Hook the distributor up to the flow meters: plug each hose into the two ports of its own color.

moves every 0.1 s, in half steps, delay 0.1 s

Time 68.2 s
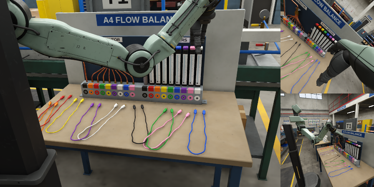C527 R557575502500600500507500600115t519487648i527625649m505626650r484626645e496572452

hold
Rm500498500
Ri497500500m500477498r500488501
Ri495500500m501448482r500451492
Ri493500499m502435455r502429465
Rm502451449r503438437
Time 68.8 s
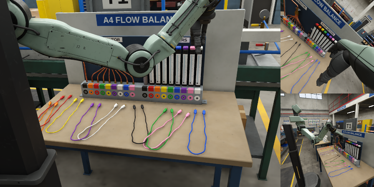C527 R557575502500600500507500600100t519487648i524625649m506588641r483594644e496572452

Rm502478463r503470443
hold
Rm501498492r500500491
Rm500500494r500500498
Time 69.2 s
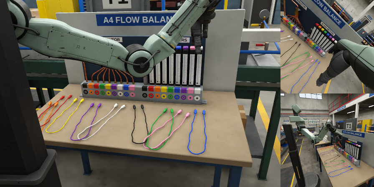C527 R557575502500600500507500600081t520487647i520621650m508553595r486548581e496572452

R500494500
R500480500e500482500
R500468500e500468500
R498464501e498464501
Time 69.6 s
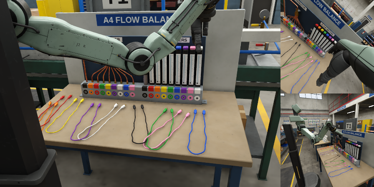C527 R557572502500600500507500600081t520487647i520621650m508553590r486548580e497570452

R497474499e497474499
hold
hold
hold
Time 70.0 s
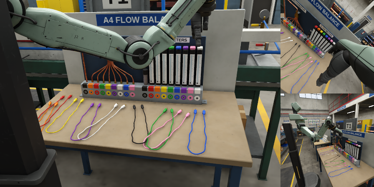C527 R557568502500600500507500600081t520487647i520621650m508553590r486548580e496565452

hold
hold
B501500499
B508500495
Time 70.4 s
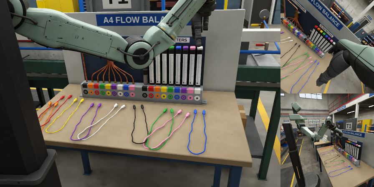C527 R557568502500600500507500600081t520487647i520621650m508553590r486548580e496565452

B519500487
B532499478
B542499472
R503502508 B549499469
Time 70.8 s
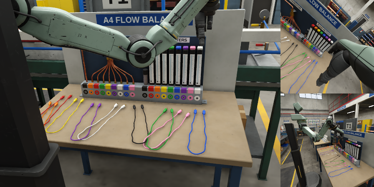C527 R564568505500600500513500599081t520487647i520621650m508553590r486548580e500565459

B552498466
B552498464
B548498468
R501500497 B542499473
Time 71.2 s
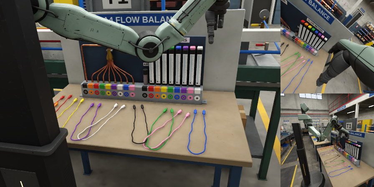C527 R575568511500600500522500597081t520487647i520621650m508553590r486548580e506565469

B532499480
R497498499 B521500487
R495496496
hold
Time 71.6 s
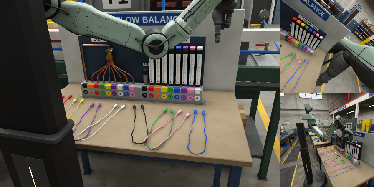C527 R582568515500600500528500596081t520487647i520621650m508553590r486548580e512565477

hold
hold
hold
hold
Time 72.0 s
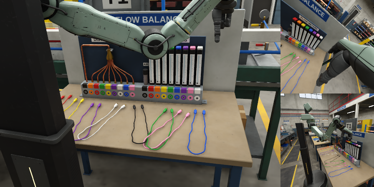C527 R581568513500600500528500596081t520487647i520621650m508553590r486548580e512565477

hold
hold
hold
hold
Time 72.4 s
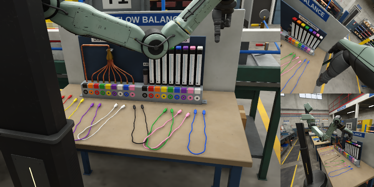C527 R582568513500600500528500596081t520487647i520621650m508553590r486548580e512565477

R489512520502504503500t500502500i500499500
R476526543502510508500t500505501i500496500
R463536560504516511500t500508501i500493500
R451542572508518514500t500510501i499494499
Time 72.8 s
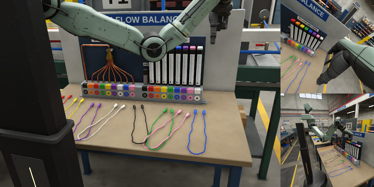C527 R578572519496600502533500594074t520490648i520614652m508553590r486548580e510568479

R441544575508520514500t500511500
R440542573506520515500t500511500i500495499
R438540570507520517500t500511500i500493500
R435540567507520517500t500509499i500490496
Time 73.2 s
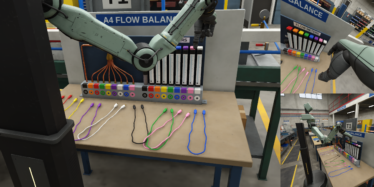C527 R563582538484598509549500587055t520505649i520607650m508553590r486548580e499583488

R432540566507518517500t500510493i500489490
R429538566507518517500t501511485i501490485
R428538564505518518500t502510483i503491484
R428540564501516518500i502491490
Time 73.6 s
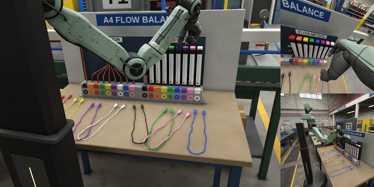C527 R549590551475595516560502580036t521518639i520593638m508553590r486548580e490592493

R427542562498516517500t501506493i502491495
R426542560497516515500t500507497i501490499
R424542557497516515500t500510498i501490500
R423544555495516515500t500508499i500495500
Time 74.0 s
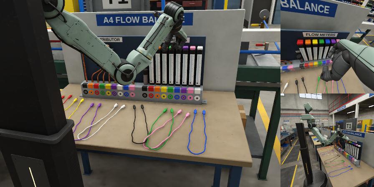C527 R532599565465592519569511572022t522526629i523581631m508553590r486548580e478600498

R424544552492514514500t501506500i501495500
R423546551491514512500t500506500
R419548548490516510500t500498500i500497499r500500499
R417548545489516509500t501506496i502489495m500500497r500500497
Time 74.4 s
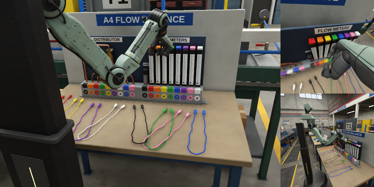C527 R514609577458589518575523562010t522535629i524576631m508553590r486548580e466606503

R414546539488514507500t500499500i500499500m500499500r501500500
R413546533488516507500t500503500i500502501m500500501r500500501
R411548530490518506500t500501501i500502501m500500501r500500501
R408548525489518504500t500502501i500503501
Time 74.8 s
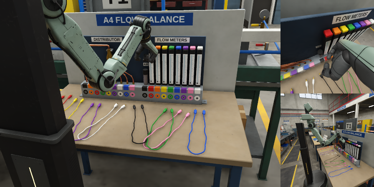C527 R495620585455588515581532549008t522536628i524574630m508552590r487548580e453610505

R407544518489518501500
R407544514491518500500i499502501
R405546508490518499500
R403544500491518496500
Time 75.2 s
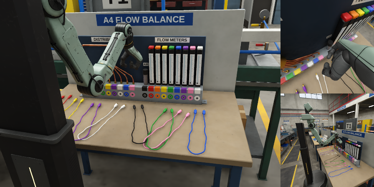C527 R474630589457589514587536534007t523538629i524575631m508553589r487548579e440615503

R403542491492520493500
R402540485493522492500
R402540477497522490500
R404536469501522486500
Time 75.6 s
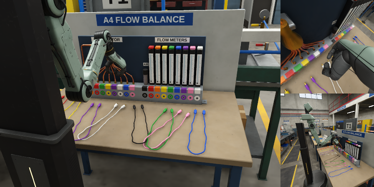C527 R453640587465592516593532517007t523538629i524575631m508552589r487548579e428619496

R411530461505522484500
R418524457506522483500
R427534456508522482500
R436550460512522481500
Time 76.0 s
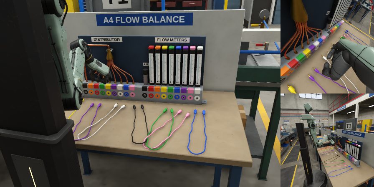C527 R434646578482595525598518501007t523538629i524575631m508552589r487548579e420622483

R456572475508518486500
R478592494499514494500
R494596506495510498500
R499588507494508501500
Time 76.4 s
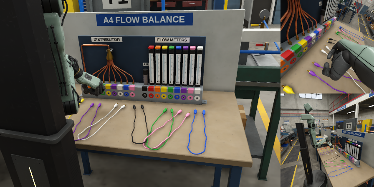C527 R426664574495595529599508489007t523538629i524575631m508552589r487548579e419623474

R501572502492506502500
R502552496494506501500
R502528496
hold
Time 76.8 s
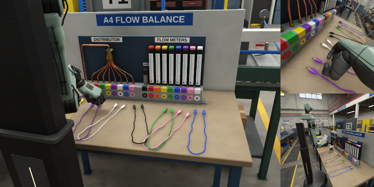C527 R427678574496597525598508483007t523538629i524575631m508552589r487548579e418623477

hold
hold
hold
R501524513498500492500
R504548523496500484500
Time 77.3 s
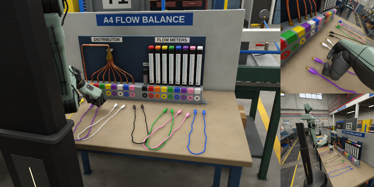C527 R427681575498597525598506483007t523538629i524575631m508552589r487548579e418622479

R502548520498500488500
R500536512
R501520502
hold
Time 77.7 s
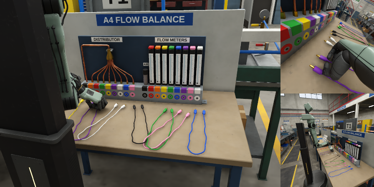C527 R428689578504597524599500483007t523538628i524575631m508552589r487548579e416622483

hold
hold
R502500499t499499500
R503496498
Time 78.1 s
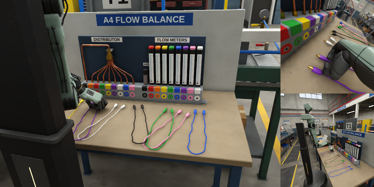C527 R428689578504597524599500483007t523538628i524575630m508552589r487548579e416622483

hold
Rt499500501
Rt499501501i500498500
Rt500505500i501495500
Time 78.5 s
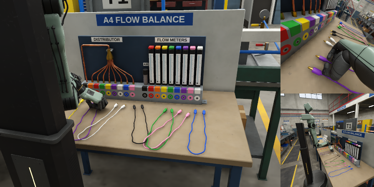C527 R428688578504597524599500483008t522537629i524575631m508552589r487548579e416622483

hold
Ri501495500m500500501
Rt500503500i500495500
Ri500495500
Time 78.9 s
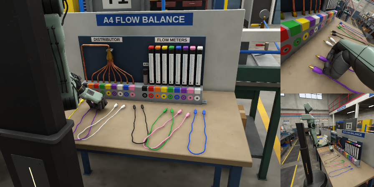C527 R428688578504597524599500483000t522542629i525569631m508552590r487548579e416622483

Rt500503500i500495500
Rt500504500i501495500
Rt500500499i500499499
Rt501503498i501496498m500500499r500500499
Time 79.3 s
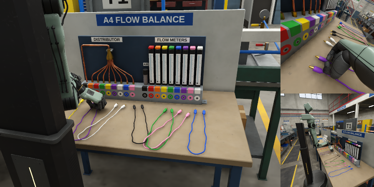C527 R428688578504597524599500483000t522543630i525565632m508552590r487548579e416622483

Rt501506496i501494496m500499496r500500496
Rt501508496i501492496
R500498500t501508497m500500496r500500496
R499492498m500500496r500500497
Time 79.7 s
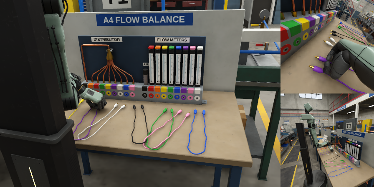C527 R428688578504597524599500483000t522544628i525564630m508552586r487548575e416622483

R500484496m500500496r500500497
R498476492m500500496r500501497
R499474489t501508496m500500496r500501497
R500482491m500500496r500501497
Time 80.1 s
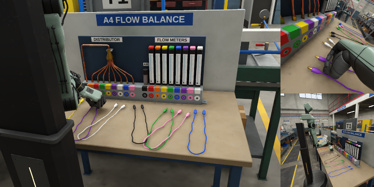C527 R428683576504597524599500483000t522544629i525564631m508552581r487549572e417622481

Rm500500496r500501497
hold
Rm500501498r500501498
R502500503
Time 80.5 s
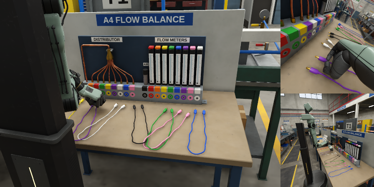C527 R428683576504597524599500483000t522544629i525564631m508552577r486550569e417622480

R517498509
R534496515500502500500m500501499r500501499
R551490521500506500500
R562484524500512500500
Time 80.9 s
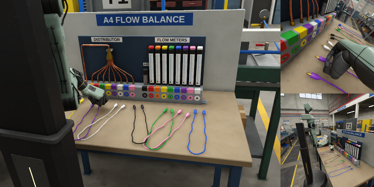C527 R433682578504597524598501482000t522544629i525564631m508553576r486551567e417622482

R561488530500512500500
R552496535501510497500
R537500532
R524502526
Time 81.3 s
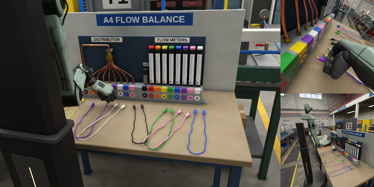C527 R446680585506597523597500474000t522544629i525564631m508554576r486552567e418621489

R512500514
R504500502500500500500
hold
hold
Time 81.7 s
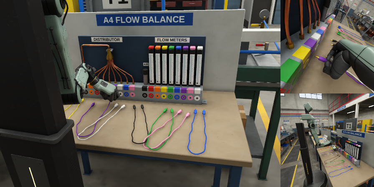C527 R448680588506597523597500474000t522544629i525564631m508554576r486552567e419620493

R500494504
R501488511
R503490514
R503496514
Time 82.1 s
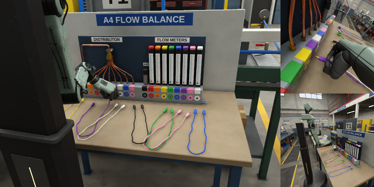C527 R448679589506597523597500474000t522544629i525564631m508554576r486552567e419620494

R502500512
R501500511
R501500511
R501498511
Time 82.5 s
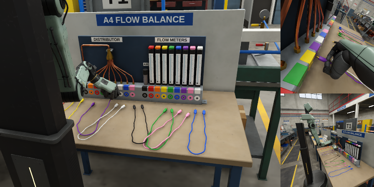C527 R449679592506597523597500474000t522544629i525564631m508554576r486552567e419619497

R502496515
R504498523
R505496534
R505496536
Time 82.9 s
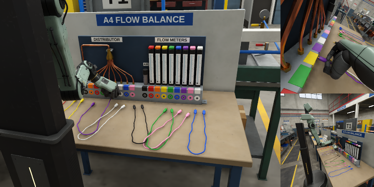C527 R449679594506597522597500474000t521544629i525565631m508554576r486552567e419618499

R502492536
hold
hold
R500496512
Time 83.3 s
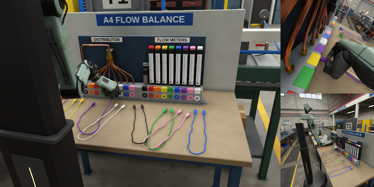C527 R449679595506597522596500474000t521545629i525566631m508554576r486552567e419618502

R497498499500500500500
R497500495t502504498i501496497m500500503r500499503
R497500495t501497499i500504498m500499507r500497507
R498496492t501493500i499509499m500499512r500499509
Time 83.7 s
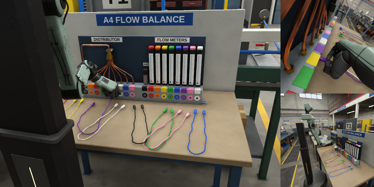C527 R449679595506597522596500474000t522545629i525566631m508554577r487551568e419618501

R499490489t500492500i499510500m500499510r500500508
R504476482i499507501r500499506
R511464471500496500500t500498500m500500503
R530464448500490500500r500499502
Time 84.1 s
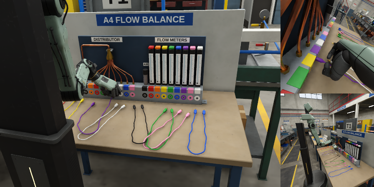C527 R449675592506597522597500474007t522537628i524575630m508552588r487549578e419619498

R552470429500486500500
R570480428502482499500
R582492437502478499500
R590500451502478499500
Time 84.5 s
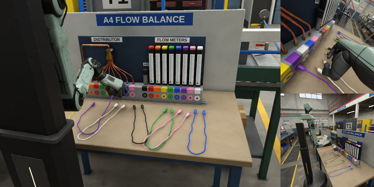C527 R462669578503597523599500486008t522537628i524576630m508552589r487549580e421622481

R595504460502478499500
R598506465501478497500
R597512468501480497500
R584526473501484497500
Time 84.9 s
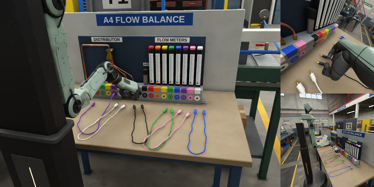C527 R483670569498597524600501504008t522537628i524576630m508552589r487549580e421623471

R568538478501488497500
R547540485i500499500
R528534493
R512520498
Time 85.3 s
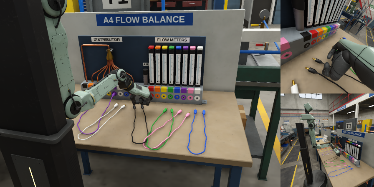C527 R496678565497597524599500511007t522537628i524575630m508552589r487549580e421623471

R504506500500500500500
hold
R500500500
R498504501
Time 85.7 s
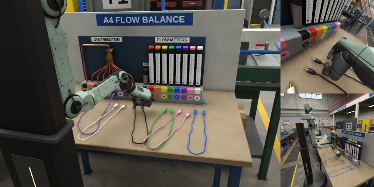C527 R497679564497597524599500512007t522537628i524575630m508552589r487549580e421623471

R499526510
R499546519
R498542517
R499528510
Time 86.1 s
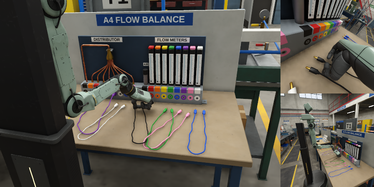C527 R496686567497597524599500511007t522537628i524575630m508552589r487549580e422623473

R499512503501500497500
R500502500
R499500498500500500500
Rt500501500i500498500
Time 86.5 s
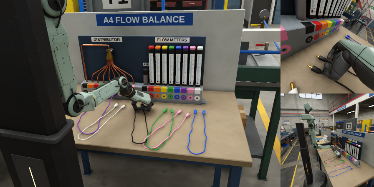C527 R496688568498597524599499512007t522537628i524575630m508552589r487549580e423623474

Rt500504500i501495500
hold
R500500500i501495500
Rt500503500i500495500
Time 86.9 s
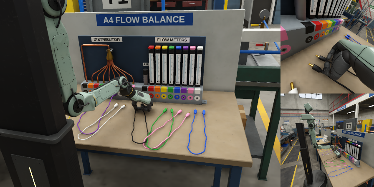C527 R496688568498597524599500512002t522541628i525571631m508552589r487549580e423623474

Ri500495500
Rt500503500i500495500
Rt500504500i501495500
Rt500504500i500501500
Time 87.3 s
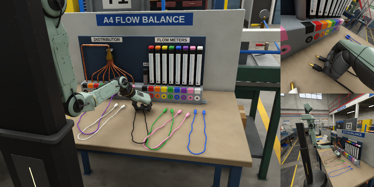C527 R496688568498597524599500512000t522543629i525565631m508552589r487549580e423623474

Rt500502499i500498499
Rt501504497i501495497m500500497r500500497
Rt500503498m500499496
R500500500r500500496
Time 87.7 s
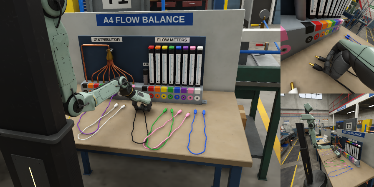C527 R496688568498597524599500512000t522544628i525565631m508552588r487549578e423623474

R499492498t500504498m500500496r500500497
R499484498t501505498i501495498m500500496r500500497
R498474501500504500500t501506497i501494497m500500496r500500497
R498470504500510500500m500500496r500501497
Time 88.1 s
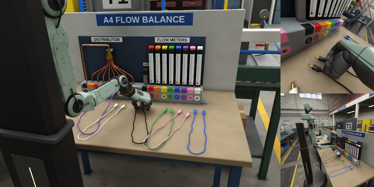C527 R496686567498597524599500511000t523544629i525564631m508552583r487549574e423623473

R498474508500520500500t501507497i501493496r500501497
R498482513500528500500t501508496m500501497r500501497
R497488515500530500500
R497492515500530500500i501493496m500501497r500501497
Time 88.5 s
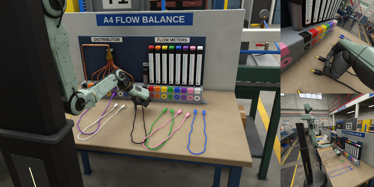C527 R496681569502597525600499494000t523544629i525564631m508552579r487550570e424623476

R501494518500528500500
R502496520498524501500
R503502526498514501500
R505504529
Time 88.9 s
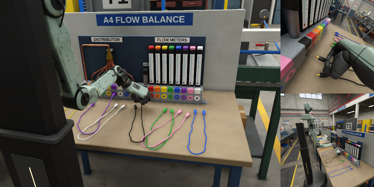C527 R496680574507597524597499474000t522544629i525564631m508553577r486551568e427622484

R504502519
Rm500501499r500501499
hold
hold
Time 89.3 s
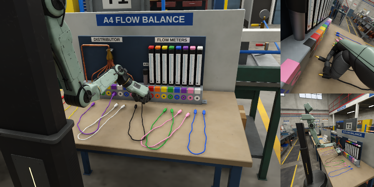C527 R497680577507597523597499474000t522544629i525564631m508554576r486551567e428621489

hold
hold
R499496507
R501492513
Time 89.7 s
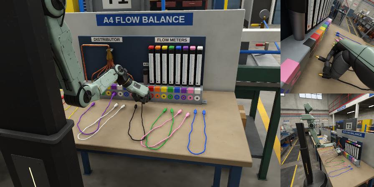C527 R497680577507597523597500474000t522544629i525564631m508554576r486552567e428621488

R502494515
R503498514
R503500514
R502500512
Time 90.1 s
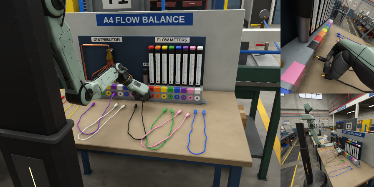C527 R497679580507597523597499474000t522544629i525564631m508554576r486552567e429620491

R503498510
R503496510
R503496517
R503496526
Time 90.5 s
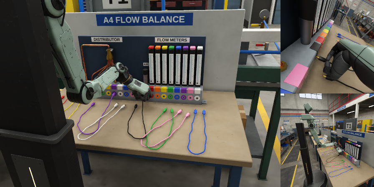C527 R498679582507597523597500474000t522544629i525564631m508554576r486552567e430620493

R505494534
R506494535
R504492535
hold
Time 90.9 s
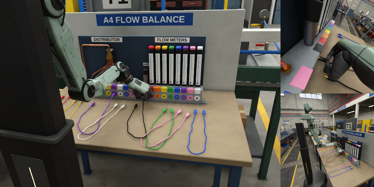C527 R498679585507597523596500473000t521544629i525565631m508554576r486552567e431618497

R503494526
hold
R502494524
R501498511
R500500500500500500500
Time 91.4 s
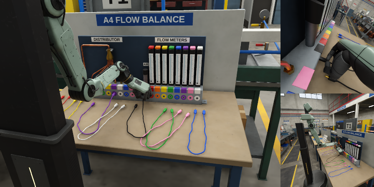C527 R498679585507597523596500473000t521545629i525565631m508554576r486552567e432618497

R498500497t502504497i501496497m500499503r500499503
R497500495t501498499i499504499m500498508r500497507
R497496495t501494501i499510500m500499509r500499509
R497490490t501493501i499511501r500500508
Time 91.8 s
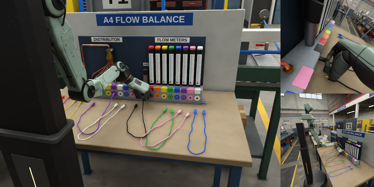C527 R498679584507597523596500473000t522544628i525565630m508553579r487550570e431619496

R496478484t500494501i499507501m500500503r500499506
R489466476500498500500m499500505r500498504
R470464459500496500500t500499500
R452474444500494500500r500500501
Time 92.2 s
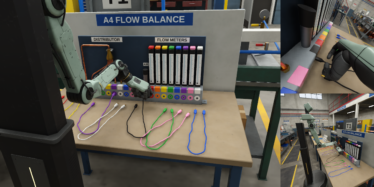C527 R496673580506597523597500474008t522537629i524575631m508552587r487548579e428621489

R448492445503494501500
R451510454
R467524470500498500500
R483530487
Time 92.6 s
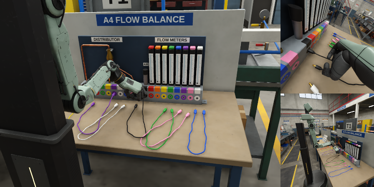C527 R486671569506597524597500477008t522537629i524576631m507552589r487548580e423623478

R494522497
hold
hold
hold
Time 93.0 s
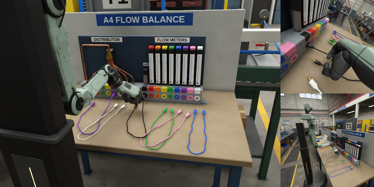C527 R484676568506597524598500478008t522537629i524576631m507552589r487549580e422623475

R500510500
R501520502
R499524503498502501500
R499526503
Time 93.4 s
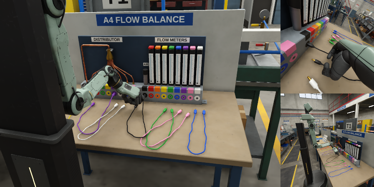C527 R484678568505597524598500478008t522537629i524576631m507552589r487549580e422623475

R502530508
R502534512
R502532512
R502524508
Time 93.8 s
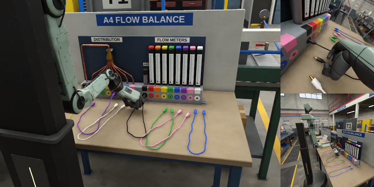C527 R484685570505597523597500477008t522537629i524576631m507552589r487549580e423623478

R499512503
R500502500
hold
Rt500501500i500498500
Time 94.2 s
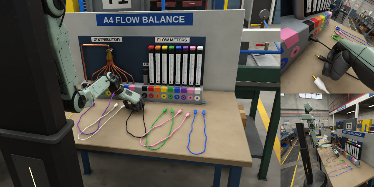C527 R484688571505597523597500477008t522537629i524576631m507552589r487549580e423622479

Rt500505500i501494500
hold
Ri501494500
Rt500502500i501494500
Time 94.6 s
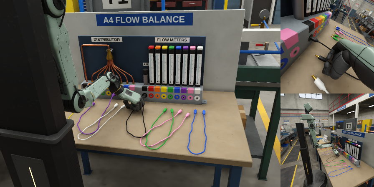C527 R484688571505597523597500477001t522541629i524571631m507552589r487549580e423622479

Rt500502500i501494500
Rt500503499i501494499
Rt499504500i500494499
Rt500505499i500499499
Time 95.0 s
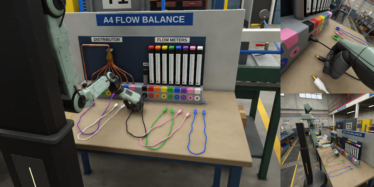C527 R484688571505597523597500477000t522543629i526564631m507552589r487549580e423622479

Rt500502499i500497499
Rt501504497i501495497m501500498r500500497
Ri501494497m501500496r500500496
hold
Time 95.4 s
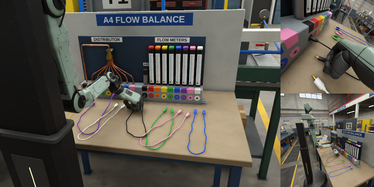C527 R484688571505597523597500477000t522544629i525564631m508552588r487549578e423622479

R499492498t501505498i501494497m500500496r500500496
R497482495t501506498m500500496
R492466491t501507497m500500496r500500497
R484452484i501493496m500500496r500501497
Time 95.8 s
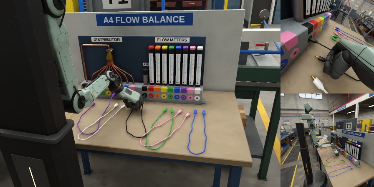C527 R484685570505597523597500477000t522544629i525563631m508553583r487549574e423622479

R465440474t501508496m500500496r500501497
R442434466i502492495r500501497
R424444463m500501497r500501497
R410460464
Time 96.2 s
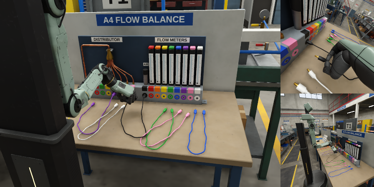C527 R472670563506597524597500477000t522544629i526563631m508553578r487550570e420623468

R403472470m500501498r500501498
R399478479498502501500r500501498
R397486492
R395494505499500503500
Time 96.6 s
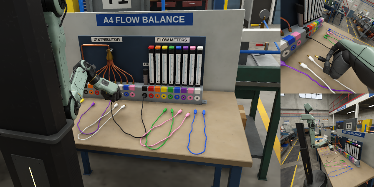C527 R453665558507597524597499476000t523544629i526563631m508554576r487551568e420623463

R394498516504496502500
R393500522507490501500
R396502523509488500500
R396502523512488500500
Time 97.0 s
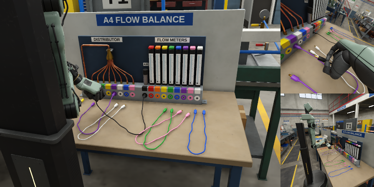C527 R429664561507596528598499480000t523544629i526563631m508554576r487551567e421623466

R396502527510488501500
R396504532508492502500
R400506538504496502500
R403508548
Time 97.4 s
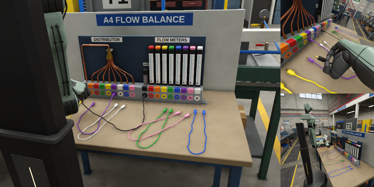C527 R407665568506593535599499486000t522544629i526563631m508554576r487551567e418623473

R409512559
R424516569498502504500
R468524578495506503500
R514534582492510502500
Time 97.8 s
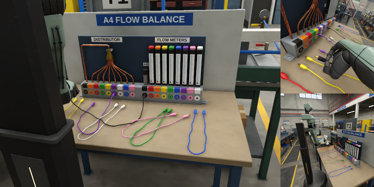C527 R389668581505594534599500485000t522544629i526563631m508554576r487551567e405620490

R541542571489510504500
R549542555489510504500
R541536536492510502500
R526524522495508503500
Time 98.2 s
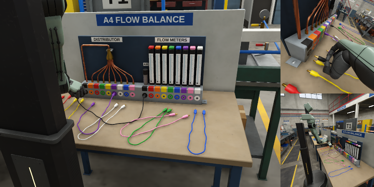C527 R397678596506597525597500477000t523544629i526563631m508554576r487551567e401614506

R512512509497506502500
R505502502
hold
hold
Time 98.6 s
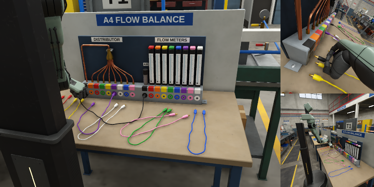C527 R399680597506597523596500474000t522544629i526563631m508554576r487551567e401612511

R500500504
R500498512
R501498513
R502498512
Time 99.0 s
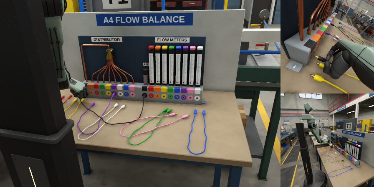C527 R400680599506597523596500474000t522544629i526563631m508554576r487551567e400611512

R503498514
R503500514
R503498510
R502494508
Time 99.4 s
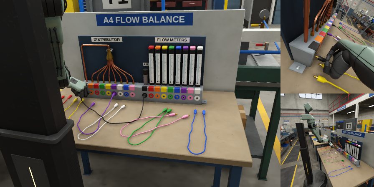C527 R400680602506597523596500474000t522544629i526563631m508554576r487551567e400610515

R500492516
R500494525
R501494534
R502496536
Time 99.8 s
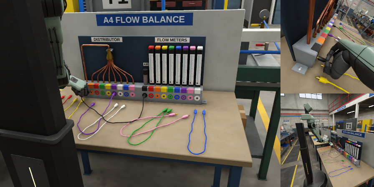C527 R400679604506597522596500474000t521544629i526563631m508554576r487551567e399609517

R500494532
hold
hold
hold
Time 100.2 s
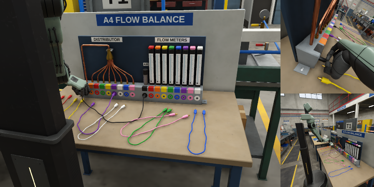C527 R401679606507597522596500473000t520545629i526564631m508554576r487551567e399607520

hold
R499498510
R499500498500498500500i501491495
R500500496t503504497i500496496m500499502r500499503
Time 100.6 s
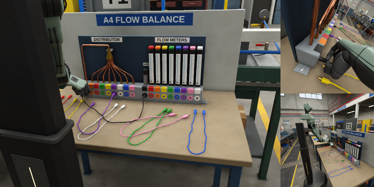C527 R401679605506597523596500473000t520544629i526564631m508554576r487551567e399607519

R500500496t502498499i499505499m500498508r500498506
R499496494t501494500i498511499m499500509r500495509
R500490491t501493501i498512501m499501509r500497508
R511478482m500500503r500500507
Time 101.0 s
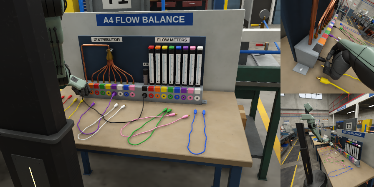C527 R401678604506597523597500474004t522540629i524573630m508553585r487547576e399609517

R524468470t500498500m500500503
R549468456m500500502
R571474446499500498500
R584482441i500499500m500500502
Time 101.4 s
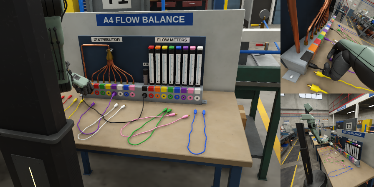C527 R408672597506597523597500474008t522537629i523576631m508553588r487549579e404613510

R589490442i500499500
R588494445
R587496446500502496500
R589496450
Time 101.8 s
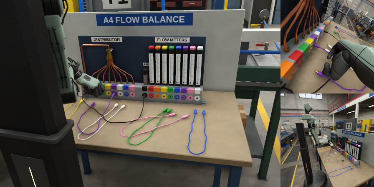C527 R428669584506597522597499474007t522538629i524575631m508553589r487549580e413620494

R593498454500500496500
R597500461
R597500468500500496500
R598502470
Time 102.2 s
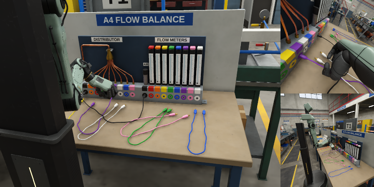C527 R449669575508597522597498474007t522538629i524575631m508553589r487549580e419622482

R599502471500500496500
R599502471
R599502471500500496500
R599502471
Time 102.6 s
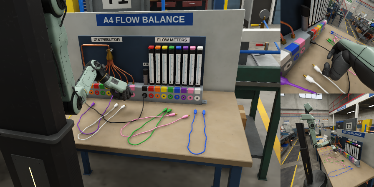C527 R471669568509597522597496475007t522538629i524575631m508553589r487549580e421623475

R599502471500500496500
R599502471
R599502471500502496500
R600502473502502495500
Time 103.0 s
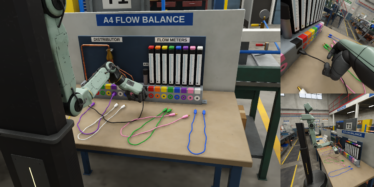C527 R493670561511597521597495475007t522538629i524575631m508553589r487549580e422623474

R600504473502500495500
R600512473500500496500
R596522475
R587530478
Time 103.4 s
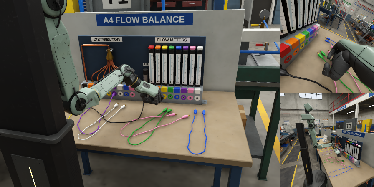C527 R515671555513597522597493475007t522538629i524575631m508553589r487549580e425623477

R572536482
R555530487500500496500
R539522492
R520512495
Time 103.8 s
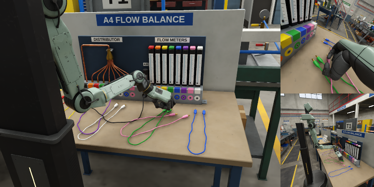C527 R529678551514597521597492475007t522538629i524575631m508553589r487549580e431622480

hold
hold
hold
hold
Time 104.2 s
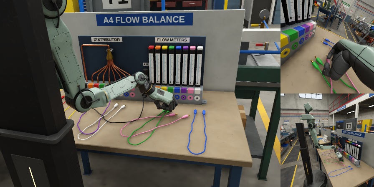C527 R531679551514597521596491475007t522538629i524575631m508553589r487549580e432622481

R491500505501506502500
R482500508499512503500
R483500507500520504500
R488500507503528505500
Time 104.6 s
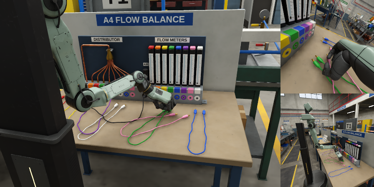C527 R528679552515597521594493466007t522538629i524575631m508553589r487549580e432621483

R491500505501532506500
R490500503502532508500
R491500505503530505500
R489502504503524505500
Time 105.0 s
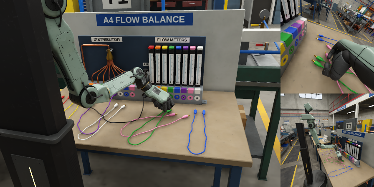C527 R526679553515597520585498447007t522538629i524575631m508553589r487549580e435620487

R487500505500516504500
R485500506499510503500
R490498506
hold
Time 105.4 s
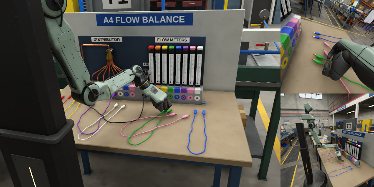C527 R524679554515597519578500437007t522538629i524575631m508553589r487549580e436619491

hold
hold
R506526506
R511548512501500502500
R509544511
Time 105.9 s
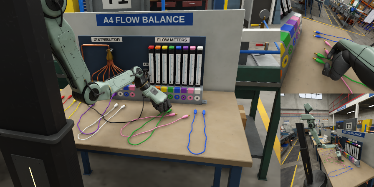C527 R524683555515597519578500438007t522538629i524575631m508553589r487549580e437619492

R504526507
R501512502
hold
hold
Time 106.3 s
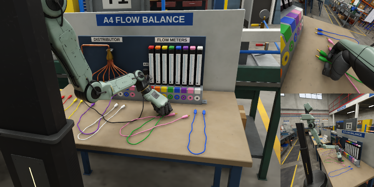C527 R525688556515597519578500438007t522538629i524575630m508553589r487549580e439618494

R500504500500500500500i500499500
Rt500504500i500496500
hold
Rt500504500i500496501
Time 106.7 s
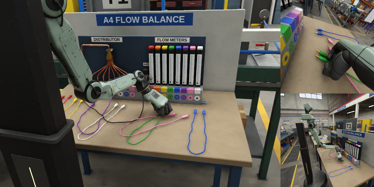C527 R525688556515597519578500438004t522539629i524572630m508553589r487549580e439618494

Rt500503500i500496501
Rt500503500i500496501
Rt500503500i500496501
Rt500504500i500496500
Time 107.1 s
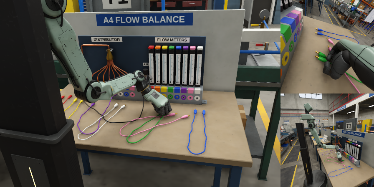C527 R525688556515597519578500438000t522543629i525568630m508553589r487549580e439618494

Rt500504500i500495500
Rt500499500
Rt501502499i501498499
Rt501506497i501495497m500500497r500500497
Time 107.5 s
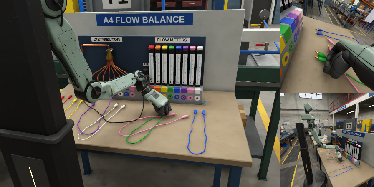C527 R525688556515597519578500438000t522544629i525565631m508553589r487549580e439618494

Rm500500496r500500496
R497496499t501507497i501495498
R498486497t501507496i501494497m500500496r500500497
R506476499500496500500t501508496m500500496r500500497
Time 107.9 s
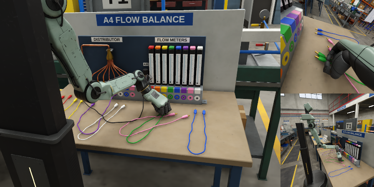C527 R525687556515597519578500438000t522545629i525564630m508553586r487549576e439618494

R515470505500490500500i501493497r500500497
R521472513500480500500m500500496r500501497
R524478518500470500500m500500496r500501497
R524486518500468500500
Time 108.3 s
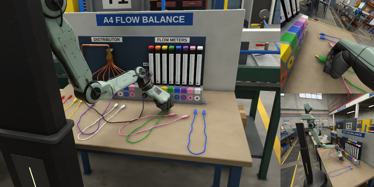C527 R528681558512597520585500447000t522545629i525564631m508553581r487549572e439618493

R521490520502468499500t501509496i501493496m500500497r500501497
R521494525502470499500
R520500528502476499500m500501497r500501498
R520502530500484500500r500501498
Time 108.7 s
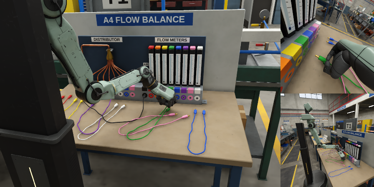C527 R533680563507597523595500468000t522545629i525564631m508553577r487550569e441618492

R516504528500492500500
R511502519
hold
hold
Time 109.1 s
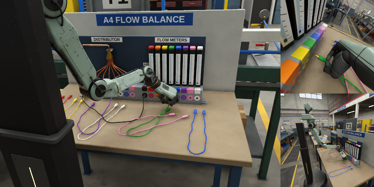C527 R536681569506597523596501474000t522545629i525564631m508554575r487551567e444616496

hold
hold
hold
R501500506
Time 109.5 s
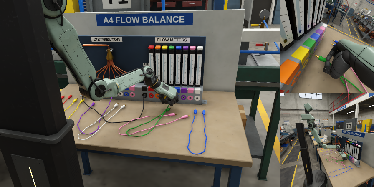C527 R536680568506597524596500474000t522545629i525564631m508554575r487551567e444616496

R501500513
R502500515
R503500514
R503500514
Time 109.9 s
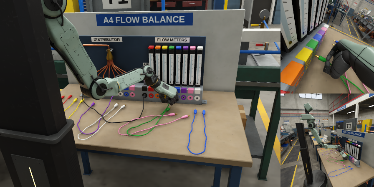C527 R536681571506597524596500474000t521545629i525564631m508554575r487551567e445616497

R501498513
R500490512
R500484509
R502486515
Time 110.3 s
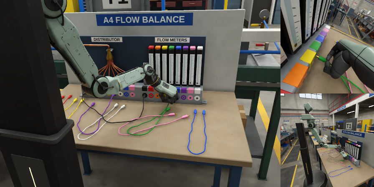C527 R537680573506597523596500473000t521545629i525564631m508554575r487551567e446615499

R504492523
R506494531
R506494535
R506490531
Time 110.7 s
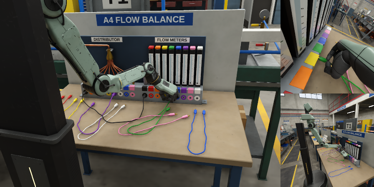C527 R538678576506597523596501473000t519546629i525565631m508554575r487551567e449613503

R504492523
R502492524
hold
R503494521
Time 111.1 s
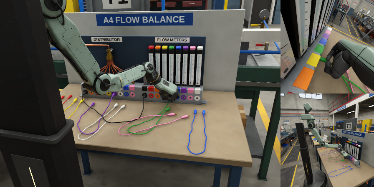C527 R537678576506597523596501473000t519546629i525565631m508554575r487551567e449613503

R501496511
R501498497500500500500
R500498496t504504497i501495497m500499503r500499503
R497498495t503497498i500504498m500498508r500499506
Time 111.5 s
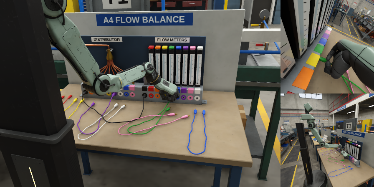C527 R537678576506597523596501473000t520546629i525565631m508554575r487551567e448613502

R497496495t503492500i499509499m500500510r500500509
R498490492t502491501i499510500m500500510r500500508
R496478484500502500500t500493501r500499506
R492468474500508500500t500498500m500499504r500498504
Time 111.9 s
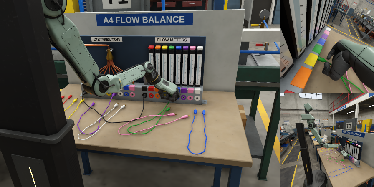C527 R537677575506597523596501473006t523539629i524574631m508553587r487550577e447614501

R485468462499516498500m500500502
R478476453499524498500
R475486452500530500500
R476494454500530500500
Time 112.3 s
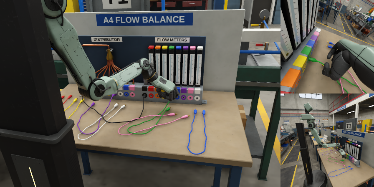C527 R533670566510597522591500459007t522538629i524576631m508552589r487549580e443617496

R476506454500526500500
R476518458500522500500i500499500
R483526470498514501500
R491528484
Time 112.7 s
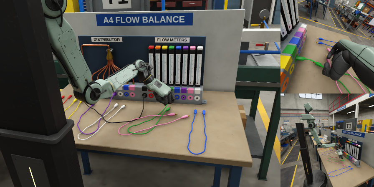C527 R528672556514597520582500443007t522538629i524575631m508553590r487549580e439619492

R496518493
R499506498
hold
hold
R519500496500502500500
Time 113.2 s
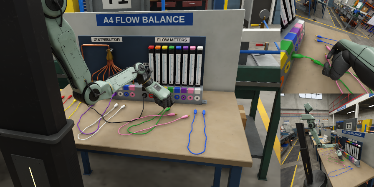C527 R528675555514597520582500442007t522538629i524575631m508553590r487549580e438619491

R534504495500504500500
R527518499
R514530504
R505532504
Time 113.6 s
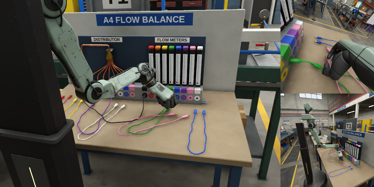C527 R533677554514597519581500441007t522538629i524575631m508553590r487549580e441618493

R501526506
R500524504
R499522503
R492514507
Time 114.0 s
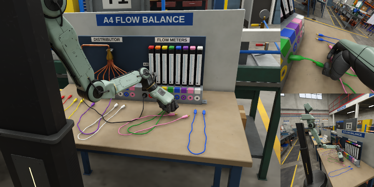C527 R533684555514597519581500441007t522538629i524575631m508553590r487549580e442617495

R484506512
R486508508
R493514504
R494512506
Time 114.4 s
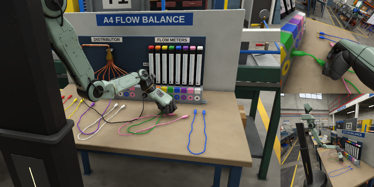C527 R531686557514597519581500441006t523538629i524575631m508553590r487549580e442617495

R492510507t499498501
Rt499497502
Rt499496502
hold
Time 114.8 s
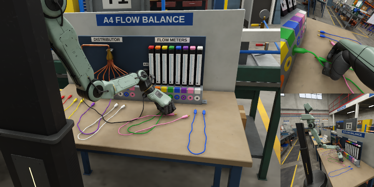C527 R530688558514597520581500441006t523539628i524575631m508553590r487549580e441617496

hold
hold
Rt499499501
R498502501
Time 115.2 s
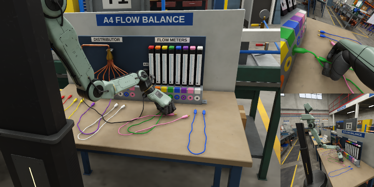C527 R530688558514597520581500441008t522537629i524575631m508553590r487549580e442617496

R498502504
R496500505t499502500i500497500
R498500504t500504500i501495500
Rt500504500i501495500
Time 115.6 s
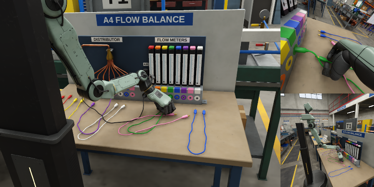C527 R530688559514597520581500441007t522537629i524574631m508553590r487549580e442617496

Rt500503500i501494500
Rt499502500i500495500
Rt499503500i500495500
Rt500503500i501495499
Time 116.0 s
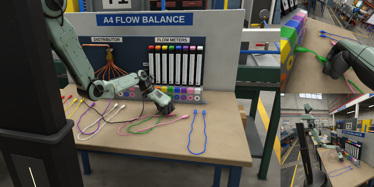C527 R530688559514597519581500441000t522542629i525568631m508553590r487549580e442617496

Rt500499500i500499499
Rt501502499i501496498m500500499r500500499
Rt501505498i501494497m500499496r500500496
R500498500t500506497
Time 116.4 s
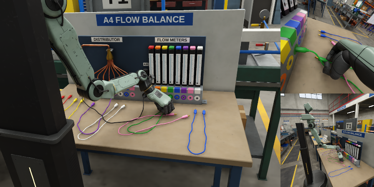C527 R530688559514597520581500441000t522542629i525565631m508553589r487549580e442617496

R499490498i501494497m500500496r500500496
R496486489t501506497m500500496r500500497
R494490469m500500496r500500497
R496494461i501494497m500500496r500500497
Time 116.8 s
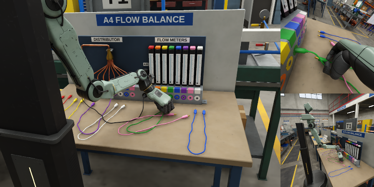C527 R529686557514597519581500441000t522543628i525564631m508552584r487549574e440618493

R498498476m500500496r500501497
Rm500500496r500501497
Rt501507497m500500496r500501497
Rm500501497r500501497
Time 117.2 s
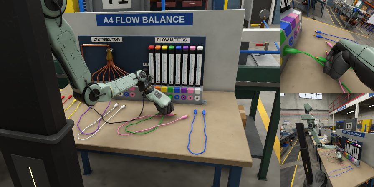C527 R528685552514597520581500441000t522543628i525564631m508552579r487550571e438619491

Ri501493496
Rm500502499r500501498
R499494498
R502476495r500501499
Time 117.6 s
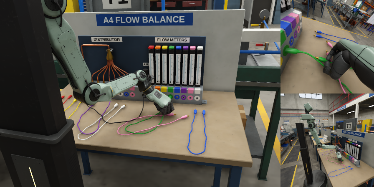C527 R528685552514597519581500441000t522543628i525564631m508554576r487551568e438619491

R500452488t501508497
R491424484500498500500
R480406481500496500500
R465404483500494500500
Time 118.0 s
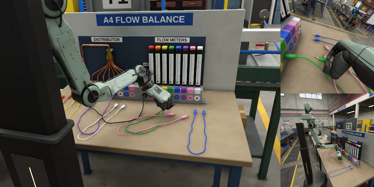C527 R528675550514597520581500441000t522544628i525564631m508554576r487551567e436620488

R455406489500494500500
R444418490498494501500
R431430491498492501500
R414462494498492501500
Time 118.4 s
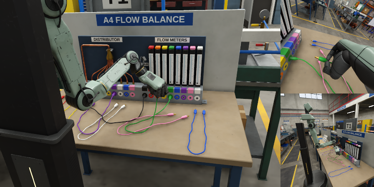C527 R518654547514597521583500445000t522544629i525564631m508554576r487552567e431621483

R402494498500492500500
R397516501500492500500
R397526501499490503500
R398530503499490503500
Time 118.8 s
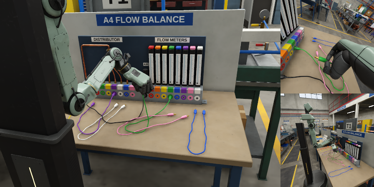C527 R495651546513597521587499451000t522544629i525564631m508554576r487552567e421623471

R397530505499490503500
R398530510499490503500
R399530516501490502500
R401530524501492502500
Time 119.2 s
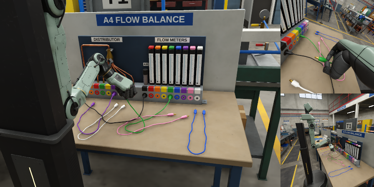C527 R475657548512597522590499457000t522544629i525564631m508554576r487552567e419623464

R399530530499492503500
R401530533499490503500
R401530533499490503500
R401528533499490503500
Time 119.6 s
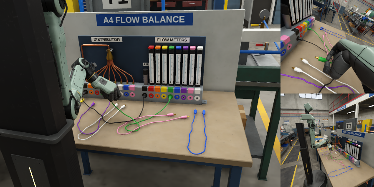C527 R453663554511597522593498462000t522544629i525564631m508554576r487552567e420623464

R404526538500492504500
R415528553500492504500
R432530571499492503500
R456528589501492502500
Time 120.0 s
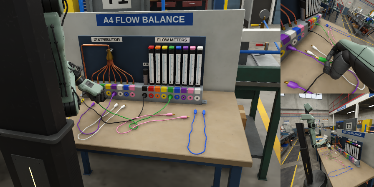C527 R433669562509597523595499468000t522544629i525564631m508554576r487552567e419623472

R482526598501494502500
R499528591499496503500
R507530577501496502500
R512528558
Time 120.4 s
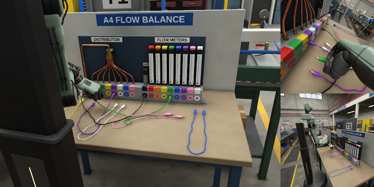C527 R427675582507597523596499472000t522544629i525564631m508554576r487552567e414620491

R512522537
R508512518
R503504505
hold
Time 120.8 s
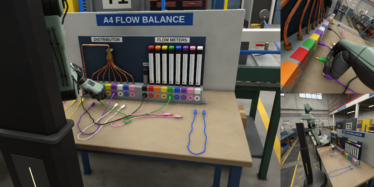C527 R429680591507597523596500473000t522544629i525564631m508554576r487552567e413618499

hold
R501494506
R502490512
R503492514
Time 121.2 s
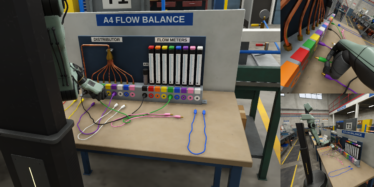C527 R429680592507597524596500473000t522544629i525564631m508554576r487552567e413618499

R502498512
R502500512
R502500512
R498500513
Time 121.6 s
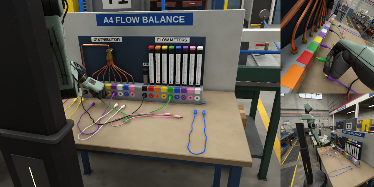C527 R430679595507597524596500473000t522544629i525564631m508554576r487552567e413617502

R495500512
R497498515
R499496523
R501494534
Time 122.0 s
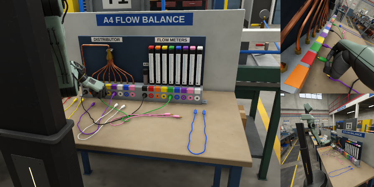C527 R430679597507597523596500473000t521544628i525565631m508554576r487552567e413616504

R502496536
R501494534
hold
R500494525i502490495
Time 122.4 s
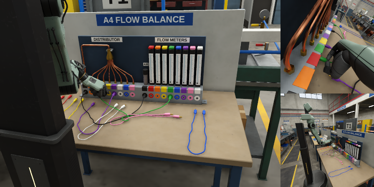C527 R430679600507597523596499473000t521545629i525566631m508554576r487552567e412615508

hold
R501494522
R500496512
R497498499500500500500i502491495
R498500497t502503498i501495497m500499503r500499503
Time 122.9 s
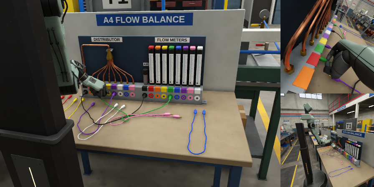C527 R430679600507597524596500473000t521545629i525566631m508554576r487552567e412615507

R497498495t501497499i500504498m500498509r500498506
R497494495t501493500i499509499m500500509r500496509
R500490491t500493501i499510500m500500506r500497509
R507478480500502500500t500495501m500500503r500499507
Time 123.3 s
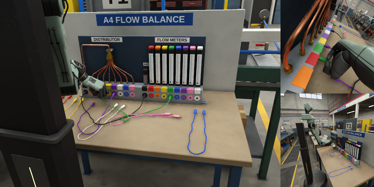C527 R430678599507597523596500473000t523543628i525569630m508553583r487549573e412616506

R519466469500506500500m499499505
R543464450500516500500
R564474434500526500500
R574484428502528499500i500499500m500500501
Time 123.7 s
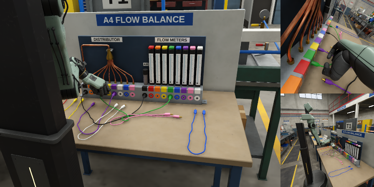C527 R434672592508597523594500467007t522538629i524576631m508552589r487548579e414618500

R578490430504530495500
R583494435506532494500
R586496442508534493500
R589500450506536494500
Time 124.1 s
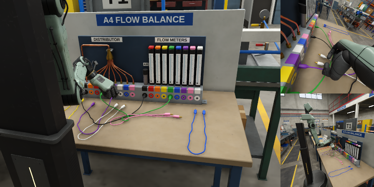C527 R452669576515596524585500447007t522537629i524575631m508552590r487548579e419621490

R590502460505536493500
R590502467505538493500
R586502469503538494500
R588502468503536494500
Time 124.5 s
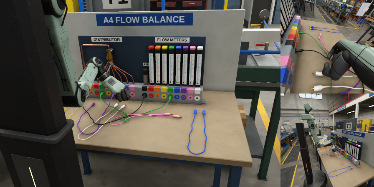C527 R472669567525594523567501425007t522538629i524575631m508552590r487548579e423621489

R593502470503536494500
R595502469503536494500
R595502469502536495500
R592506471499538498500
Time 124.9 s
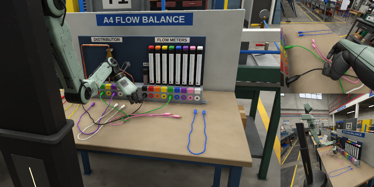C527 R493669559534592518544501410007t522538629i524575631m508552590r487548579e428620494

R586510474498538501500
R581522477497536506500
R573532479497534511500
R557530486498530513500
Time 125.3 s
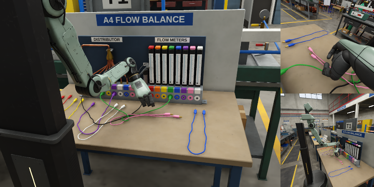C527 R512672553536593506517500401007t522538629i524575631m508552590r487548579e440615504

R538524490499524514500
R524516493501518513500
R514510497501512511500
R508504498
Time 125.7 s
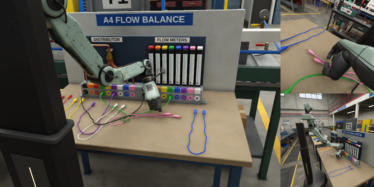C527 R521679550527596499497500400007t522538629i524575631m508552590r487548579e453607514

hold
R499500498500500500500
hold
R501498502
R506488506498502501500
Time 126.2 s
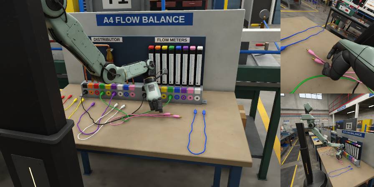C527 R522679549524597499495500400007t522538629i524575631m508552590r487548579e455605515

R509482508
R511500507
R510526501
R508538498
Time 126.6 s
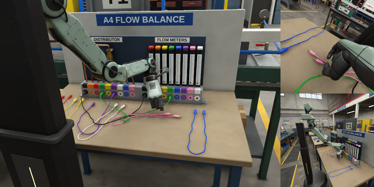C527 R524678551524597498494500400007t522538629i524575631m508552590r487548579e457603517

R507538501
R503534501
R500526500
R499516494
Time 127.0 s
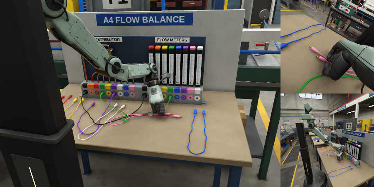C527 R526686551524597498494499400007t522538629i524575631m508552590r487548579e460600520

R499506489
R498502492
Ri499501501
Ri499502501
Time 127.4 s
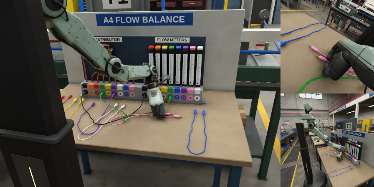C527 R525688549524597498494500400006t522538629i524574630m508552590r487548579e460600520

R500502500
hold
Ri499502501
R502502499t500502500i500500501
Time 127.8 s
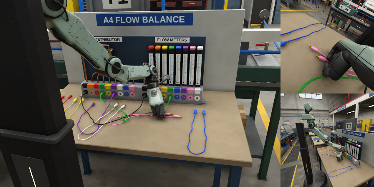C527 R525688549524597498494499400006t522538629i524574630m508552590r487548579e460600520

Rt500505500i501496501
hold
Rt500504500i501495501
Rt500503500i500495500
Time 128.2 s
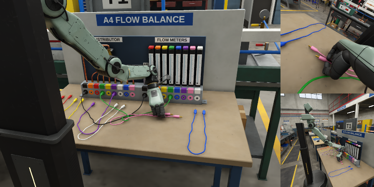C527 R525688549524597498494499400001t523541629i525571631m508552590r487548579e460600520

Rt500503500i500495500
Rt500503500i500495500
Rt499504500i500496501
Rt500501499i500499500
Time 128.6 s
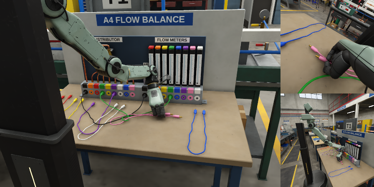C527 R526688549524597498494499400000t523544629i525566630m508552590r487548579e460600520

Rt501504497i501496498m500500497r500501498
R500502500t501505497m500500496r500500497
R498494501r500500496
R492488502i500495498m500500496r500500496
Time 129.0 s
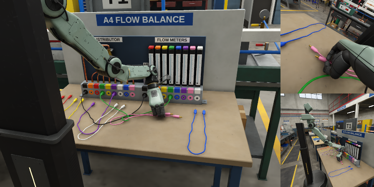C527 R526688549524597498494499400000t523545629i525565630m508552587r487549578e460600520

R477488513t500506497m500500496
R464492522i501494497r500500497
R476498518t501507497i501494497m500500496r500501497
R492500507
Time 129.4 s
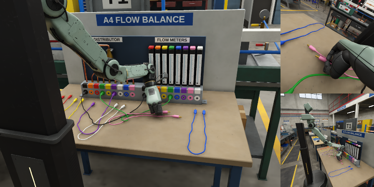C527 R521686552524597498494500400000t522545629i525565630m508552583r487549574e457602519

Rt501508496i501493496m500500496r500501497
hold
R501498497m500501497r500501497
R500484496500494496500
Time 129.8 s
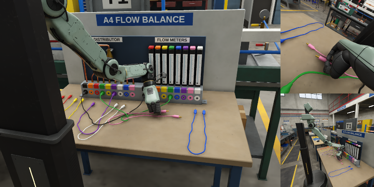C527 R520686553524597498494500400000t522545629i525565631m508552578r487550570e456602519

R499466494500486491500
R498454492501482490500m500501499r500501499
R497448490501478490500
R494444490500476491500
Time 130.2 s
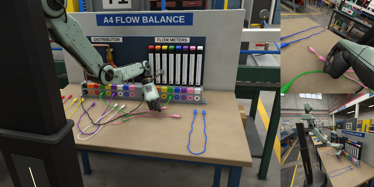C527 R520678551529596502505500400000t522545629i525565631m508554576r487551568e448610510

R491440492501472493500
R484436493501470493500
R478430494502468495500
R473428497500466496500
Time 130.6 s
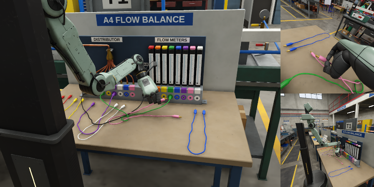C527 R518666550533594508523500403000t522546629i525565630m508554576r487551568e441615502

R467432498499464498500
R459442500500464500500
R447472507498464501500
R435506511497464502500
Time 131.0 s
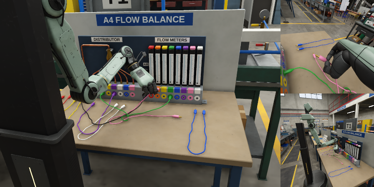C527 R510651550530594517548500413000t522546629i525565630m508554576r487551568e433619492

R428532515496464505500
R429546517493466508500
R429554517492466509500
R430554519493466508500
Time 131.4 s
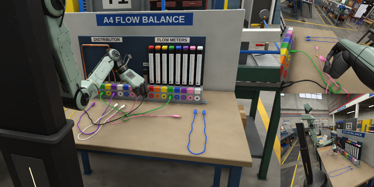C527 R493658554520596520572499431000t522546629i525565630m508554576r487551568e424622481

R436550525496466505500
R442548535498466504500
R457544554499464503500
R473538573501464502500
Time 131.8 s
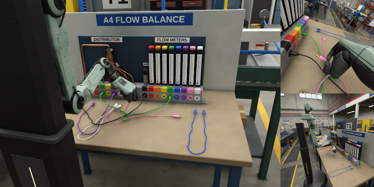C527 R480668559513597521586499449000t522546629i525565630m508554576r487551568e422623477

R490536579501470502500
R503536574501476502500
R510530559503486501500
R511524540503494501500
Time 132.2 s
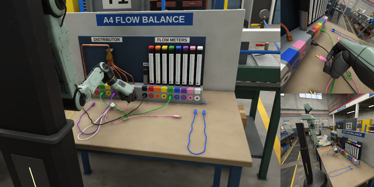C527 R477677575507597522596500471000t522546629i525565630m508554576r487551568e423622484

R506512519
R503502505
hold
hold
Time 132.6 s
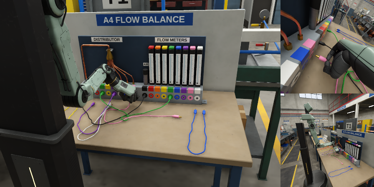C527 R478680581506597523596500474000t522546629i525565630m508554576r487551568e424621488

hold
R499500507
R497500515
R498500517
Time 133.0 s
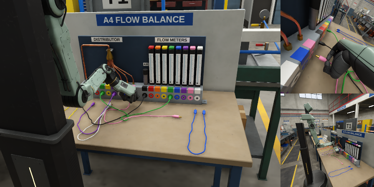C527 R478680581506597524596500474000t522546629i525565630m508554576r487551568e424621488

R502500515
R503498514
R502498512
R500494509
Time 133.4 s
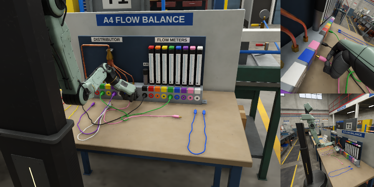C527 R478680585506597523596500474000t522546629i525565630m508554576r487551568e425620492

R500488509
R503488514
R504492523
R506494531
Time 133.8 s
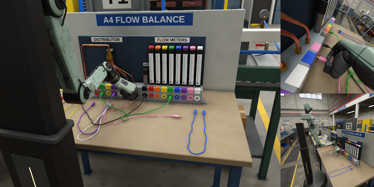C527 R478679587506597523596500473000t521546629i525565631m508554576r487551568e426620494

R506494535
R504492532
hold
hold
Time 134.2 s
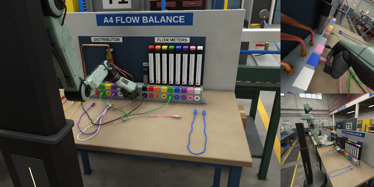C527 R479679589506597522596500473000t520546629i525566631m508554576r487551568e426619497

R501496511
R502498499500500500500
R500500496t503504497i501496497m500499503r500499502
R500500496t502497499i500504499m500500507r500497507
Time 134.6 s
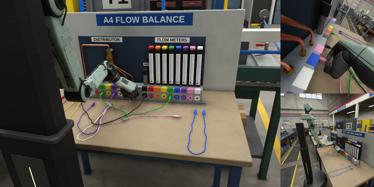C527 R479679589506597523596500473000t520545629i525565631m508554576r487551568e426619496

R499496494t501493500i499509500m500498511r500499509
R500488491t501492501i499510501m500499506r500500508
R504476482500504500500t500494500i499507501m500500503r500499506
R510466469500508500500m500500503
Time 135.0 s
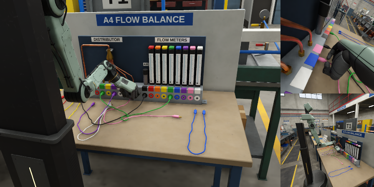C527 R479677588506597523596500473004t522540629i524573630m508552586r487550576e426619495

R521468451500518500500m500500504r500499502
R532476438500528500500
R536484438499534498500i500499500
R537490444499534498500
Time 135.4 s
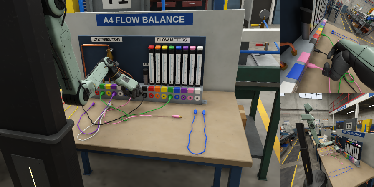C527 R483671578509597522592501460008t522537628i524576631m508552589r487548580e426621490

R537494451500534500500
R535496457500534500500
R537498460497534499500
R539498464497534499500t500501500
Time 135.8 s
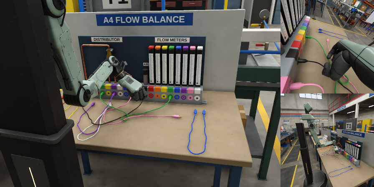C527 R491669566515597520578501438008t522537628i524575631m508552589r487548580e427621490

R541500470500534500500
R543500475500534500500
R545500474497534499500
R546500476499534498500
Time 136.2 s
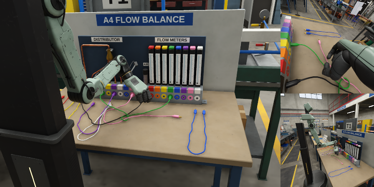C527 R501669559519597515559501420007t522538628i524575631m508552589r487548580e432619495

R547502478500532500500
R547502478500532500500
R549500477499534498500
R553502477500534500500
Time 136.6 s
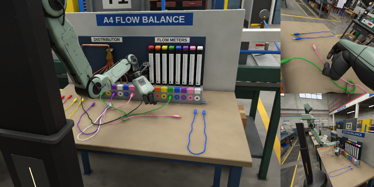C527 R512669553522597510537501407007t522538628i524575631m508552589r487548580e439616501

R557506475500534500500
R559512474498532501500
R558524476500528500500
R553536479500524500500
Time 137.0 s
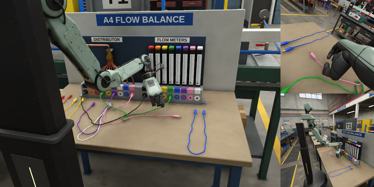C527 R524671547524597503511500401007t522538628i524575631m508552589r487548580e450610508

R539536484499516498500
R527528491
R512516498
hold
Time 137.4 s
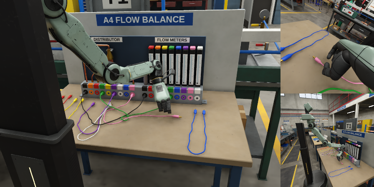C527 R534679544525597499499500400007t522538628i524575631m508552589r487548580e459604513

hold
hold
hold
R509524500501500502500
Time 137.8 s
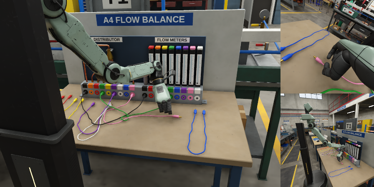C527 R534679544525597500499500400007t522538628i524575631m508552589r487548580e460604513

R518546499
R518542499
R510528501500502500500
R503514501
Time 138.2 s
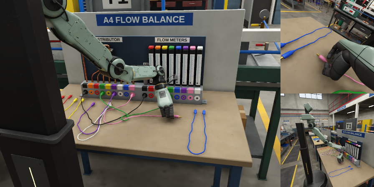C527 R537688544524597500498500400007t522538628i524575631m508552589r487548580e466598518

hold
hold
R500500500t500501500i500497500
Rt500504500i500495500
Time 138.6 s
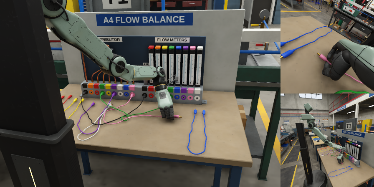C527 R537688544524597500498500400007t522538628i524575631m508552589r487548580e466598518

Ri500495500
Ri501495500
Rt500503500i501495500
Ri501495500
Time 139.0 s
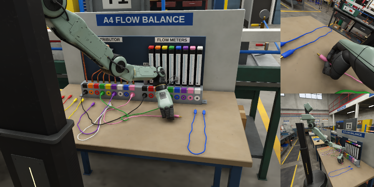C527 R537688544524597500498500400000t522541628i524569631m508552589r487548580e466598518

Rt500503500i500495500
Rt500504500i500495499
Rt500501500i500500499
Rt501503499i501496498r500500499
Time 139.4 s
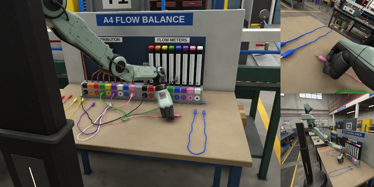C527 R537688544524597500498500400000t522543629i525565631m508552589r487548580e466598518

Rt501506497i501493497m500500497r500500497
Rt501508496i502491496m500500496r500500496
R500496500
R497490499t501506497i501494497m500500496r500500497
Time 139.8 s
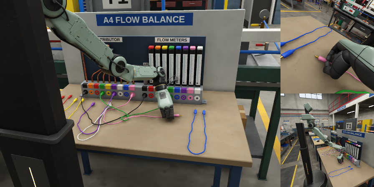C527 R537688544524597500498500400000t522544629i525563631m508552586r487549577e466598518

R496480498500498500500t501507496i501493496m500500496r500500497
R499468489500492500500t501508496m500500496r500500497
R502460483500486500500m500500496r500501497
R505458484500478500500m500500496r500501497
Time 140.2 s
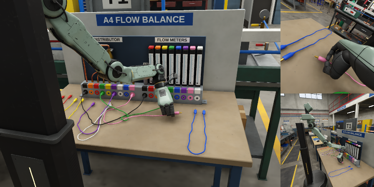C527 R537683542524597501502500400000t522544629i526563631m508553582r487549573e462602514

R511460487500470500500
R519466494500466500500m500501497r500501497
R525476504499464498500
R529486511499464498500
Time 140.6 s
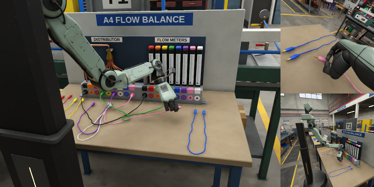C527 R540674541523597507525501403000t522544629i526563631m508553577r487550570e455610505

R530490513499464498500m500501499r500501498
R528492514499466498500
R529494515502466499500
R529498515502466499500
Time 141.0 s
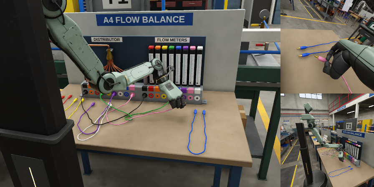C527 R546672544520597512551500414000t523544629i526563631m508554576r487551567e454611502

R527498515502466499500
R527498515500464500500
R527498515499464498500
R528496516501466497500
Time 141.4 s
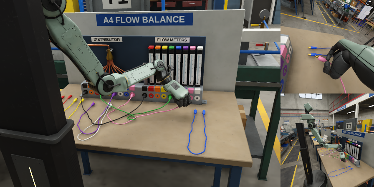C527 R553672547516597517572500431000t523544629i526563631m508554576r487551567e454612499

R529498518502466499500
R530500520502466499500
R528504521502466499500
R529508523502466499500
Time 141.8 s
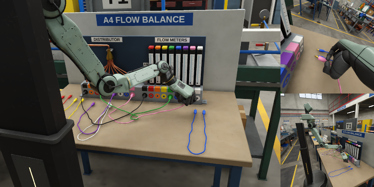C527 R559672552511597521588500452000t523544629i526563631m508554576r487551567e456612498

R526514526502466499500
R521522529502468499500
R517528530500474500500
R510530529500486500500
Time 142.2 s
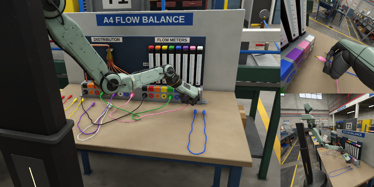C527 R564676558506597523597500476000t523544629i526563631m508554576r487551567e460610498

R507526524503494501500
R502514512
hold
hold
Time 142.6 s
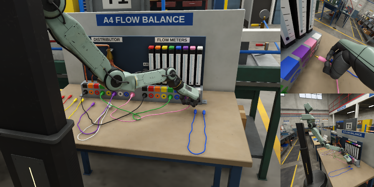C527 R566680562504597524598501480000t523544629i526563631m508554576r487551567e464607501

R497500499
hold
hold
R505496504
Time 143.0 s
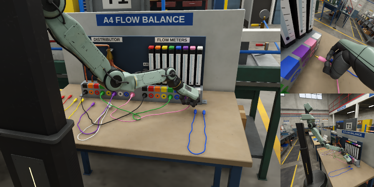C527 R565680562504597524598501480000t523544629i526563631m508554576r487551567e464608501

R508492509
R505492513
R502498512
R502500512
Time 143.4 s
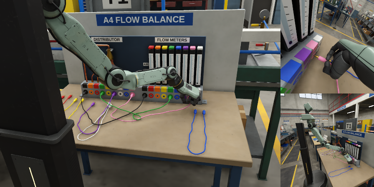C527 R566679564504597524598501480000t523544629i526563631m508554576r487551567e465606502

R502498512
R500498512
R499496510
R500494516
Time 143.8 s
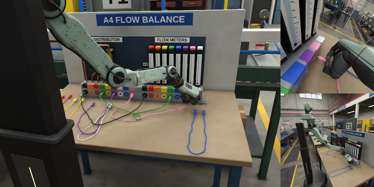C527 R566679566504597524598501480000t522544629i526563631m508554576r487551567e466605504

R502494524
R505494534
R506494535
R504492532
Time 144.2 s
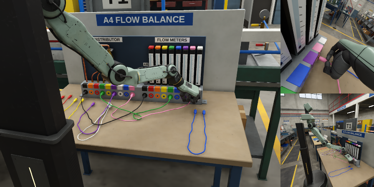C527 R567679569504597523598501479000t521544629i526564631m508554576r487551567e468603506

R501492527
R500492525501498497500
hold
hold
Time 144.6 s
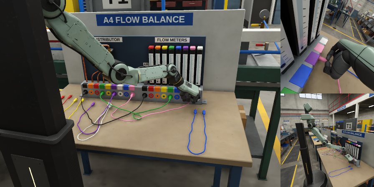C527 R567679570504597523598501479000t521544629i526565631m508554576r487551567e469602507

R501496513
R500500500500500500500
R499500498t501504498i500496497m500499503r500499503
R498500497t501498499i499504498m500500507r500497507
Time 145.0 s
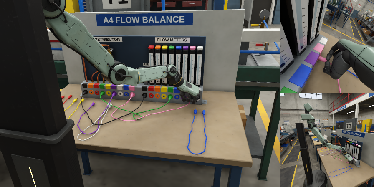C527 R567679570504597524598501479000t522545629i526564631m508554576r487551567e468603507

R498496497t501493500i498510499m500497510r500499509
R500490491i498511500m500498509r500500508
R498476480r500500506
R497464467i500503500m500500503
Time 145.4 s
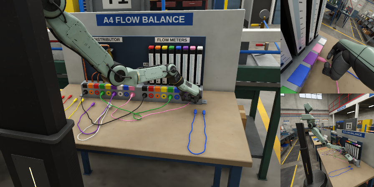C527 R567676567504597524598501480006t522538628i524575630m508551587r487549578e466605504

R501464442499502498500m500501502r500499502
R506474421499504498500i500499500
R509492419500504500500
R511508427500504500500
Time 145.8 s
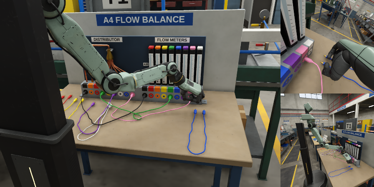C527 R567670554506597523597500478007t522537629i524576630m508552589r487548580e462609498

R511524450
R507530475
R502520492
hold
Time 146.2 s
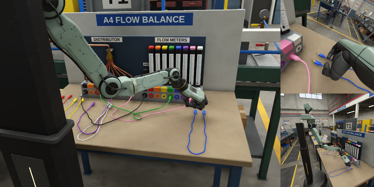C527 R569675545506597523597500477007t522537629i524575631m508552589r487548580e461612492

hold
hold
R500512500
R500522500
R501526502
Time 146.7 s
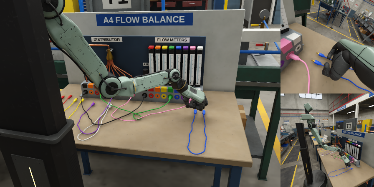C527 R569676545506597523597500476007t522537629i524575631m508552589r487548580e461611492

R502526503
R502530508
R502534512
R501532511
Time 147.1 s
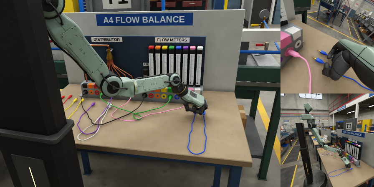C527 R570683546506597523597500476007t522537629i524575631m508552589r487548580e463610494

R500524509
R500512504
hold
hold
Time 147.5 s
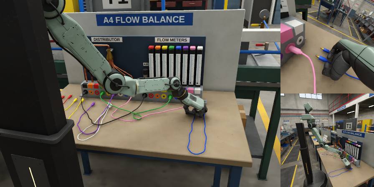C527 R570688547506597523597500476007t522537629i524575631m508552589r487548580e465609496

Rt500501500i500498500
Rt500504500i501495500
hold
Rt500504500i501495500
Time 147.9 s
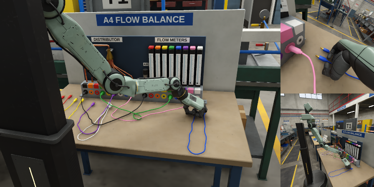C527 R570688547506597523597500476005t522539629i524573631m508552589r487548580e465609496

Ri500495500
Rt500502500i500495500
Rt500503500i501495500
Rt500504500i501495500
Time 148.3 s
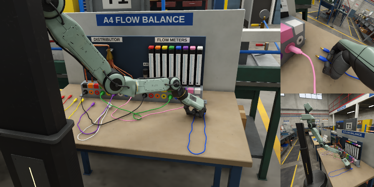C527 R570688547506597523597500476000t523542629i525567631m508552589r487548580e465609496

Rt500501500i500499500
Rt500502499i500497499r500500499
Rt501505497i501494497m500500497r500500497
Rt501508496i502492496m500500496r500500496
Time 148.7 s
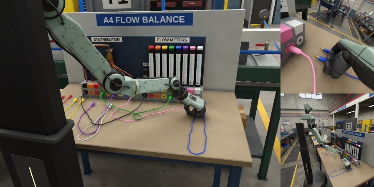C527 R570688547506597523597500476000t522543629i525565631m508552589r487548580e465609496

R500498500i501493496
R499492498i501493496m500500496r500500497
R500482496m500500496r500500497
R496470489500502500500m500500496r500500497
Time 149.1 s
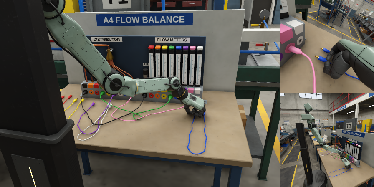C527 R570687547506597523597500476000t522544629i525564631m508552585r487548576e465609495

R490456487t501508496m500500496r500501497
R473444492m500500496r500501497
R455440502r500501497
R438456524m500500497r500501497
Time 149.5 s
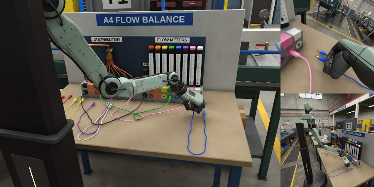C527 R567678545506597523597500475000t522544629i525564631m508553580r487549572e459612492

R425478542501502502500
R425496554m500501498r500501498
R431506560
R453522559
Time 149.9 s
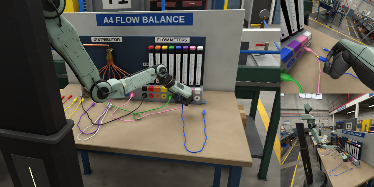C527 R552672553507597524597500474000t522544629i525564631m508553577r487550569e449616491

R480536553500502500500
R496536541
R504528528
R503514514
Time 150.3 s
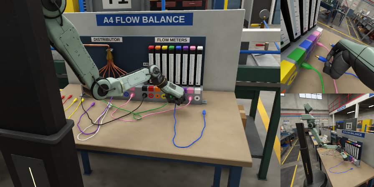C527 R546678564507597523596500473000t522544629i525564631m508554576r487551568e449615496

R500504504
hold
hold
hold
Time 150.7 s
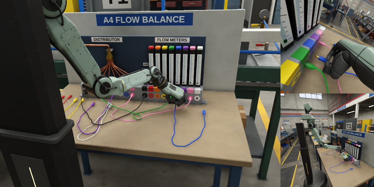C527 R546680566507597523596500473000t522544629i525564631m508554576r487551568e450614498

R499498507
R498496513
R499496514
R501500513
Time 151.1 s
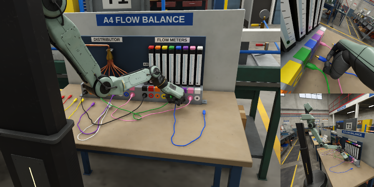C527 R546680568507597524596500473000t522544629i525564631m508554576r487551568e450614499

R502500512
R502500512
R504496511
R504492511
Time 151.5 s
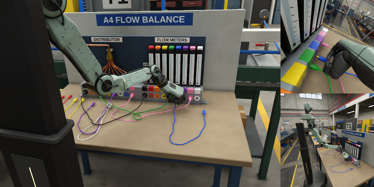C527 R546680570507597523596500474000t522544629i525564631m508554576r487551568e452613501

R503492517
R504494523
R505492534
R506494535
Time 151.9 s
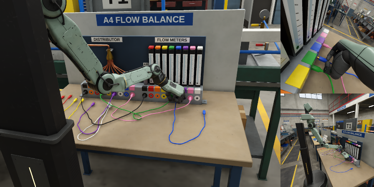C527 R547679572507597524596500473000t521544629i525564631m508554576r487551568e453611503

R505492534
R502492531502498499500
R502492531
hold
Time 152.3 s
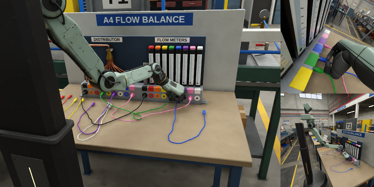C527 R547679573506597523596500473000t520545629i525565631m508554576r487551568e454610505

hold
R502492531t503509495i502489494r500501500
R504490535t504514492i503485491
R503488537t504515491i503483490
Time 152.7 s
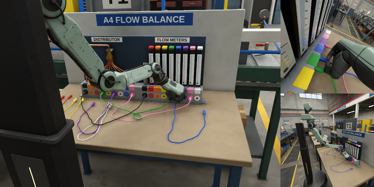C527 R547679574506597523596501473000t520545629i525566631m508554576r487551568e455610505

Rt504516491
hold
hold
R503494517502498499500i503482489
R500498500500500500500
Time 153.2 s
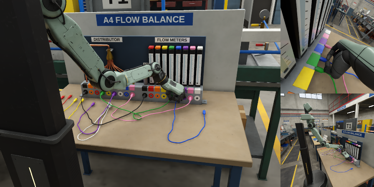C527 R547679574506597522596501472000t520546629i525566632m508554576r487552568e455610505

R500500496t503510493i502488492m500500503r500499502
R497500495t502500498i500500497m500499508r500499506
R497496495t502492500i499509499m500499511r500496509
R496488493t501491500i498510499m500500507r500498509
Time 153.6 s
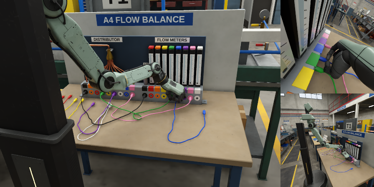C527 R547679574506597522596501472000t522546629i527566631m508553579r487551570e454611504

R487474485t501491501i498510501m500500506r500499506
R470466476t500497500i499503500r500500503
R445468464i499500500
R421474458500498500500r500500501
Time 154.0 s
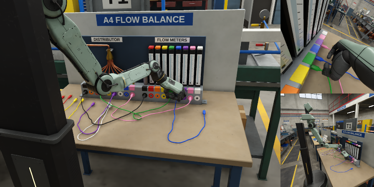C527 R544674570506597522596500472009t523537629i524576631m508552589r487549579e450613500

R408484456
R405492455
R406496459499496503500
R404496465
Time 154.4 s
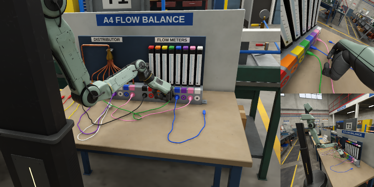C527 R522669559506597523596500473008t522537629i524575630m508552589r487549580e431621483

R400498474500498500500
R399502484500498500500
R395504493
R395504498499496503500
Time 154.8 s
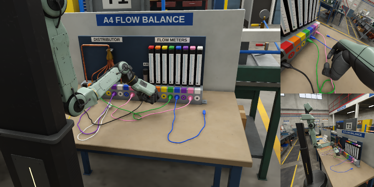C527 R503668555506597523597500475007t522537629i524575630m508552589r487549580e423623473

R396504499
R396504499501498502500
R396504499501496502500
R396504499
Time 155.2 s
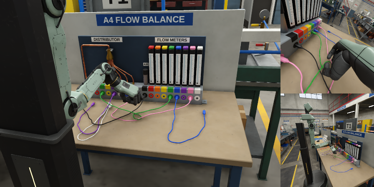C527 R480669554506597523597500476007t522537629i524575630m508552589r487549580e418623463

R397508501
R397514501499498503500
R408524504
R423532507499498503500
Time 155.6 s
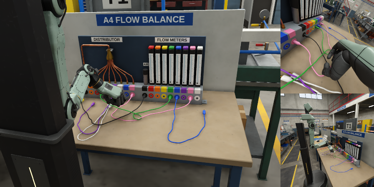C527 R457670554506597523598499478007t522537629i524575630m508552589r487549580e420622458

R442530508
R458524508
R479514503
hold
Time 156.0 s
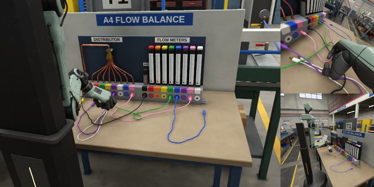C527 R444676555506597523598500479007t522537629i524575630m508552589r487549580e421622459

R500502500
hold
R500504500
R500522504502500499500
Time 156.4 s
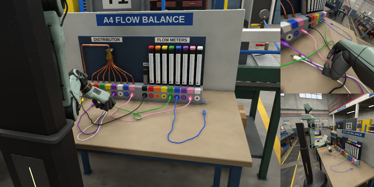C527 R443677555505597523598500479007t522537629i524575630m508552589r487549580e421622459

R503540510
R503540510
R501536506
R499528503
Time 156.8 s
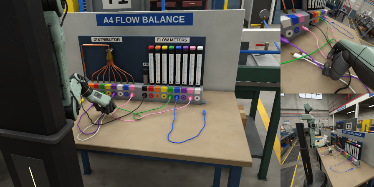C527 R444684557505597524598500479007t522537629i524575630m508552589r487549580e421623461

R501518502
R506508503
R514504508500498500500
R520504519500494500500
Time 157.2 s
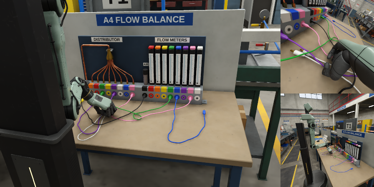C527 R444688558505597524598500479008t522537628i524575630m508552589r487549580e421623462

R521504529500492500500
R518504536499492498500
R515504535499492498500t501500501
R511504535500494500500t501500502
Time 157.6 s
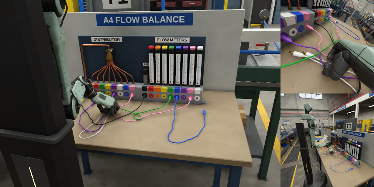C527 R448688563503597524599500484007t521538628i524575630m508552589r487549580e420623465

R509504532500496500500
R505502520t502499502
R502504508501498497500t502499502
hold
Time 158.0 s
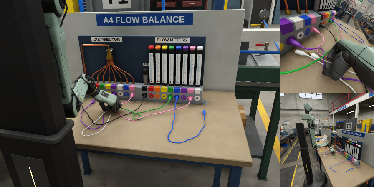C527 R450688569502597524599501487006t521539628i524575630m508552589r487549580e420623469

hold
Rt502498502
R499504498t501498502i500501501
R497504490
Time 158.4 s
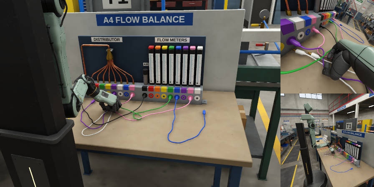C527 R450688569503597525599500488006t522539629i524575630m508552589r487549580e420623469

R496504481
R493504472498502501500
R492504465498504501500t499497501
R493506463500506500500t498497501
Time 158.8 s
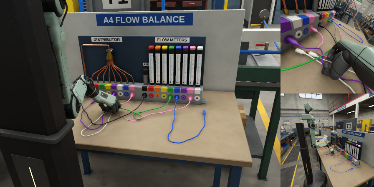C527 R449688566503597525599500487007t524538629i524575631m508552589r487549580e420623466

R493506467500506500500
R493506472497504499500t497498500
R495506480497504499500
R496506489t497499500
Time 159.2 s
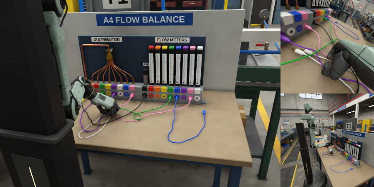C527 R447688559504597525599500484008t524537629i524575631m508552589r487549580e421623461

Ri499500500
R500504496t497499501
hold
hold
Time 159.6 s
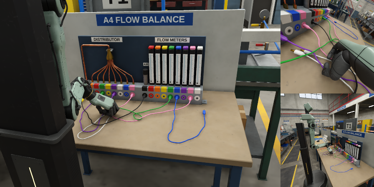C527 R447688558504597524598500482008t522537629i524575631m508552589r487549580e421623460

hold
R502504499502496515500t498500501
R503502501504492528500
R508500498503486521500t499500500
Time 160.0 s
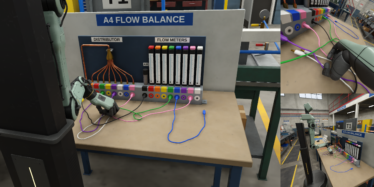C527 R447688558499597525599505484008t521537629i524575630m508552589r487549580e421622459

R512502498500482504500t501501499
R509506500498486485500t502501499i499501501
R502510499499490473500
R498508501501494481500i499502501
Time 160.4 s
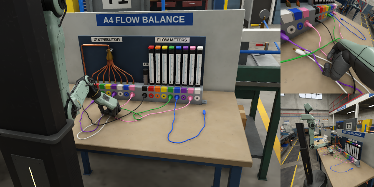C527 R449688558493597525599509494006t521537629i524574630m508552589r487549580e420622456

hold
R500504500i499503502
Rt500501500i499500501
Rt500505500i500497501
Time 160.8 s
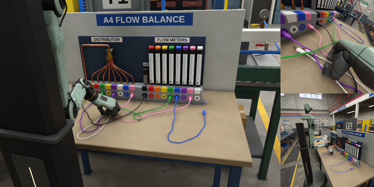C527 R449688558501597525600500496006t522538629i524574630m508552589r487549580e421622455

Ri500496501
hold
Rt500503500i500496501
Ri500496500
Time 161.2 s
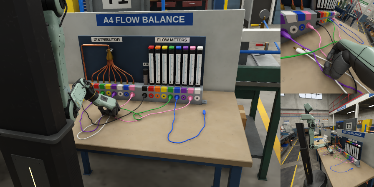C527 R449688558501597525600500496000t522542628i524571630m508552589r487549580e421622455

Rt500503500i500496500
Rt500503500i500496500
Rt500504500i500496501
Rt500504500i500496501
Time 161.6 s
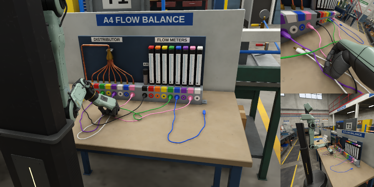C527 R449688558501597525600500496000t522545629i525567630m508552589r487549580e421622455

Rt500504500i500496501
Rt500504500i500501500
Rt500505500
Rt500505499
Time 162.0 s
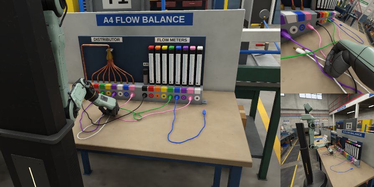C527 R449688558501597525600500496000t522549629i525565630m508552589r487549580e421622455

Rt500500499
Rt501503497i501495498m500500499r500500498
Rt502508495i502491496m500499496r500500496
Rt502512493i502489494
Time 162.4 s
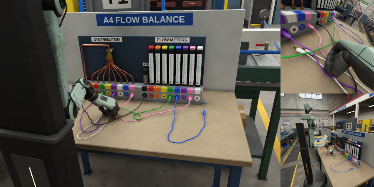C527 R449688558501597525600500496000t522551628i525565630m508552589r487549579e421622455

R499502498t502511494i501490495m500500496r500500496
R498498492m500500496r500500497
R498492485m500500496r500500497
R500492488m500500496r500500497
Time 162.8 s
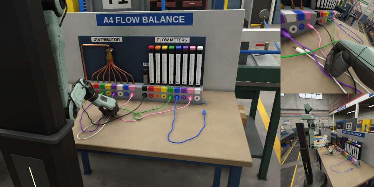C527 R449687556500597525600500496000t521551628i525564629m508552583r487549574e421622454

Rm500500496r500501497
Rm500500496r500501497
R498500501499500498500m500500497r500501497
Rm500501497r500501497
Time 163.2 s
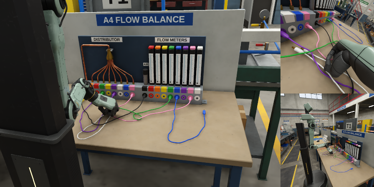C527 R449687556501597525600500496000t521551628i525564629m508552578r487550570e421622453

R500500500
R501500502m500501499r500501499
R502494515498504501500t502505496i501496497m500500503r500500502
R502488531498508501500t501494499i500504500m500500507r500499506
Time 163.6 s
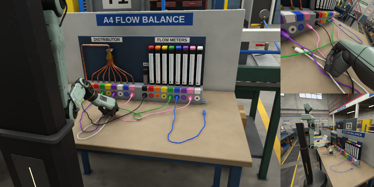C527 R449687556501597524600500496000t522551628i525564629m508553576r487551568e421622454

R503492542t501487501i499511501m500500507r500497509
R505500541t500487502i499511502m500500505r500497508
R506510527t500491501m499500507r500499506
R504516511t500497500i500502500
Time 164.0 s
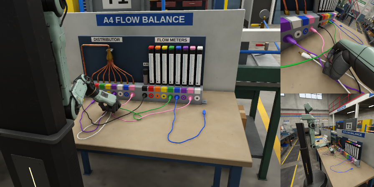C527 R450686565502597524600500493005t522539629i524574631m508553584r487548577e420623463

R502514503
R498510501i500499500m500500502
Rt500501500
Rt500502500i499498501
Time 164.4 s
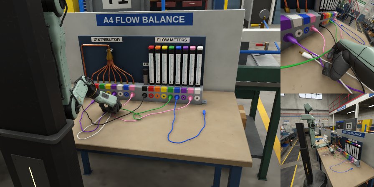C527 R450688565502597524600500493007t522538628i524575630m508552589r487548579e420623465

Rt500504501i499501501
Rt500504500
hold
Rt500503500
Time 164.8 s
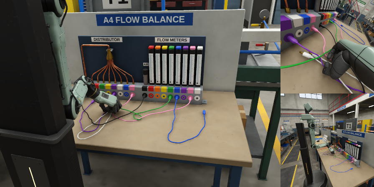C527 R450688566502597524600500493003t522541629i524575630m508552590r487548579e420623465

hold
Rt500502500
Rt500503500
Rt500503500
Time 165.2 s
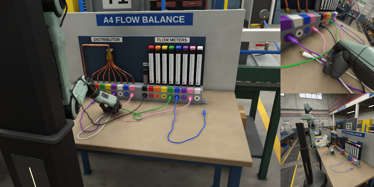C527 R450688566502597524600500493002t522543629i524575630m508552590r487548579e420623465

hold
Rt500503500
hold
Rt500503500
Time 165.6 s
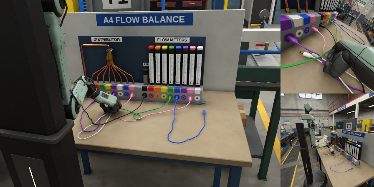C527 R450688566502597524600500493000t523546629i524575630m508552590r487548579e420623465

hold
Rt500503500
hold
Rt500503500
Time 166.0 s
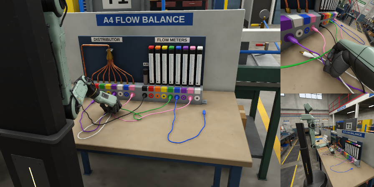C527 R450688566502597524600500493000t523549629i524575630m508552590r487548579e420623465

Rt500503500
hold
Rt499503500
Rt499499500
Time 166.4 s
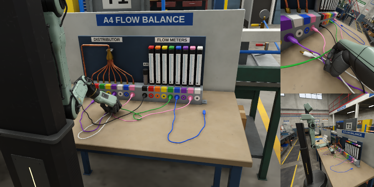C527 R450688566502597524600500493000t523552629i524575630m508552590r487548579e420623465

Rt500502498i501497499m500500499r500500499
Rt499500500i500499501m501500500r500500501
Rt499502501i500496501m501500500
Rt500502501m500500501r500500501
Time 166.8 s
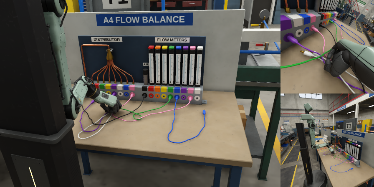C527 R450688566502597524600500493000t522553628i524574629m508552589r487548579e420623465

Ri500496501m499500500
Rt500502498i500498499r500500499
R500504496t501506496i501494497m500500497r500500497
R498500488t502511493i502490495m500500496r500500496
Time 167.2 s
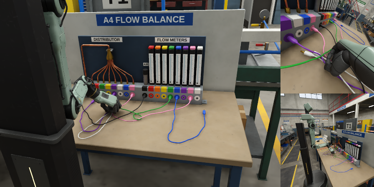C527 R450688566502597524600500493000t522554628i524571630m508552589r487548580e420623465

R498496485
Rm500500496r500500496
Rm500500496
Rm500500496r500500497
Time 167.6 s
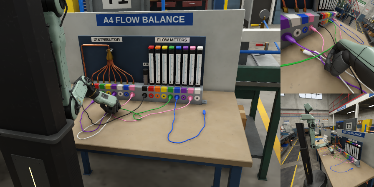C527 R450687563502597524600500493000t523554628i524571630m508553584r487548575e420623462

Rm500500496r500501497
R498500492500502500500m500500496r500501497
R495496475500504500500r500501497
R495496459500506500500m500500497r500501497
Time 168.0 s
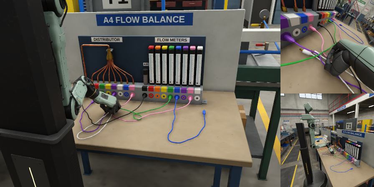C527 R449687562502597524600500492000t523554628i524571630m508553579r487549571e420623462

R497498454502508499500m500501497
R497502454500508500500r500501498
R493506460500508500500r500502498
R492504474500508500500m500501499
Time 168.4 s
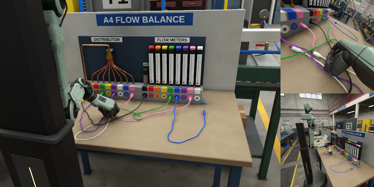C527 R448687552503597524599500486000t523554628i524571630m508553576r487550568e421622454

R498502488
hold
hold
hold
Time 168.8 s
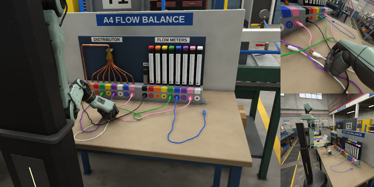C527 R448688550504597524599500484000t523554628i524571630m508554575r487552567e422621452

hold
R495500487500502500500
R493500483
R497500490
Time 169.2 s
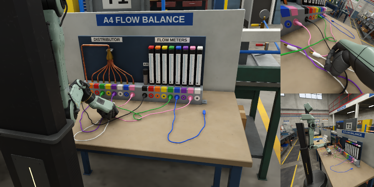C527 R447688548504597524598500483000t523554628i524571630m508554575r487552567e422621451

hold
hold
hold
R492460502500506500500t501508495m500499501r500499501
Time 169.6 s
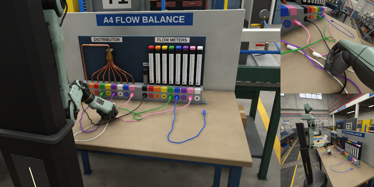C527 R447688547504597524598500483000t523554628i524571630m508554575r487552567e422621450

R485424506498508501500t500499498i500496498m500499506r500498505
R490440527498506501500t500487500i500502500m500499510r500498506
R497474548t500484501i500504501m500501509r500497509
R500488557500500500500t500485501i499506501m500500504r500498508
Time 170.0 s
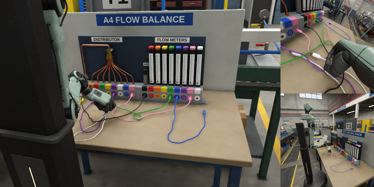C527 R445676551505597523598500478000t523548628i524571629m508553583r487550572e422622454

R501490559t499492501i499503501m500500503r500499506
R502494572t500498500m500499504
R504500583m500500503
R504504576m500500502
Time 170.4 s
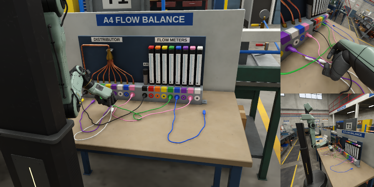C527 R446675569505597523598500478008t522537629i523576631m508553588r487548579e420623473

R504504555m500500501
R503502526
hold
R501498497
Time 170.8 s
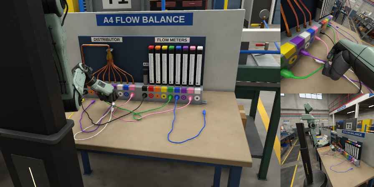C527 R446676576505597523598500478007t522538629i523576631m508553589r487548579e419622480

hold
R503500501
R516502500500498500500
R533502497500494500500
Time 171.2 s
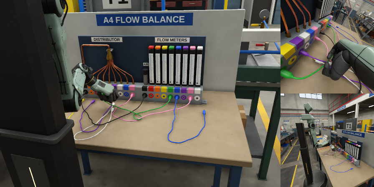C527 R448676576505597523598500479007t522538629i523576631m508553589r487548579e419622479

R541500495502492499500
R539502496502494499500
R524516502
R507532508
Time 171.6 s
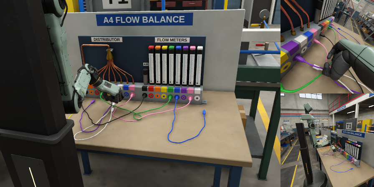C527 R455677576504597524599500483007t522538629i523576631m508553589r487548579e420623477

R500532509
R501526506
R501524502
R497522499
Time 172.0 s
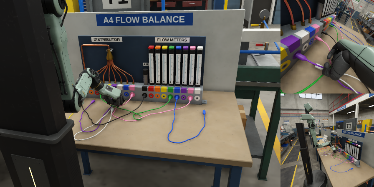C527 R456683577504597524599500483007t523538629i523576631m508553589r487548579e420623479

R481514504
R467508507
R475510505t499499500
R489514501
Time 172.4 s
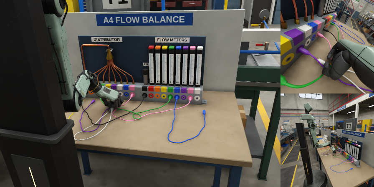C527 R451686578504597524599500483007t523538628i523576631m508553589r487548579e420622480

R493510499
R491506500
hold
Ri500499499
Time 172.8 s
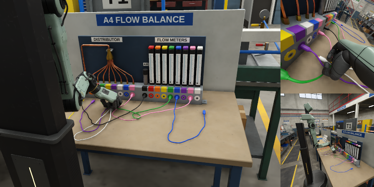C527 R450688578504597524599500483006t523539628i523576631m508553589r487548579e420622480

Rt498498501
hold
Rt499499501i500498500
Rt500503501i501495500
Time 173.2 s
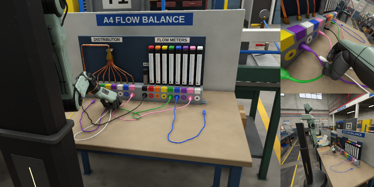C527 R450688578504597524599500483006t522539628i524575630m508553589r487548579e420622480

hold
Rt500503500i501495500
Rt499502500i500495500
Rt499502500
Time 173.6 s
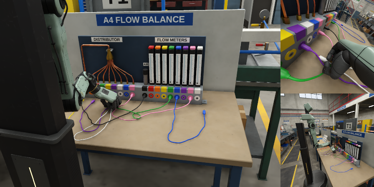C527 R449688578504597524599500483000t523542628i525570630m508553589r487548579e420622480

Rt499502501i500495500
Rt499503501i500495500
Rt499499501
Rt500502499i501498499
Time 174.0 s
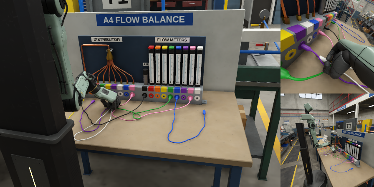C527 R449688578504597524599500483000t523544629i525565631m508553589r487548579e420622480

R500502500t500504498i501496498m500500497r500501498
R499494498m500500496r500500497
R502488496t500505498i501496498r500500496
R520488495i501495497m500500496r500500497
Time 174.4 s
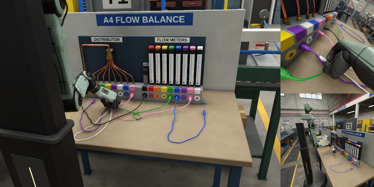C527 R450687578504597524599500483000t523544629i525564631m508553586r487549576e420622480

R534494495t500506497m500500496r500500497
R526498497t500507497i500494497r500500497
Rm500500496r500500497
Rt500508496i501493496m500500496r500501497
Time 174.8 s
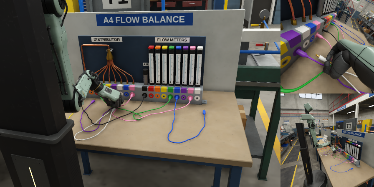C527 R454686577504597524599500483000t523544629i525564631m508553582r487549573e420622479

Rr500501497
Rm500501497r500501497
hold
R502494499m500501498r500501498
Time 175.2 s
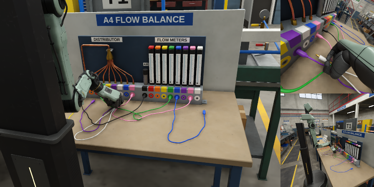C527 R454686577504597524599500483000t523545629i525564631m508553577r487550569e420622479

R503480501
R506472510500506500500
R510472526500514500500t501508496r500501499
R513480539499516498500
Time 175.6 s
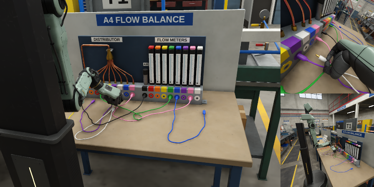C527 R455681579505597524598500480000t522545629i525564631m508554576r487551568e420622480

R511494535
R509502525
hold
R500500500
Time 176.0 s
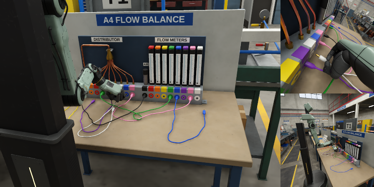C527 R458680585507597523597499474000t522545629i525564631m508554576r487551567e421621490

hold
hold
hold
hold
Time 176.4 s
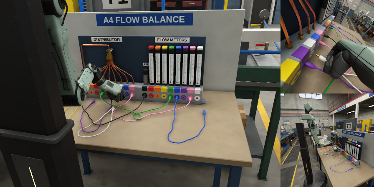C527 R458680585507597523597499475000t522545629i525564631m508554576r487551567e421621490

hold
R498500508
R497504515
R498504517
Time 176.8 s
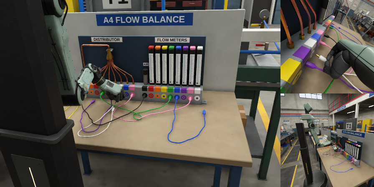C527 R457680587507597523597499475000t522545629i525564631m508554576r487551567e421620491

R502502515
R504498516
R504496516
R504490511
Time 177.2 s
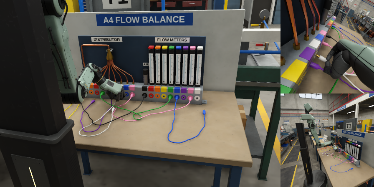C527 R458681589507597523597499475000t521545629i525564631m508554576r487551567e421620494

R505484509
R506486515
R507492524
R507494537
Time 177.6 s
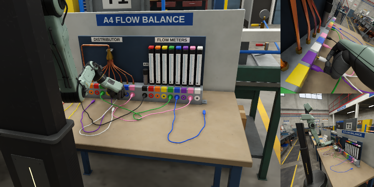C527 R459678591507597523597499475000t520545629i525565631m508554576r487551567e421620495

R508494542
R506492538503500501500
hold
hold
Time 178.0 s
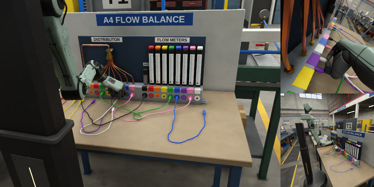C527 R459678593506597522596500474000t520545629i525565631m508554576r487551567e421618500

R502496515500500500500
R498498501
R498500497t503504497i501496497m500499503r500499503
R500500496t502498499i499504499m500500507r500499506
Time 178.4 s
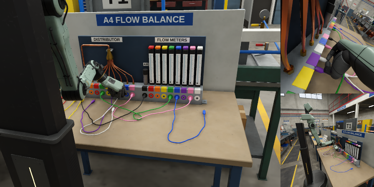C527 R459679593507597522596500473000t520545629i525565631m508554576r487551567e421619499

R499496494t502493500i499510499m500499511r500497511
R498488492t502492500i499511500r500498509
R497478486i499507501m500499506r500499506
R496470472499500503500t500498500m500500503
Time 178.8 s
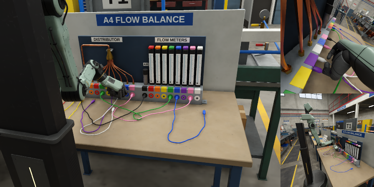C527 R459677592506597522596500474006t523538628i524574630m508553587r487548578e421619497

R491474448501498506500r500500501
R488482426503498510500
R487492416504498511500
R487502413504496511500
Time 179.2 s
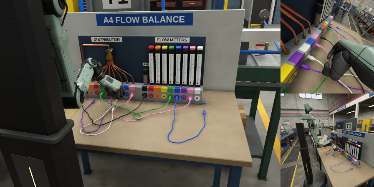C527 R456671579501597524597505475008t522538628i524576631m508553589r487548579e421622486

R487512416502496512500
R487518420502496512500
R488528431503496510500
R489536444502498508500
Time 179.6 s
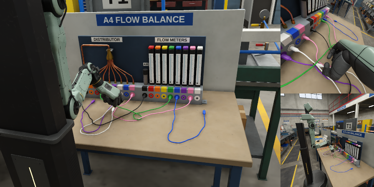C527 R453674561491596527596515478008t522538628i524576631m508553589r487548579e420623465

R492534461
R495530475
R497534486
R498536492
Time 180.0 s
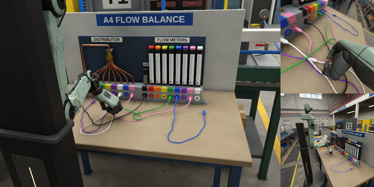C527 R451682553489595528596518479008t522538628i524576631m508553589r487548579e419622454

R500528496
R501518497
R507508496
R514504497
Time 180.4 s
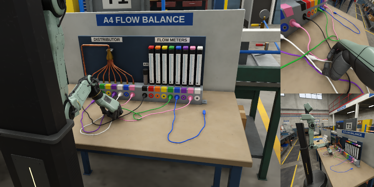C527 R451687552489595528596517479007t522538628i524574630m508553589r487548579e418622453

R521504497
R523502496
R523502496
R521500497i499504502
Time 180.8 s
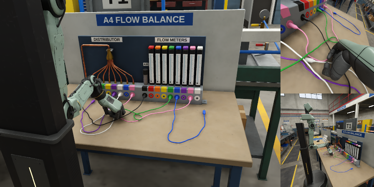C527 R456687551489595527596518479006t522538628i524573629m508553589r487548579e418622453

R513486499498496492500
R505474504497492486500i499504502
R494472513499494489500i500501500
R486476520499496494500i500499499
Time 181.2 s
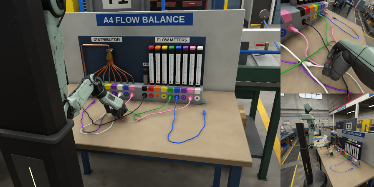C527 R458684551494596526598511482008t522538628i523577631m508553589r487548579e417622453

R477478529498488488500
R473482534499482482500
R476490530499486487500i500499500
R481496520
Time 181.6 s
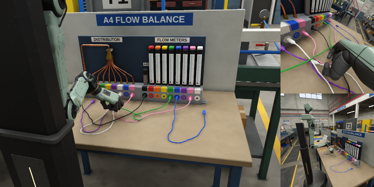C527 R453679558501597524600501491008t522538628i524576630m508553589r487548579e420622456

R490500510
hold
R500500500
hold
R500502500i500498500
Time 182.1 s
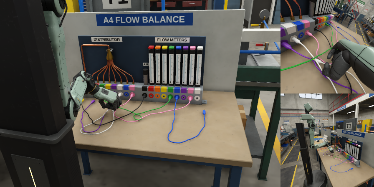C527 R451679560502597524600500492007t522538628i524575631m508553589r487548579e420622458

R501514506500490500500t500499500i500499500
R502526512500482500500t500502499i500497499m500500499r500500499
R503530514t500500501i500499500m500500501r500500501
R502528512500500500500t500499500
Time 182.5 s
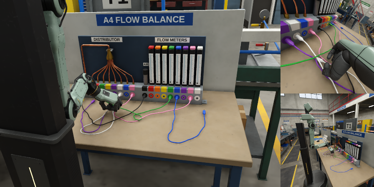C527 R452683561500597524600500500006t522538628i524573630m508553589r487548579e420622458

R500520509500504500500t500502499i500497499m499500500r500500499
R498514504500506500500t500501500i500499500m499500500r500500499
R491506500500510500500t500501500
R486502499500514500500t500503499i500497499m500500498r500500499
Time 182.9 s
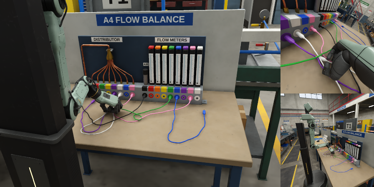C527 R452687563501597524600500496004t522539628i524572630m507553589r487548579e420623460

R488504500500514500500t500499500i500500501m500500501r500500501
R496506500500510500500t500501501i500501500
hold
R500502500500502500500
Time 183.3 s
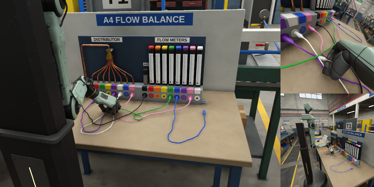C527 R450688563503597524599500488003t523540628i524572630m508552590r487548580e420623463

Rt499500501
hold
R500502500500498500500i499501501
R500502500500492500500
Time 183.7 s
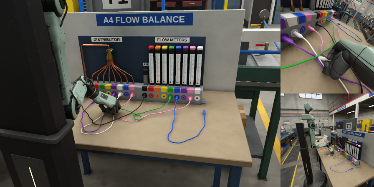C527 R450688563503597524599500487003t522541629i524572630m508552590r487548580e420623464

R503502501500486500500
hold
R500502500t500499500
hold
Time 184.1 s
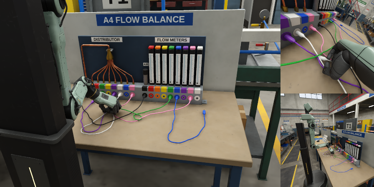C527 R450688563502597524600500494003t522541629i524572630m508552590r487548580e420623462

Rt500503500i500497501
Rt500505500i501496501
Ri501495500
Rt500504500i501495500
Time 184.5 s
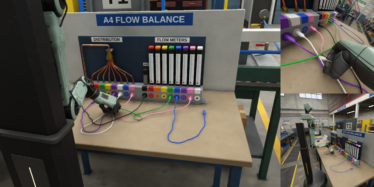C527 R450688563502597524600500494000t522544629i525569631m508552590r487548580e420623462

Rt500504500i500495500
Ri500495500
Rt500504500i499500500
Rt500505499
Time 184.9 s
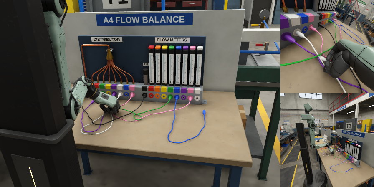C527 R450688563502597524600500494000t522547630i525566631m508552590r487548580e420623462

Rt500505499
Rt500505499
Rt501502498i501498499m500500499
Rt501504497i501495498m500500497r500500498
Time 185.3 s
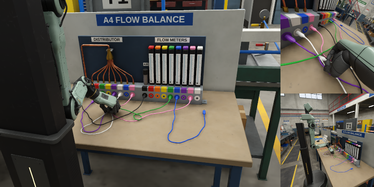C527 R450688563502597524600500494000t522549630i524567631m508553590r487548580e420623462

R501500497m500499496r500500496
R502496495m500500496
R500494484m500500496r500500496
R502494471m500500496r500500497
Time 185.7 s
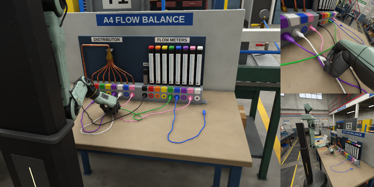C527 R450687562501597524600500494000t522548629i525566631m508552586r487549576e420623461

R504496459m500500496r500500497
R506496453m500500496r500501497
R506496462
Rm500501498r500501498
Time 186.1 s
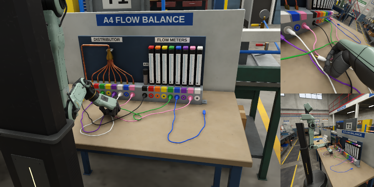C527 R451686553501597524600500494000t522548629i525566631m508553581r487549572e420622453

R499500498r500501498
hold
R500500500
hold
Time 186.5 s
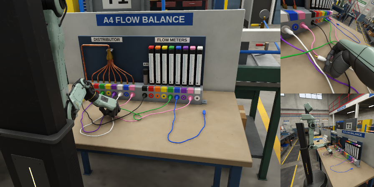C527 R451686552501597524600500494000t522548629i525566631m508553579r487550570e420621451

R501496497
R501496497
R502498499m500500499
hold
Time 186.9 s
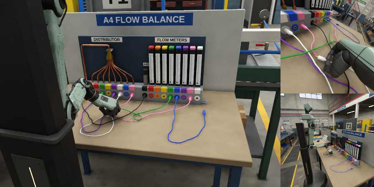C527 R451686552501597524600500494000t522548629i525566631m508554579r487550570e420621450

hold
R531498503
R565496505
R574496504500502500500
R575496506t501505497i501495498m500500499r500501499
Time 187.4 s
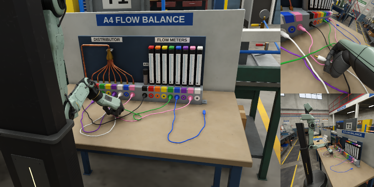C527 R458685552501597524600500494000t522548629i525566631m508553579r487550570e418621451

R575494506500502500500t501506496
R575494506t501507496i501494497m500500498r500501498
R575494506501502497500t501508496i501493497
R576494505501504497500t501509495i501493496
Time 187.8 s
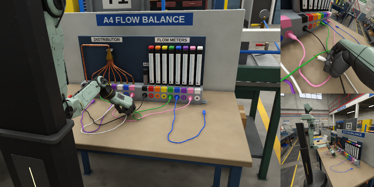C527 R477684554500597524600501493000t522548629i525566631m508554577r487551568e416622458

R575496503
R575496506499502498500m500501499
R575494506
R575494506499502498500
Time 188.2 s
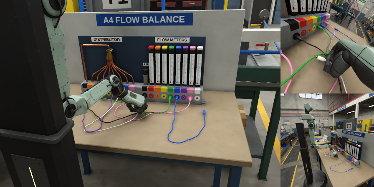C527 R491684555501597524600501491000t522548629i525566631m508554576r487552568e418623465

R575496506
R575494506502504499500
R575494506
R574496504499502498500
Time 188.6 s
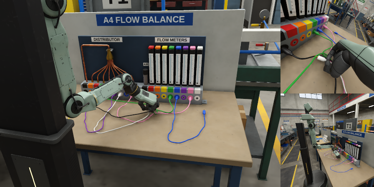C527 R508683556501597524599501490000t522548629i525566630m508554576r487552568e423623473

R574496504499502498500
R574496504
R575494503499504498500
R577494502
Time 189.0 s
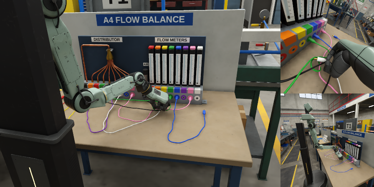C527 R524682558502597524599501489000t522548629i525565630m508554576r487552568e432621481

R579496501t501507497i501496498m500499501
R575496503500502500500t501505498i501497499m500499503r500499502
R573494507m500499504r500499503
R573494507t501506497m500499504r500499503
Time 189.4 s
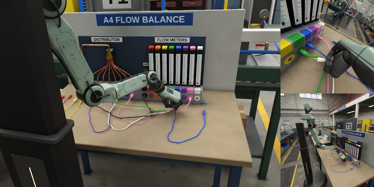C527 R541681558502597524599501487000t522548630i525566631m508554577r487551568e444618489

R575494506502504499500t502507496i500495497m500500502
R576494505
R574496504t504508496i501494496m500500499r500500499
R575494506499502498500m500500498
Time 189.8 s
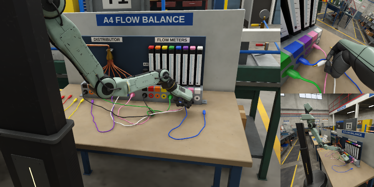C527 R558680559502597524599501486000t519548630i525566631m508553580r487550571e457612496

R575494506499504498500t504509495i502493496m500501497r500501498
R571494503t504510495i501493496r500501498
R545494502m500501498
R519496501r500501498
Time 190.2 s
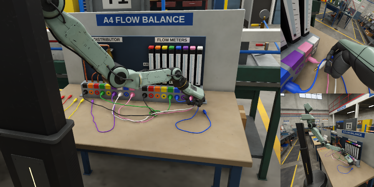C527 R573679561503597524599501485000t518547629i526565631m508554577r487551569e471603502

hold
hold
hold
hold
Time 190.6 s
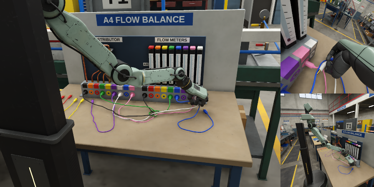C527 R576679560503597524599500484000t517548629i525565631m508554576r487552567e473601503

Rm500500499
R496502500
R487502489
R479502475
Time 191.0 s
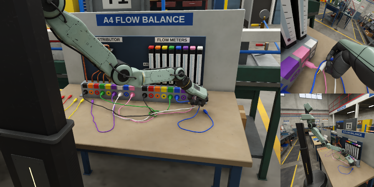C527 R575679560503597524599500484000t517548629i525565631m508554576r487552567e473602502

R471500461
R464500449
R462496446
R466490453
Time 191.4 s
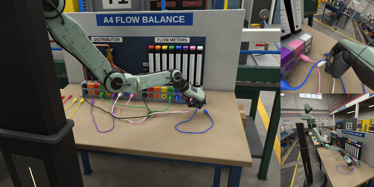C527 R570679552504597524599500484000t518548629i525565631m508554575r487552567e464609495

R473488460
R481490474
R491494489
R498498497t505507497i501495497
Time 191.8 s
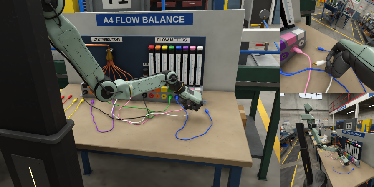C527 R564676543504597524599500484000t518548629i525565631m508554575r487552567e456614489

Rt505505498i501497498
Rm500499502r500499501
R498500501r500499502
R505506502m500499502
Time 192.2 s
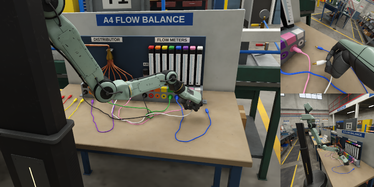C527 R564676543504597524599500484000t518548629i525565631m508554576r487552567e456614489

R514514501500502500500m500500502
R522522502500510500500
R523524503500520500500r500500501
R515528503500524500500
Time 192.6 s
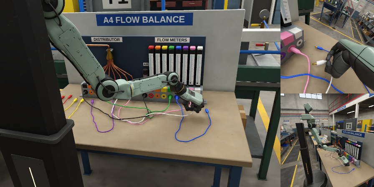C527 R567679543504597524598500481000t518548629i525565631m508553578r487551569e459613490

R510532501499522498500t505506498i500496498m500500499r499500500
R504532500499514498500t505505498i500497498m500500498r500500499
R502524499m500500499
R499516498t505503498i500499498m500500501r500499501
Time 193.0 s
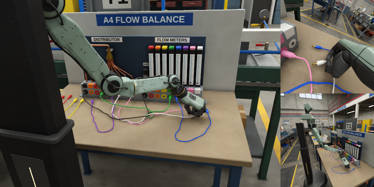C527 R570686543508597523594500466000t518548629i525565631m508553578r486551569e463610494

R500506500500500500500t505497499i500504499m500501504r500498505
Rt505491500i499508500m500499505r500497508
Rt504490500i499509500m500499510r500498508
Rt501491501i499507501r500499506
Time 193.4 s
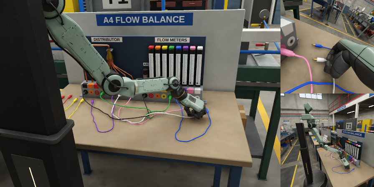C527 R570688543508597523594500466000t522546628i525569630m508554581r486549573e464610495

Rt500496500m500500506
Ri500501500
Rm500500501
R499492498500498500500
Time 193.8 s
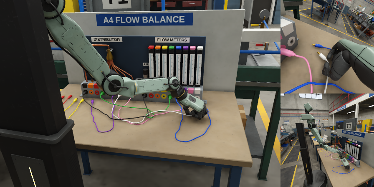C527 R570688543508597523594500466007t523538629i524576631m508552589r486548579e464610495

R499480498500494500500
R498470497500490500500
R499462494500484500500
R501460493500482500500
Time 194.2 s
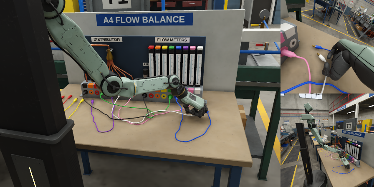C527 R569684543507597523595500470007t522538629i524575630m508552589r486548579e462611493

R502464495500482500500
R499478498500488500500
hold
R500498500501498502500
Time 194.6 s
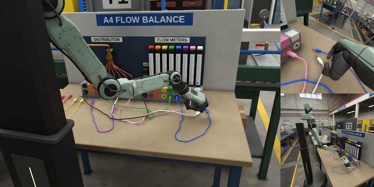C527 R569676542505597523598500482007t522538629i524575630m508552589r486548579e460612490

hold
hold
R500500500500502500500
R500506500500506500500
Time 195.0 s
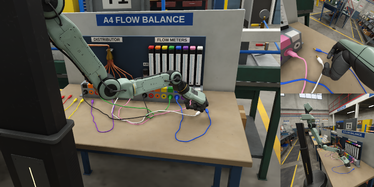C527 R569676542504597524598500483007t522538629i524575630m508552589r486548579e460612490

R500512500500510500500
R500510500499518498500
R498506501499522498500
R498506501500524500500
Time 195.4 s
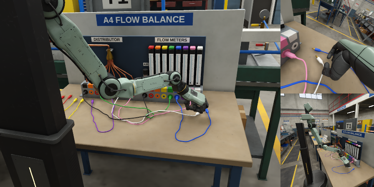C527 R570678542506597523597500474007t522538629i524575630m508552589r486548579e461612491

R498506501500526500500
R498506501500524500500
R498504501500522500500
R500508500500518500500
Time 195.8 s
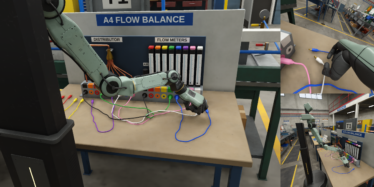C527 R569679542511597522590500457007t522538629i524575630m508552589r486548579e461611494

R500516500498514501500
R501526506
R507532512
R506532510
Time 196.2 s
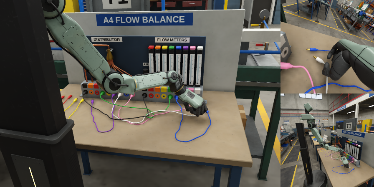C527 R570683542513597520585500447007t522538629i524575630m508552589r486548579e464609498

R504524507
R501512502
hold
hold
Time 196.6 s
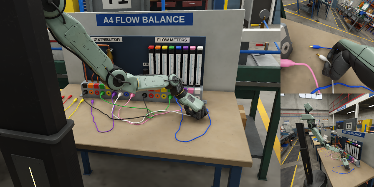C527 R571688544512597520585500447007t522538629i524575630m508552589r486548579e467606500

Rt500503500i500497500
Rt500504500i500495500
Rt500504500
Rt500503500i501495500
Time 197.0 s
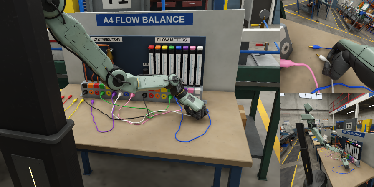C527 R571688544512597520585500447004t523540629i524573630m508552589r486548579e467606500

Rt500502500i501495500
Rt500502500i501495500
Rt499503500i500495500
Rt500504500i500495500
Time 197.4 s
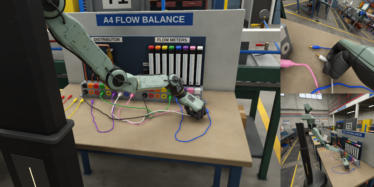C527 R571688544512597520585500447000t523543629i525567631m508552589r486548579e467606500

Rt500501500i499500500
Rt501502498i501497498
Rt501505497i501494497m500500497r500501497
Rt501508496i502492496m500500496r500500496
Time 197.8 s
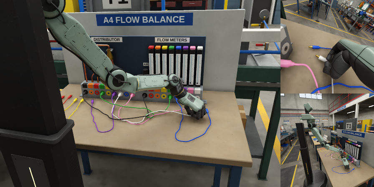C527 R571688544512597520585500447000t522544629i525566631m508552589r486548579e467606500

R500496500
R499488498m500500496r500500497
R499478503500498500500m500500496r500500497
R505466513500492500500m500500496r500500497
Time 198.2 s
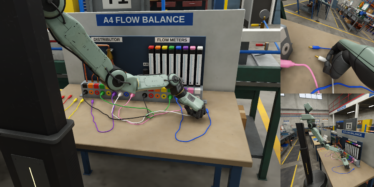C527 R571687544512597520585500448000t523544629i526564630m508552585r486548575e466607500

R510466526500482500500m500500496r500501497
R513474534500472500500m500500496r500501497
R513482539500468500500r500501497
R514490540502468499500m500501497r500501497
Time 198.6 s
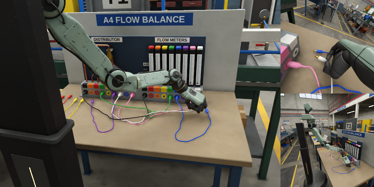C527 R572681549510597522591500459000t523544629i526564630m508552580r486549571e467606500

R512498541502476499500
R509506541500488500500
R507506533500494500500m500501499r500502499
hold
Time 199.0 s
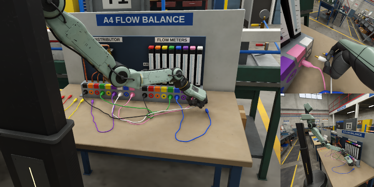C527 R575680558506597523597500476000t523544629i526564630m508553577r486550569e471602503

hold
hold
hold
R503496505
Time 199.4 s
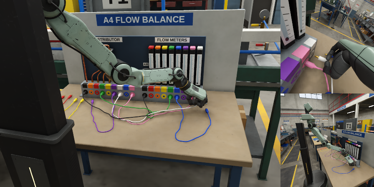C527 R575680560506597523597500477000t523544629i526564630m508554576r486552568e472601504

R505494513
R504494516
R502496512
R502498512
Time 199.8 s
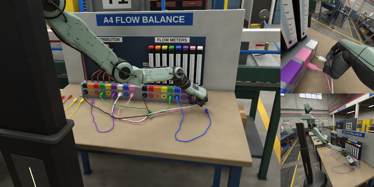C527 R576679562506597523597500477000t523544629i526564630m508554576r486552568e474600505

R502500512
R500498512
R499496510
R500494516
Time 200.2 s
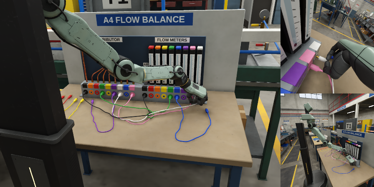C527 R576679564506597523597500477000t522544629i526564630m508554576r486552568e475598507

R502494524
R505492536
R506492543
R505490541
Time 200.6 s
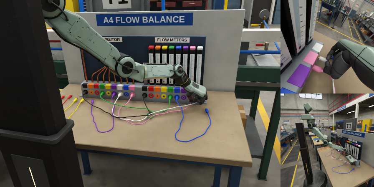C527 R576679567505597523597500476000t521545629i526565631m508554576r486552568e477595510

R503490533
R503488533
hold
R503490530
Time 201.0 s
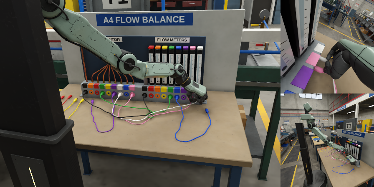C527 R577679568505597522597501476000t521545629i525565631m508554576r486552568e479593512

R502494515502498499500
R500498500502500499500i501492496
R500500496t502504498i500496497m500499503r500499502
R500498496498500501500t501497499i499504499m500500507r500499506
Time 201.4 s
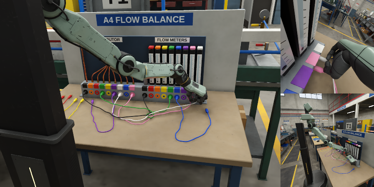C527 R576679568505597524597501476000t521545629i525565631m508554576r486552568e477595510

R499496494t501493501i499509500m500498508r500496509
R501490490t501492501i499510500m500499505r500497508
R500478479t500494501m500500503r500499506
R506464469500496500500t500498500m500500503r500500504
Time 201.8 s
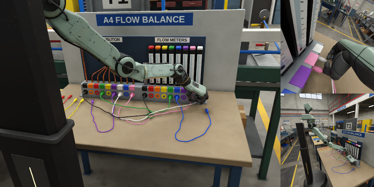C527 R576678566505597523597501476004t522540629i524573631m508552584r486548576e476596509

R519462448502484499500m500500506
R537468431502476499500r500500501
R545488429502476499500i500499500m500500503
R543506439502480499500
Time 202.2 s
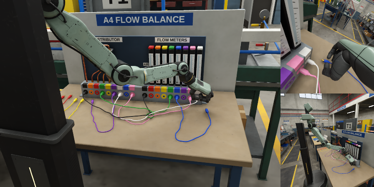C527 R581670555503597524599500486008t522537629i524576631m508552589r486548580e475602500

R529522458500488500500
R516528479
R505518493
hold
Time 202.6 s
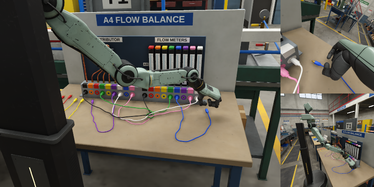C527 R588674546500597525600500496007t522537629i524575631m508552590r486548580e480599495

hold
hold
R498502501
R498510501e500510500
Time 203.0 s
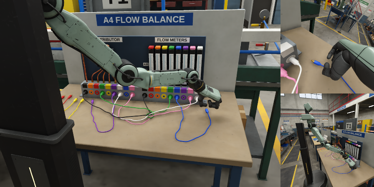C527 R588674545501597525600500496007t522537629i524575631m508552590r486548580e480599495

R500522500e500522500
R500526500e500528500
R500518500e500520500
hold
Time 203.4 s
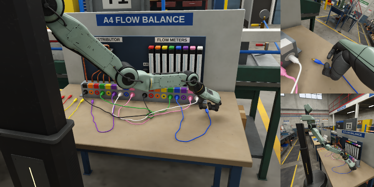C527 R588679545501597524600500496007t522537629i524575631m508552590r486548580e480603495

hold
hold
hold
hold
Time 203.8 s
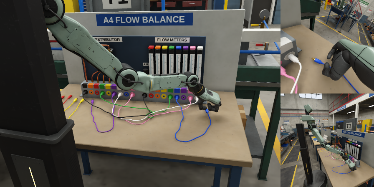C527 R588679545501597525600500496007t522537629i524575631m508552590r486548580e480604495

R502522508500498500500
R504542519
R504542519
R501530511499500498500
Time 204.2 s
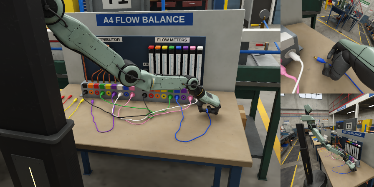C527 R588685548500597525600500497007t522537629i524575631m508552590r486548580e483601497

R499516503
hold
hold
hold
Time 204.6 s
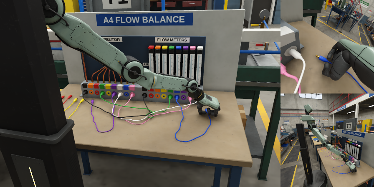C527 R588688549501597524600500497007t522537629i524575631m508552590r486548580e486597499

Rt500503500i500496500
Rt500504500i500495500
Rt500504500
Rt500503500i500495500
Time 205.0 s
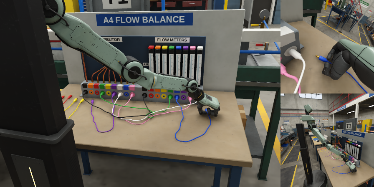C527 R588688549501597524600500497003t522540629i524571631m508552590r486548580e486597499

Rt500503500i500495500
Rt500503500i501495500
Rt500504500i501495500
Rt500501500i500499500
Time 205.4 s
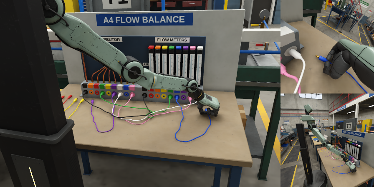C527 R588688549501597524600500497000t522543629i525566631m508552590r486548580e486597499

Rt500502498i500497498m500500499r500500499
Rt501504497i501495497m500500497r500500497
R500494500m500499496r500500496
R501486497m500500496
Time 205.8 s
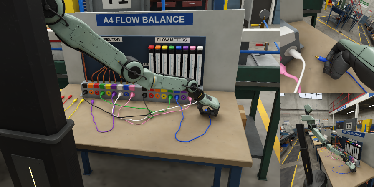C527 R588688549501597524600500497000t522544629i525565631m508552588r486549578e486597499

R496476493m500500496r500501497
R487464489t500505498r500501497
R480458489i500495498m500500497r500501497
R467458491t501506497i501494497m500500497r500501497
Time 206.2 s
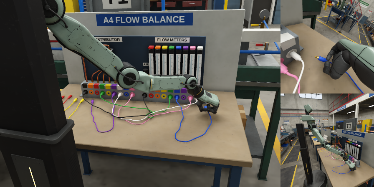C527 R586682547501597524600500496000t522544629i525565631m508552583r486549574e481603496

R459458496
R452462500501502502500t501507497i501493497m500500497r500501497
R432470511501504502500
R411480521t501508496i501493496m500500497r500501497
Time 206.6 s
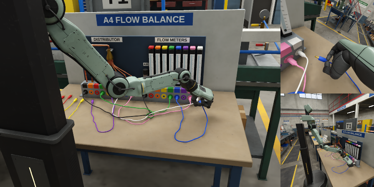C527 R574672547502597525600500495000t522544629i525564631m508552580r486551570e466614492

R402486526498502501500
R401488529498504501500t501509496m500501497r500501498
R401492529500504500500
R402496526501504502500
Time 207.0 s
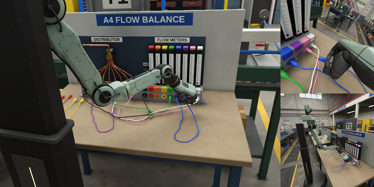C527 R552669552503597524600499492000t522544629i525564631m508553576r486552568e449621489

R404498525499504503500
R401500524499504503500
R399502525501504502500
R400502522501504502500
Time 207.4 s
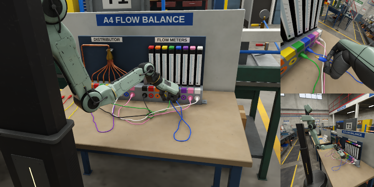C527 R533669556503597524599499488000t522544629i525564631m508553576r486552568e439624486

R400502522501504502500
R400502522500504500500
R400502522498504501500
R401502524499504503500
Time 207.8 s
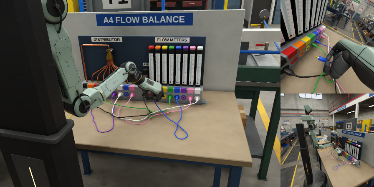C527 R511668561505597524599499485000t522544629i525564631m508553576r486552568e428627480

R401504524499506503500
R400502522
R401502520501504502500
R400500515501504502500
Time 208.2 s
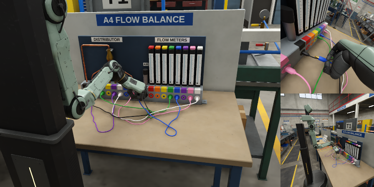C527 R489668566506597524598499481000t522544629i525564631m508553576r486552568e423627476

R398500507499504503500
R397500501499504503500
R399500500
R412506506499502503500
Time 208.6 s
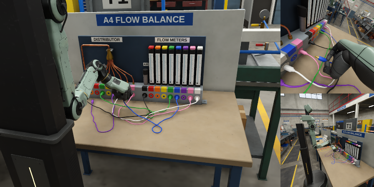C527 R467668566506597524597499477000t522544629i525564631m508553576r486552568e421628472

R458520535499504503500
R506534563
R534544568499502503500
R542544554
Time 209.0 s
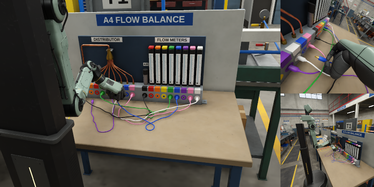C527 R461673575506597523597500475000t522544629i525564631m508553576r486552568e421627478

R536534535
R524524521502500499500
R512512509
hold
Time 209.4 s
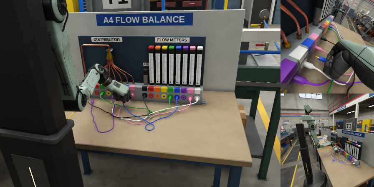C527 R468680582506597523597500474000t522544629i525564631m508553576r486552568e422626487

hold
R499500503
R500496512
R499490519
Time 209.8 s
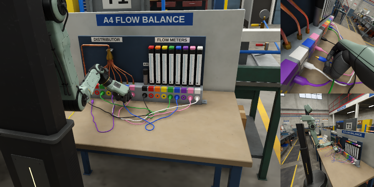C527 R468680583506597523597500474000t522544629i525564631m508553576r486552568e422626488

R501492518
R503498517
R503500514
R502500512
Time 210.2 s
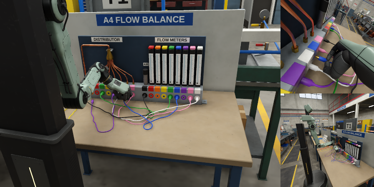C527 R468679587506597523597500474000t522544629i525564631m508553576r486552568e423625492

R500500509
R499498510
R501496518
R503496526
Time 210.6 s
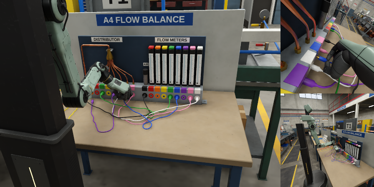C527 R468679588506597523597500474000t521545629i525565631m508553576r486552568e423625493

R505496536
R504494544
R503492542m500501500
Ri502491496
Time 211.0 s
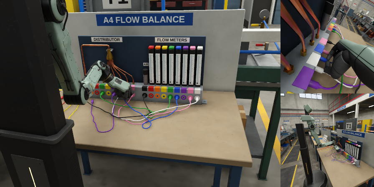C527 R469679591506597522596500474000t520546629i525566631m508553576r486552568e424623498

hold
hold
R500498516
R499500503500500500500
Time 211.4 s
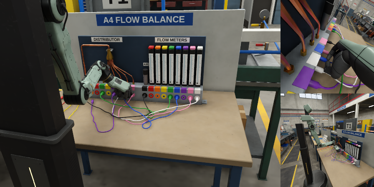C527 R469679591506597523596500474000t520546629i525566631m508554576r486552568e424623498

R499502498t502503497i500495497m500499503r500499502
R498500497t501497499i499504499m500500507r500499506
R498496497t501493500i498509499m500497510r500497510
R496490493t501492501i499510500m500499506r500498509
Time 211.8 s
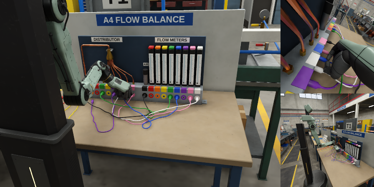C527 R469679591506597523596500473000t522544628i525567630m508554581r486551571e424624496

R489478485t501493501m500500503r500498507
R479466480500498500500t500497500m500500503
R455464473500494500500m500500504
R431470468500490500500
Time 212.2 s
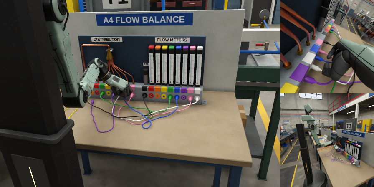C527 R465673587506597523597500475008t522537629i524576631m508552587r486548580e423625493

R415478477500486500500
R409488490500486500500
R407496502500486500500t500501500
R406500512500484500500
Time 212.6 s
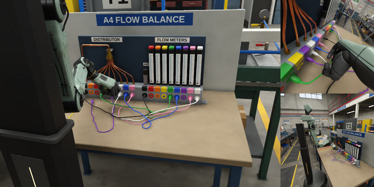C527 R446669583504597524599499484008t522537629i524576631m508552589r486548580e419626485

R407500518501484502500
R410504519499486503500
R418516517499488503500
R432528513501492502500
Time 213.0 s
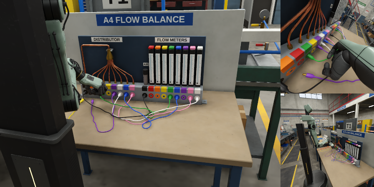C527 R426669587502597524600499495007t522538629i524576631m508552589r486548580e416626487

R451532507501496502500
R470528503
R487516501
hold
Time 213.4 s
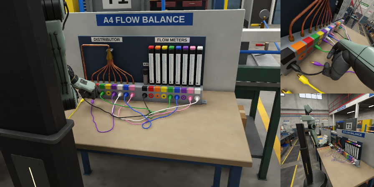C527 R416676588501597525600500498007t522538629i524576631m508552589r486548580e413625489

R500500500
hold
R500502500
R501512502498498501500
R501522502
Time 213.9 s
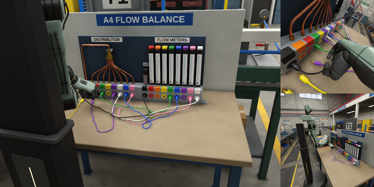C527 R416676588500597525600500498007t522538629i524576631m508552589r486548580e413625489

R501526502500498500500
R502528503
R502532508
R501536513
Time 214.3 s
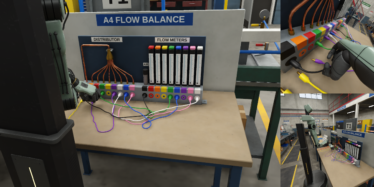C527 R416681589500597524600500499007t522538629i524576631m508552589r486548580e413625489

R500532512
R499522507
R499512503i500499500
hold
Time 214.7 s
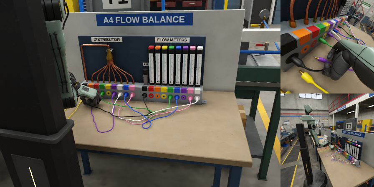C527 R416688591500597524600500499007t522538629i524576631m508552589r486548580e412625492

hold
Ri500498500
Rt500503500i501495500
hold
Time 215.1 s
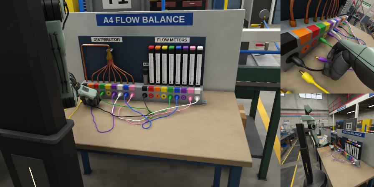C527 R416688591500597524600500499007t522538628i524575631m508552589r486548580e412625492

Rt500504500i501495500
Ri500495500
Rt499503500i500495500
Rt499503500i500495500
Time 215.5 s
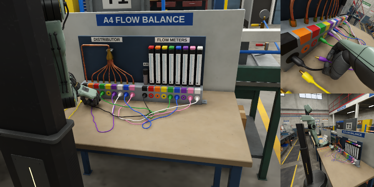C527 R416688591500597524600500499001t523541629i525569631m508552589r486548580e412625492

Rt499504500i501495500
Rt499501499i500498499
Rt500505497i501495497m500500499r500500498
Rt500508496i501493496m500500496r500500496
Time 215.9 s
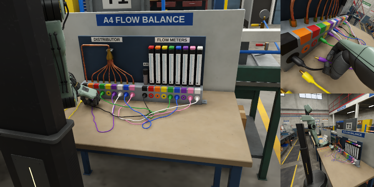C527 R416688591500597524600501499000t523542629i525565631m508552589r486548580e412625492

Rt500509496i501492496
R502500499t500508497m500500496r500500496
R501494497m500500496r500500497
R500486496t500508497m500500496r500500497
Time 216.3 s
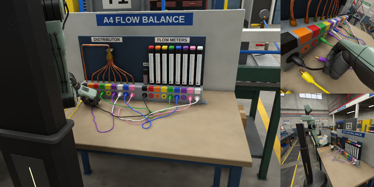C527 R416688591500597524600500499000t523543628i525563630m508552585r486548576e412625492

R500476491t500506498i501495498m500500496r500501497
R499472489t500504499i501497499m500500496r500501497
R499482494r500501497
R499494498i501496498m500501498r500501498
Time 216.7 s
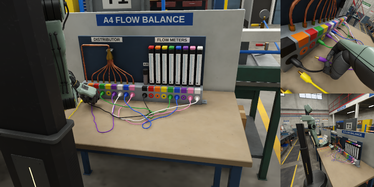C527 R416684589500597524600500499000t522543629i525564631m509552580r486549572e413625490

Rr500501498
hold
R499496498
R499478489
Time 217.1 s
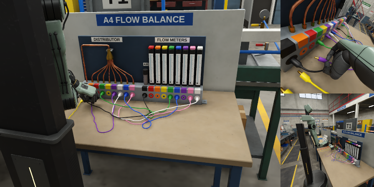C527 R416683589500597524600500499000t522543629i525564631m508553578r486550569e413625490

R499456478
R506432467500502500500
R516418459t500505498i500495497
R531414457t500506498m500500499r500501499
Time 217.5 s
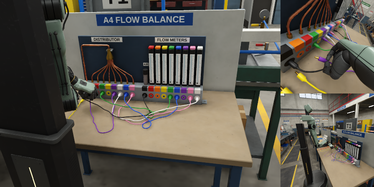C527 R416674585500597525600500499000t522543629i525564631m508553578r486550569e414626486

R543416457502500499500t501507497i501494496
R551422457506498499500t501507497i502493496m500501498
R557432454508496498500t501508496i502492495r500501499
R569452452503500498500
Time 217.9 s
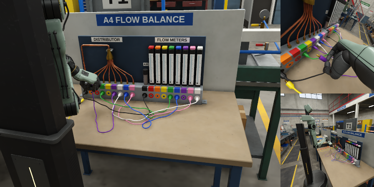C527 R425655575500596527600500500000t522544629i525564631m509554577r486551568e418627477

R582478451497508499500
R588500452493514499500
R590514456490514499500
R593520457495512498500
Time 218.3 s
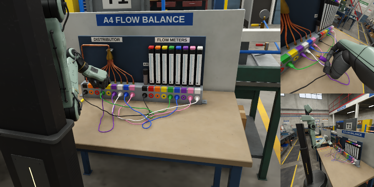C527 R442649564500596527600501495000t522545628i526564631m509554576r486552568e420628468

R592522455499510498500
R591522453499508498500
R591522453499506498500
R594522458501506497500
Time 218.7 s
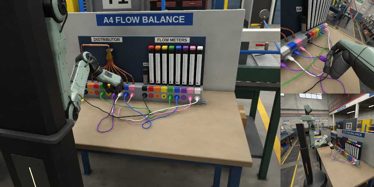C527 R462653554502597524599501488000t522545628i526564631m509554576r486552568e419627460

R596522462501508497500
R598520470498508497500
R599520476498506497500
R602522481501506497500
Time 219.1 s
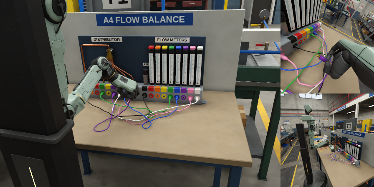C527 R483658546503597523599501484000t522545628i526564631m509554576r486552568e415627459

R602522486501508497500
R602520486
R602520486499506498500
R603520487499508498500
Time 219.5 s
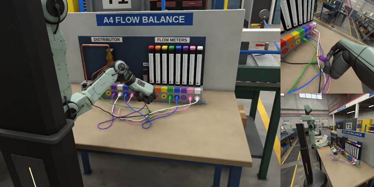C527 R505663542504597524598501480000t522545628i526564631m509554576r486552568e418628467

R603520487501506497500
R603520487501506497500
R602520493
R597520514499506498500
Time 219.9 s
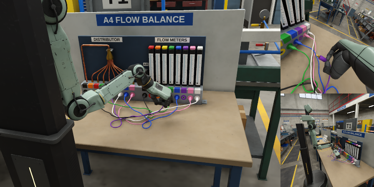C527 R528667539505597523597501476000t522545628i526564631m509554576r486552568e428627476

R590522536
R577522562498504497500
R559524579501504497500
R544528581501504497500
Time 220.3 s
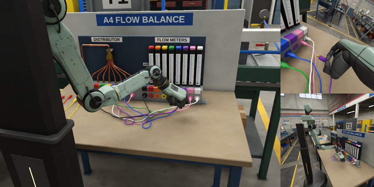C527 R549673549506597523596501472000t522545628i526564631m509554576r486552568e448621490

R529530571
R518528556
R511522540
R505512520
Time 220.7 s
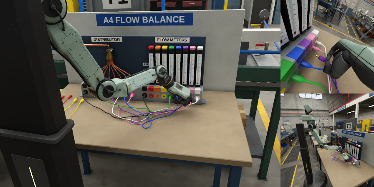C527 R554678562507597522596500471000t522545628i526564631m509554576r486552568e455617498

Rt501506497i500493496
Rt501504499i500495498
Rt501503499i500496498m500499501r500499501
hold
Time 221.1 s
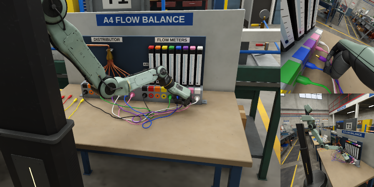C527 R555680564507597523596500471000t522544629i525564631m509554576r486552568e456616500

R502502503498500501500m500499502r500499502
R506504506497496502500
R508504507492492502500
R508504507492490502500
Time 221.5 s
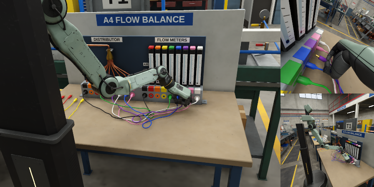C527 R556680565506597521596500472000t522544629i525564632m509553578r486551569e457615501

R508504509494492501500
R507502512496496500500
R505500513t501504498i501495497m500500501
R504500516t501505498i501494497m499500500
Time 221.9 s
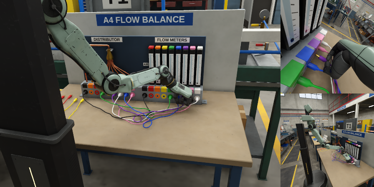C527 R557681566504599517597500478000t522544629i525564632m509553578r486551570e460613504

R501494518t501506497i501494496m500501499r500500499
R495486516i501493496m500501498r500501498
R492480518t502507497i502492496
R496484525t503508496i502492495
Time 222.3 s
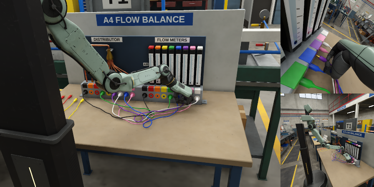C527 R557680568504599516597500477000t520544628i525564631m508554577r486551569e461612505

R504490535m500500499
R509490552i501491495
R509488564
R509484564
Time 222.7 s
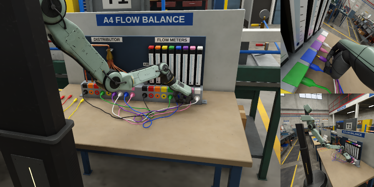C527 R557680568503599515597500476000t520545628i525565632m508554576r486552568e461611507

R508482562
Rt502502499i502489493m500500501
R504482560t502501500i502490494m500499503r500499502
R504486548
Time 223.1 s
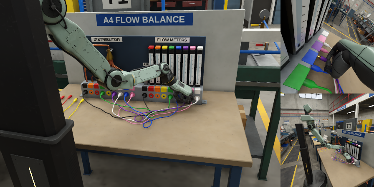C527 R557680569503599515597501475000t520549627i524569635m508554576r486552568e462610508

R502494520502498499500t503501500i503487493m500499503r500499503
R500500496500500500500
R499502487497500499500t502503499i503487492m500501500r500499500
R495500480t501502499i502490494r500500499
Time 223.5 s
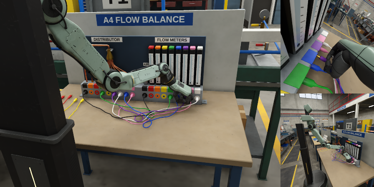C527 R556680568503599515597501474000t522548627i525563632m508553580r486551571e460612506

R493494472t501502499m500500499
R491492471t501503499i501494496
Rt501504499i501494496m500500499
Rt501505499i501493496r500500499
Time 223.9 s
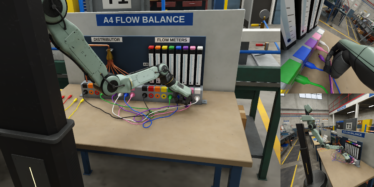C527 R555679563503599515597501474000t522548627i526562631m508553579r486551570e458615502

R499500503t501505498i501494496m500501498r500501499
R498500501t501505498r500501498
R498500501
Rt500501500i499498498m500501497r500501497
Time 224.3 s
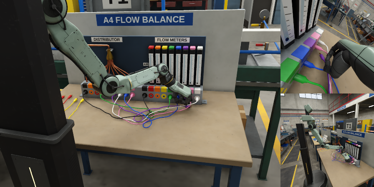C527 R555679563503599514597500474000t523548627i526562631m508554577r486552568e457615502

Rt500499501i499500499m500499500r500500501
R500498500501504502500t500498501i500501499m500499502r500499502
R502492496501510502500t500494501i500506500m500498507r500498506
R502490496504518502500t500490501i499511500m500498509r500499506
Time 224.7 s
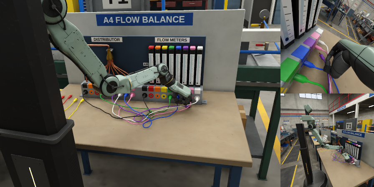C527 R555679563503599515596501473000t522547628i525563631m508554576r486552568e458615502

R501492497507526505500t500490501i498512500m500499510r500499507
R499494498508532507500m499501508r500499507
R500496500508534507500t500498500m499501505
R500498500508534507500r500499504
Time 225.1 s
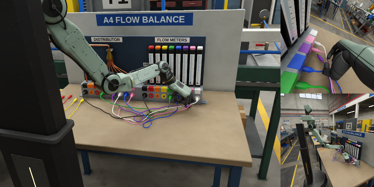C527 R555677562503598519589506456007t522537629i524575631m508552587r486550576e460613504

R499496498510534506500m500500501
R501496497509532504500
R501496497509528504500
R502496496506522503500
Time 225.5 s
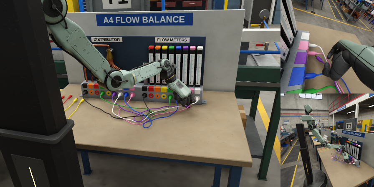C527 R555676562505596526573514433008t522537628i524576631m508553590r486549580e463610508

R505498493504516502500
R505498493503508501500
R502498496
hold
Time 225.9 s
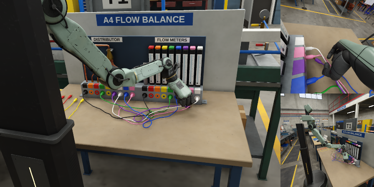C527 R556676561507596529565517426008t522537628i524576631m508553590r486549580e464609508

hold
hold
R475498505500506500500t500497501i499502500
R457500509500512500500
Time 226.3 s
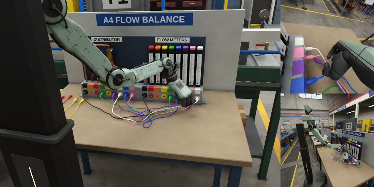C527 R556675561507595529565517426008t522537628i524576631m508553590r486549580e464609508

R470516508t500498500
R496532505
R506540503
R508540502
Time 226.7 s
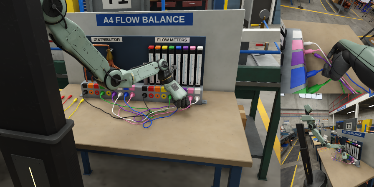C527 R551680563509596528562517423012t522535629i523578631m508553590r486549580e461610509

R504534502
R503528501t500502500i500498500
R522522506i500498499r500500499
R544518512t500504499i501496499m500500498r500500497
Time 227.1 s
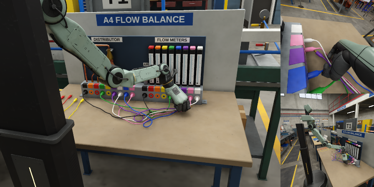C527 R552686563508595529562518423012t522534629i523577631m508553590r486549580e464608510

R535512510t501501500i500499500m500499500r500500499
R520512503t504504498i500498499m500500499
Rt507507497i501496498m500500496r500500497
R515514498496506500500t506502499i500499500m500501500r500500501
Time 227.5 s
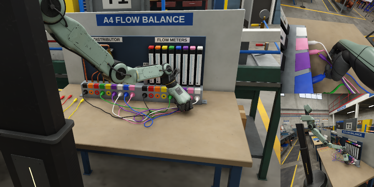C527 R556686565508595530563519425011t516534629i524575630m508552589r486549579e468604513

Rt507505498i501497499m500500499r500500499
Rt507508497i501496499m500500497r500501497
Rt507501500i500501501m500500502r500500502
R515518498t507504499i500499501m500500501r500500501
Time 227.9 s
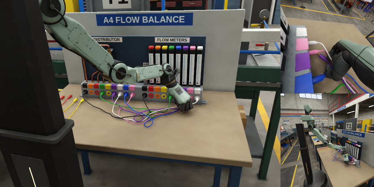C527 R556686565508595530563518425008t516535629i525571628m508553585r486549576e468604513

R517528497t507503500i498505502m500500504r500499504
R515532498t507501499i499499501m500500502
R514526501i500497501
hold
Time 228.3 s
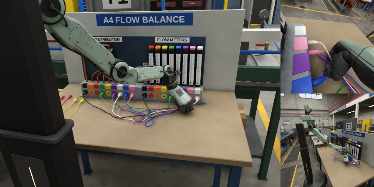C527 R557688564509595530563518424006t517536629i524570629m508552589r486548580e470603514

R505514501497504502500i500498502
R503514505i500498502
Ri500498502
Ri500497502
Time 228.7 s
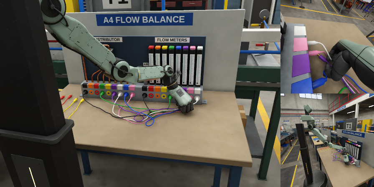C527 R558688564509595529563517424005t517535628i525566629m508552589r486548580e470602514

Ri500497501
Ri500497501
Ri500497500
R504514502i500497500
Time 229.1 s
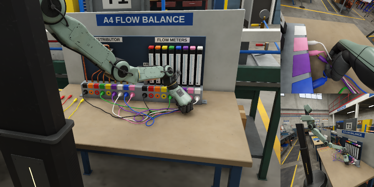C527 R558688564509595529563518424003t518535628i525562629m508552589r486548580e470602514

Rt505501500i500501501
Rt505504499i500499500m500500498r500500498
Rt505507498i501497499m500500496r500500496
Rt505508497i501495498
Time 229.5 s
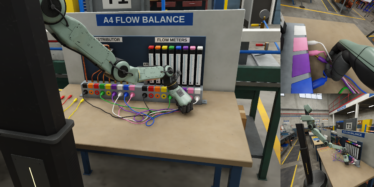C527 R558689564509595529563518424000t518537628i526560629m508552588r486548579e470602514

Rt505508498i501494498m500500496r500500496
R502506503t505508498i501494498m500500496r500500497
R497492502t505509498m500500496r500500497
R491484500i500495497m500500496r500501497
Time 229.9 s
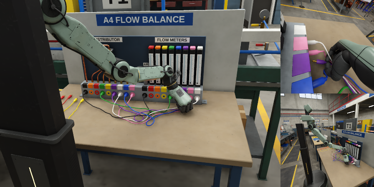C527 R557688564508595529562518424000t519540628i528556628m508552583r486548574e470602514

R481488495i498496497m500500496r500501497
R472492488t504508497r500501497
R464494481m500500497r500501497
R467496482m500501497r500501497
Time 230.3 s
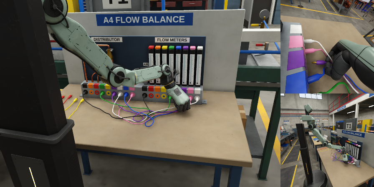C527 R553686562508596528561517423000t518542628i526559630m508552579r486549570e465607511

R481500490r500501498
Rt504507497m500501498r500502498
Rt504505498i501496497m500501499
Rt504504499i501497498m500500501r500501500
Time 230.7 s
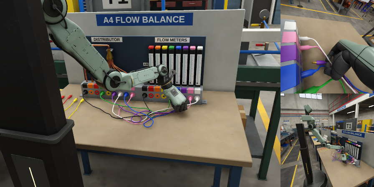C527 R549686560508596528561517423000t518542628i526559630m508554576r486551567e461611507

Rm500500502r500499502
hold
Rm500500502
Rr500500501
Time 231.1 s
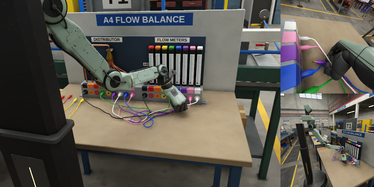C527 R549686560508596528561517423000t518542629i526559630m508554577r486551569e461611507

hold
hold
R518498508t504503499i500499498m500500501r500499501
R534498515t504505499i499501499m500499505r500498505
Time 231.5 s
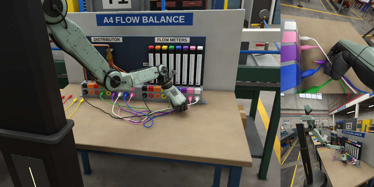C527 R550686560508596528561517423000t518542629i526559630m508554578r486551570e461611507

R526498513t504502500i498508500m500499509r500498508
R509500504t503498500i498513501m500499509r500498508
Rt503492501i498517501m500500506r500500506
Rt502487502i498517500r500500503
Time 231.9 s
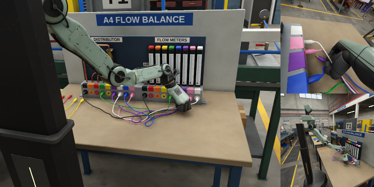C527 R554686562508596528561517423000t521542628i524569630m508552588r487548578e465607511

Rt502483502i498517499m500500501
Rt502480501i498517499m500500501
Rt501478499i498518498
Rt500477503i497519505
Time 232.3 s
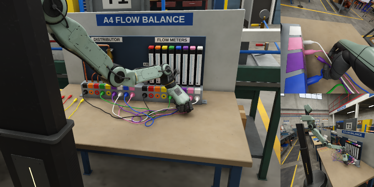C527 R555686562508596528561517423023t522528629i523588629m508552589r486548580e465607511

Rt499476510i495521512
Rt500474515i495523518
Rt500481514i496513515
Rt499491508i498506510
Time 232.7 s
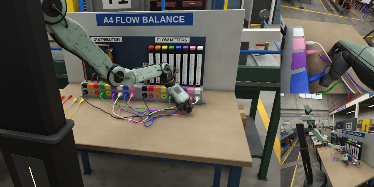C527 R554683563510596528562516424058t520500642i519601643m508552590r486548580e465607511

Rt499507504i499508505
R500526496t499512501i499509502
R493522504t500514500
R489514509t501517499i500512500
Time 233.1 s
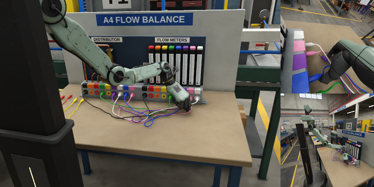C527 R554682563511596527562514423056t518500647i519598650m508552590r486548580e465607511

R491494508t502514499i500510500
R493472504t503510499i500507499
R498448504t502506500i500502499
R499438503t501504500i500496499
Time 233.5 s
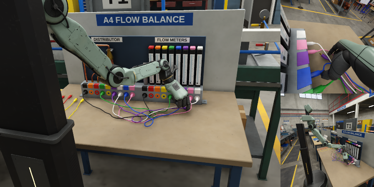C527 R552679565509596527562516423046t517515646i519609650m508552590r486548580e463608511

R501452502i500493499
R505460501t501501498i500493499
Rt502499498
Rt502498498
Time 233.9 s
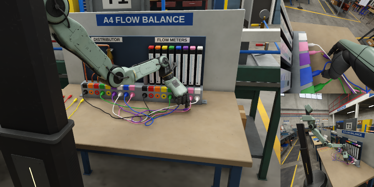C527 R552676565509597524561514422041t515517647i519602648m508552590r486548580e463608511

hold
Rt500498499
Rt502497499i500498497
Rt504500494i501494491
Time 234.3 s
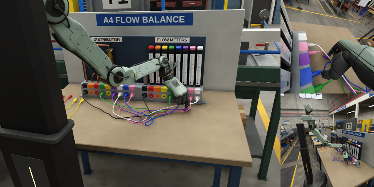C527 R552676565509597524561514422042t515516647i519601648m508552590r486548580e463608512

Rt506504486i502492486
Rt507508482i503491485
Rt505509485i502491491
Rt504510490i502490496
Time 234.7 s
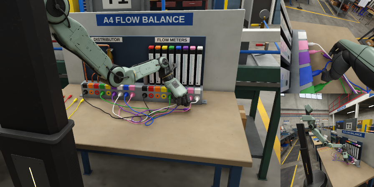C527 R551678565509597523561513422032t519520637i522590632m508552590r486548580e463608512

Rt503511492i501490499
Ri501490500
Rt502508494i500495500
Rt502503496i501495500
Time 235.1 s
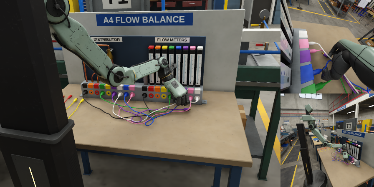C527 R551678566509597522562512422023t520524635i523580631m508552590r486548580e463608512

Rt502499496i501498498r500500499
Rt502497495i500498499r501500500
Rt503502492i500497499r501500500
Rt503507492r500500501
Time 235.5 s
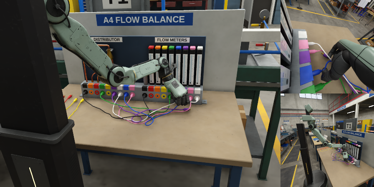C527 R551678565509597522561513422026t519520637i523578630m508552590r487548579e463608512

Rt503511492i500498500r499500500
Rt503511493
hold
hold
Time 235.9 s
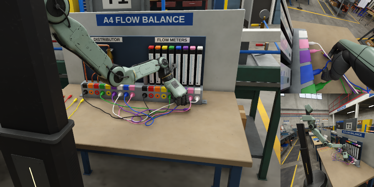C527 R551678566509597522561512422021t520524635i523576631m508552590r486548580e463608512

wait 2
Rt501497498
Rt502501497i501496498m500500498r500500498
Rt502499493i500499500m499500500r501500500
Rt503505491m500500501
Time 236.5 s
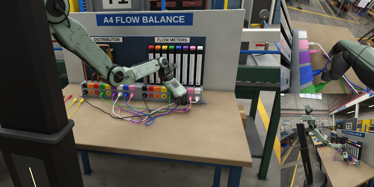C527 R551678565509597523561513422024t519521637i524575630m508552589r486548579e463608512

Rt503509492m500500501r500500501
Rt503511493
hold
hold
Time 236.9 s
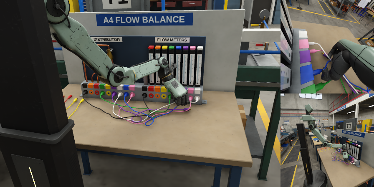C527 R551678566509597522561512422021t520524635i523576631m508552590r487548580e463608512

hold
Rt502512493
hold
Rt503508493
R508448493t504510491i501496498m500500499r500500499
Rt503508492i500499499m500501500r500500501
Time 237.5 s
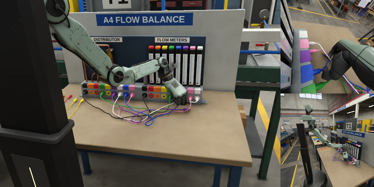C527 R551678566509597523562513422020t519525636i523576631m508552590r486548580e463608512

Rt503511492i501496499m500500499r500500499
Rt503515491i501495498m500500496r500500496
Rt503516490i501493497r500500496
Rt503510492i500499500m500500501r500500501
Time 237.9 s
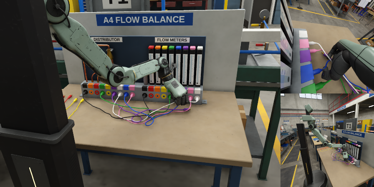C527 R551678566509597523562513422017t520526635i524572629m508552587r486548577e463608512

Rt503513491i500499500m500500501r500500501
Rt503510493i499506502m500500503r500500503
Rt503512492i499506502m500500502r500500502
Rt504514490i499506502
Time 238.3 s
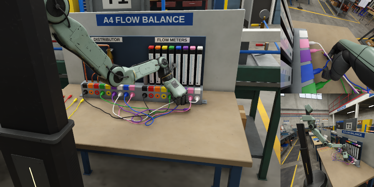C527 R551678566509597523562513422017t519527636i524573630m508552588r486548578e463608512

Rt504515488
Rt504516487
Rt504514485i499503499
Rt504510486i499506499
Rt504505487i499508499
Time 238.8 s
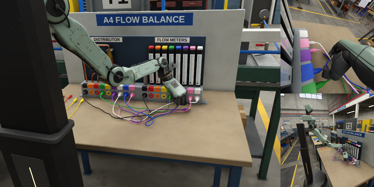C527 R550678566508597523562513422017t520529634i523578631m508552589r486548580e462608512

Rt504501489i499510500
Rt502497495i498510505
Rt500495504i498510510
Rt502493511i498507513
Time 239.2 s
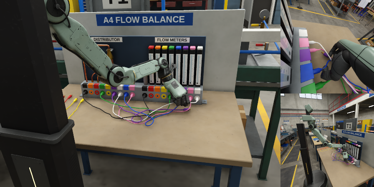C527 R551679566508597522562512422027t522525631i522589631m508552589r486548580e463608512

Rt503492513i499505512
Rt505495508
Rt506498502i500504504
Rt507497499
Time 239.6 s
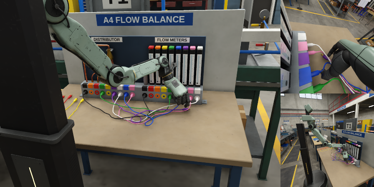C527 R552676565509597523561513422039t518517647i520598647m508552589r486548580e463608512

R503466501t508495497
R500464500t510491497
R493456504t510489498
R491444508t511489498
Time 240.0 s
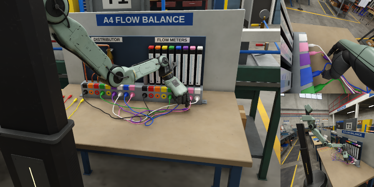C527 R552675565510597524562513422040t515517646i520601648m508552589r486548580e463608512

R492426509t511488498
R492406509t510486497
R492386507t511484496
R488488491502500499500t511481496
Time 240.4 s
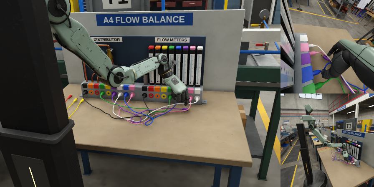C527 R551672566510597520562510422038t516519647i520601648m508552589r486548580e461609512

Rt511479496
R487466501
Rt505484497
Rt502485497
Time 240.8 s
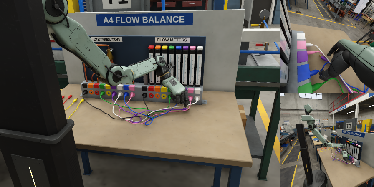C527 R550675564513598516561505421044t524514646i520601648m508552589r486548580e462607514

Rt504484497
Rt502496496i500497495
Rt501505488i500493489
Rt502510483i502491485
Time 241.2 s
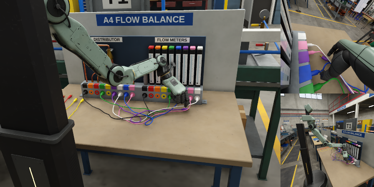C527 R551675564512598517561506421042t520515646i520600647m508552589r486548580e462607514

R493464499t502509484i502491487
R495460496t502507489i502491493
Rt502508491i502490497
Rt501507493i501490500
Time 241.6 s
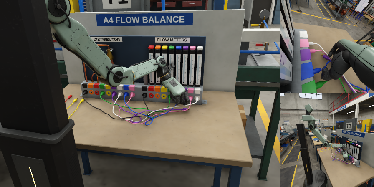C527 R550677566512598518562507422027t521524636i522588631m508552589r486548580e461608513

Ri501495500
R496452493508500502500i500495500
Ri501496499
Rt502506492
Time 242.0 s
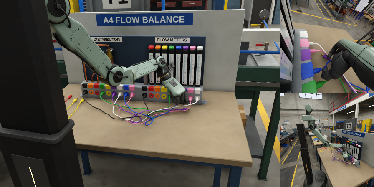C527 R550677566512598518562507422021t520526636i523579631m508552589r486548580e461608513

Rt501496497i500499500
Rt501499496i500498499m500500498r500500498
Rt501497494i500499501m500500501r501500500
Rt502503491m500500501r500500501
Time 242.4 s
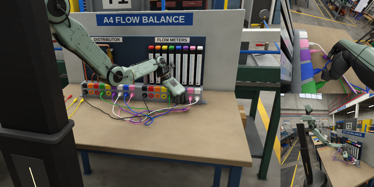C527 R550676565512598518562507421022t520523638i524576630m508552589r486548580e461608513

R494456497t502507491i500500501r500500501
R492454498t502510492
hold
Rt502507493
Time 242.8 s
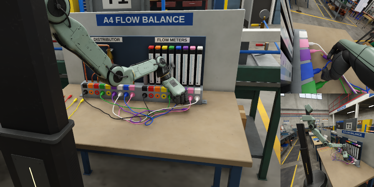C527 R550677566512598518561507421020t520524636i524575631m508552590r487548580e461608513

Rt502507493
Rt502511493
R496452493t502509492i500498499
Rt502512491i501495498m500500498r500500498
Rt502510492i500501500m500501500r500500499
R498454492t502509492i500499500
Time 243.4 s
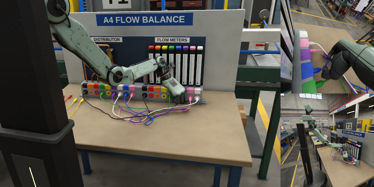C527 R550677566511598519562508422016t520527637i524572630m508552589r487548579e461608513

Rt502510492i499503501m500500501r500500501
Rt502512490
R496456493t503513488
R495464496508496498500t503515486
R495472496509492495500t503516484
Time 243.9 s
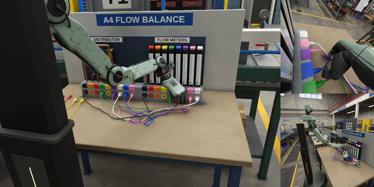C527 R550677566512597519562508422016t520529636i524575631m508552590r487548580e461608513

R493476492506488494500t503513486
R493482488506486494500t503511487
R494488485507484496500t503509489
R491494484506486499500t503502495
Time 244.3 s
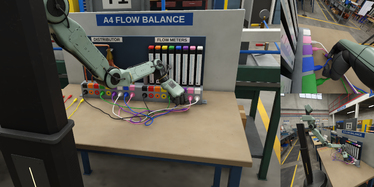C527 R550676567517596521570504428004t522541624i524575631m508552590r487548580e457611510

R488518486502492503500t500497505i500497499m500500499r500500499
R493516499t500498506i501494498m500500496r500500497
Rt499502504i501493497r500500496
Rt499498503i499502500m500500501r500500501
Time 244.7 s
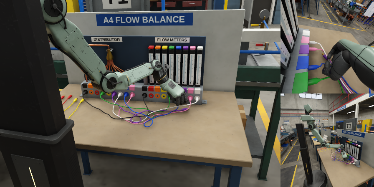C527 R549677565515596523573505432004t523540625i524573630m508552588r487548579e456613507

Ri499505501
R500498496
R500500496
R498500497
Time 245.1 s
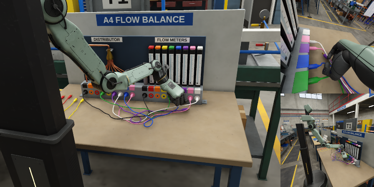C527 R548678565515596524573505432006t522538628i524574630m508552589r487548579e456613507

hold
hold
R503490489500502500500
R509484479497506499500
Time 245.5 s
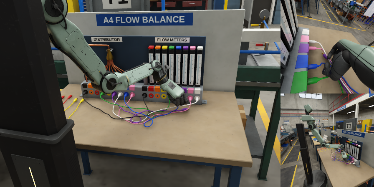C527 R548678565514596523573506432007t522538628i524575630m508552589r487548579e456614507

R510488473495518498500
R511494475493528499500
R511500475493530499500
R511504475492526498500
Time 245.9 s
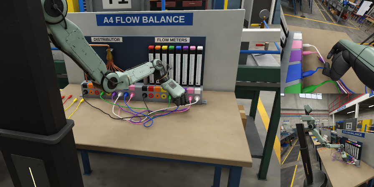C527 R550676559518597518564503423007t522538628i524575630m508552589r487548579e458612508

R510506473495514498500
R510504478
R505504485
hold
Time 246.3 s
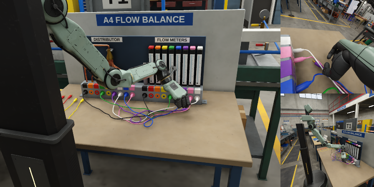C527 R553677553520597513554499416007t522538628i524575630m508552589r487548579e460610510

hold
hold
hold
hold
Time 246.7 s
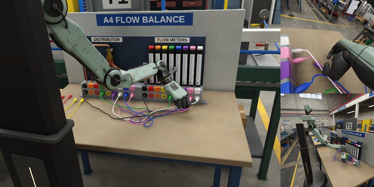C527 R553677553520597513555499416007t522538628i524575630m508552589r487548579e460610509

R502500503
hold
R502500503500502500500
R500500500
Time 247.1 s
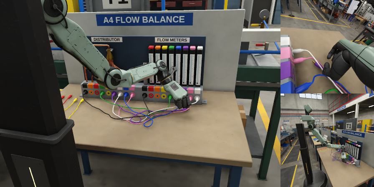C527 R553677554521597513555499416007t522538628i524575630m508552589r487548579e461610510

hold
Rt500501500
R497506502500502500500t500503500i500497500
R492518502501508502500i500498500
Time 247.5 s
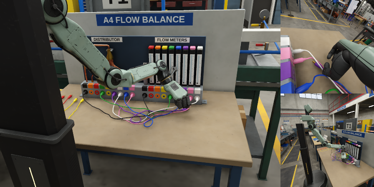C527 R553677554521597513554499416007t522538628i524575630m508552589r487548579e461610510

R493526504503510501500t500501500i500499500
R500528504502510499500
R500522504500508500500t500502499i500497499m500500498r500500499
R499514507t500500501i500499500m500500501r500500501
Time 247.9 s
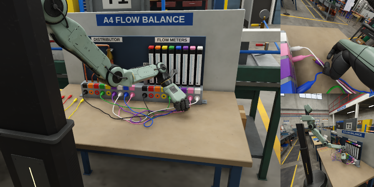C527 R552682554521597512548500412004t522540628i524573630m508552589r487548579e463607513

R498508513t501500500i500499500m499500500r499500500
R494502522t501503499i501497499m500500498r500500498
R495506519t500499500i500500501m500500501r501500500
R496520509m500500501r500500501
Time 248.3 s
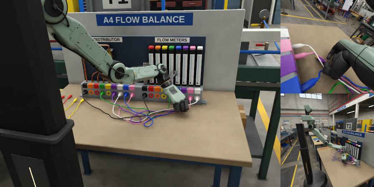C527 R552684557521597512547500412002t523541628i524572630m508552589r486548579e465604516

R499520503
Rt499497502
Rt498497502
R497502499
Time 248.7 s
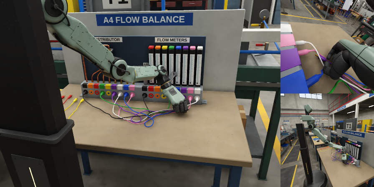C527 R552687559521597512547501412002t523542628i524572631m508552590r486548580e466602519

R496502500
R498502501
Rt497497502
R499502503
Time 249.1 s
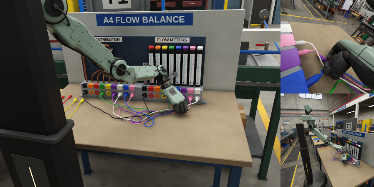C527 R552687559521597512547501412002t523541628i524572631m508552590r486548580e466602519

Rt498501501i500497500
R499502498t500505500i501495500
R499502498i501494500
Rt500504500i501494500
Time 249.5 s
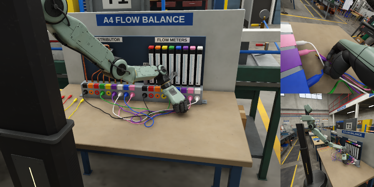C527 R552687559521597512547501412000t523545629i525568631m508552590r486548580e467602519

Rt499503500i500494499
Rt500503500i500500499
Rt500504500
Rt500505499
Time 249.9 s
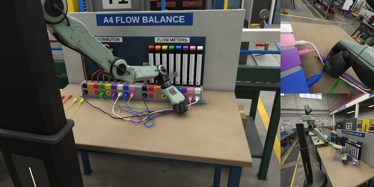C527 R552687559521597512547501412000t522547629i525567631m508552590r486548580e467602519

hold
Rt500500499
Rt500502498i500496498m500500499r500500499
Ri500495498m500500496r500500496
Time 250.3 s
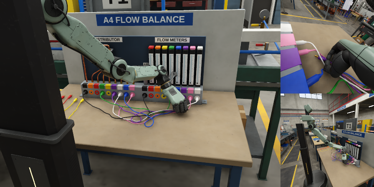C527 R552687559521597512547501412000t522548629i525568631m508552590r486548580e467602519

hold
R496494498m500500496r500500496
R490488494m500500496r500500497
R480488489t501504498i501496498m500500496r500500497
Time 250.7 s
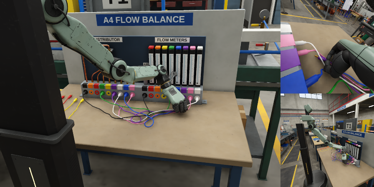C527 R551687558521597512547501412000t522548629i525567631m508553585r486549576e466602518

R474490483m500500496r500501497
R475494480500496500500t501505497i501495497m500500496r500501497
R482496480500492500500t501506497i501494497m500500496r500501497
R490498487t501507497m500500497r500501497
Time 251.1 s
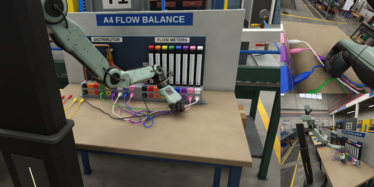C527 R546685554521597512549501413000t523548628i525567631m508553580r486549572e459610512

Rm500501497r500501497
Ri501493497
Rm500501498r500501498
Rt501507496
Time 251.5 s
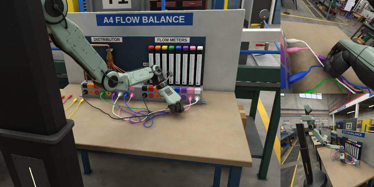C527 R545685553521597513550501413000t522548629i525567631m508554577r486551569e457612509

Rt501508496r500501499
R503494489499498498500
R506488474499494498500
R508480470500486500500
R509470472500474500500i502493496
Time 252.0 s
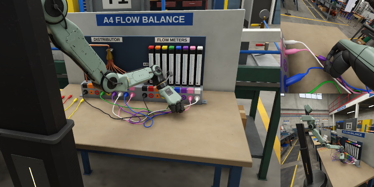C527 R546683551521597513552500414000t522548629i525567631m508554576r486552567e456614507

R511466482500468500500
R511468496500466500500
R515474510499466498500
R515484519499468498500
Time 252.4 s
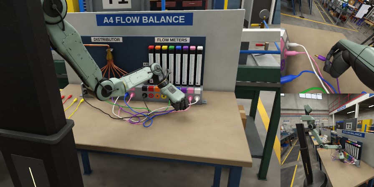C527 R548676547517597517570500428000t523548629i526567631m508554576r486552567e451618498

R517490525500468500500
R515496526500466500500
R514500529502466499500
R513506532502466499500
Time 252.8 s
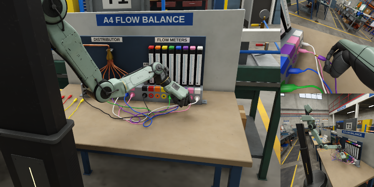C527 R552674552512597520586500449000t523548629i526567631m508554576r486552567e451619496

R513514534500470500500
R514520536500474500500
R510520534502482499500
R506520527502492499500
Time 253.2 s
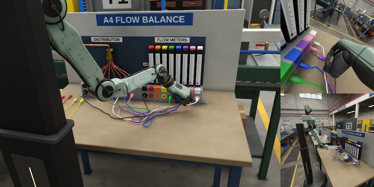C527 R554677560507597522596500470000t523548629i526567631m508554576r486552567e454618497

R503512517
R501504506
hold
hold
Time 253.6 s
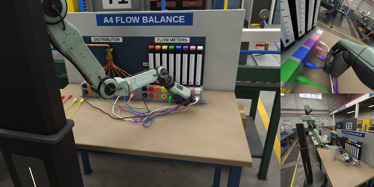C527 R555680564507597523597499474000t523548629i526567631m508554576r486552567e456616500

hold
hold
R493490504
R486482508
R489486504
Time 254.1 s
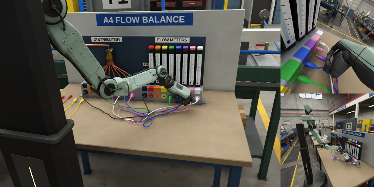C527 R554678565507597523596499474000t523548629i526567631m508554576r486552567e455616499

hold
hold
hold
hold
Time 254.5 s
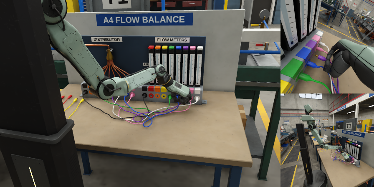C527 R553677565507597523596499474000t523548629i526567631m508554576r486552567e454617499

R502500508
R503502514
R504502516
R503500514
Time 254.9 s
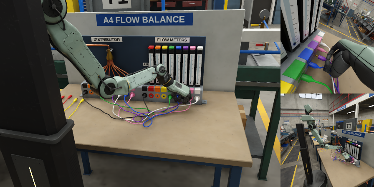C527 R554678567507597523596500474000t523548629i526567631m508554576r486552567e455616500

R506502510
R508506507
R511504512
R513500523
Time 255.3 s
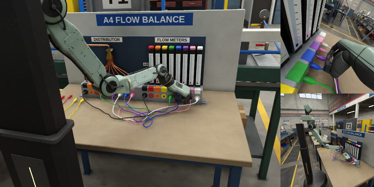C527 R555678568507597523596500474000t523548629i526567631m508554576r486552567e457615502

R511496535
R510492542t501507496
R507490537t503505497i500494497m500500501r500500501
Rt504506497
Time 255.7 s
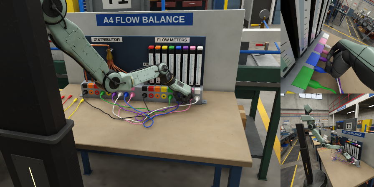C527 R557679572506597522596500473000t518548629i525567631m508554576r486552567e460612506

Rt505507497i501493497
Rt505506497i501495497m500500501
R504492523t505504498i501496498m500499502r500499502
R502496512m500499504r500498503
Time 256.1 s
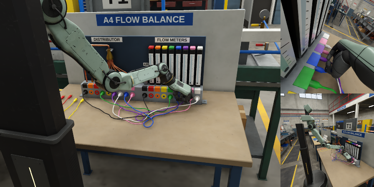C527 R557679572506597522596500473000t518548629i525567631m508554577r486552568e460612506

R500500500500500500500m500500502
R499500498t504500499i500499499m500500502r500499504
R501500497t503494500i499504500m500501505r501499506
R500496496t503490501i499508500m500500506r500499507
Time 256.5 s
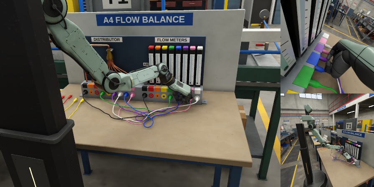C527 R556679572506597523596500473000t519548629i525567630m508553580r486550573e459612506

R498490492t503490501i499508500m500500504r500499506
R484478488t501493500m500500503
R464468486t500498499m500500503
R435470486
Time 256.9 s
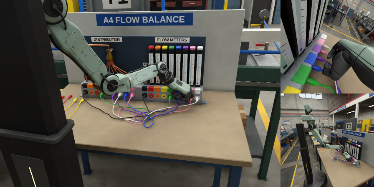C527 R554675570506597523596500473008t522537629i524575630m508553586r486548579e458614504

R411474493m500500502
R398484498i500499500m500500502
R396492504498498501500
R397496505
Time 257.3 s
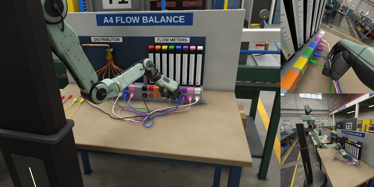C527 R532670569507597522596499473007t522538628i524575631m508553589r486548580e442622495

R396496504501498502500
R396498504501498502500
R396498506
R397498513499498503500
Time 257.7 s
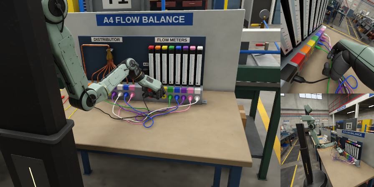C527 R509669570507597523597499474007t522538628i524575631m508553589r486548580e431625487

R397500517
R398500519500498500500
R397500522
R397500522499498503500
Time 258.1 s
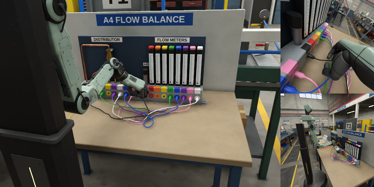C527 R489668573507597523597499475007t522538628i524575631m508553589r486548580e426626484

R398502523499496503500
R398502523
R398500523
R398500523501498502500
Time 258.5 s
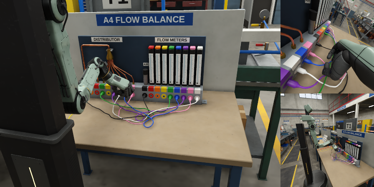C527 R467668578507597523597499476007t522538628i524575631m508553589r486548580e422627483

R398500523
R398500523499498503500
R398500523499498503500
R398500523
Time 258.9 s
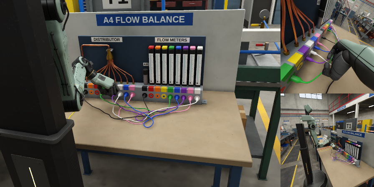C527 R444668583506597523597499477007t522538628i524575631m508553589r486548580e419626487

R398500523499498503500
R398502523
R397506522499498503500
R399512521
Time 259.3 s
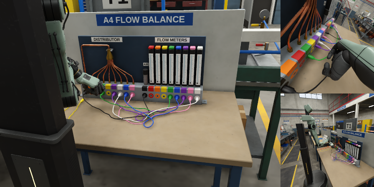C527 R422668588506597523598499478007t522538628i524575631m508553589r486548580e413624494

R401518520501498502500
R409522517
R423526514
R440522511
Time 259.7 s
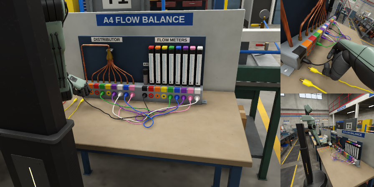C527 R399673592506597524598499479007t522538628i524575631m508553589r486548580e403620504

R458516508
R479508503
hold
R500498500
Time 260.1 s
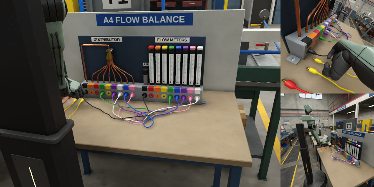C527 R394676593505597524598500479007t522538628i524575631m508553589r486548580e400619506

hold
R500502500
R505512502
R510522501
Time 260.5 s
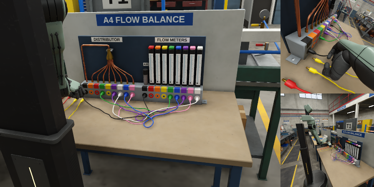C527 R394676593505597524598500479007t522538628i524575631m508553589r486548580e400619506

R513524502
R511526503
R508532507
R504536511
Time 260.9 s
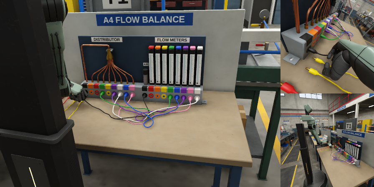C527 R396682594505597524598500479007t522538628i524575631m508553589r486548580e401619506

R502532512
R500524509
R501512502
hold
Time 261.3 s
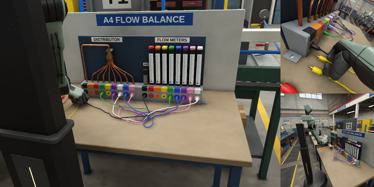C527 R397688596505597524598500479007t522538628i524575630m508553589r486548580e400617509

hold
Ri500501500
Rt500500501
Rt500501500i500498500
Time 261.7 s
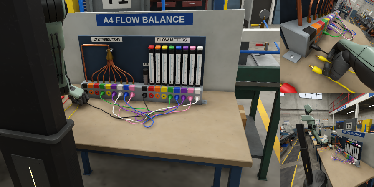C527 R397688596505597524598500479007t522538628i524575630m508553589r486548580e400618509

Rt500504500i500496500
hold
Rt500504500i500495500
Rt500503500i501495500
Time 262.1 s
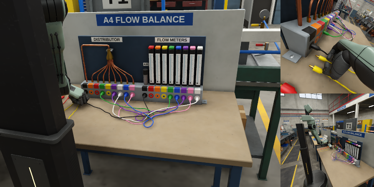C527 R397688596505597524598500479003t522541628i524572630m508553589r486548580e400618509

hold
Rt500503500i501495500
Rt500503500i500495500
Rt500504500i500495500
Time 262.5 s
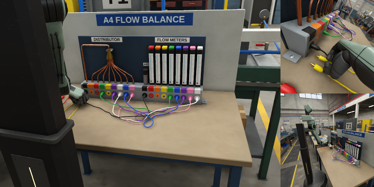C527 R397688596505597524598500479000t522544629i525567631m508553589r486548580e400618509

Rt500499500i500499500
Rt501503498i501496498r500500499
Rt501506497i502493496m500500496r500500497
Rt501509496i502491495r500500496
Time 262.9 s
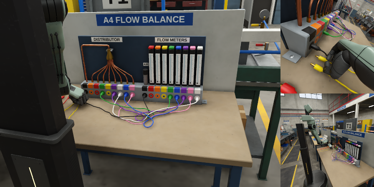C527 R397688596505597524598500479000t522544629i525566631m508553589r486548579e400618509

Rt501505498i501495497
R500498500i500494497m500500496r500500497
R500490500t500506498r500500497
R493486492t501506497i501493496m500500496r500500497
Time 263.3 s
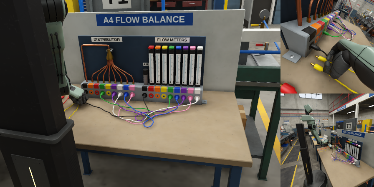C527 R397688596505597524598500479000t522545629i525565631m508553584r486548575e400618509

R480490477t501507497m500500496r500501497
R474494471t501508496i502492495r500501497
R484498484m500500497r500501497
R495500496m500500497r500501497
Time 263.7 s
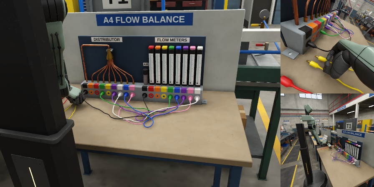C527 R393686591505597524598500479000t522545629i525565631m508553579r486549571e400619506

Ri501492496m500501497
hold
Rr500502499
R500498500
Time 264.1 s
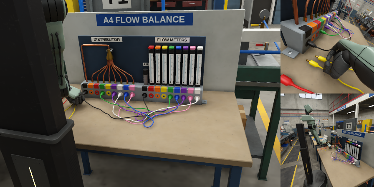C527 R393686591505597524598500479000t522545629i525565631m508554576r486550569e400619505

R501480493502496499500
R502458483504494500500
R519440477506494499500
R544430480508494498500
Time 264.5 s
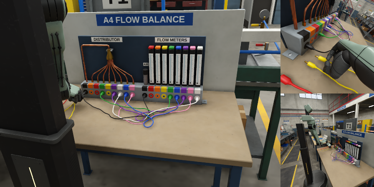C527 R393680589504596526598500482000t522545629i525565631m508554576r486552568e401620502

R572444485
R592466492500504500500
R602484493496510500500
R602496486491514500500
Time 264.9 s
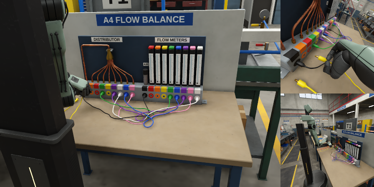C527 R410669586504596528598501482000t522545629i525565631m508554576r486552568e409624493

R602506481493512499500
R600512485496508498500
R580528503
R553546525499502498500
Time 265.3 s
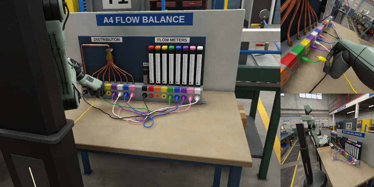C527 R432671583506597523597500475000t522545629i525565631m508554576r486552568e415625490

R529546534
R513538532
R505522520
hold
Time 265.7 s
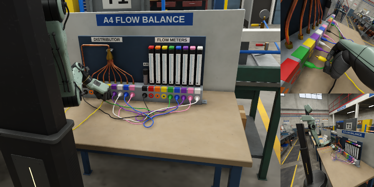C527 R438680590506597522597500474000t522545629i525565631m508554576r486552568e416624495

hold
hold
hold
hold
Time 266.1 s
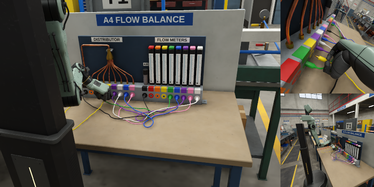C527 R438680590506597523597500474000t522545629i525565631m508554576r486552568e416624495

hold
R500502500
hold
hold
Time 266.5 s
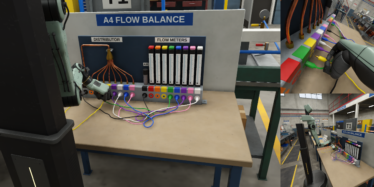C527 R438680590506597523597500474000t522545629i525565631m508554576r486552568e416624495

R499492507
R500484512
R502488512
R504498511
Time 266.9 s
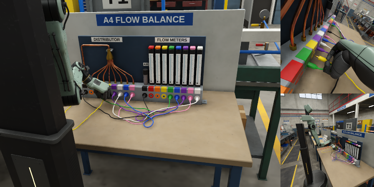C527 R438678591506597523597500475000t522545629i525565631m508554576r486552568e416624496

R502500512
R502500512
R504500511
R503500510
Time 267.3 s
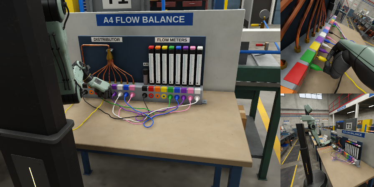C527 R439679594506597523597500474000t522545629i525565631m508554576r486552568e416623499

R502498515
R505498525
R507496537
R506496543
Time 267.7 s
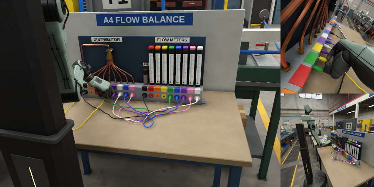C527 R439679596506597522597500474000t520545629i525565631m508554576r486552568e416622502

R504494539
hold
hold
R502496515500500500500
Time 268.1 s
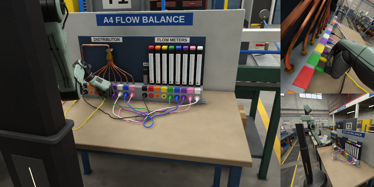C527 R440679597506597522597499474000t520545629i525565631m508554576r486552568e416621505

R498498501
R498500497t503504497i501496497m500500502r500499502
R498500497t502497499i500504499m500499504r500497507
R497496495t502493500i499510499m500499511r500498508
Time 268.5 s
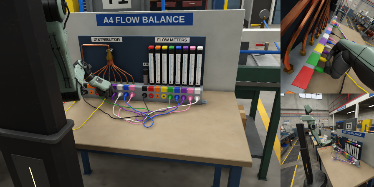C527 R440679597506597522596500474000t521545629i525565630m508554578r486551570e416622503

R496488493t501492500i498511500m500499510r500499507
R489476485i499507501m500499509r500499506
R476466479t500498500m500500503
R450464473m500500502
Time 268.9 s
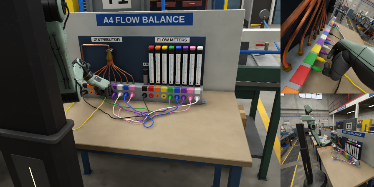C527 R438675595506597522597500474008t522537629i524576631m508552588r486549578e416622501

R424470472500498500500
R410480480
R404488493500498500500
R403494507500496500500
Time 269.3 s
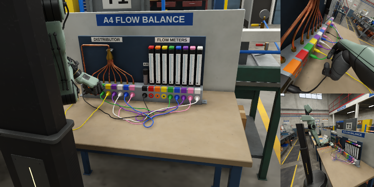C527 R421669589507597523597499475007t522538629i524576631m508552589r486548580e412623498

R404498518
R404500522499496503500
R406504521
R415516516501498502500
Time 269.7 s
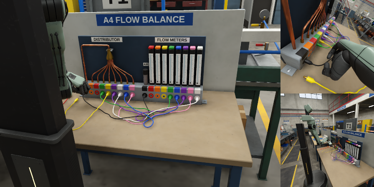C527 R399668593506597523597499477007t522538629i524576631m508552589r486548580e404620504

R429526513501498502500
R451530507
R470526503
R485516502
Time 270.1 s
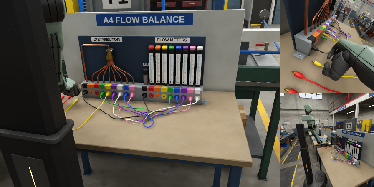C527 R385674596506597523598499478007t522538629i524576631m508552589r486548580e395616511

hold
hold
hold
hold
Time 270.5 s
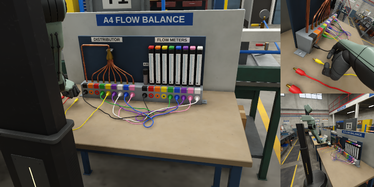C527 R384675596505597523598500478007t522538629i524576631m508552589r486548580e394615511

hold
R504512500
R509522500500502500500
R509526500500504500500
R507526501500504500500
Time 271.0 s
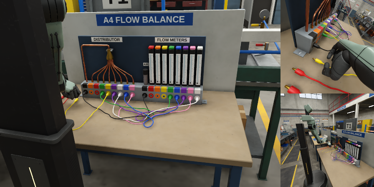C527 R385679596505597523597500477007t522538629i524576631m508552589r486548580e395615512

R506532506
R504536511
R501532511
R502522508
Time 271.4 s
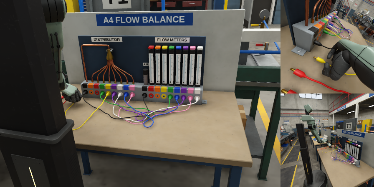C527 R387685597506597523597500476007t522538629i524576631m508552589r486548580e394614514

R502512503
hold
hold
Rt500501500i500498499
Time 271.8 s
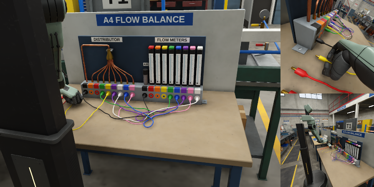C527 R387688598506597523597500476007t522538629i524576631m508552589r486548580e394613516

Rt500504500i501494500
hold
Ri501495500
Rt500502500i500495500
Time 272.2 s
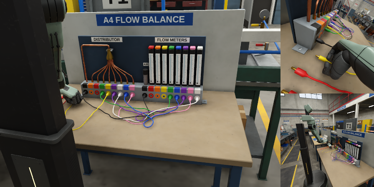C527 R387688598506597523597500476001t522541628i525570631m508552589r486548580e394613516

Rt500502500i500495500
Rt500503500i500495500
Rt500504500i501495500
Rt500500499i500499499
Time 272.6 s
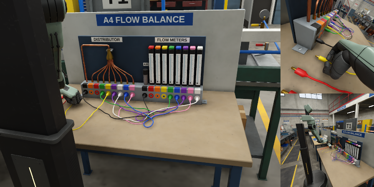C527 R387688598506597523597500476000t522543629i525566631m508552589r486548580e394613515

Rt500503499i501496498m500500499r500500499
Rt501506497i501493496m500499496r500500496
Rt501508497i502492496
R500498500i501493496m500500496r500500496
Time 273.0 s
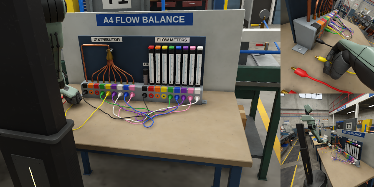C527 R387688598506597523597500476000t522544629i525564631m508552587r486548577e394613515

R499492498m500500496r500500497
R500482496i501493496m500500496r500500497
R505468488m500500496r500501497
R513454479t501508496m500500496r500501497
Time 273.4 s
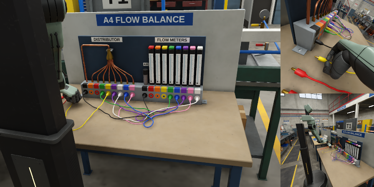C527 R387685597506597523597500476000t522544629i525564631m508552582r486549573e394613515

R532448471m500500496r500501497
R547446466m500500496r500501497
R567456464
R586472465499502498500m500501498r500501498
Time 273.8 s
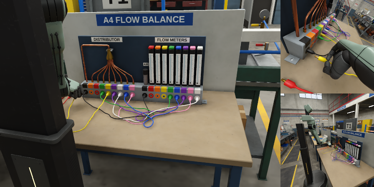C527 R395674591505597524597501476000t522544629i525564631m508552577r486550569e400619506

R597484468
R600488469
R600490469
R600492469
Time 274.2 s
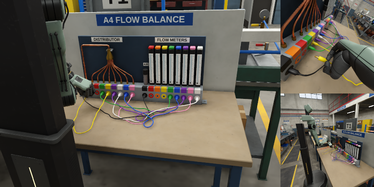C527 R416670584505597523597501476000t522544629i525564631m508553576r486551568e410624495

R600494473
R601496475
R602498477
R603500478501502497500
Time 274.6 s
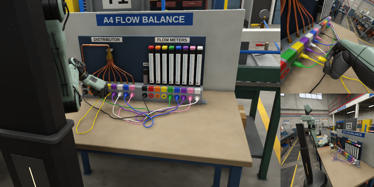C527 R438669578505597523597501476000t522544629i525564631m508553576r486551568e417626485

R601500479
R600500478
R601500479
R601500479
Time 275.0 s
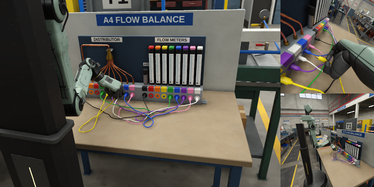C527 R461668573505597523597501475000t522544629i525564631m508553576r486551568e420627479

R601500479
R601500479
R602502481
R603502483
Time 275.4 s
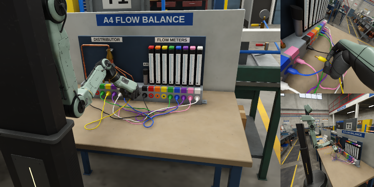C527 R484669568505597523597501475000t522544629i525564631m508553576r486551568e422627477

R602504486501502497500
R603506487
R603508492
R602514497
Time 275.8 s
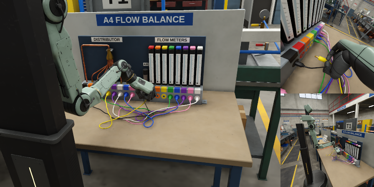C527 R506670564506597523597500475000t522544629i525564631m508553576r486551568e427627481

R587526511
R566538527
R544540533
R524534530
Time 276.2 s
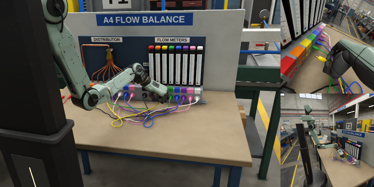C527 R524676567506597523597500474000t522544629i525564631m508553576r486551568e436624489

R510520522
hold
R499500503
hold
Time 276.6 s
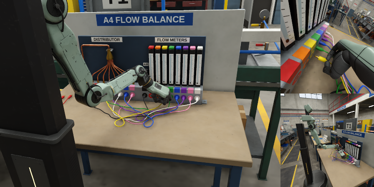C527 R526680571507597523597500474000t522544629i525564631m508553576r486551568e439623493

hold
R502498503
R504496507
R506496510
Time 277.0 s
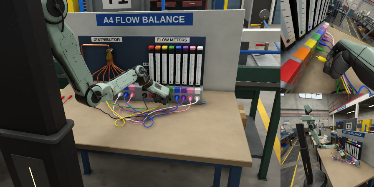C527 R526680571507597523597500474000t522544629i525564631m508553576r486551568e439623494

R504498511
R502498512
R503498514
R502498512
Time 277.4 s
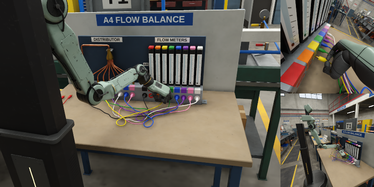C527 R527679574507597523597500474000t522544629i525564631m508553576r486551568e440622496

R500500509
R501498513
R503494521
R504492535
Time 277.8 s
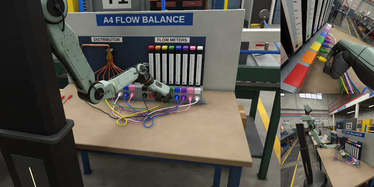C527 R527679576507597523597500474000t521544628i525564631m508553576r486551568e441621498

R505492545
R505492541
R505490536
hold
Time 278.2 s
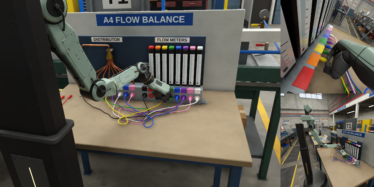C527 R528679579506597522596500473000t521545628i525565631m508553576r486551568e443620501

hold
R502496515502498499500
R500500500500500500500m500501500r500501499
R498502497t502504498i501495497m500500503r500500502
R498500497t502498499i500504498m500500507r500499506
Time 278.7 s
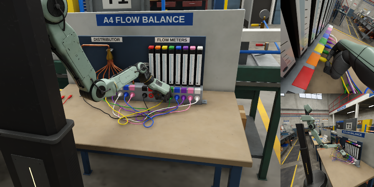C527 R528679578506597523596500473000t521545629i525565631m508553576r486551568e443620500

R499498494t501493500i499509499m499501509r501495509
R497490490t501492501i499510500m499499511r500497509
R484476488t500494501r500499507
R464466486t500498500m500499504
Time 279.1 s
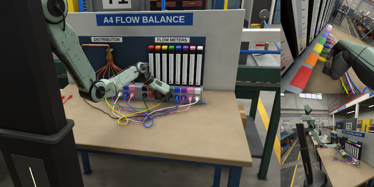C527 R527678577506597522596500473004t522540628i524573630m508553585r487547576e442621499

R433466487501500502500
R407474491
R397484497499498503500
R394490500500496504500
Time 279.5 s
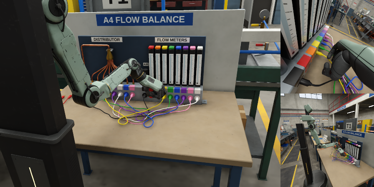C527 R514671574506597523596500473007t522538628i524576631m508552589r486548580e435624493

R394494503
R395496505500498504500
R395496509500496504500
R393498515501496506500
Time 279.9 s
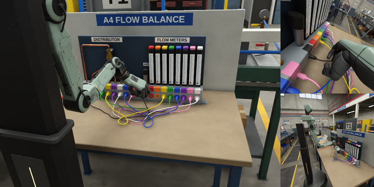C527 R490669575504597523597502475007t522538628i524576631m508552589r486548580e426626486

R394500519
R396502523501496506500i500499500
R396502524
R396500524501496506500
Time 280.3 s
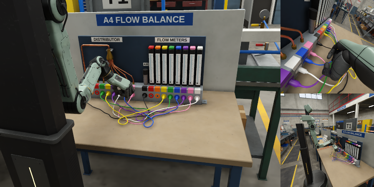C527 R467669578501597524597505477007t522538628i524576631m508552589r486548580e422627484

R396500524501496506500
R394500524501496506500
R394500524499496507500
R395502525499496507500
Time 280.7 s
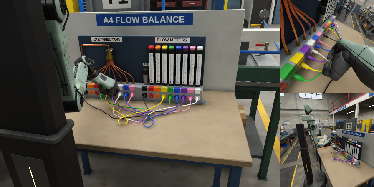C527 R441668584497597525598508480007t522537628i524575631m508552589r486548580e418626488

R396502524501496506500
R396500524
R396500523500496504500
R394500524501496506500
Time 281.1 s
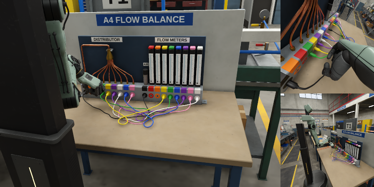C527 R421669589494596526598511482007t522537628i524575631m508552589r486548580e414625493

R396500523501498506500
R396500524499496507500
R396500524
R396500524500498504500
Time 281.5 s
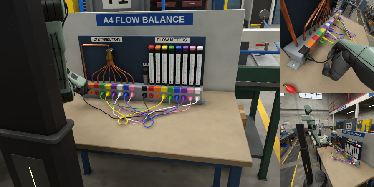C527 R397669594491596526598514484007t522537628i524575631m508552589r486548580e406621501

R398502528500498504500
R407506535500496504500
R437524543
R468544548
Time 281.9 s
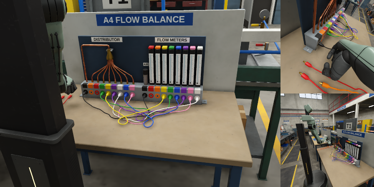C527 R375669600488596526598516486007t522537628i524575631m508552589r486548580e395615512

R491546542
R505534529502500503500
R508518514
R504504502
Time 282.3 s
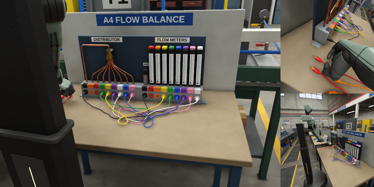C527 R371678609487596526598517486007t522537628i524575631m508552589r486548580e390609520

hold
hold
R500528509
R503552517499500498500
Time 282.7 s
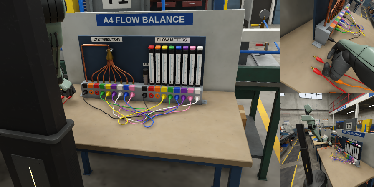C527 R371679609486595527597518486007t522537628i524575631m508552589r486548580e390609520

R503544514
R502526508
R502512503
hold
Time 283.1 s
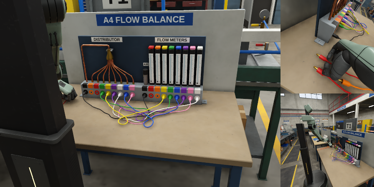C527 R371688612487596526598517486007t522537628i524574630m508552589r486548580e388604526

hold
Rt500501501i500499501
Rt500504501i500496501
Rt500504500
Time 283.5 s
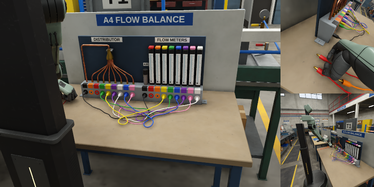C527 R371688612487596526598517486007t522538628i524574630m508552589r486548580e388604526

Rt500504499i500495500
Rt500504500i500495500
Rt500503500i501495500
Rt500503500i501495500
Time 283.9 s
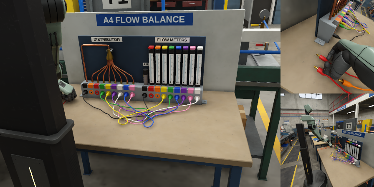C527 R371688612487596526598517486000t522543629i524568631m508552589r486548580e388605526

Rt500504500i501495500
Rt500501499i500499499
Rt500504498i500496498m500500498r500500498
R499500498t501505498m500500496r500500496
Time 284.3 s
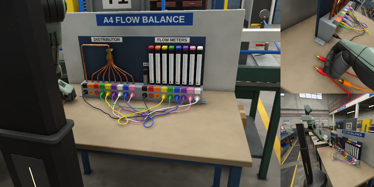C527 R372688612487596526598517486000t522544629i525565631m508552589r486548580e388604526

R499494498
R500486496i501496498m500500496r500500496
R500476491m500500496r500500497
R499472489m500500496r500500497
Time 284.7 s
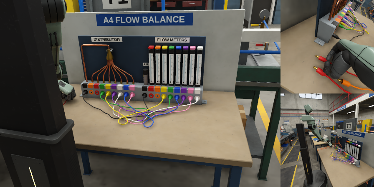C527 R371687612487596526598517486000t522545629i525565631m508552585r486548576e389605525

R498482492m500500496r500501497
R499494498t501505497i501495497m500500496r500501497
Rt500504498i500496498m500501497r500501497
Rr500501498
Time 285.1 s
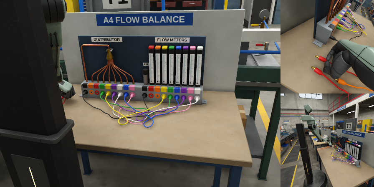C527 R371683610487596526598517486000t522545629i525565631m508553580r486549572e389607522

R501496497r500501499
R497480483
R494462469
R497446451498500497500t501504498i501496498
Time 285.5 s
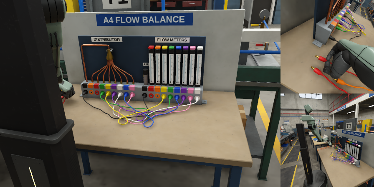C527 R371681609487596526598517486000t522545629i525564631m508553578r486550570e390609520

R508440440499502494500t501505498i501495498m500500499r500501499
R539456443499504494500t501506497i501494497r500501498
R572480448498504492500m500500498
R591494458497506490500t501508496i501493496
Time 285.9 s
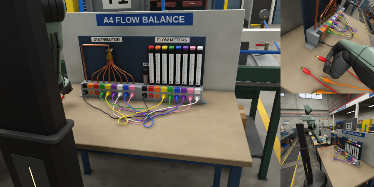C527 R374670597490596526598514485000t522545629i525564631m508553578r486551569e394615510

R596498466497506490500m500501499
R598500474499504489500r500501499
R600504478499504489500
R598508481498506492500
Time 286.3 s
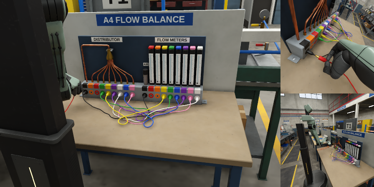C527 R395669589498597525598507481000t522545629i525564631m508554576r486551568e404621500

R591516490498506492500
R570534511498504492500
R546548532499502494500
R525544536
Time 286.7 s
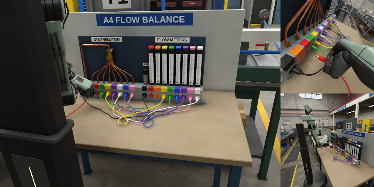C527 R415673588503597523598502478000t522545629i525564631m508554576r486552567e410623497

R511532528
R503516514
R500504504502500499500
Rt501507497m500500499
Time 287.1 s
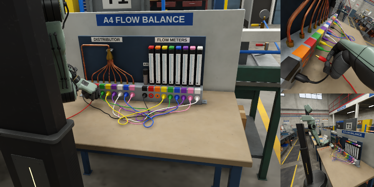C527 R418680594505597523597500478000t522545629i525564631m508554576r486552567e410622501

Rt501505498i501496498
Rt501504498m500499501r500499501
R503498505
R506496510m500499502r500499502
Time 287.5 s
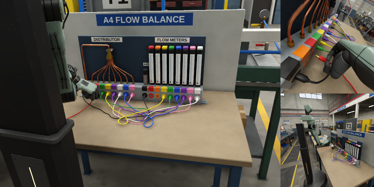C527 R418680594505597523597500478000t522545629i525564631m508554576r486552567e410622501

R505496513m500500502
R503498514
R503500514
R502500512
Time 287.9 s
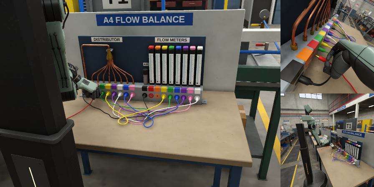C527 R419680597505597523597500478000t522545629i525564631m508553578r486551569e410621504

R500494509
R500488509
R502490515
R502496524t501506497i501494497m500500499r500500499
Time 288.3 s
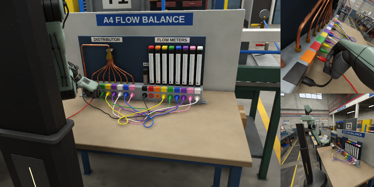C527 R420679599505597523597500478000t522544629i525564631m508553578r486551569e410620506

R502496536t502507497m500500498
R503494542t502507496i501493496
R504494535t503508496i502492495r500501499
R503494533i502491495
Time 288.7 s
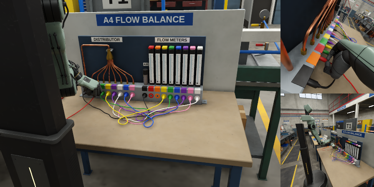C527 R420678602505597522597500477000t521545629i525565631m508554577r486551569e409618510

Rm500501499
hold
R503494530
R502496515502500499500
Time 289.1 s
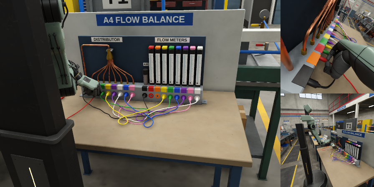C527 R420678602505597522597500477000t521545629i525566631m508554576r486552568e409618510

R498498501500500500500
R498500497t502504497i501495496m500499503r500499502
R500498496t501498499i499503498m500498509r500499506
R499494494t501493500i499509499m500500509r500496509
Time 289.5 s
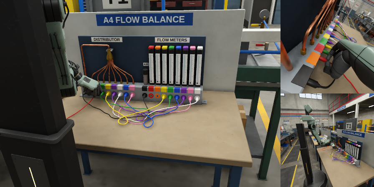C527 R420679602505597523597500477000t521545629i525565631m508554576r486552568e409619509

R496488493t501493500i499511500m500499511r500497508
R488478486i499508501r500499506
R477468481500498500500i499503500r500500504
R452466477500494500500t500499500r500500502
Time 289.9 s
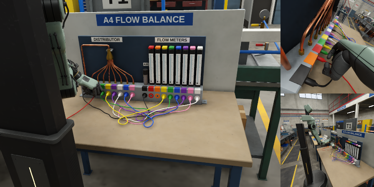C527 R419676599505597522597500477007t523538629i524575630m508552589r487548578e409620507

R429472476500490500500
R413482485500486500500
R408490497500484500500
R410496512498484501500
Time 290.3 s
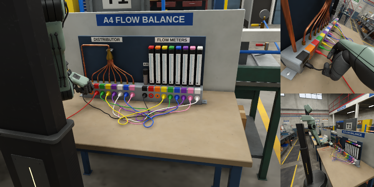C527 R404669595504597524599500484008t522537629i524576630m508552590r487548580e405620504

R414500526498484501500
R416502534500482500500
R416504534501482502500
R416508534501484502500
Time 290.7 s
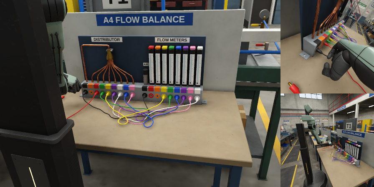C527 R382669601501597523600499499008t522537629i524576630m508552590r487548580e394615511

R418512533501486502500
R427526525501488502500
R442538515501492502500
R460536507501496502500
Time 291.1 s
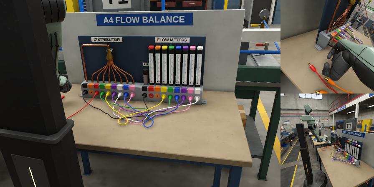C527 R366673606499597524600499508008t522537629i524576630m508552590r487548580e386609517

R474528503
R488516502501498502500
hold
hold
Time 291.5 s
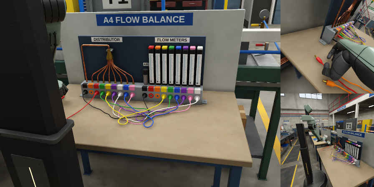C527 R360679608498597524600499510008t522537629i524576630m508552590r487548580e381605520

hold
hold
R500504500505506502500
R500508500510512501500
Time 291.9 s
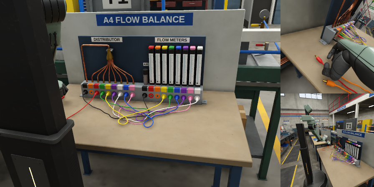C527 R360679608498597525600500510008t522537629i524576630m508552590r487548580e381605520

R500510500510514501500
R499512503510514501500
R499524507
R501534513502502499500
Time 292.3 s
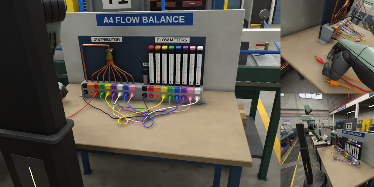C527 R360681608500595532600500500008t522537629i524576630m508552590r487548580e380604521

R501530513
R499522507
R499512503
hold
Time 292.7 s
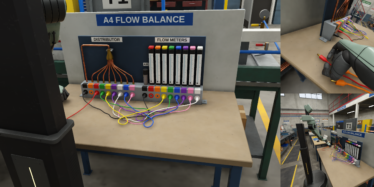C527 R360688611500595533600500499008t522537629i524576630m508552590r487548580e375597527

hold
Rt500502500i500499500
Rt500505500i501495500
hold
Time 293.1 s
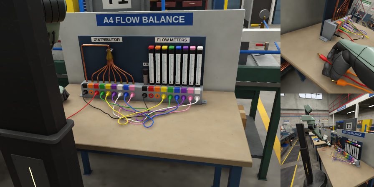C527 R360688611500595532600500499007t522537629i524576630m508552590r487548580e375596528

Ri501495500
Rt500502500i500495500
Ri500495500
Rt499503500i500495500
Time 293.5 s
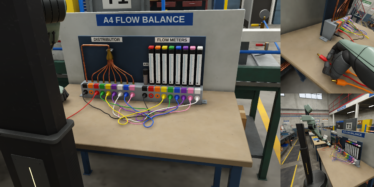C527 R360688611500595532600500499000t523542629i525570630m508552590r487548580e375596528

Rt500503500i501495500
Rt500504500i500498500
Rt500501499
Rt501504498i501496498m500500498r500500498
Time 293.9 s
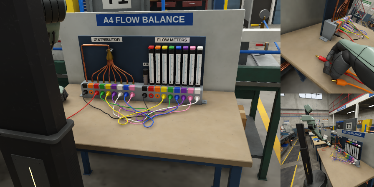C527 R360688611500595532600500499000t522544629i525566631m508552590r487548580e375596528

Rt501506497i502493497m500499496r500500496
R500498500t501507497i502493496
R501492497i501493496m500500496r500500496
R502484495t501507496m500500496r500500497
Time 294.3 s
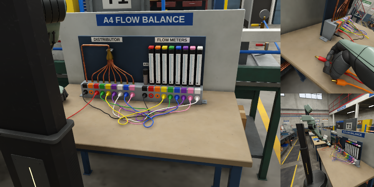C527 R360688611500595532600500499000t522545629i526565631m508551586r487548576e375596528

R502476487m500500496r500500497
R506470478i501493496m500500496r500501497
R510468473500502500500t501508496m500500496r500501497
R514464469m500500496r500501497
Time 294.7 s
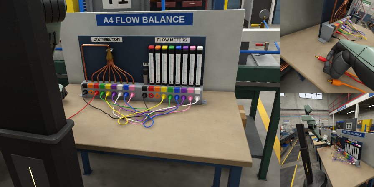C527 R360683608500595532600500499000t522545628i525565631m508552582r487549573e379604521

R519462461m500500497r500501497
R525462458
R537466451500502500500m500501498r500501498
R552474443
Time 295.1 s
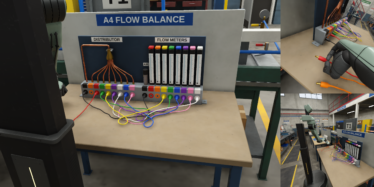C527 R364675600500595532600501499000t522545628i525565631m508552578r486550569e387613511

R566480437m500502499r500502499
R574482435502502499500
R578482430505500497500
R580482429508496498500
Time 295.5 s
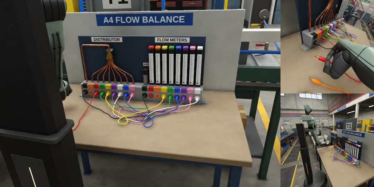C527 R377669586500594533600501498000t522545628i525565631m508554576r486552568e399622496

R582484433508496498500
R585488440
R590492449500504500500
R596496462497508499500
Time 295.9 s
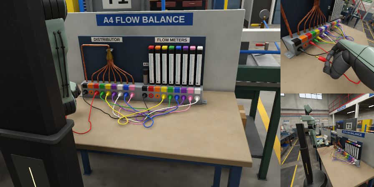C527 R398665570499593537600501500000t522545628i525565631m508554576r486552568e417627473

R597498472492512498500
R599500476490514499500
R600500478493512499500
R603500478496508498500
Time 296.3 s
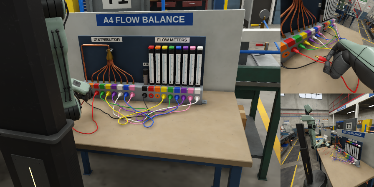C527 R420665564501595532600501492000t522545628i525565631m508554576r486552568e422627465

R603500478498506497500
R603500478501506497500
R603500478501506497500
R603502478
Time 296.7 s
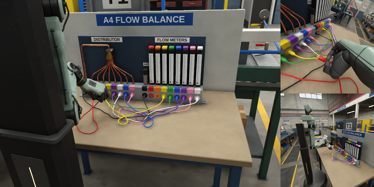C527 R440665559502595531599501488000t522545628i525565631m508554576r486552568e422627458

R600502482501504497500
R601504487501506497500
R600506498
R602510513499504498500
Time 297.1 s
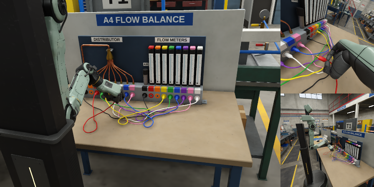C527 R462665555503595530599501485000t522545629i525565631m508554576r486552568e418626454

R601514528499504498500
R599516536500504496500
R596518540500504496500
R595522542499504498500
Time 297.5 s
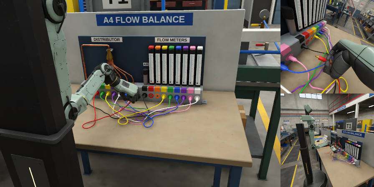C527 R484668560504595530599501483000t522545629i525565631m508554576r486552568e418628465

R586528546
R566538548501504497500
R545542543
R527536535
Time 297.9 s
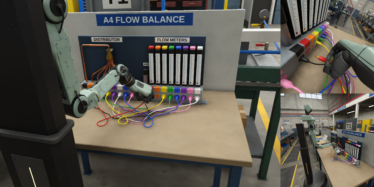C527 R503676570505596529598501481000t522545629i525565631m508554576r486552568e427627482

R514526524
R507512512
hold
hold
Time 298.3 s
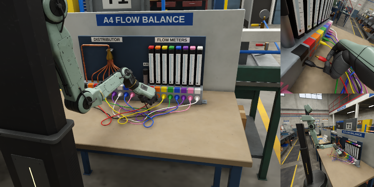C527 R506681575506595529598500480000t522545628i525565631m508554576r486552568e429626485

hold
R501492506
R502486512
R502490515
R502496515
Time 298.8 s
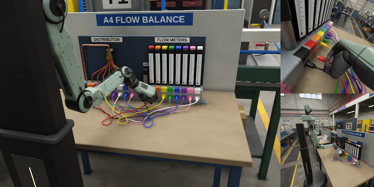C527 R507679576506595529598500480000t522545629i525565631m508554576r486552568e430626486

R503498514
R502500512
R501502511
R503502510
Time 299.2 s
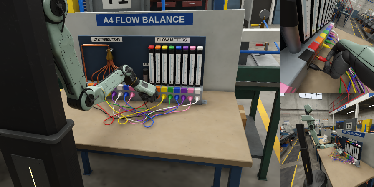C527 R507679579506595529598500480000t522545628i525565631m508554576r486552568e431625489

R503498514
R504496523
R503494537
R504492544
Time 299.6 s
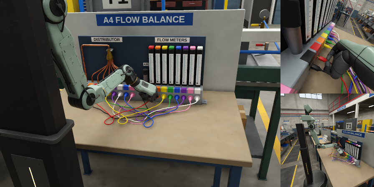C527 R508679581506595529598500480000t521545628i525565631m508554576r486552568e432624491

R505490541
hold
hold
R501496513502498499500
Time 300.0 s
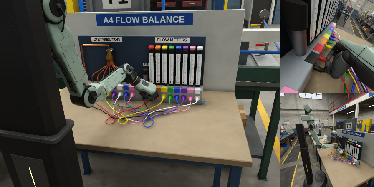C527 R508679583506596528598500479000t521546628i525566631m508554576r486552568e433624494

R500498500500500500500
R498500497498500501500t502503498i501496497m500499502r500498502
R495500496t502497499i500503498m500498508r500497508
R499496494t501492501i499509500m500500509r500498507
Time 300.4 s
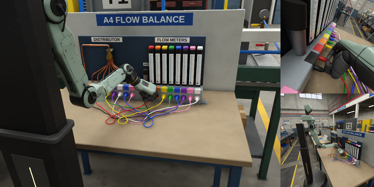C527 R508679583506596529598500479000t521546628i525566631m508554577r487552568e433624493

R498490492t500491501i499509500m500501509r500497508
R484478488m500500507r500499506
R466468485t500498500
R440466479m500500502
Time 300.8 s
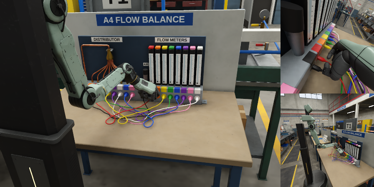C527 R506676581505596529598501480007t522538629i524575631m508553587r487548578e432625491

R415472477498498501500
R404484476
R401492480498498501500
R401494483498496501500
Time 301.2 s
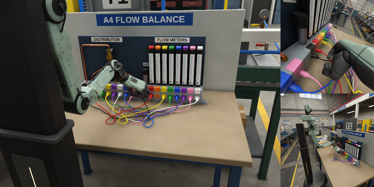C527 R490670576505596528598500480008t522537629i524576631m508553589r487548580e425627482

R401496483
R400498486498496501500
R400496490
R399498496499496503500
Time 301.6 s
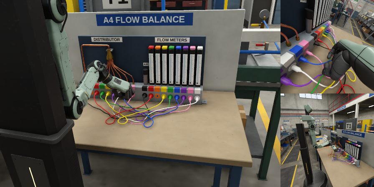C527 R467669572506596527598499483008t522538629i524576631m508553589r487548580e421628473

R398502503499494503500
R399502509
R399502512498496504500
R397502513497494502500
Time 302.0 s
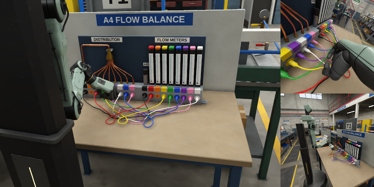C527 R445668572505596528599499485008t522538629i524576631m508553589r487548580e420628472

R397502513
R397502513498496504500
R399502513498494504500
R399502513501492502500
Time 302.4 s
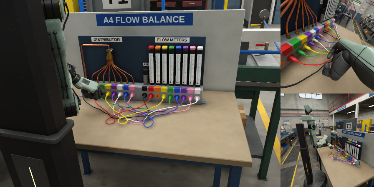C527 R422669574504596526599499488008t522538629i524576631m508553589r487548580e417627478

R399504512504490502500
R399504512505488502500
R397502513505488502500
R397502513504490502500
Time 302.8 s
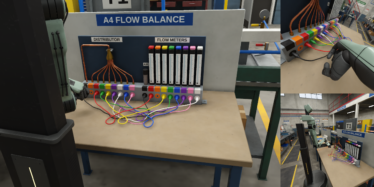C527 R400669577502596529600499495008t522538629i524576631m508553589r487548580e411626484

R399506513
R399514513499496503500
R402524514497498502500
R415530512494502501500
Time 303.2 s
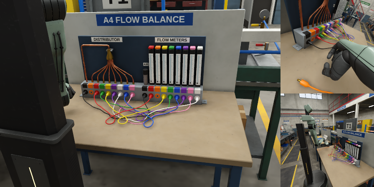C527 R375672580500595530600500500008t522538629i524576631m508553589r487548580e398622495

R428532511494504501500
R446526510492506502500
R465518506492506502500
R484508504
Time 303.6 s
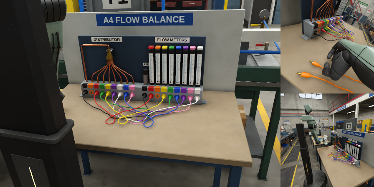C527 R361678582502597526600499496008t522538629i524576631m508553589r487548580e388617502

hold
hold
hold
R501528511498502501500
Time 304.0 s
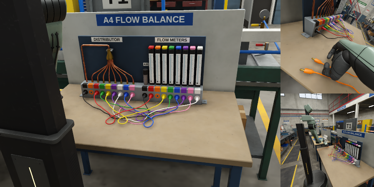C527 R359679583501597524600500495008t522538629i524576631m508553589r487548580e386615504

R502552520
R503544517
R500526509
R501512502
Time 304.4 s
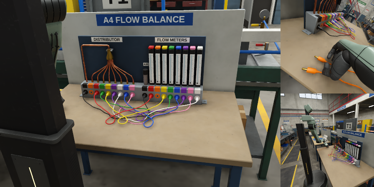C527 R359687586501597523600500494008t522538629i524576631m508553589r487548580e384613508

hold
hold
Rt500503500i500497500
Rt500505500i500495500
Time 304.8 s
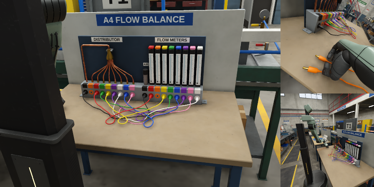C527 R360688586501597524600500494008t522538629i524576631m508553589r487548580e384613508

hold
Ri501495500
Rt500502500i501495500
Rt500502500i501495500
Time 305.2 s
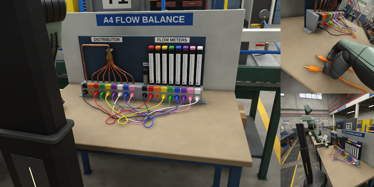C527 R359688586501597524600500494001t522542629i524571631m508553589r487548580e384613508

Rt500503500i501495500
Rt500504500i500495500
Rt500500499i500499499
Rt500503498i500496498m500499499r500500499
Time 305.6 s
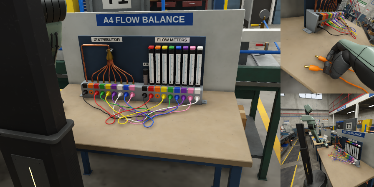C527 R359688586501597524600500494000t522544630i525565631m508553589r487548580e384613508

Rt501506497i501494497m500499496r500500496
Rt501508497i501493497
R500496500m500500496r500500496
R501488497m500500496r500500497
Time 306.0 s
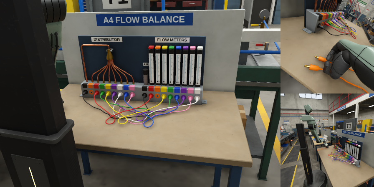C527 R359688586501597524600500494000t522544629i525564631m508552586r487548577e384613508

R501476493503498501500t501508496i502493496m500500496r500500497
R501464486506494499500m500500496r500501497
R511450487509494500500m500500496r500501497
R526436497507498501500m500500496r500501497
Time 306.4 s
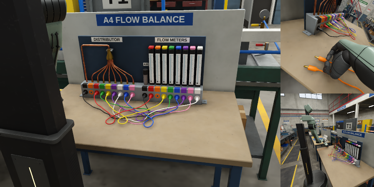C527 R359683584501597526600500496000t522545629i526564631m508552582r487549573e386615505

R546438515506502499500m500500496r500501497
R565458537503506498500t501506497i500494497m500501498
R579478542502508499500t500504498i499496498m500501500
R588486530500510500500m500501503r500500502
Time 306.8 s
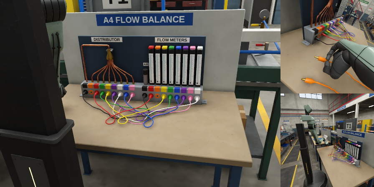C527 R369671587501595530600501496000t522545629i526564631m508553577r487550569e393618502

R594492511500512500500
R595496492502512499500i501496498m500500503r500500503
R594504483501512497500
R594514483497512499500
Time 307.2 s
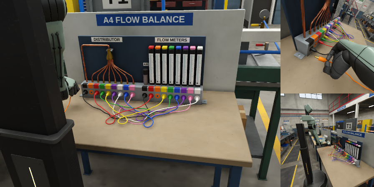C527 R389669591502595530599501487000t522544629i525564631m508553580r486550571e401621500

R578526499496514500500
R552542523495514498500
R530546536493512499500m500500501r500499501
R516538532494508501500
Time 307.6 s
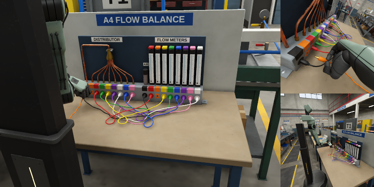C527 R406675591505596527597501478000t522544629i525565631m508553581r486550572e407622500

R507522521496504500500
hold
hold
hold
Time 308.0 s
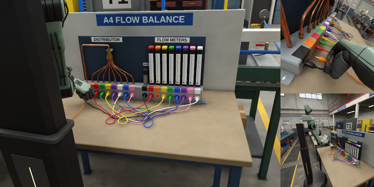C527 R409681596506597523597500474000t522544629i525565631m508553582r487549573e405619507

hold
R504496507
R509492511
R508492514
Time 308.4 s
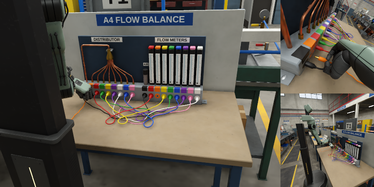C527 R409680596506597523597500474000t522544629i525565631m508553582r487549573e406619507

R505496513
R503500514
R501500513
R497498511
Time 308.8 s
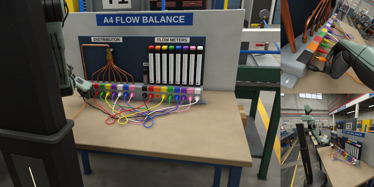C527 R410679599506597523597500474000t522544629i525565631m508553582r487549573e405618509

R496496509
R497496515
R500496525
R504496535
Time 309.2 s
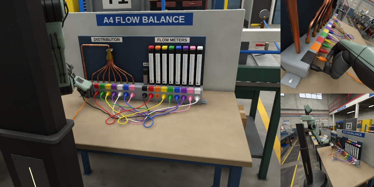C527 R410679601506597523597500474000t521545629i525565631m508553582r487549573e405617512

R505496541
R503494537
R502494531504500500500
Rt502504498i501493496r500501499
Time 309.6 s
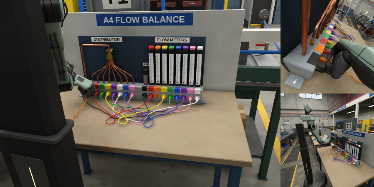C527 R410679604506597522596500474000t521546628i525566632m508553582r487549573e404615516

R503496530t502505498m500500499r500501498
R504496528i501492496m500500498
R501498513t503506497m500500497r500501498
R498500501500500500500i502491495r500501498
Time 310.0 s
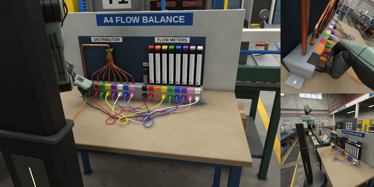C527 R410679604506597522596500473000t521546628i524567632m508553581r486550571e404615515

R498500497t502503498i501495497m500500501r500500501
R497500495t502497499i500503498m500498505r500498506
R496496493t501493500i499509499m500497506r500499507
R495490491t501492501i499510500m500497506r500499507
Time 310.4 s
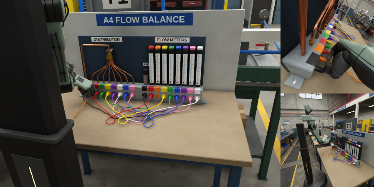C527 R410679603506597523596500473000t522545628i525566631m508553581r487550572e404616514

R489478485t500494501m500499504r500499505
R480466477500496500500i500502500m499502505r500499503
R460466463503490498500
R438474452508484498500
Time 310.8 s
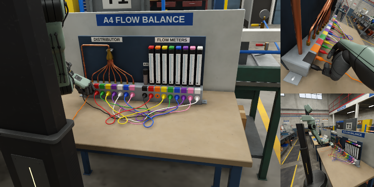C527 R407674600506597523597500475007t523538629i524576631m508550587r487548580e404618510

R426482450508480498500
R419490454506478499500
R415496468504478500500
R410500480502482499500
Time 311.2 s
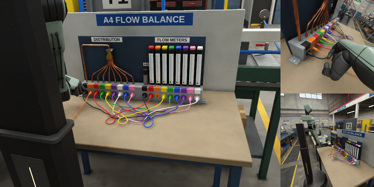C527 R391669590503596529599500489007t523537629i524575630m508552590r487548580e402622499

R407502491498486501500
R404504497497488502500
R403508500494492501500
R408514500491496500500
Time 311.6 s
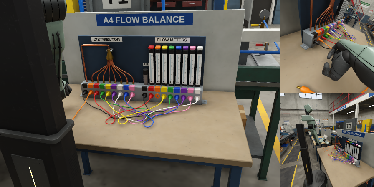C527 R371669587500596529600499500007t523537629i524575630m508552590r487548580e394620500

R422526501492496502500
R439536502497494502500
R458538503
R474530503
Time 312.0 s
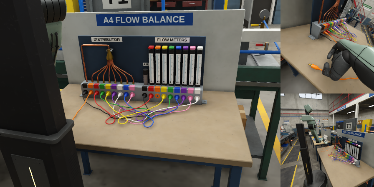C527 R353675587500597525600499504007t523537629i524575630m508552590r487548580e383613506

R489516501
hold
R500500500
hold
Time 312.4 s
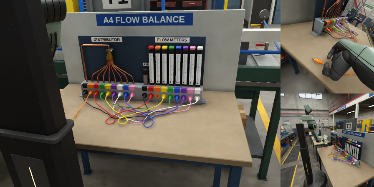C527 R349680587499597525600500504007t523537629i524575630m508552590r487548580e380611508

R501502502
R500522509498498501500
R502542515
R502540515498500501500
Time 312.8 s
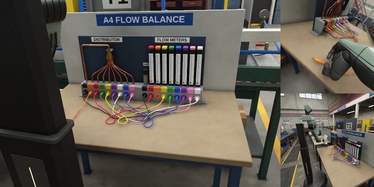C527 R349682588499597525600500505007t523537629i524575630m508552590r487548580e379610509

R500526509
R499512503
hold
hold
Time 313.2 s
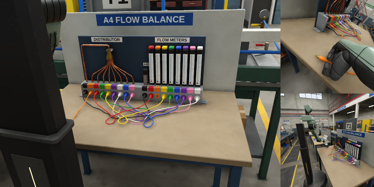C527 R350688590498597524600500505007t523537629i524575630m508552590r487548580e377608512

Rt500503500i500499500
Rt500506500i500495500
hold
Ri500495500
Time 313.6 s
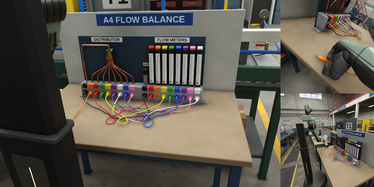C527 R350688590498597524600501505005t523540629i524574630m508552590r487548580e377608512

Rt500502500i501495500
Rt500502500i501495500
Rt500503500i501495500
Rt499504500i500495500
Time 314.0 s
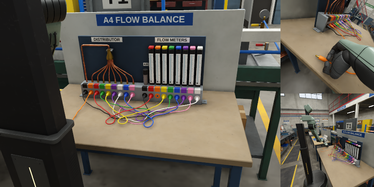C527 R350688590498597524600501505000t523544629i525568631m508552590r487548580e377608512

Rt500500499i500499499
Rt500504498i500496498m500500498r500500498
R500500500i501495497m500500496r500500496
R500492500i501495498
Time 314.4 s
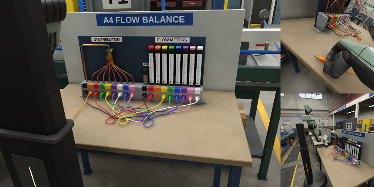C527 R350688590498597524600501505000t522545629i525566631m508552589r487548580e377608512

R501482497m500500496r500500496
R506468487t501505498m500500496r500501497
R516456479t501506497i501495497r500501497
R533448477500502500500m500500496r500501497
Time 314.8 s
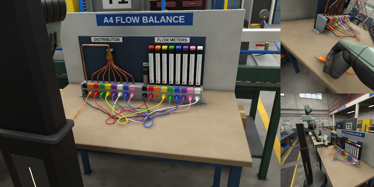C527 R350684589498597524600501505000t522545629i525565631m508552584r487549575e379610510

R548446480
R567458485499504498500t501507497i501493497m500500497r500501497
R589474495t501508496i501493496m500501497r500501497
R600484503500504500500
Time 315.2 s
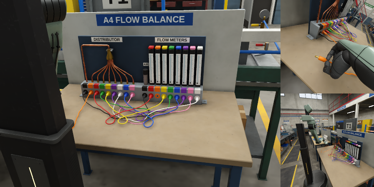C527 R360673585499597524600501503000t522545629i525565631m508552580r486550571e389617503

R606488504500506500500m500501497r500501498
R606490504501506497500
R603492503501506497500
R603492499501506497500
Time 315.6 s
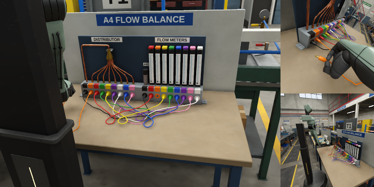C527 R383670585499597523600501500000t522545629i525565631m508554577r486551568e401622497

R603494495501508497500
R602496490502508499500
R602498486502506499500
R604500480499506498500
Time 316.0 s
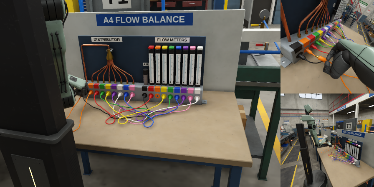C527 R406669584500597524600501495000t522545629i525565631m508554576r486551568e410625490

R603500478499508498500
R600500478501508497500
R601500479501508497500
R601500479502506499500
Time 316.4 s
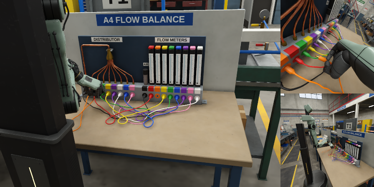C527 R429669580501597523600501490000t522545629i525565631m508554576r486551568e417627482

R600502478501506497500
R601500479501508497500
R601500479501508497500
R601500479501506497500
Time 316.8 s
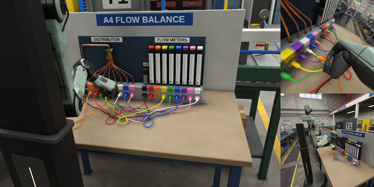C527 R452669575502597523599501485000t522545629i525565631m508554576r486551568e420627477

R601502479501506497500
R602502481501508497500
R603502483499506498500
R602504486499506498500
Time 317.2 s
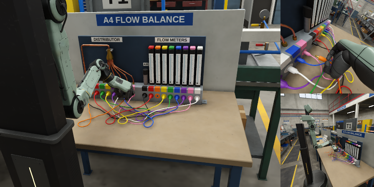C527 R475669570504597523598501480000t522545629i525565631m508554576r486551568e422627476

R604506489501506497500
R603508492501506497500
R603512495
R591522506501504497500
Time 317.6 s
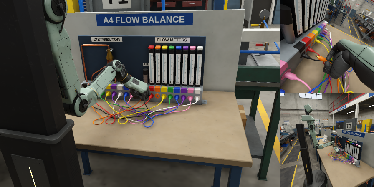C527 R498670567505597523597501477000t522545629i525565630m508554576r486551568e426627481

R573536523
R550540531499502498500
R529536532
R513524523502502499500
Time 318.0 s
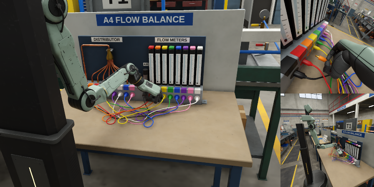C527 R514677570505597522597501475000t522545629i525565630m508554576r486551568e433625489

R503510510
hold
hold
R499492507
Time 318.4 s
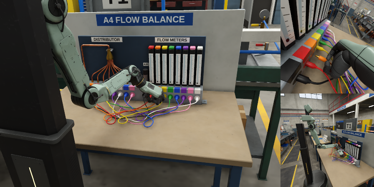C527 R516680573506597523597500474000t522545629i525565630m508554576r486551568e435624492

R498486513
R501490513
R501498511
R502500512
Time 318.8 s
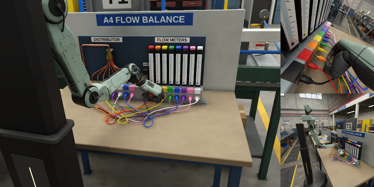C527 R516678575506597523597500474000t522545629i525565630m508554576r486551568e436623494

R503498514
R504500511
R505500509
R506498515
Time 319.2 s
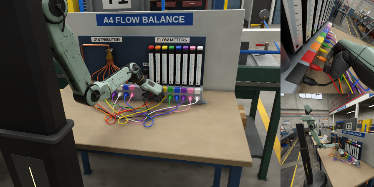C527 R517679577506597523597500474000t522545629i525565631m508554576r486551568e437623496

R507496524
R505494536
R506494543
R506492538
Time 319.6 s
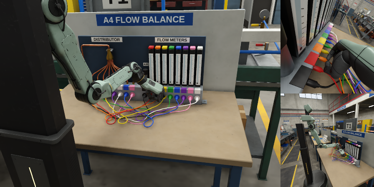C527 R518679580506597522596501473000t520546629i525566631m508554576r486551568e438622499

hold
hold
R502496515
R498498501500500500500r500500499
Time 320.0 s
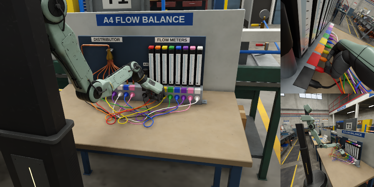C527 R518679581505597522596501473000t520546629i525566631m508554576r486551568e439621500

R498498497t503503497i501495497m500500502r500499502
R498498497t502497499i500503499m500499508r500498507
R497496495t501492501i499508500m500499511r500499509
R499490494t501491501i499509500m500499506r500499507
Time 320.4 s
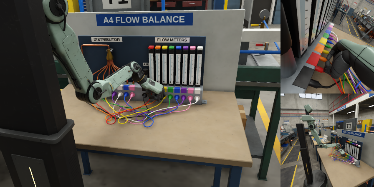C527 R517679580505597522596501473000t521545628i525567630m508553579r486550570e438622499

R499480489m500500503r500499506
R498468485502498499500t500500499i499500500m500500503
R495454480503496498500t500499499i500501500m500500503
R493444472508492498500i500501500m500500503
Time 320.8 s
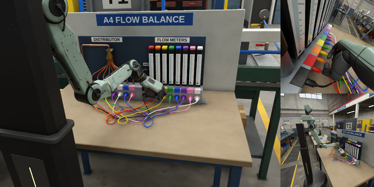C527 R517674578506597523596501474007t522537629i524575631m508552586r487549579e437622496

R493442467511490499500t500495500i499505500
R494444465512488498500t500498501i500501500
R494444465512486498500t500496501i499504500
R493444463512486498500t500498500i500502500
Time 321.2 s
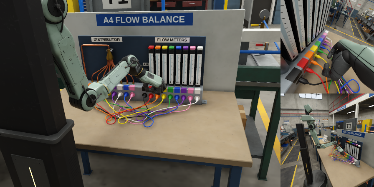C527 R515661571505595531598501481011t522535629i523578631m508552589r487548580e433625487

R491444464512488498500t500495500i499505500
R491446464511488499500t500499500i500501500
R494450465509492500500t500496500i499503500
R495456471507494501500t500499500i500501500
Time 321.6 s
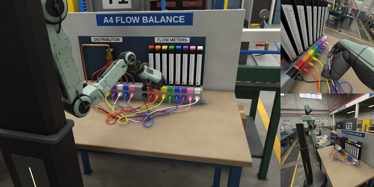C527 R514648564504592540600500491016t522531629i523581631m508552589r487548580e428627478

R495466480t500495500i499505500
R497478483t500493500i499507499
R498488492t498490505i498510504
Rt496490509i497510509
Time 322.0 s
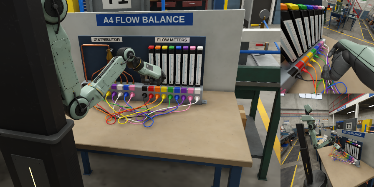C527 R512640558502590543600500494023t522527629i522586631m508552589r487548580e426627476

Rt496493509i498507509
hold
hold
Rt499500501
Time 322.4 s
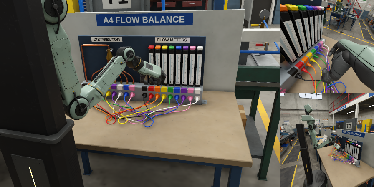C527 R512640558502590543600500494038t518517638i520596640m508552589r487548580e427627476

Rt502500500
hold
hold
hold
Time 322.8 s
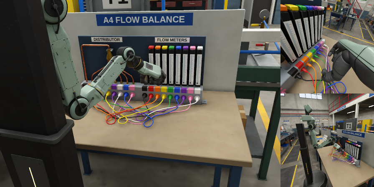C527 R512640558502590543600500494038t519517639i520596640m508552589r487548580e427627476

hold
hold
hold
hold
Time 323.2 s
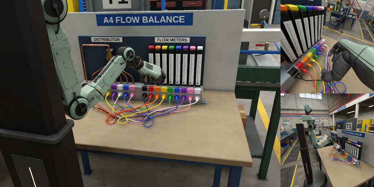C527 R512640558502590543600500494038t520517639i520596640m508552589r487548580e427627476

hold
hold
hold
hold
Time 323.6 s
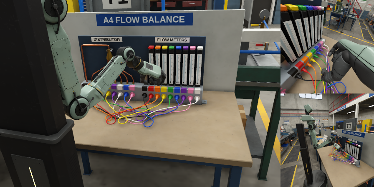C527 R512640558502590543600500494038t520517639i520596640m508552589r487548580e427627476

done
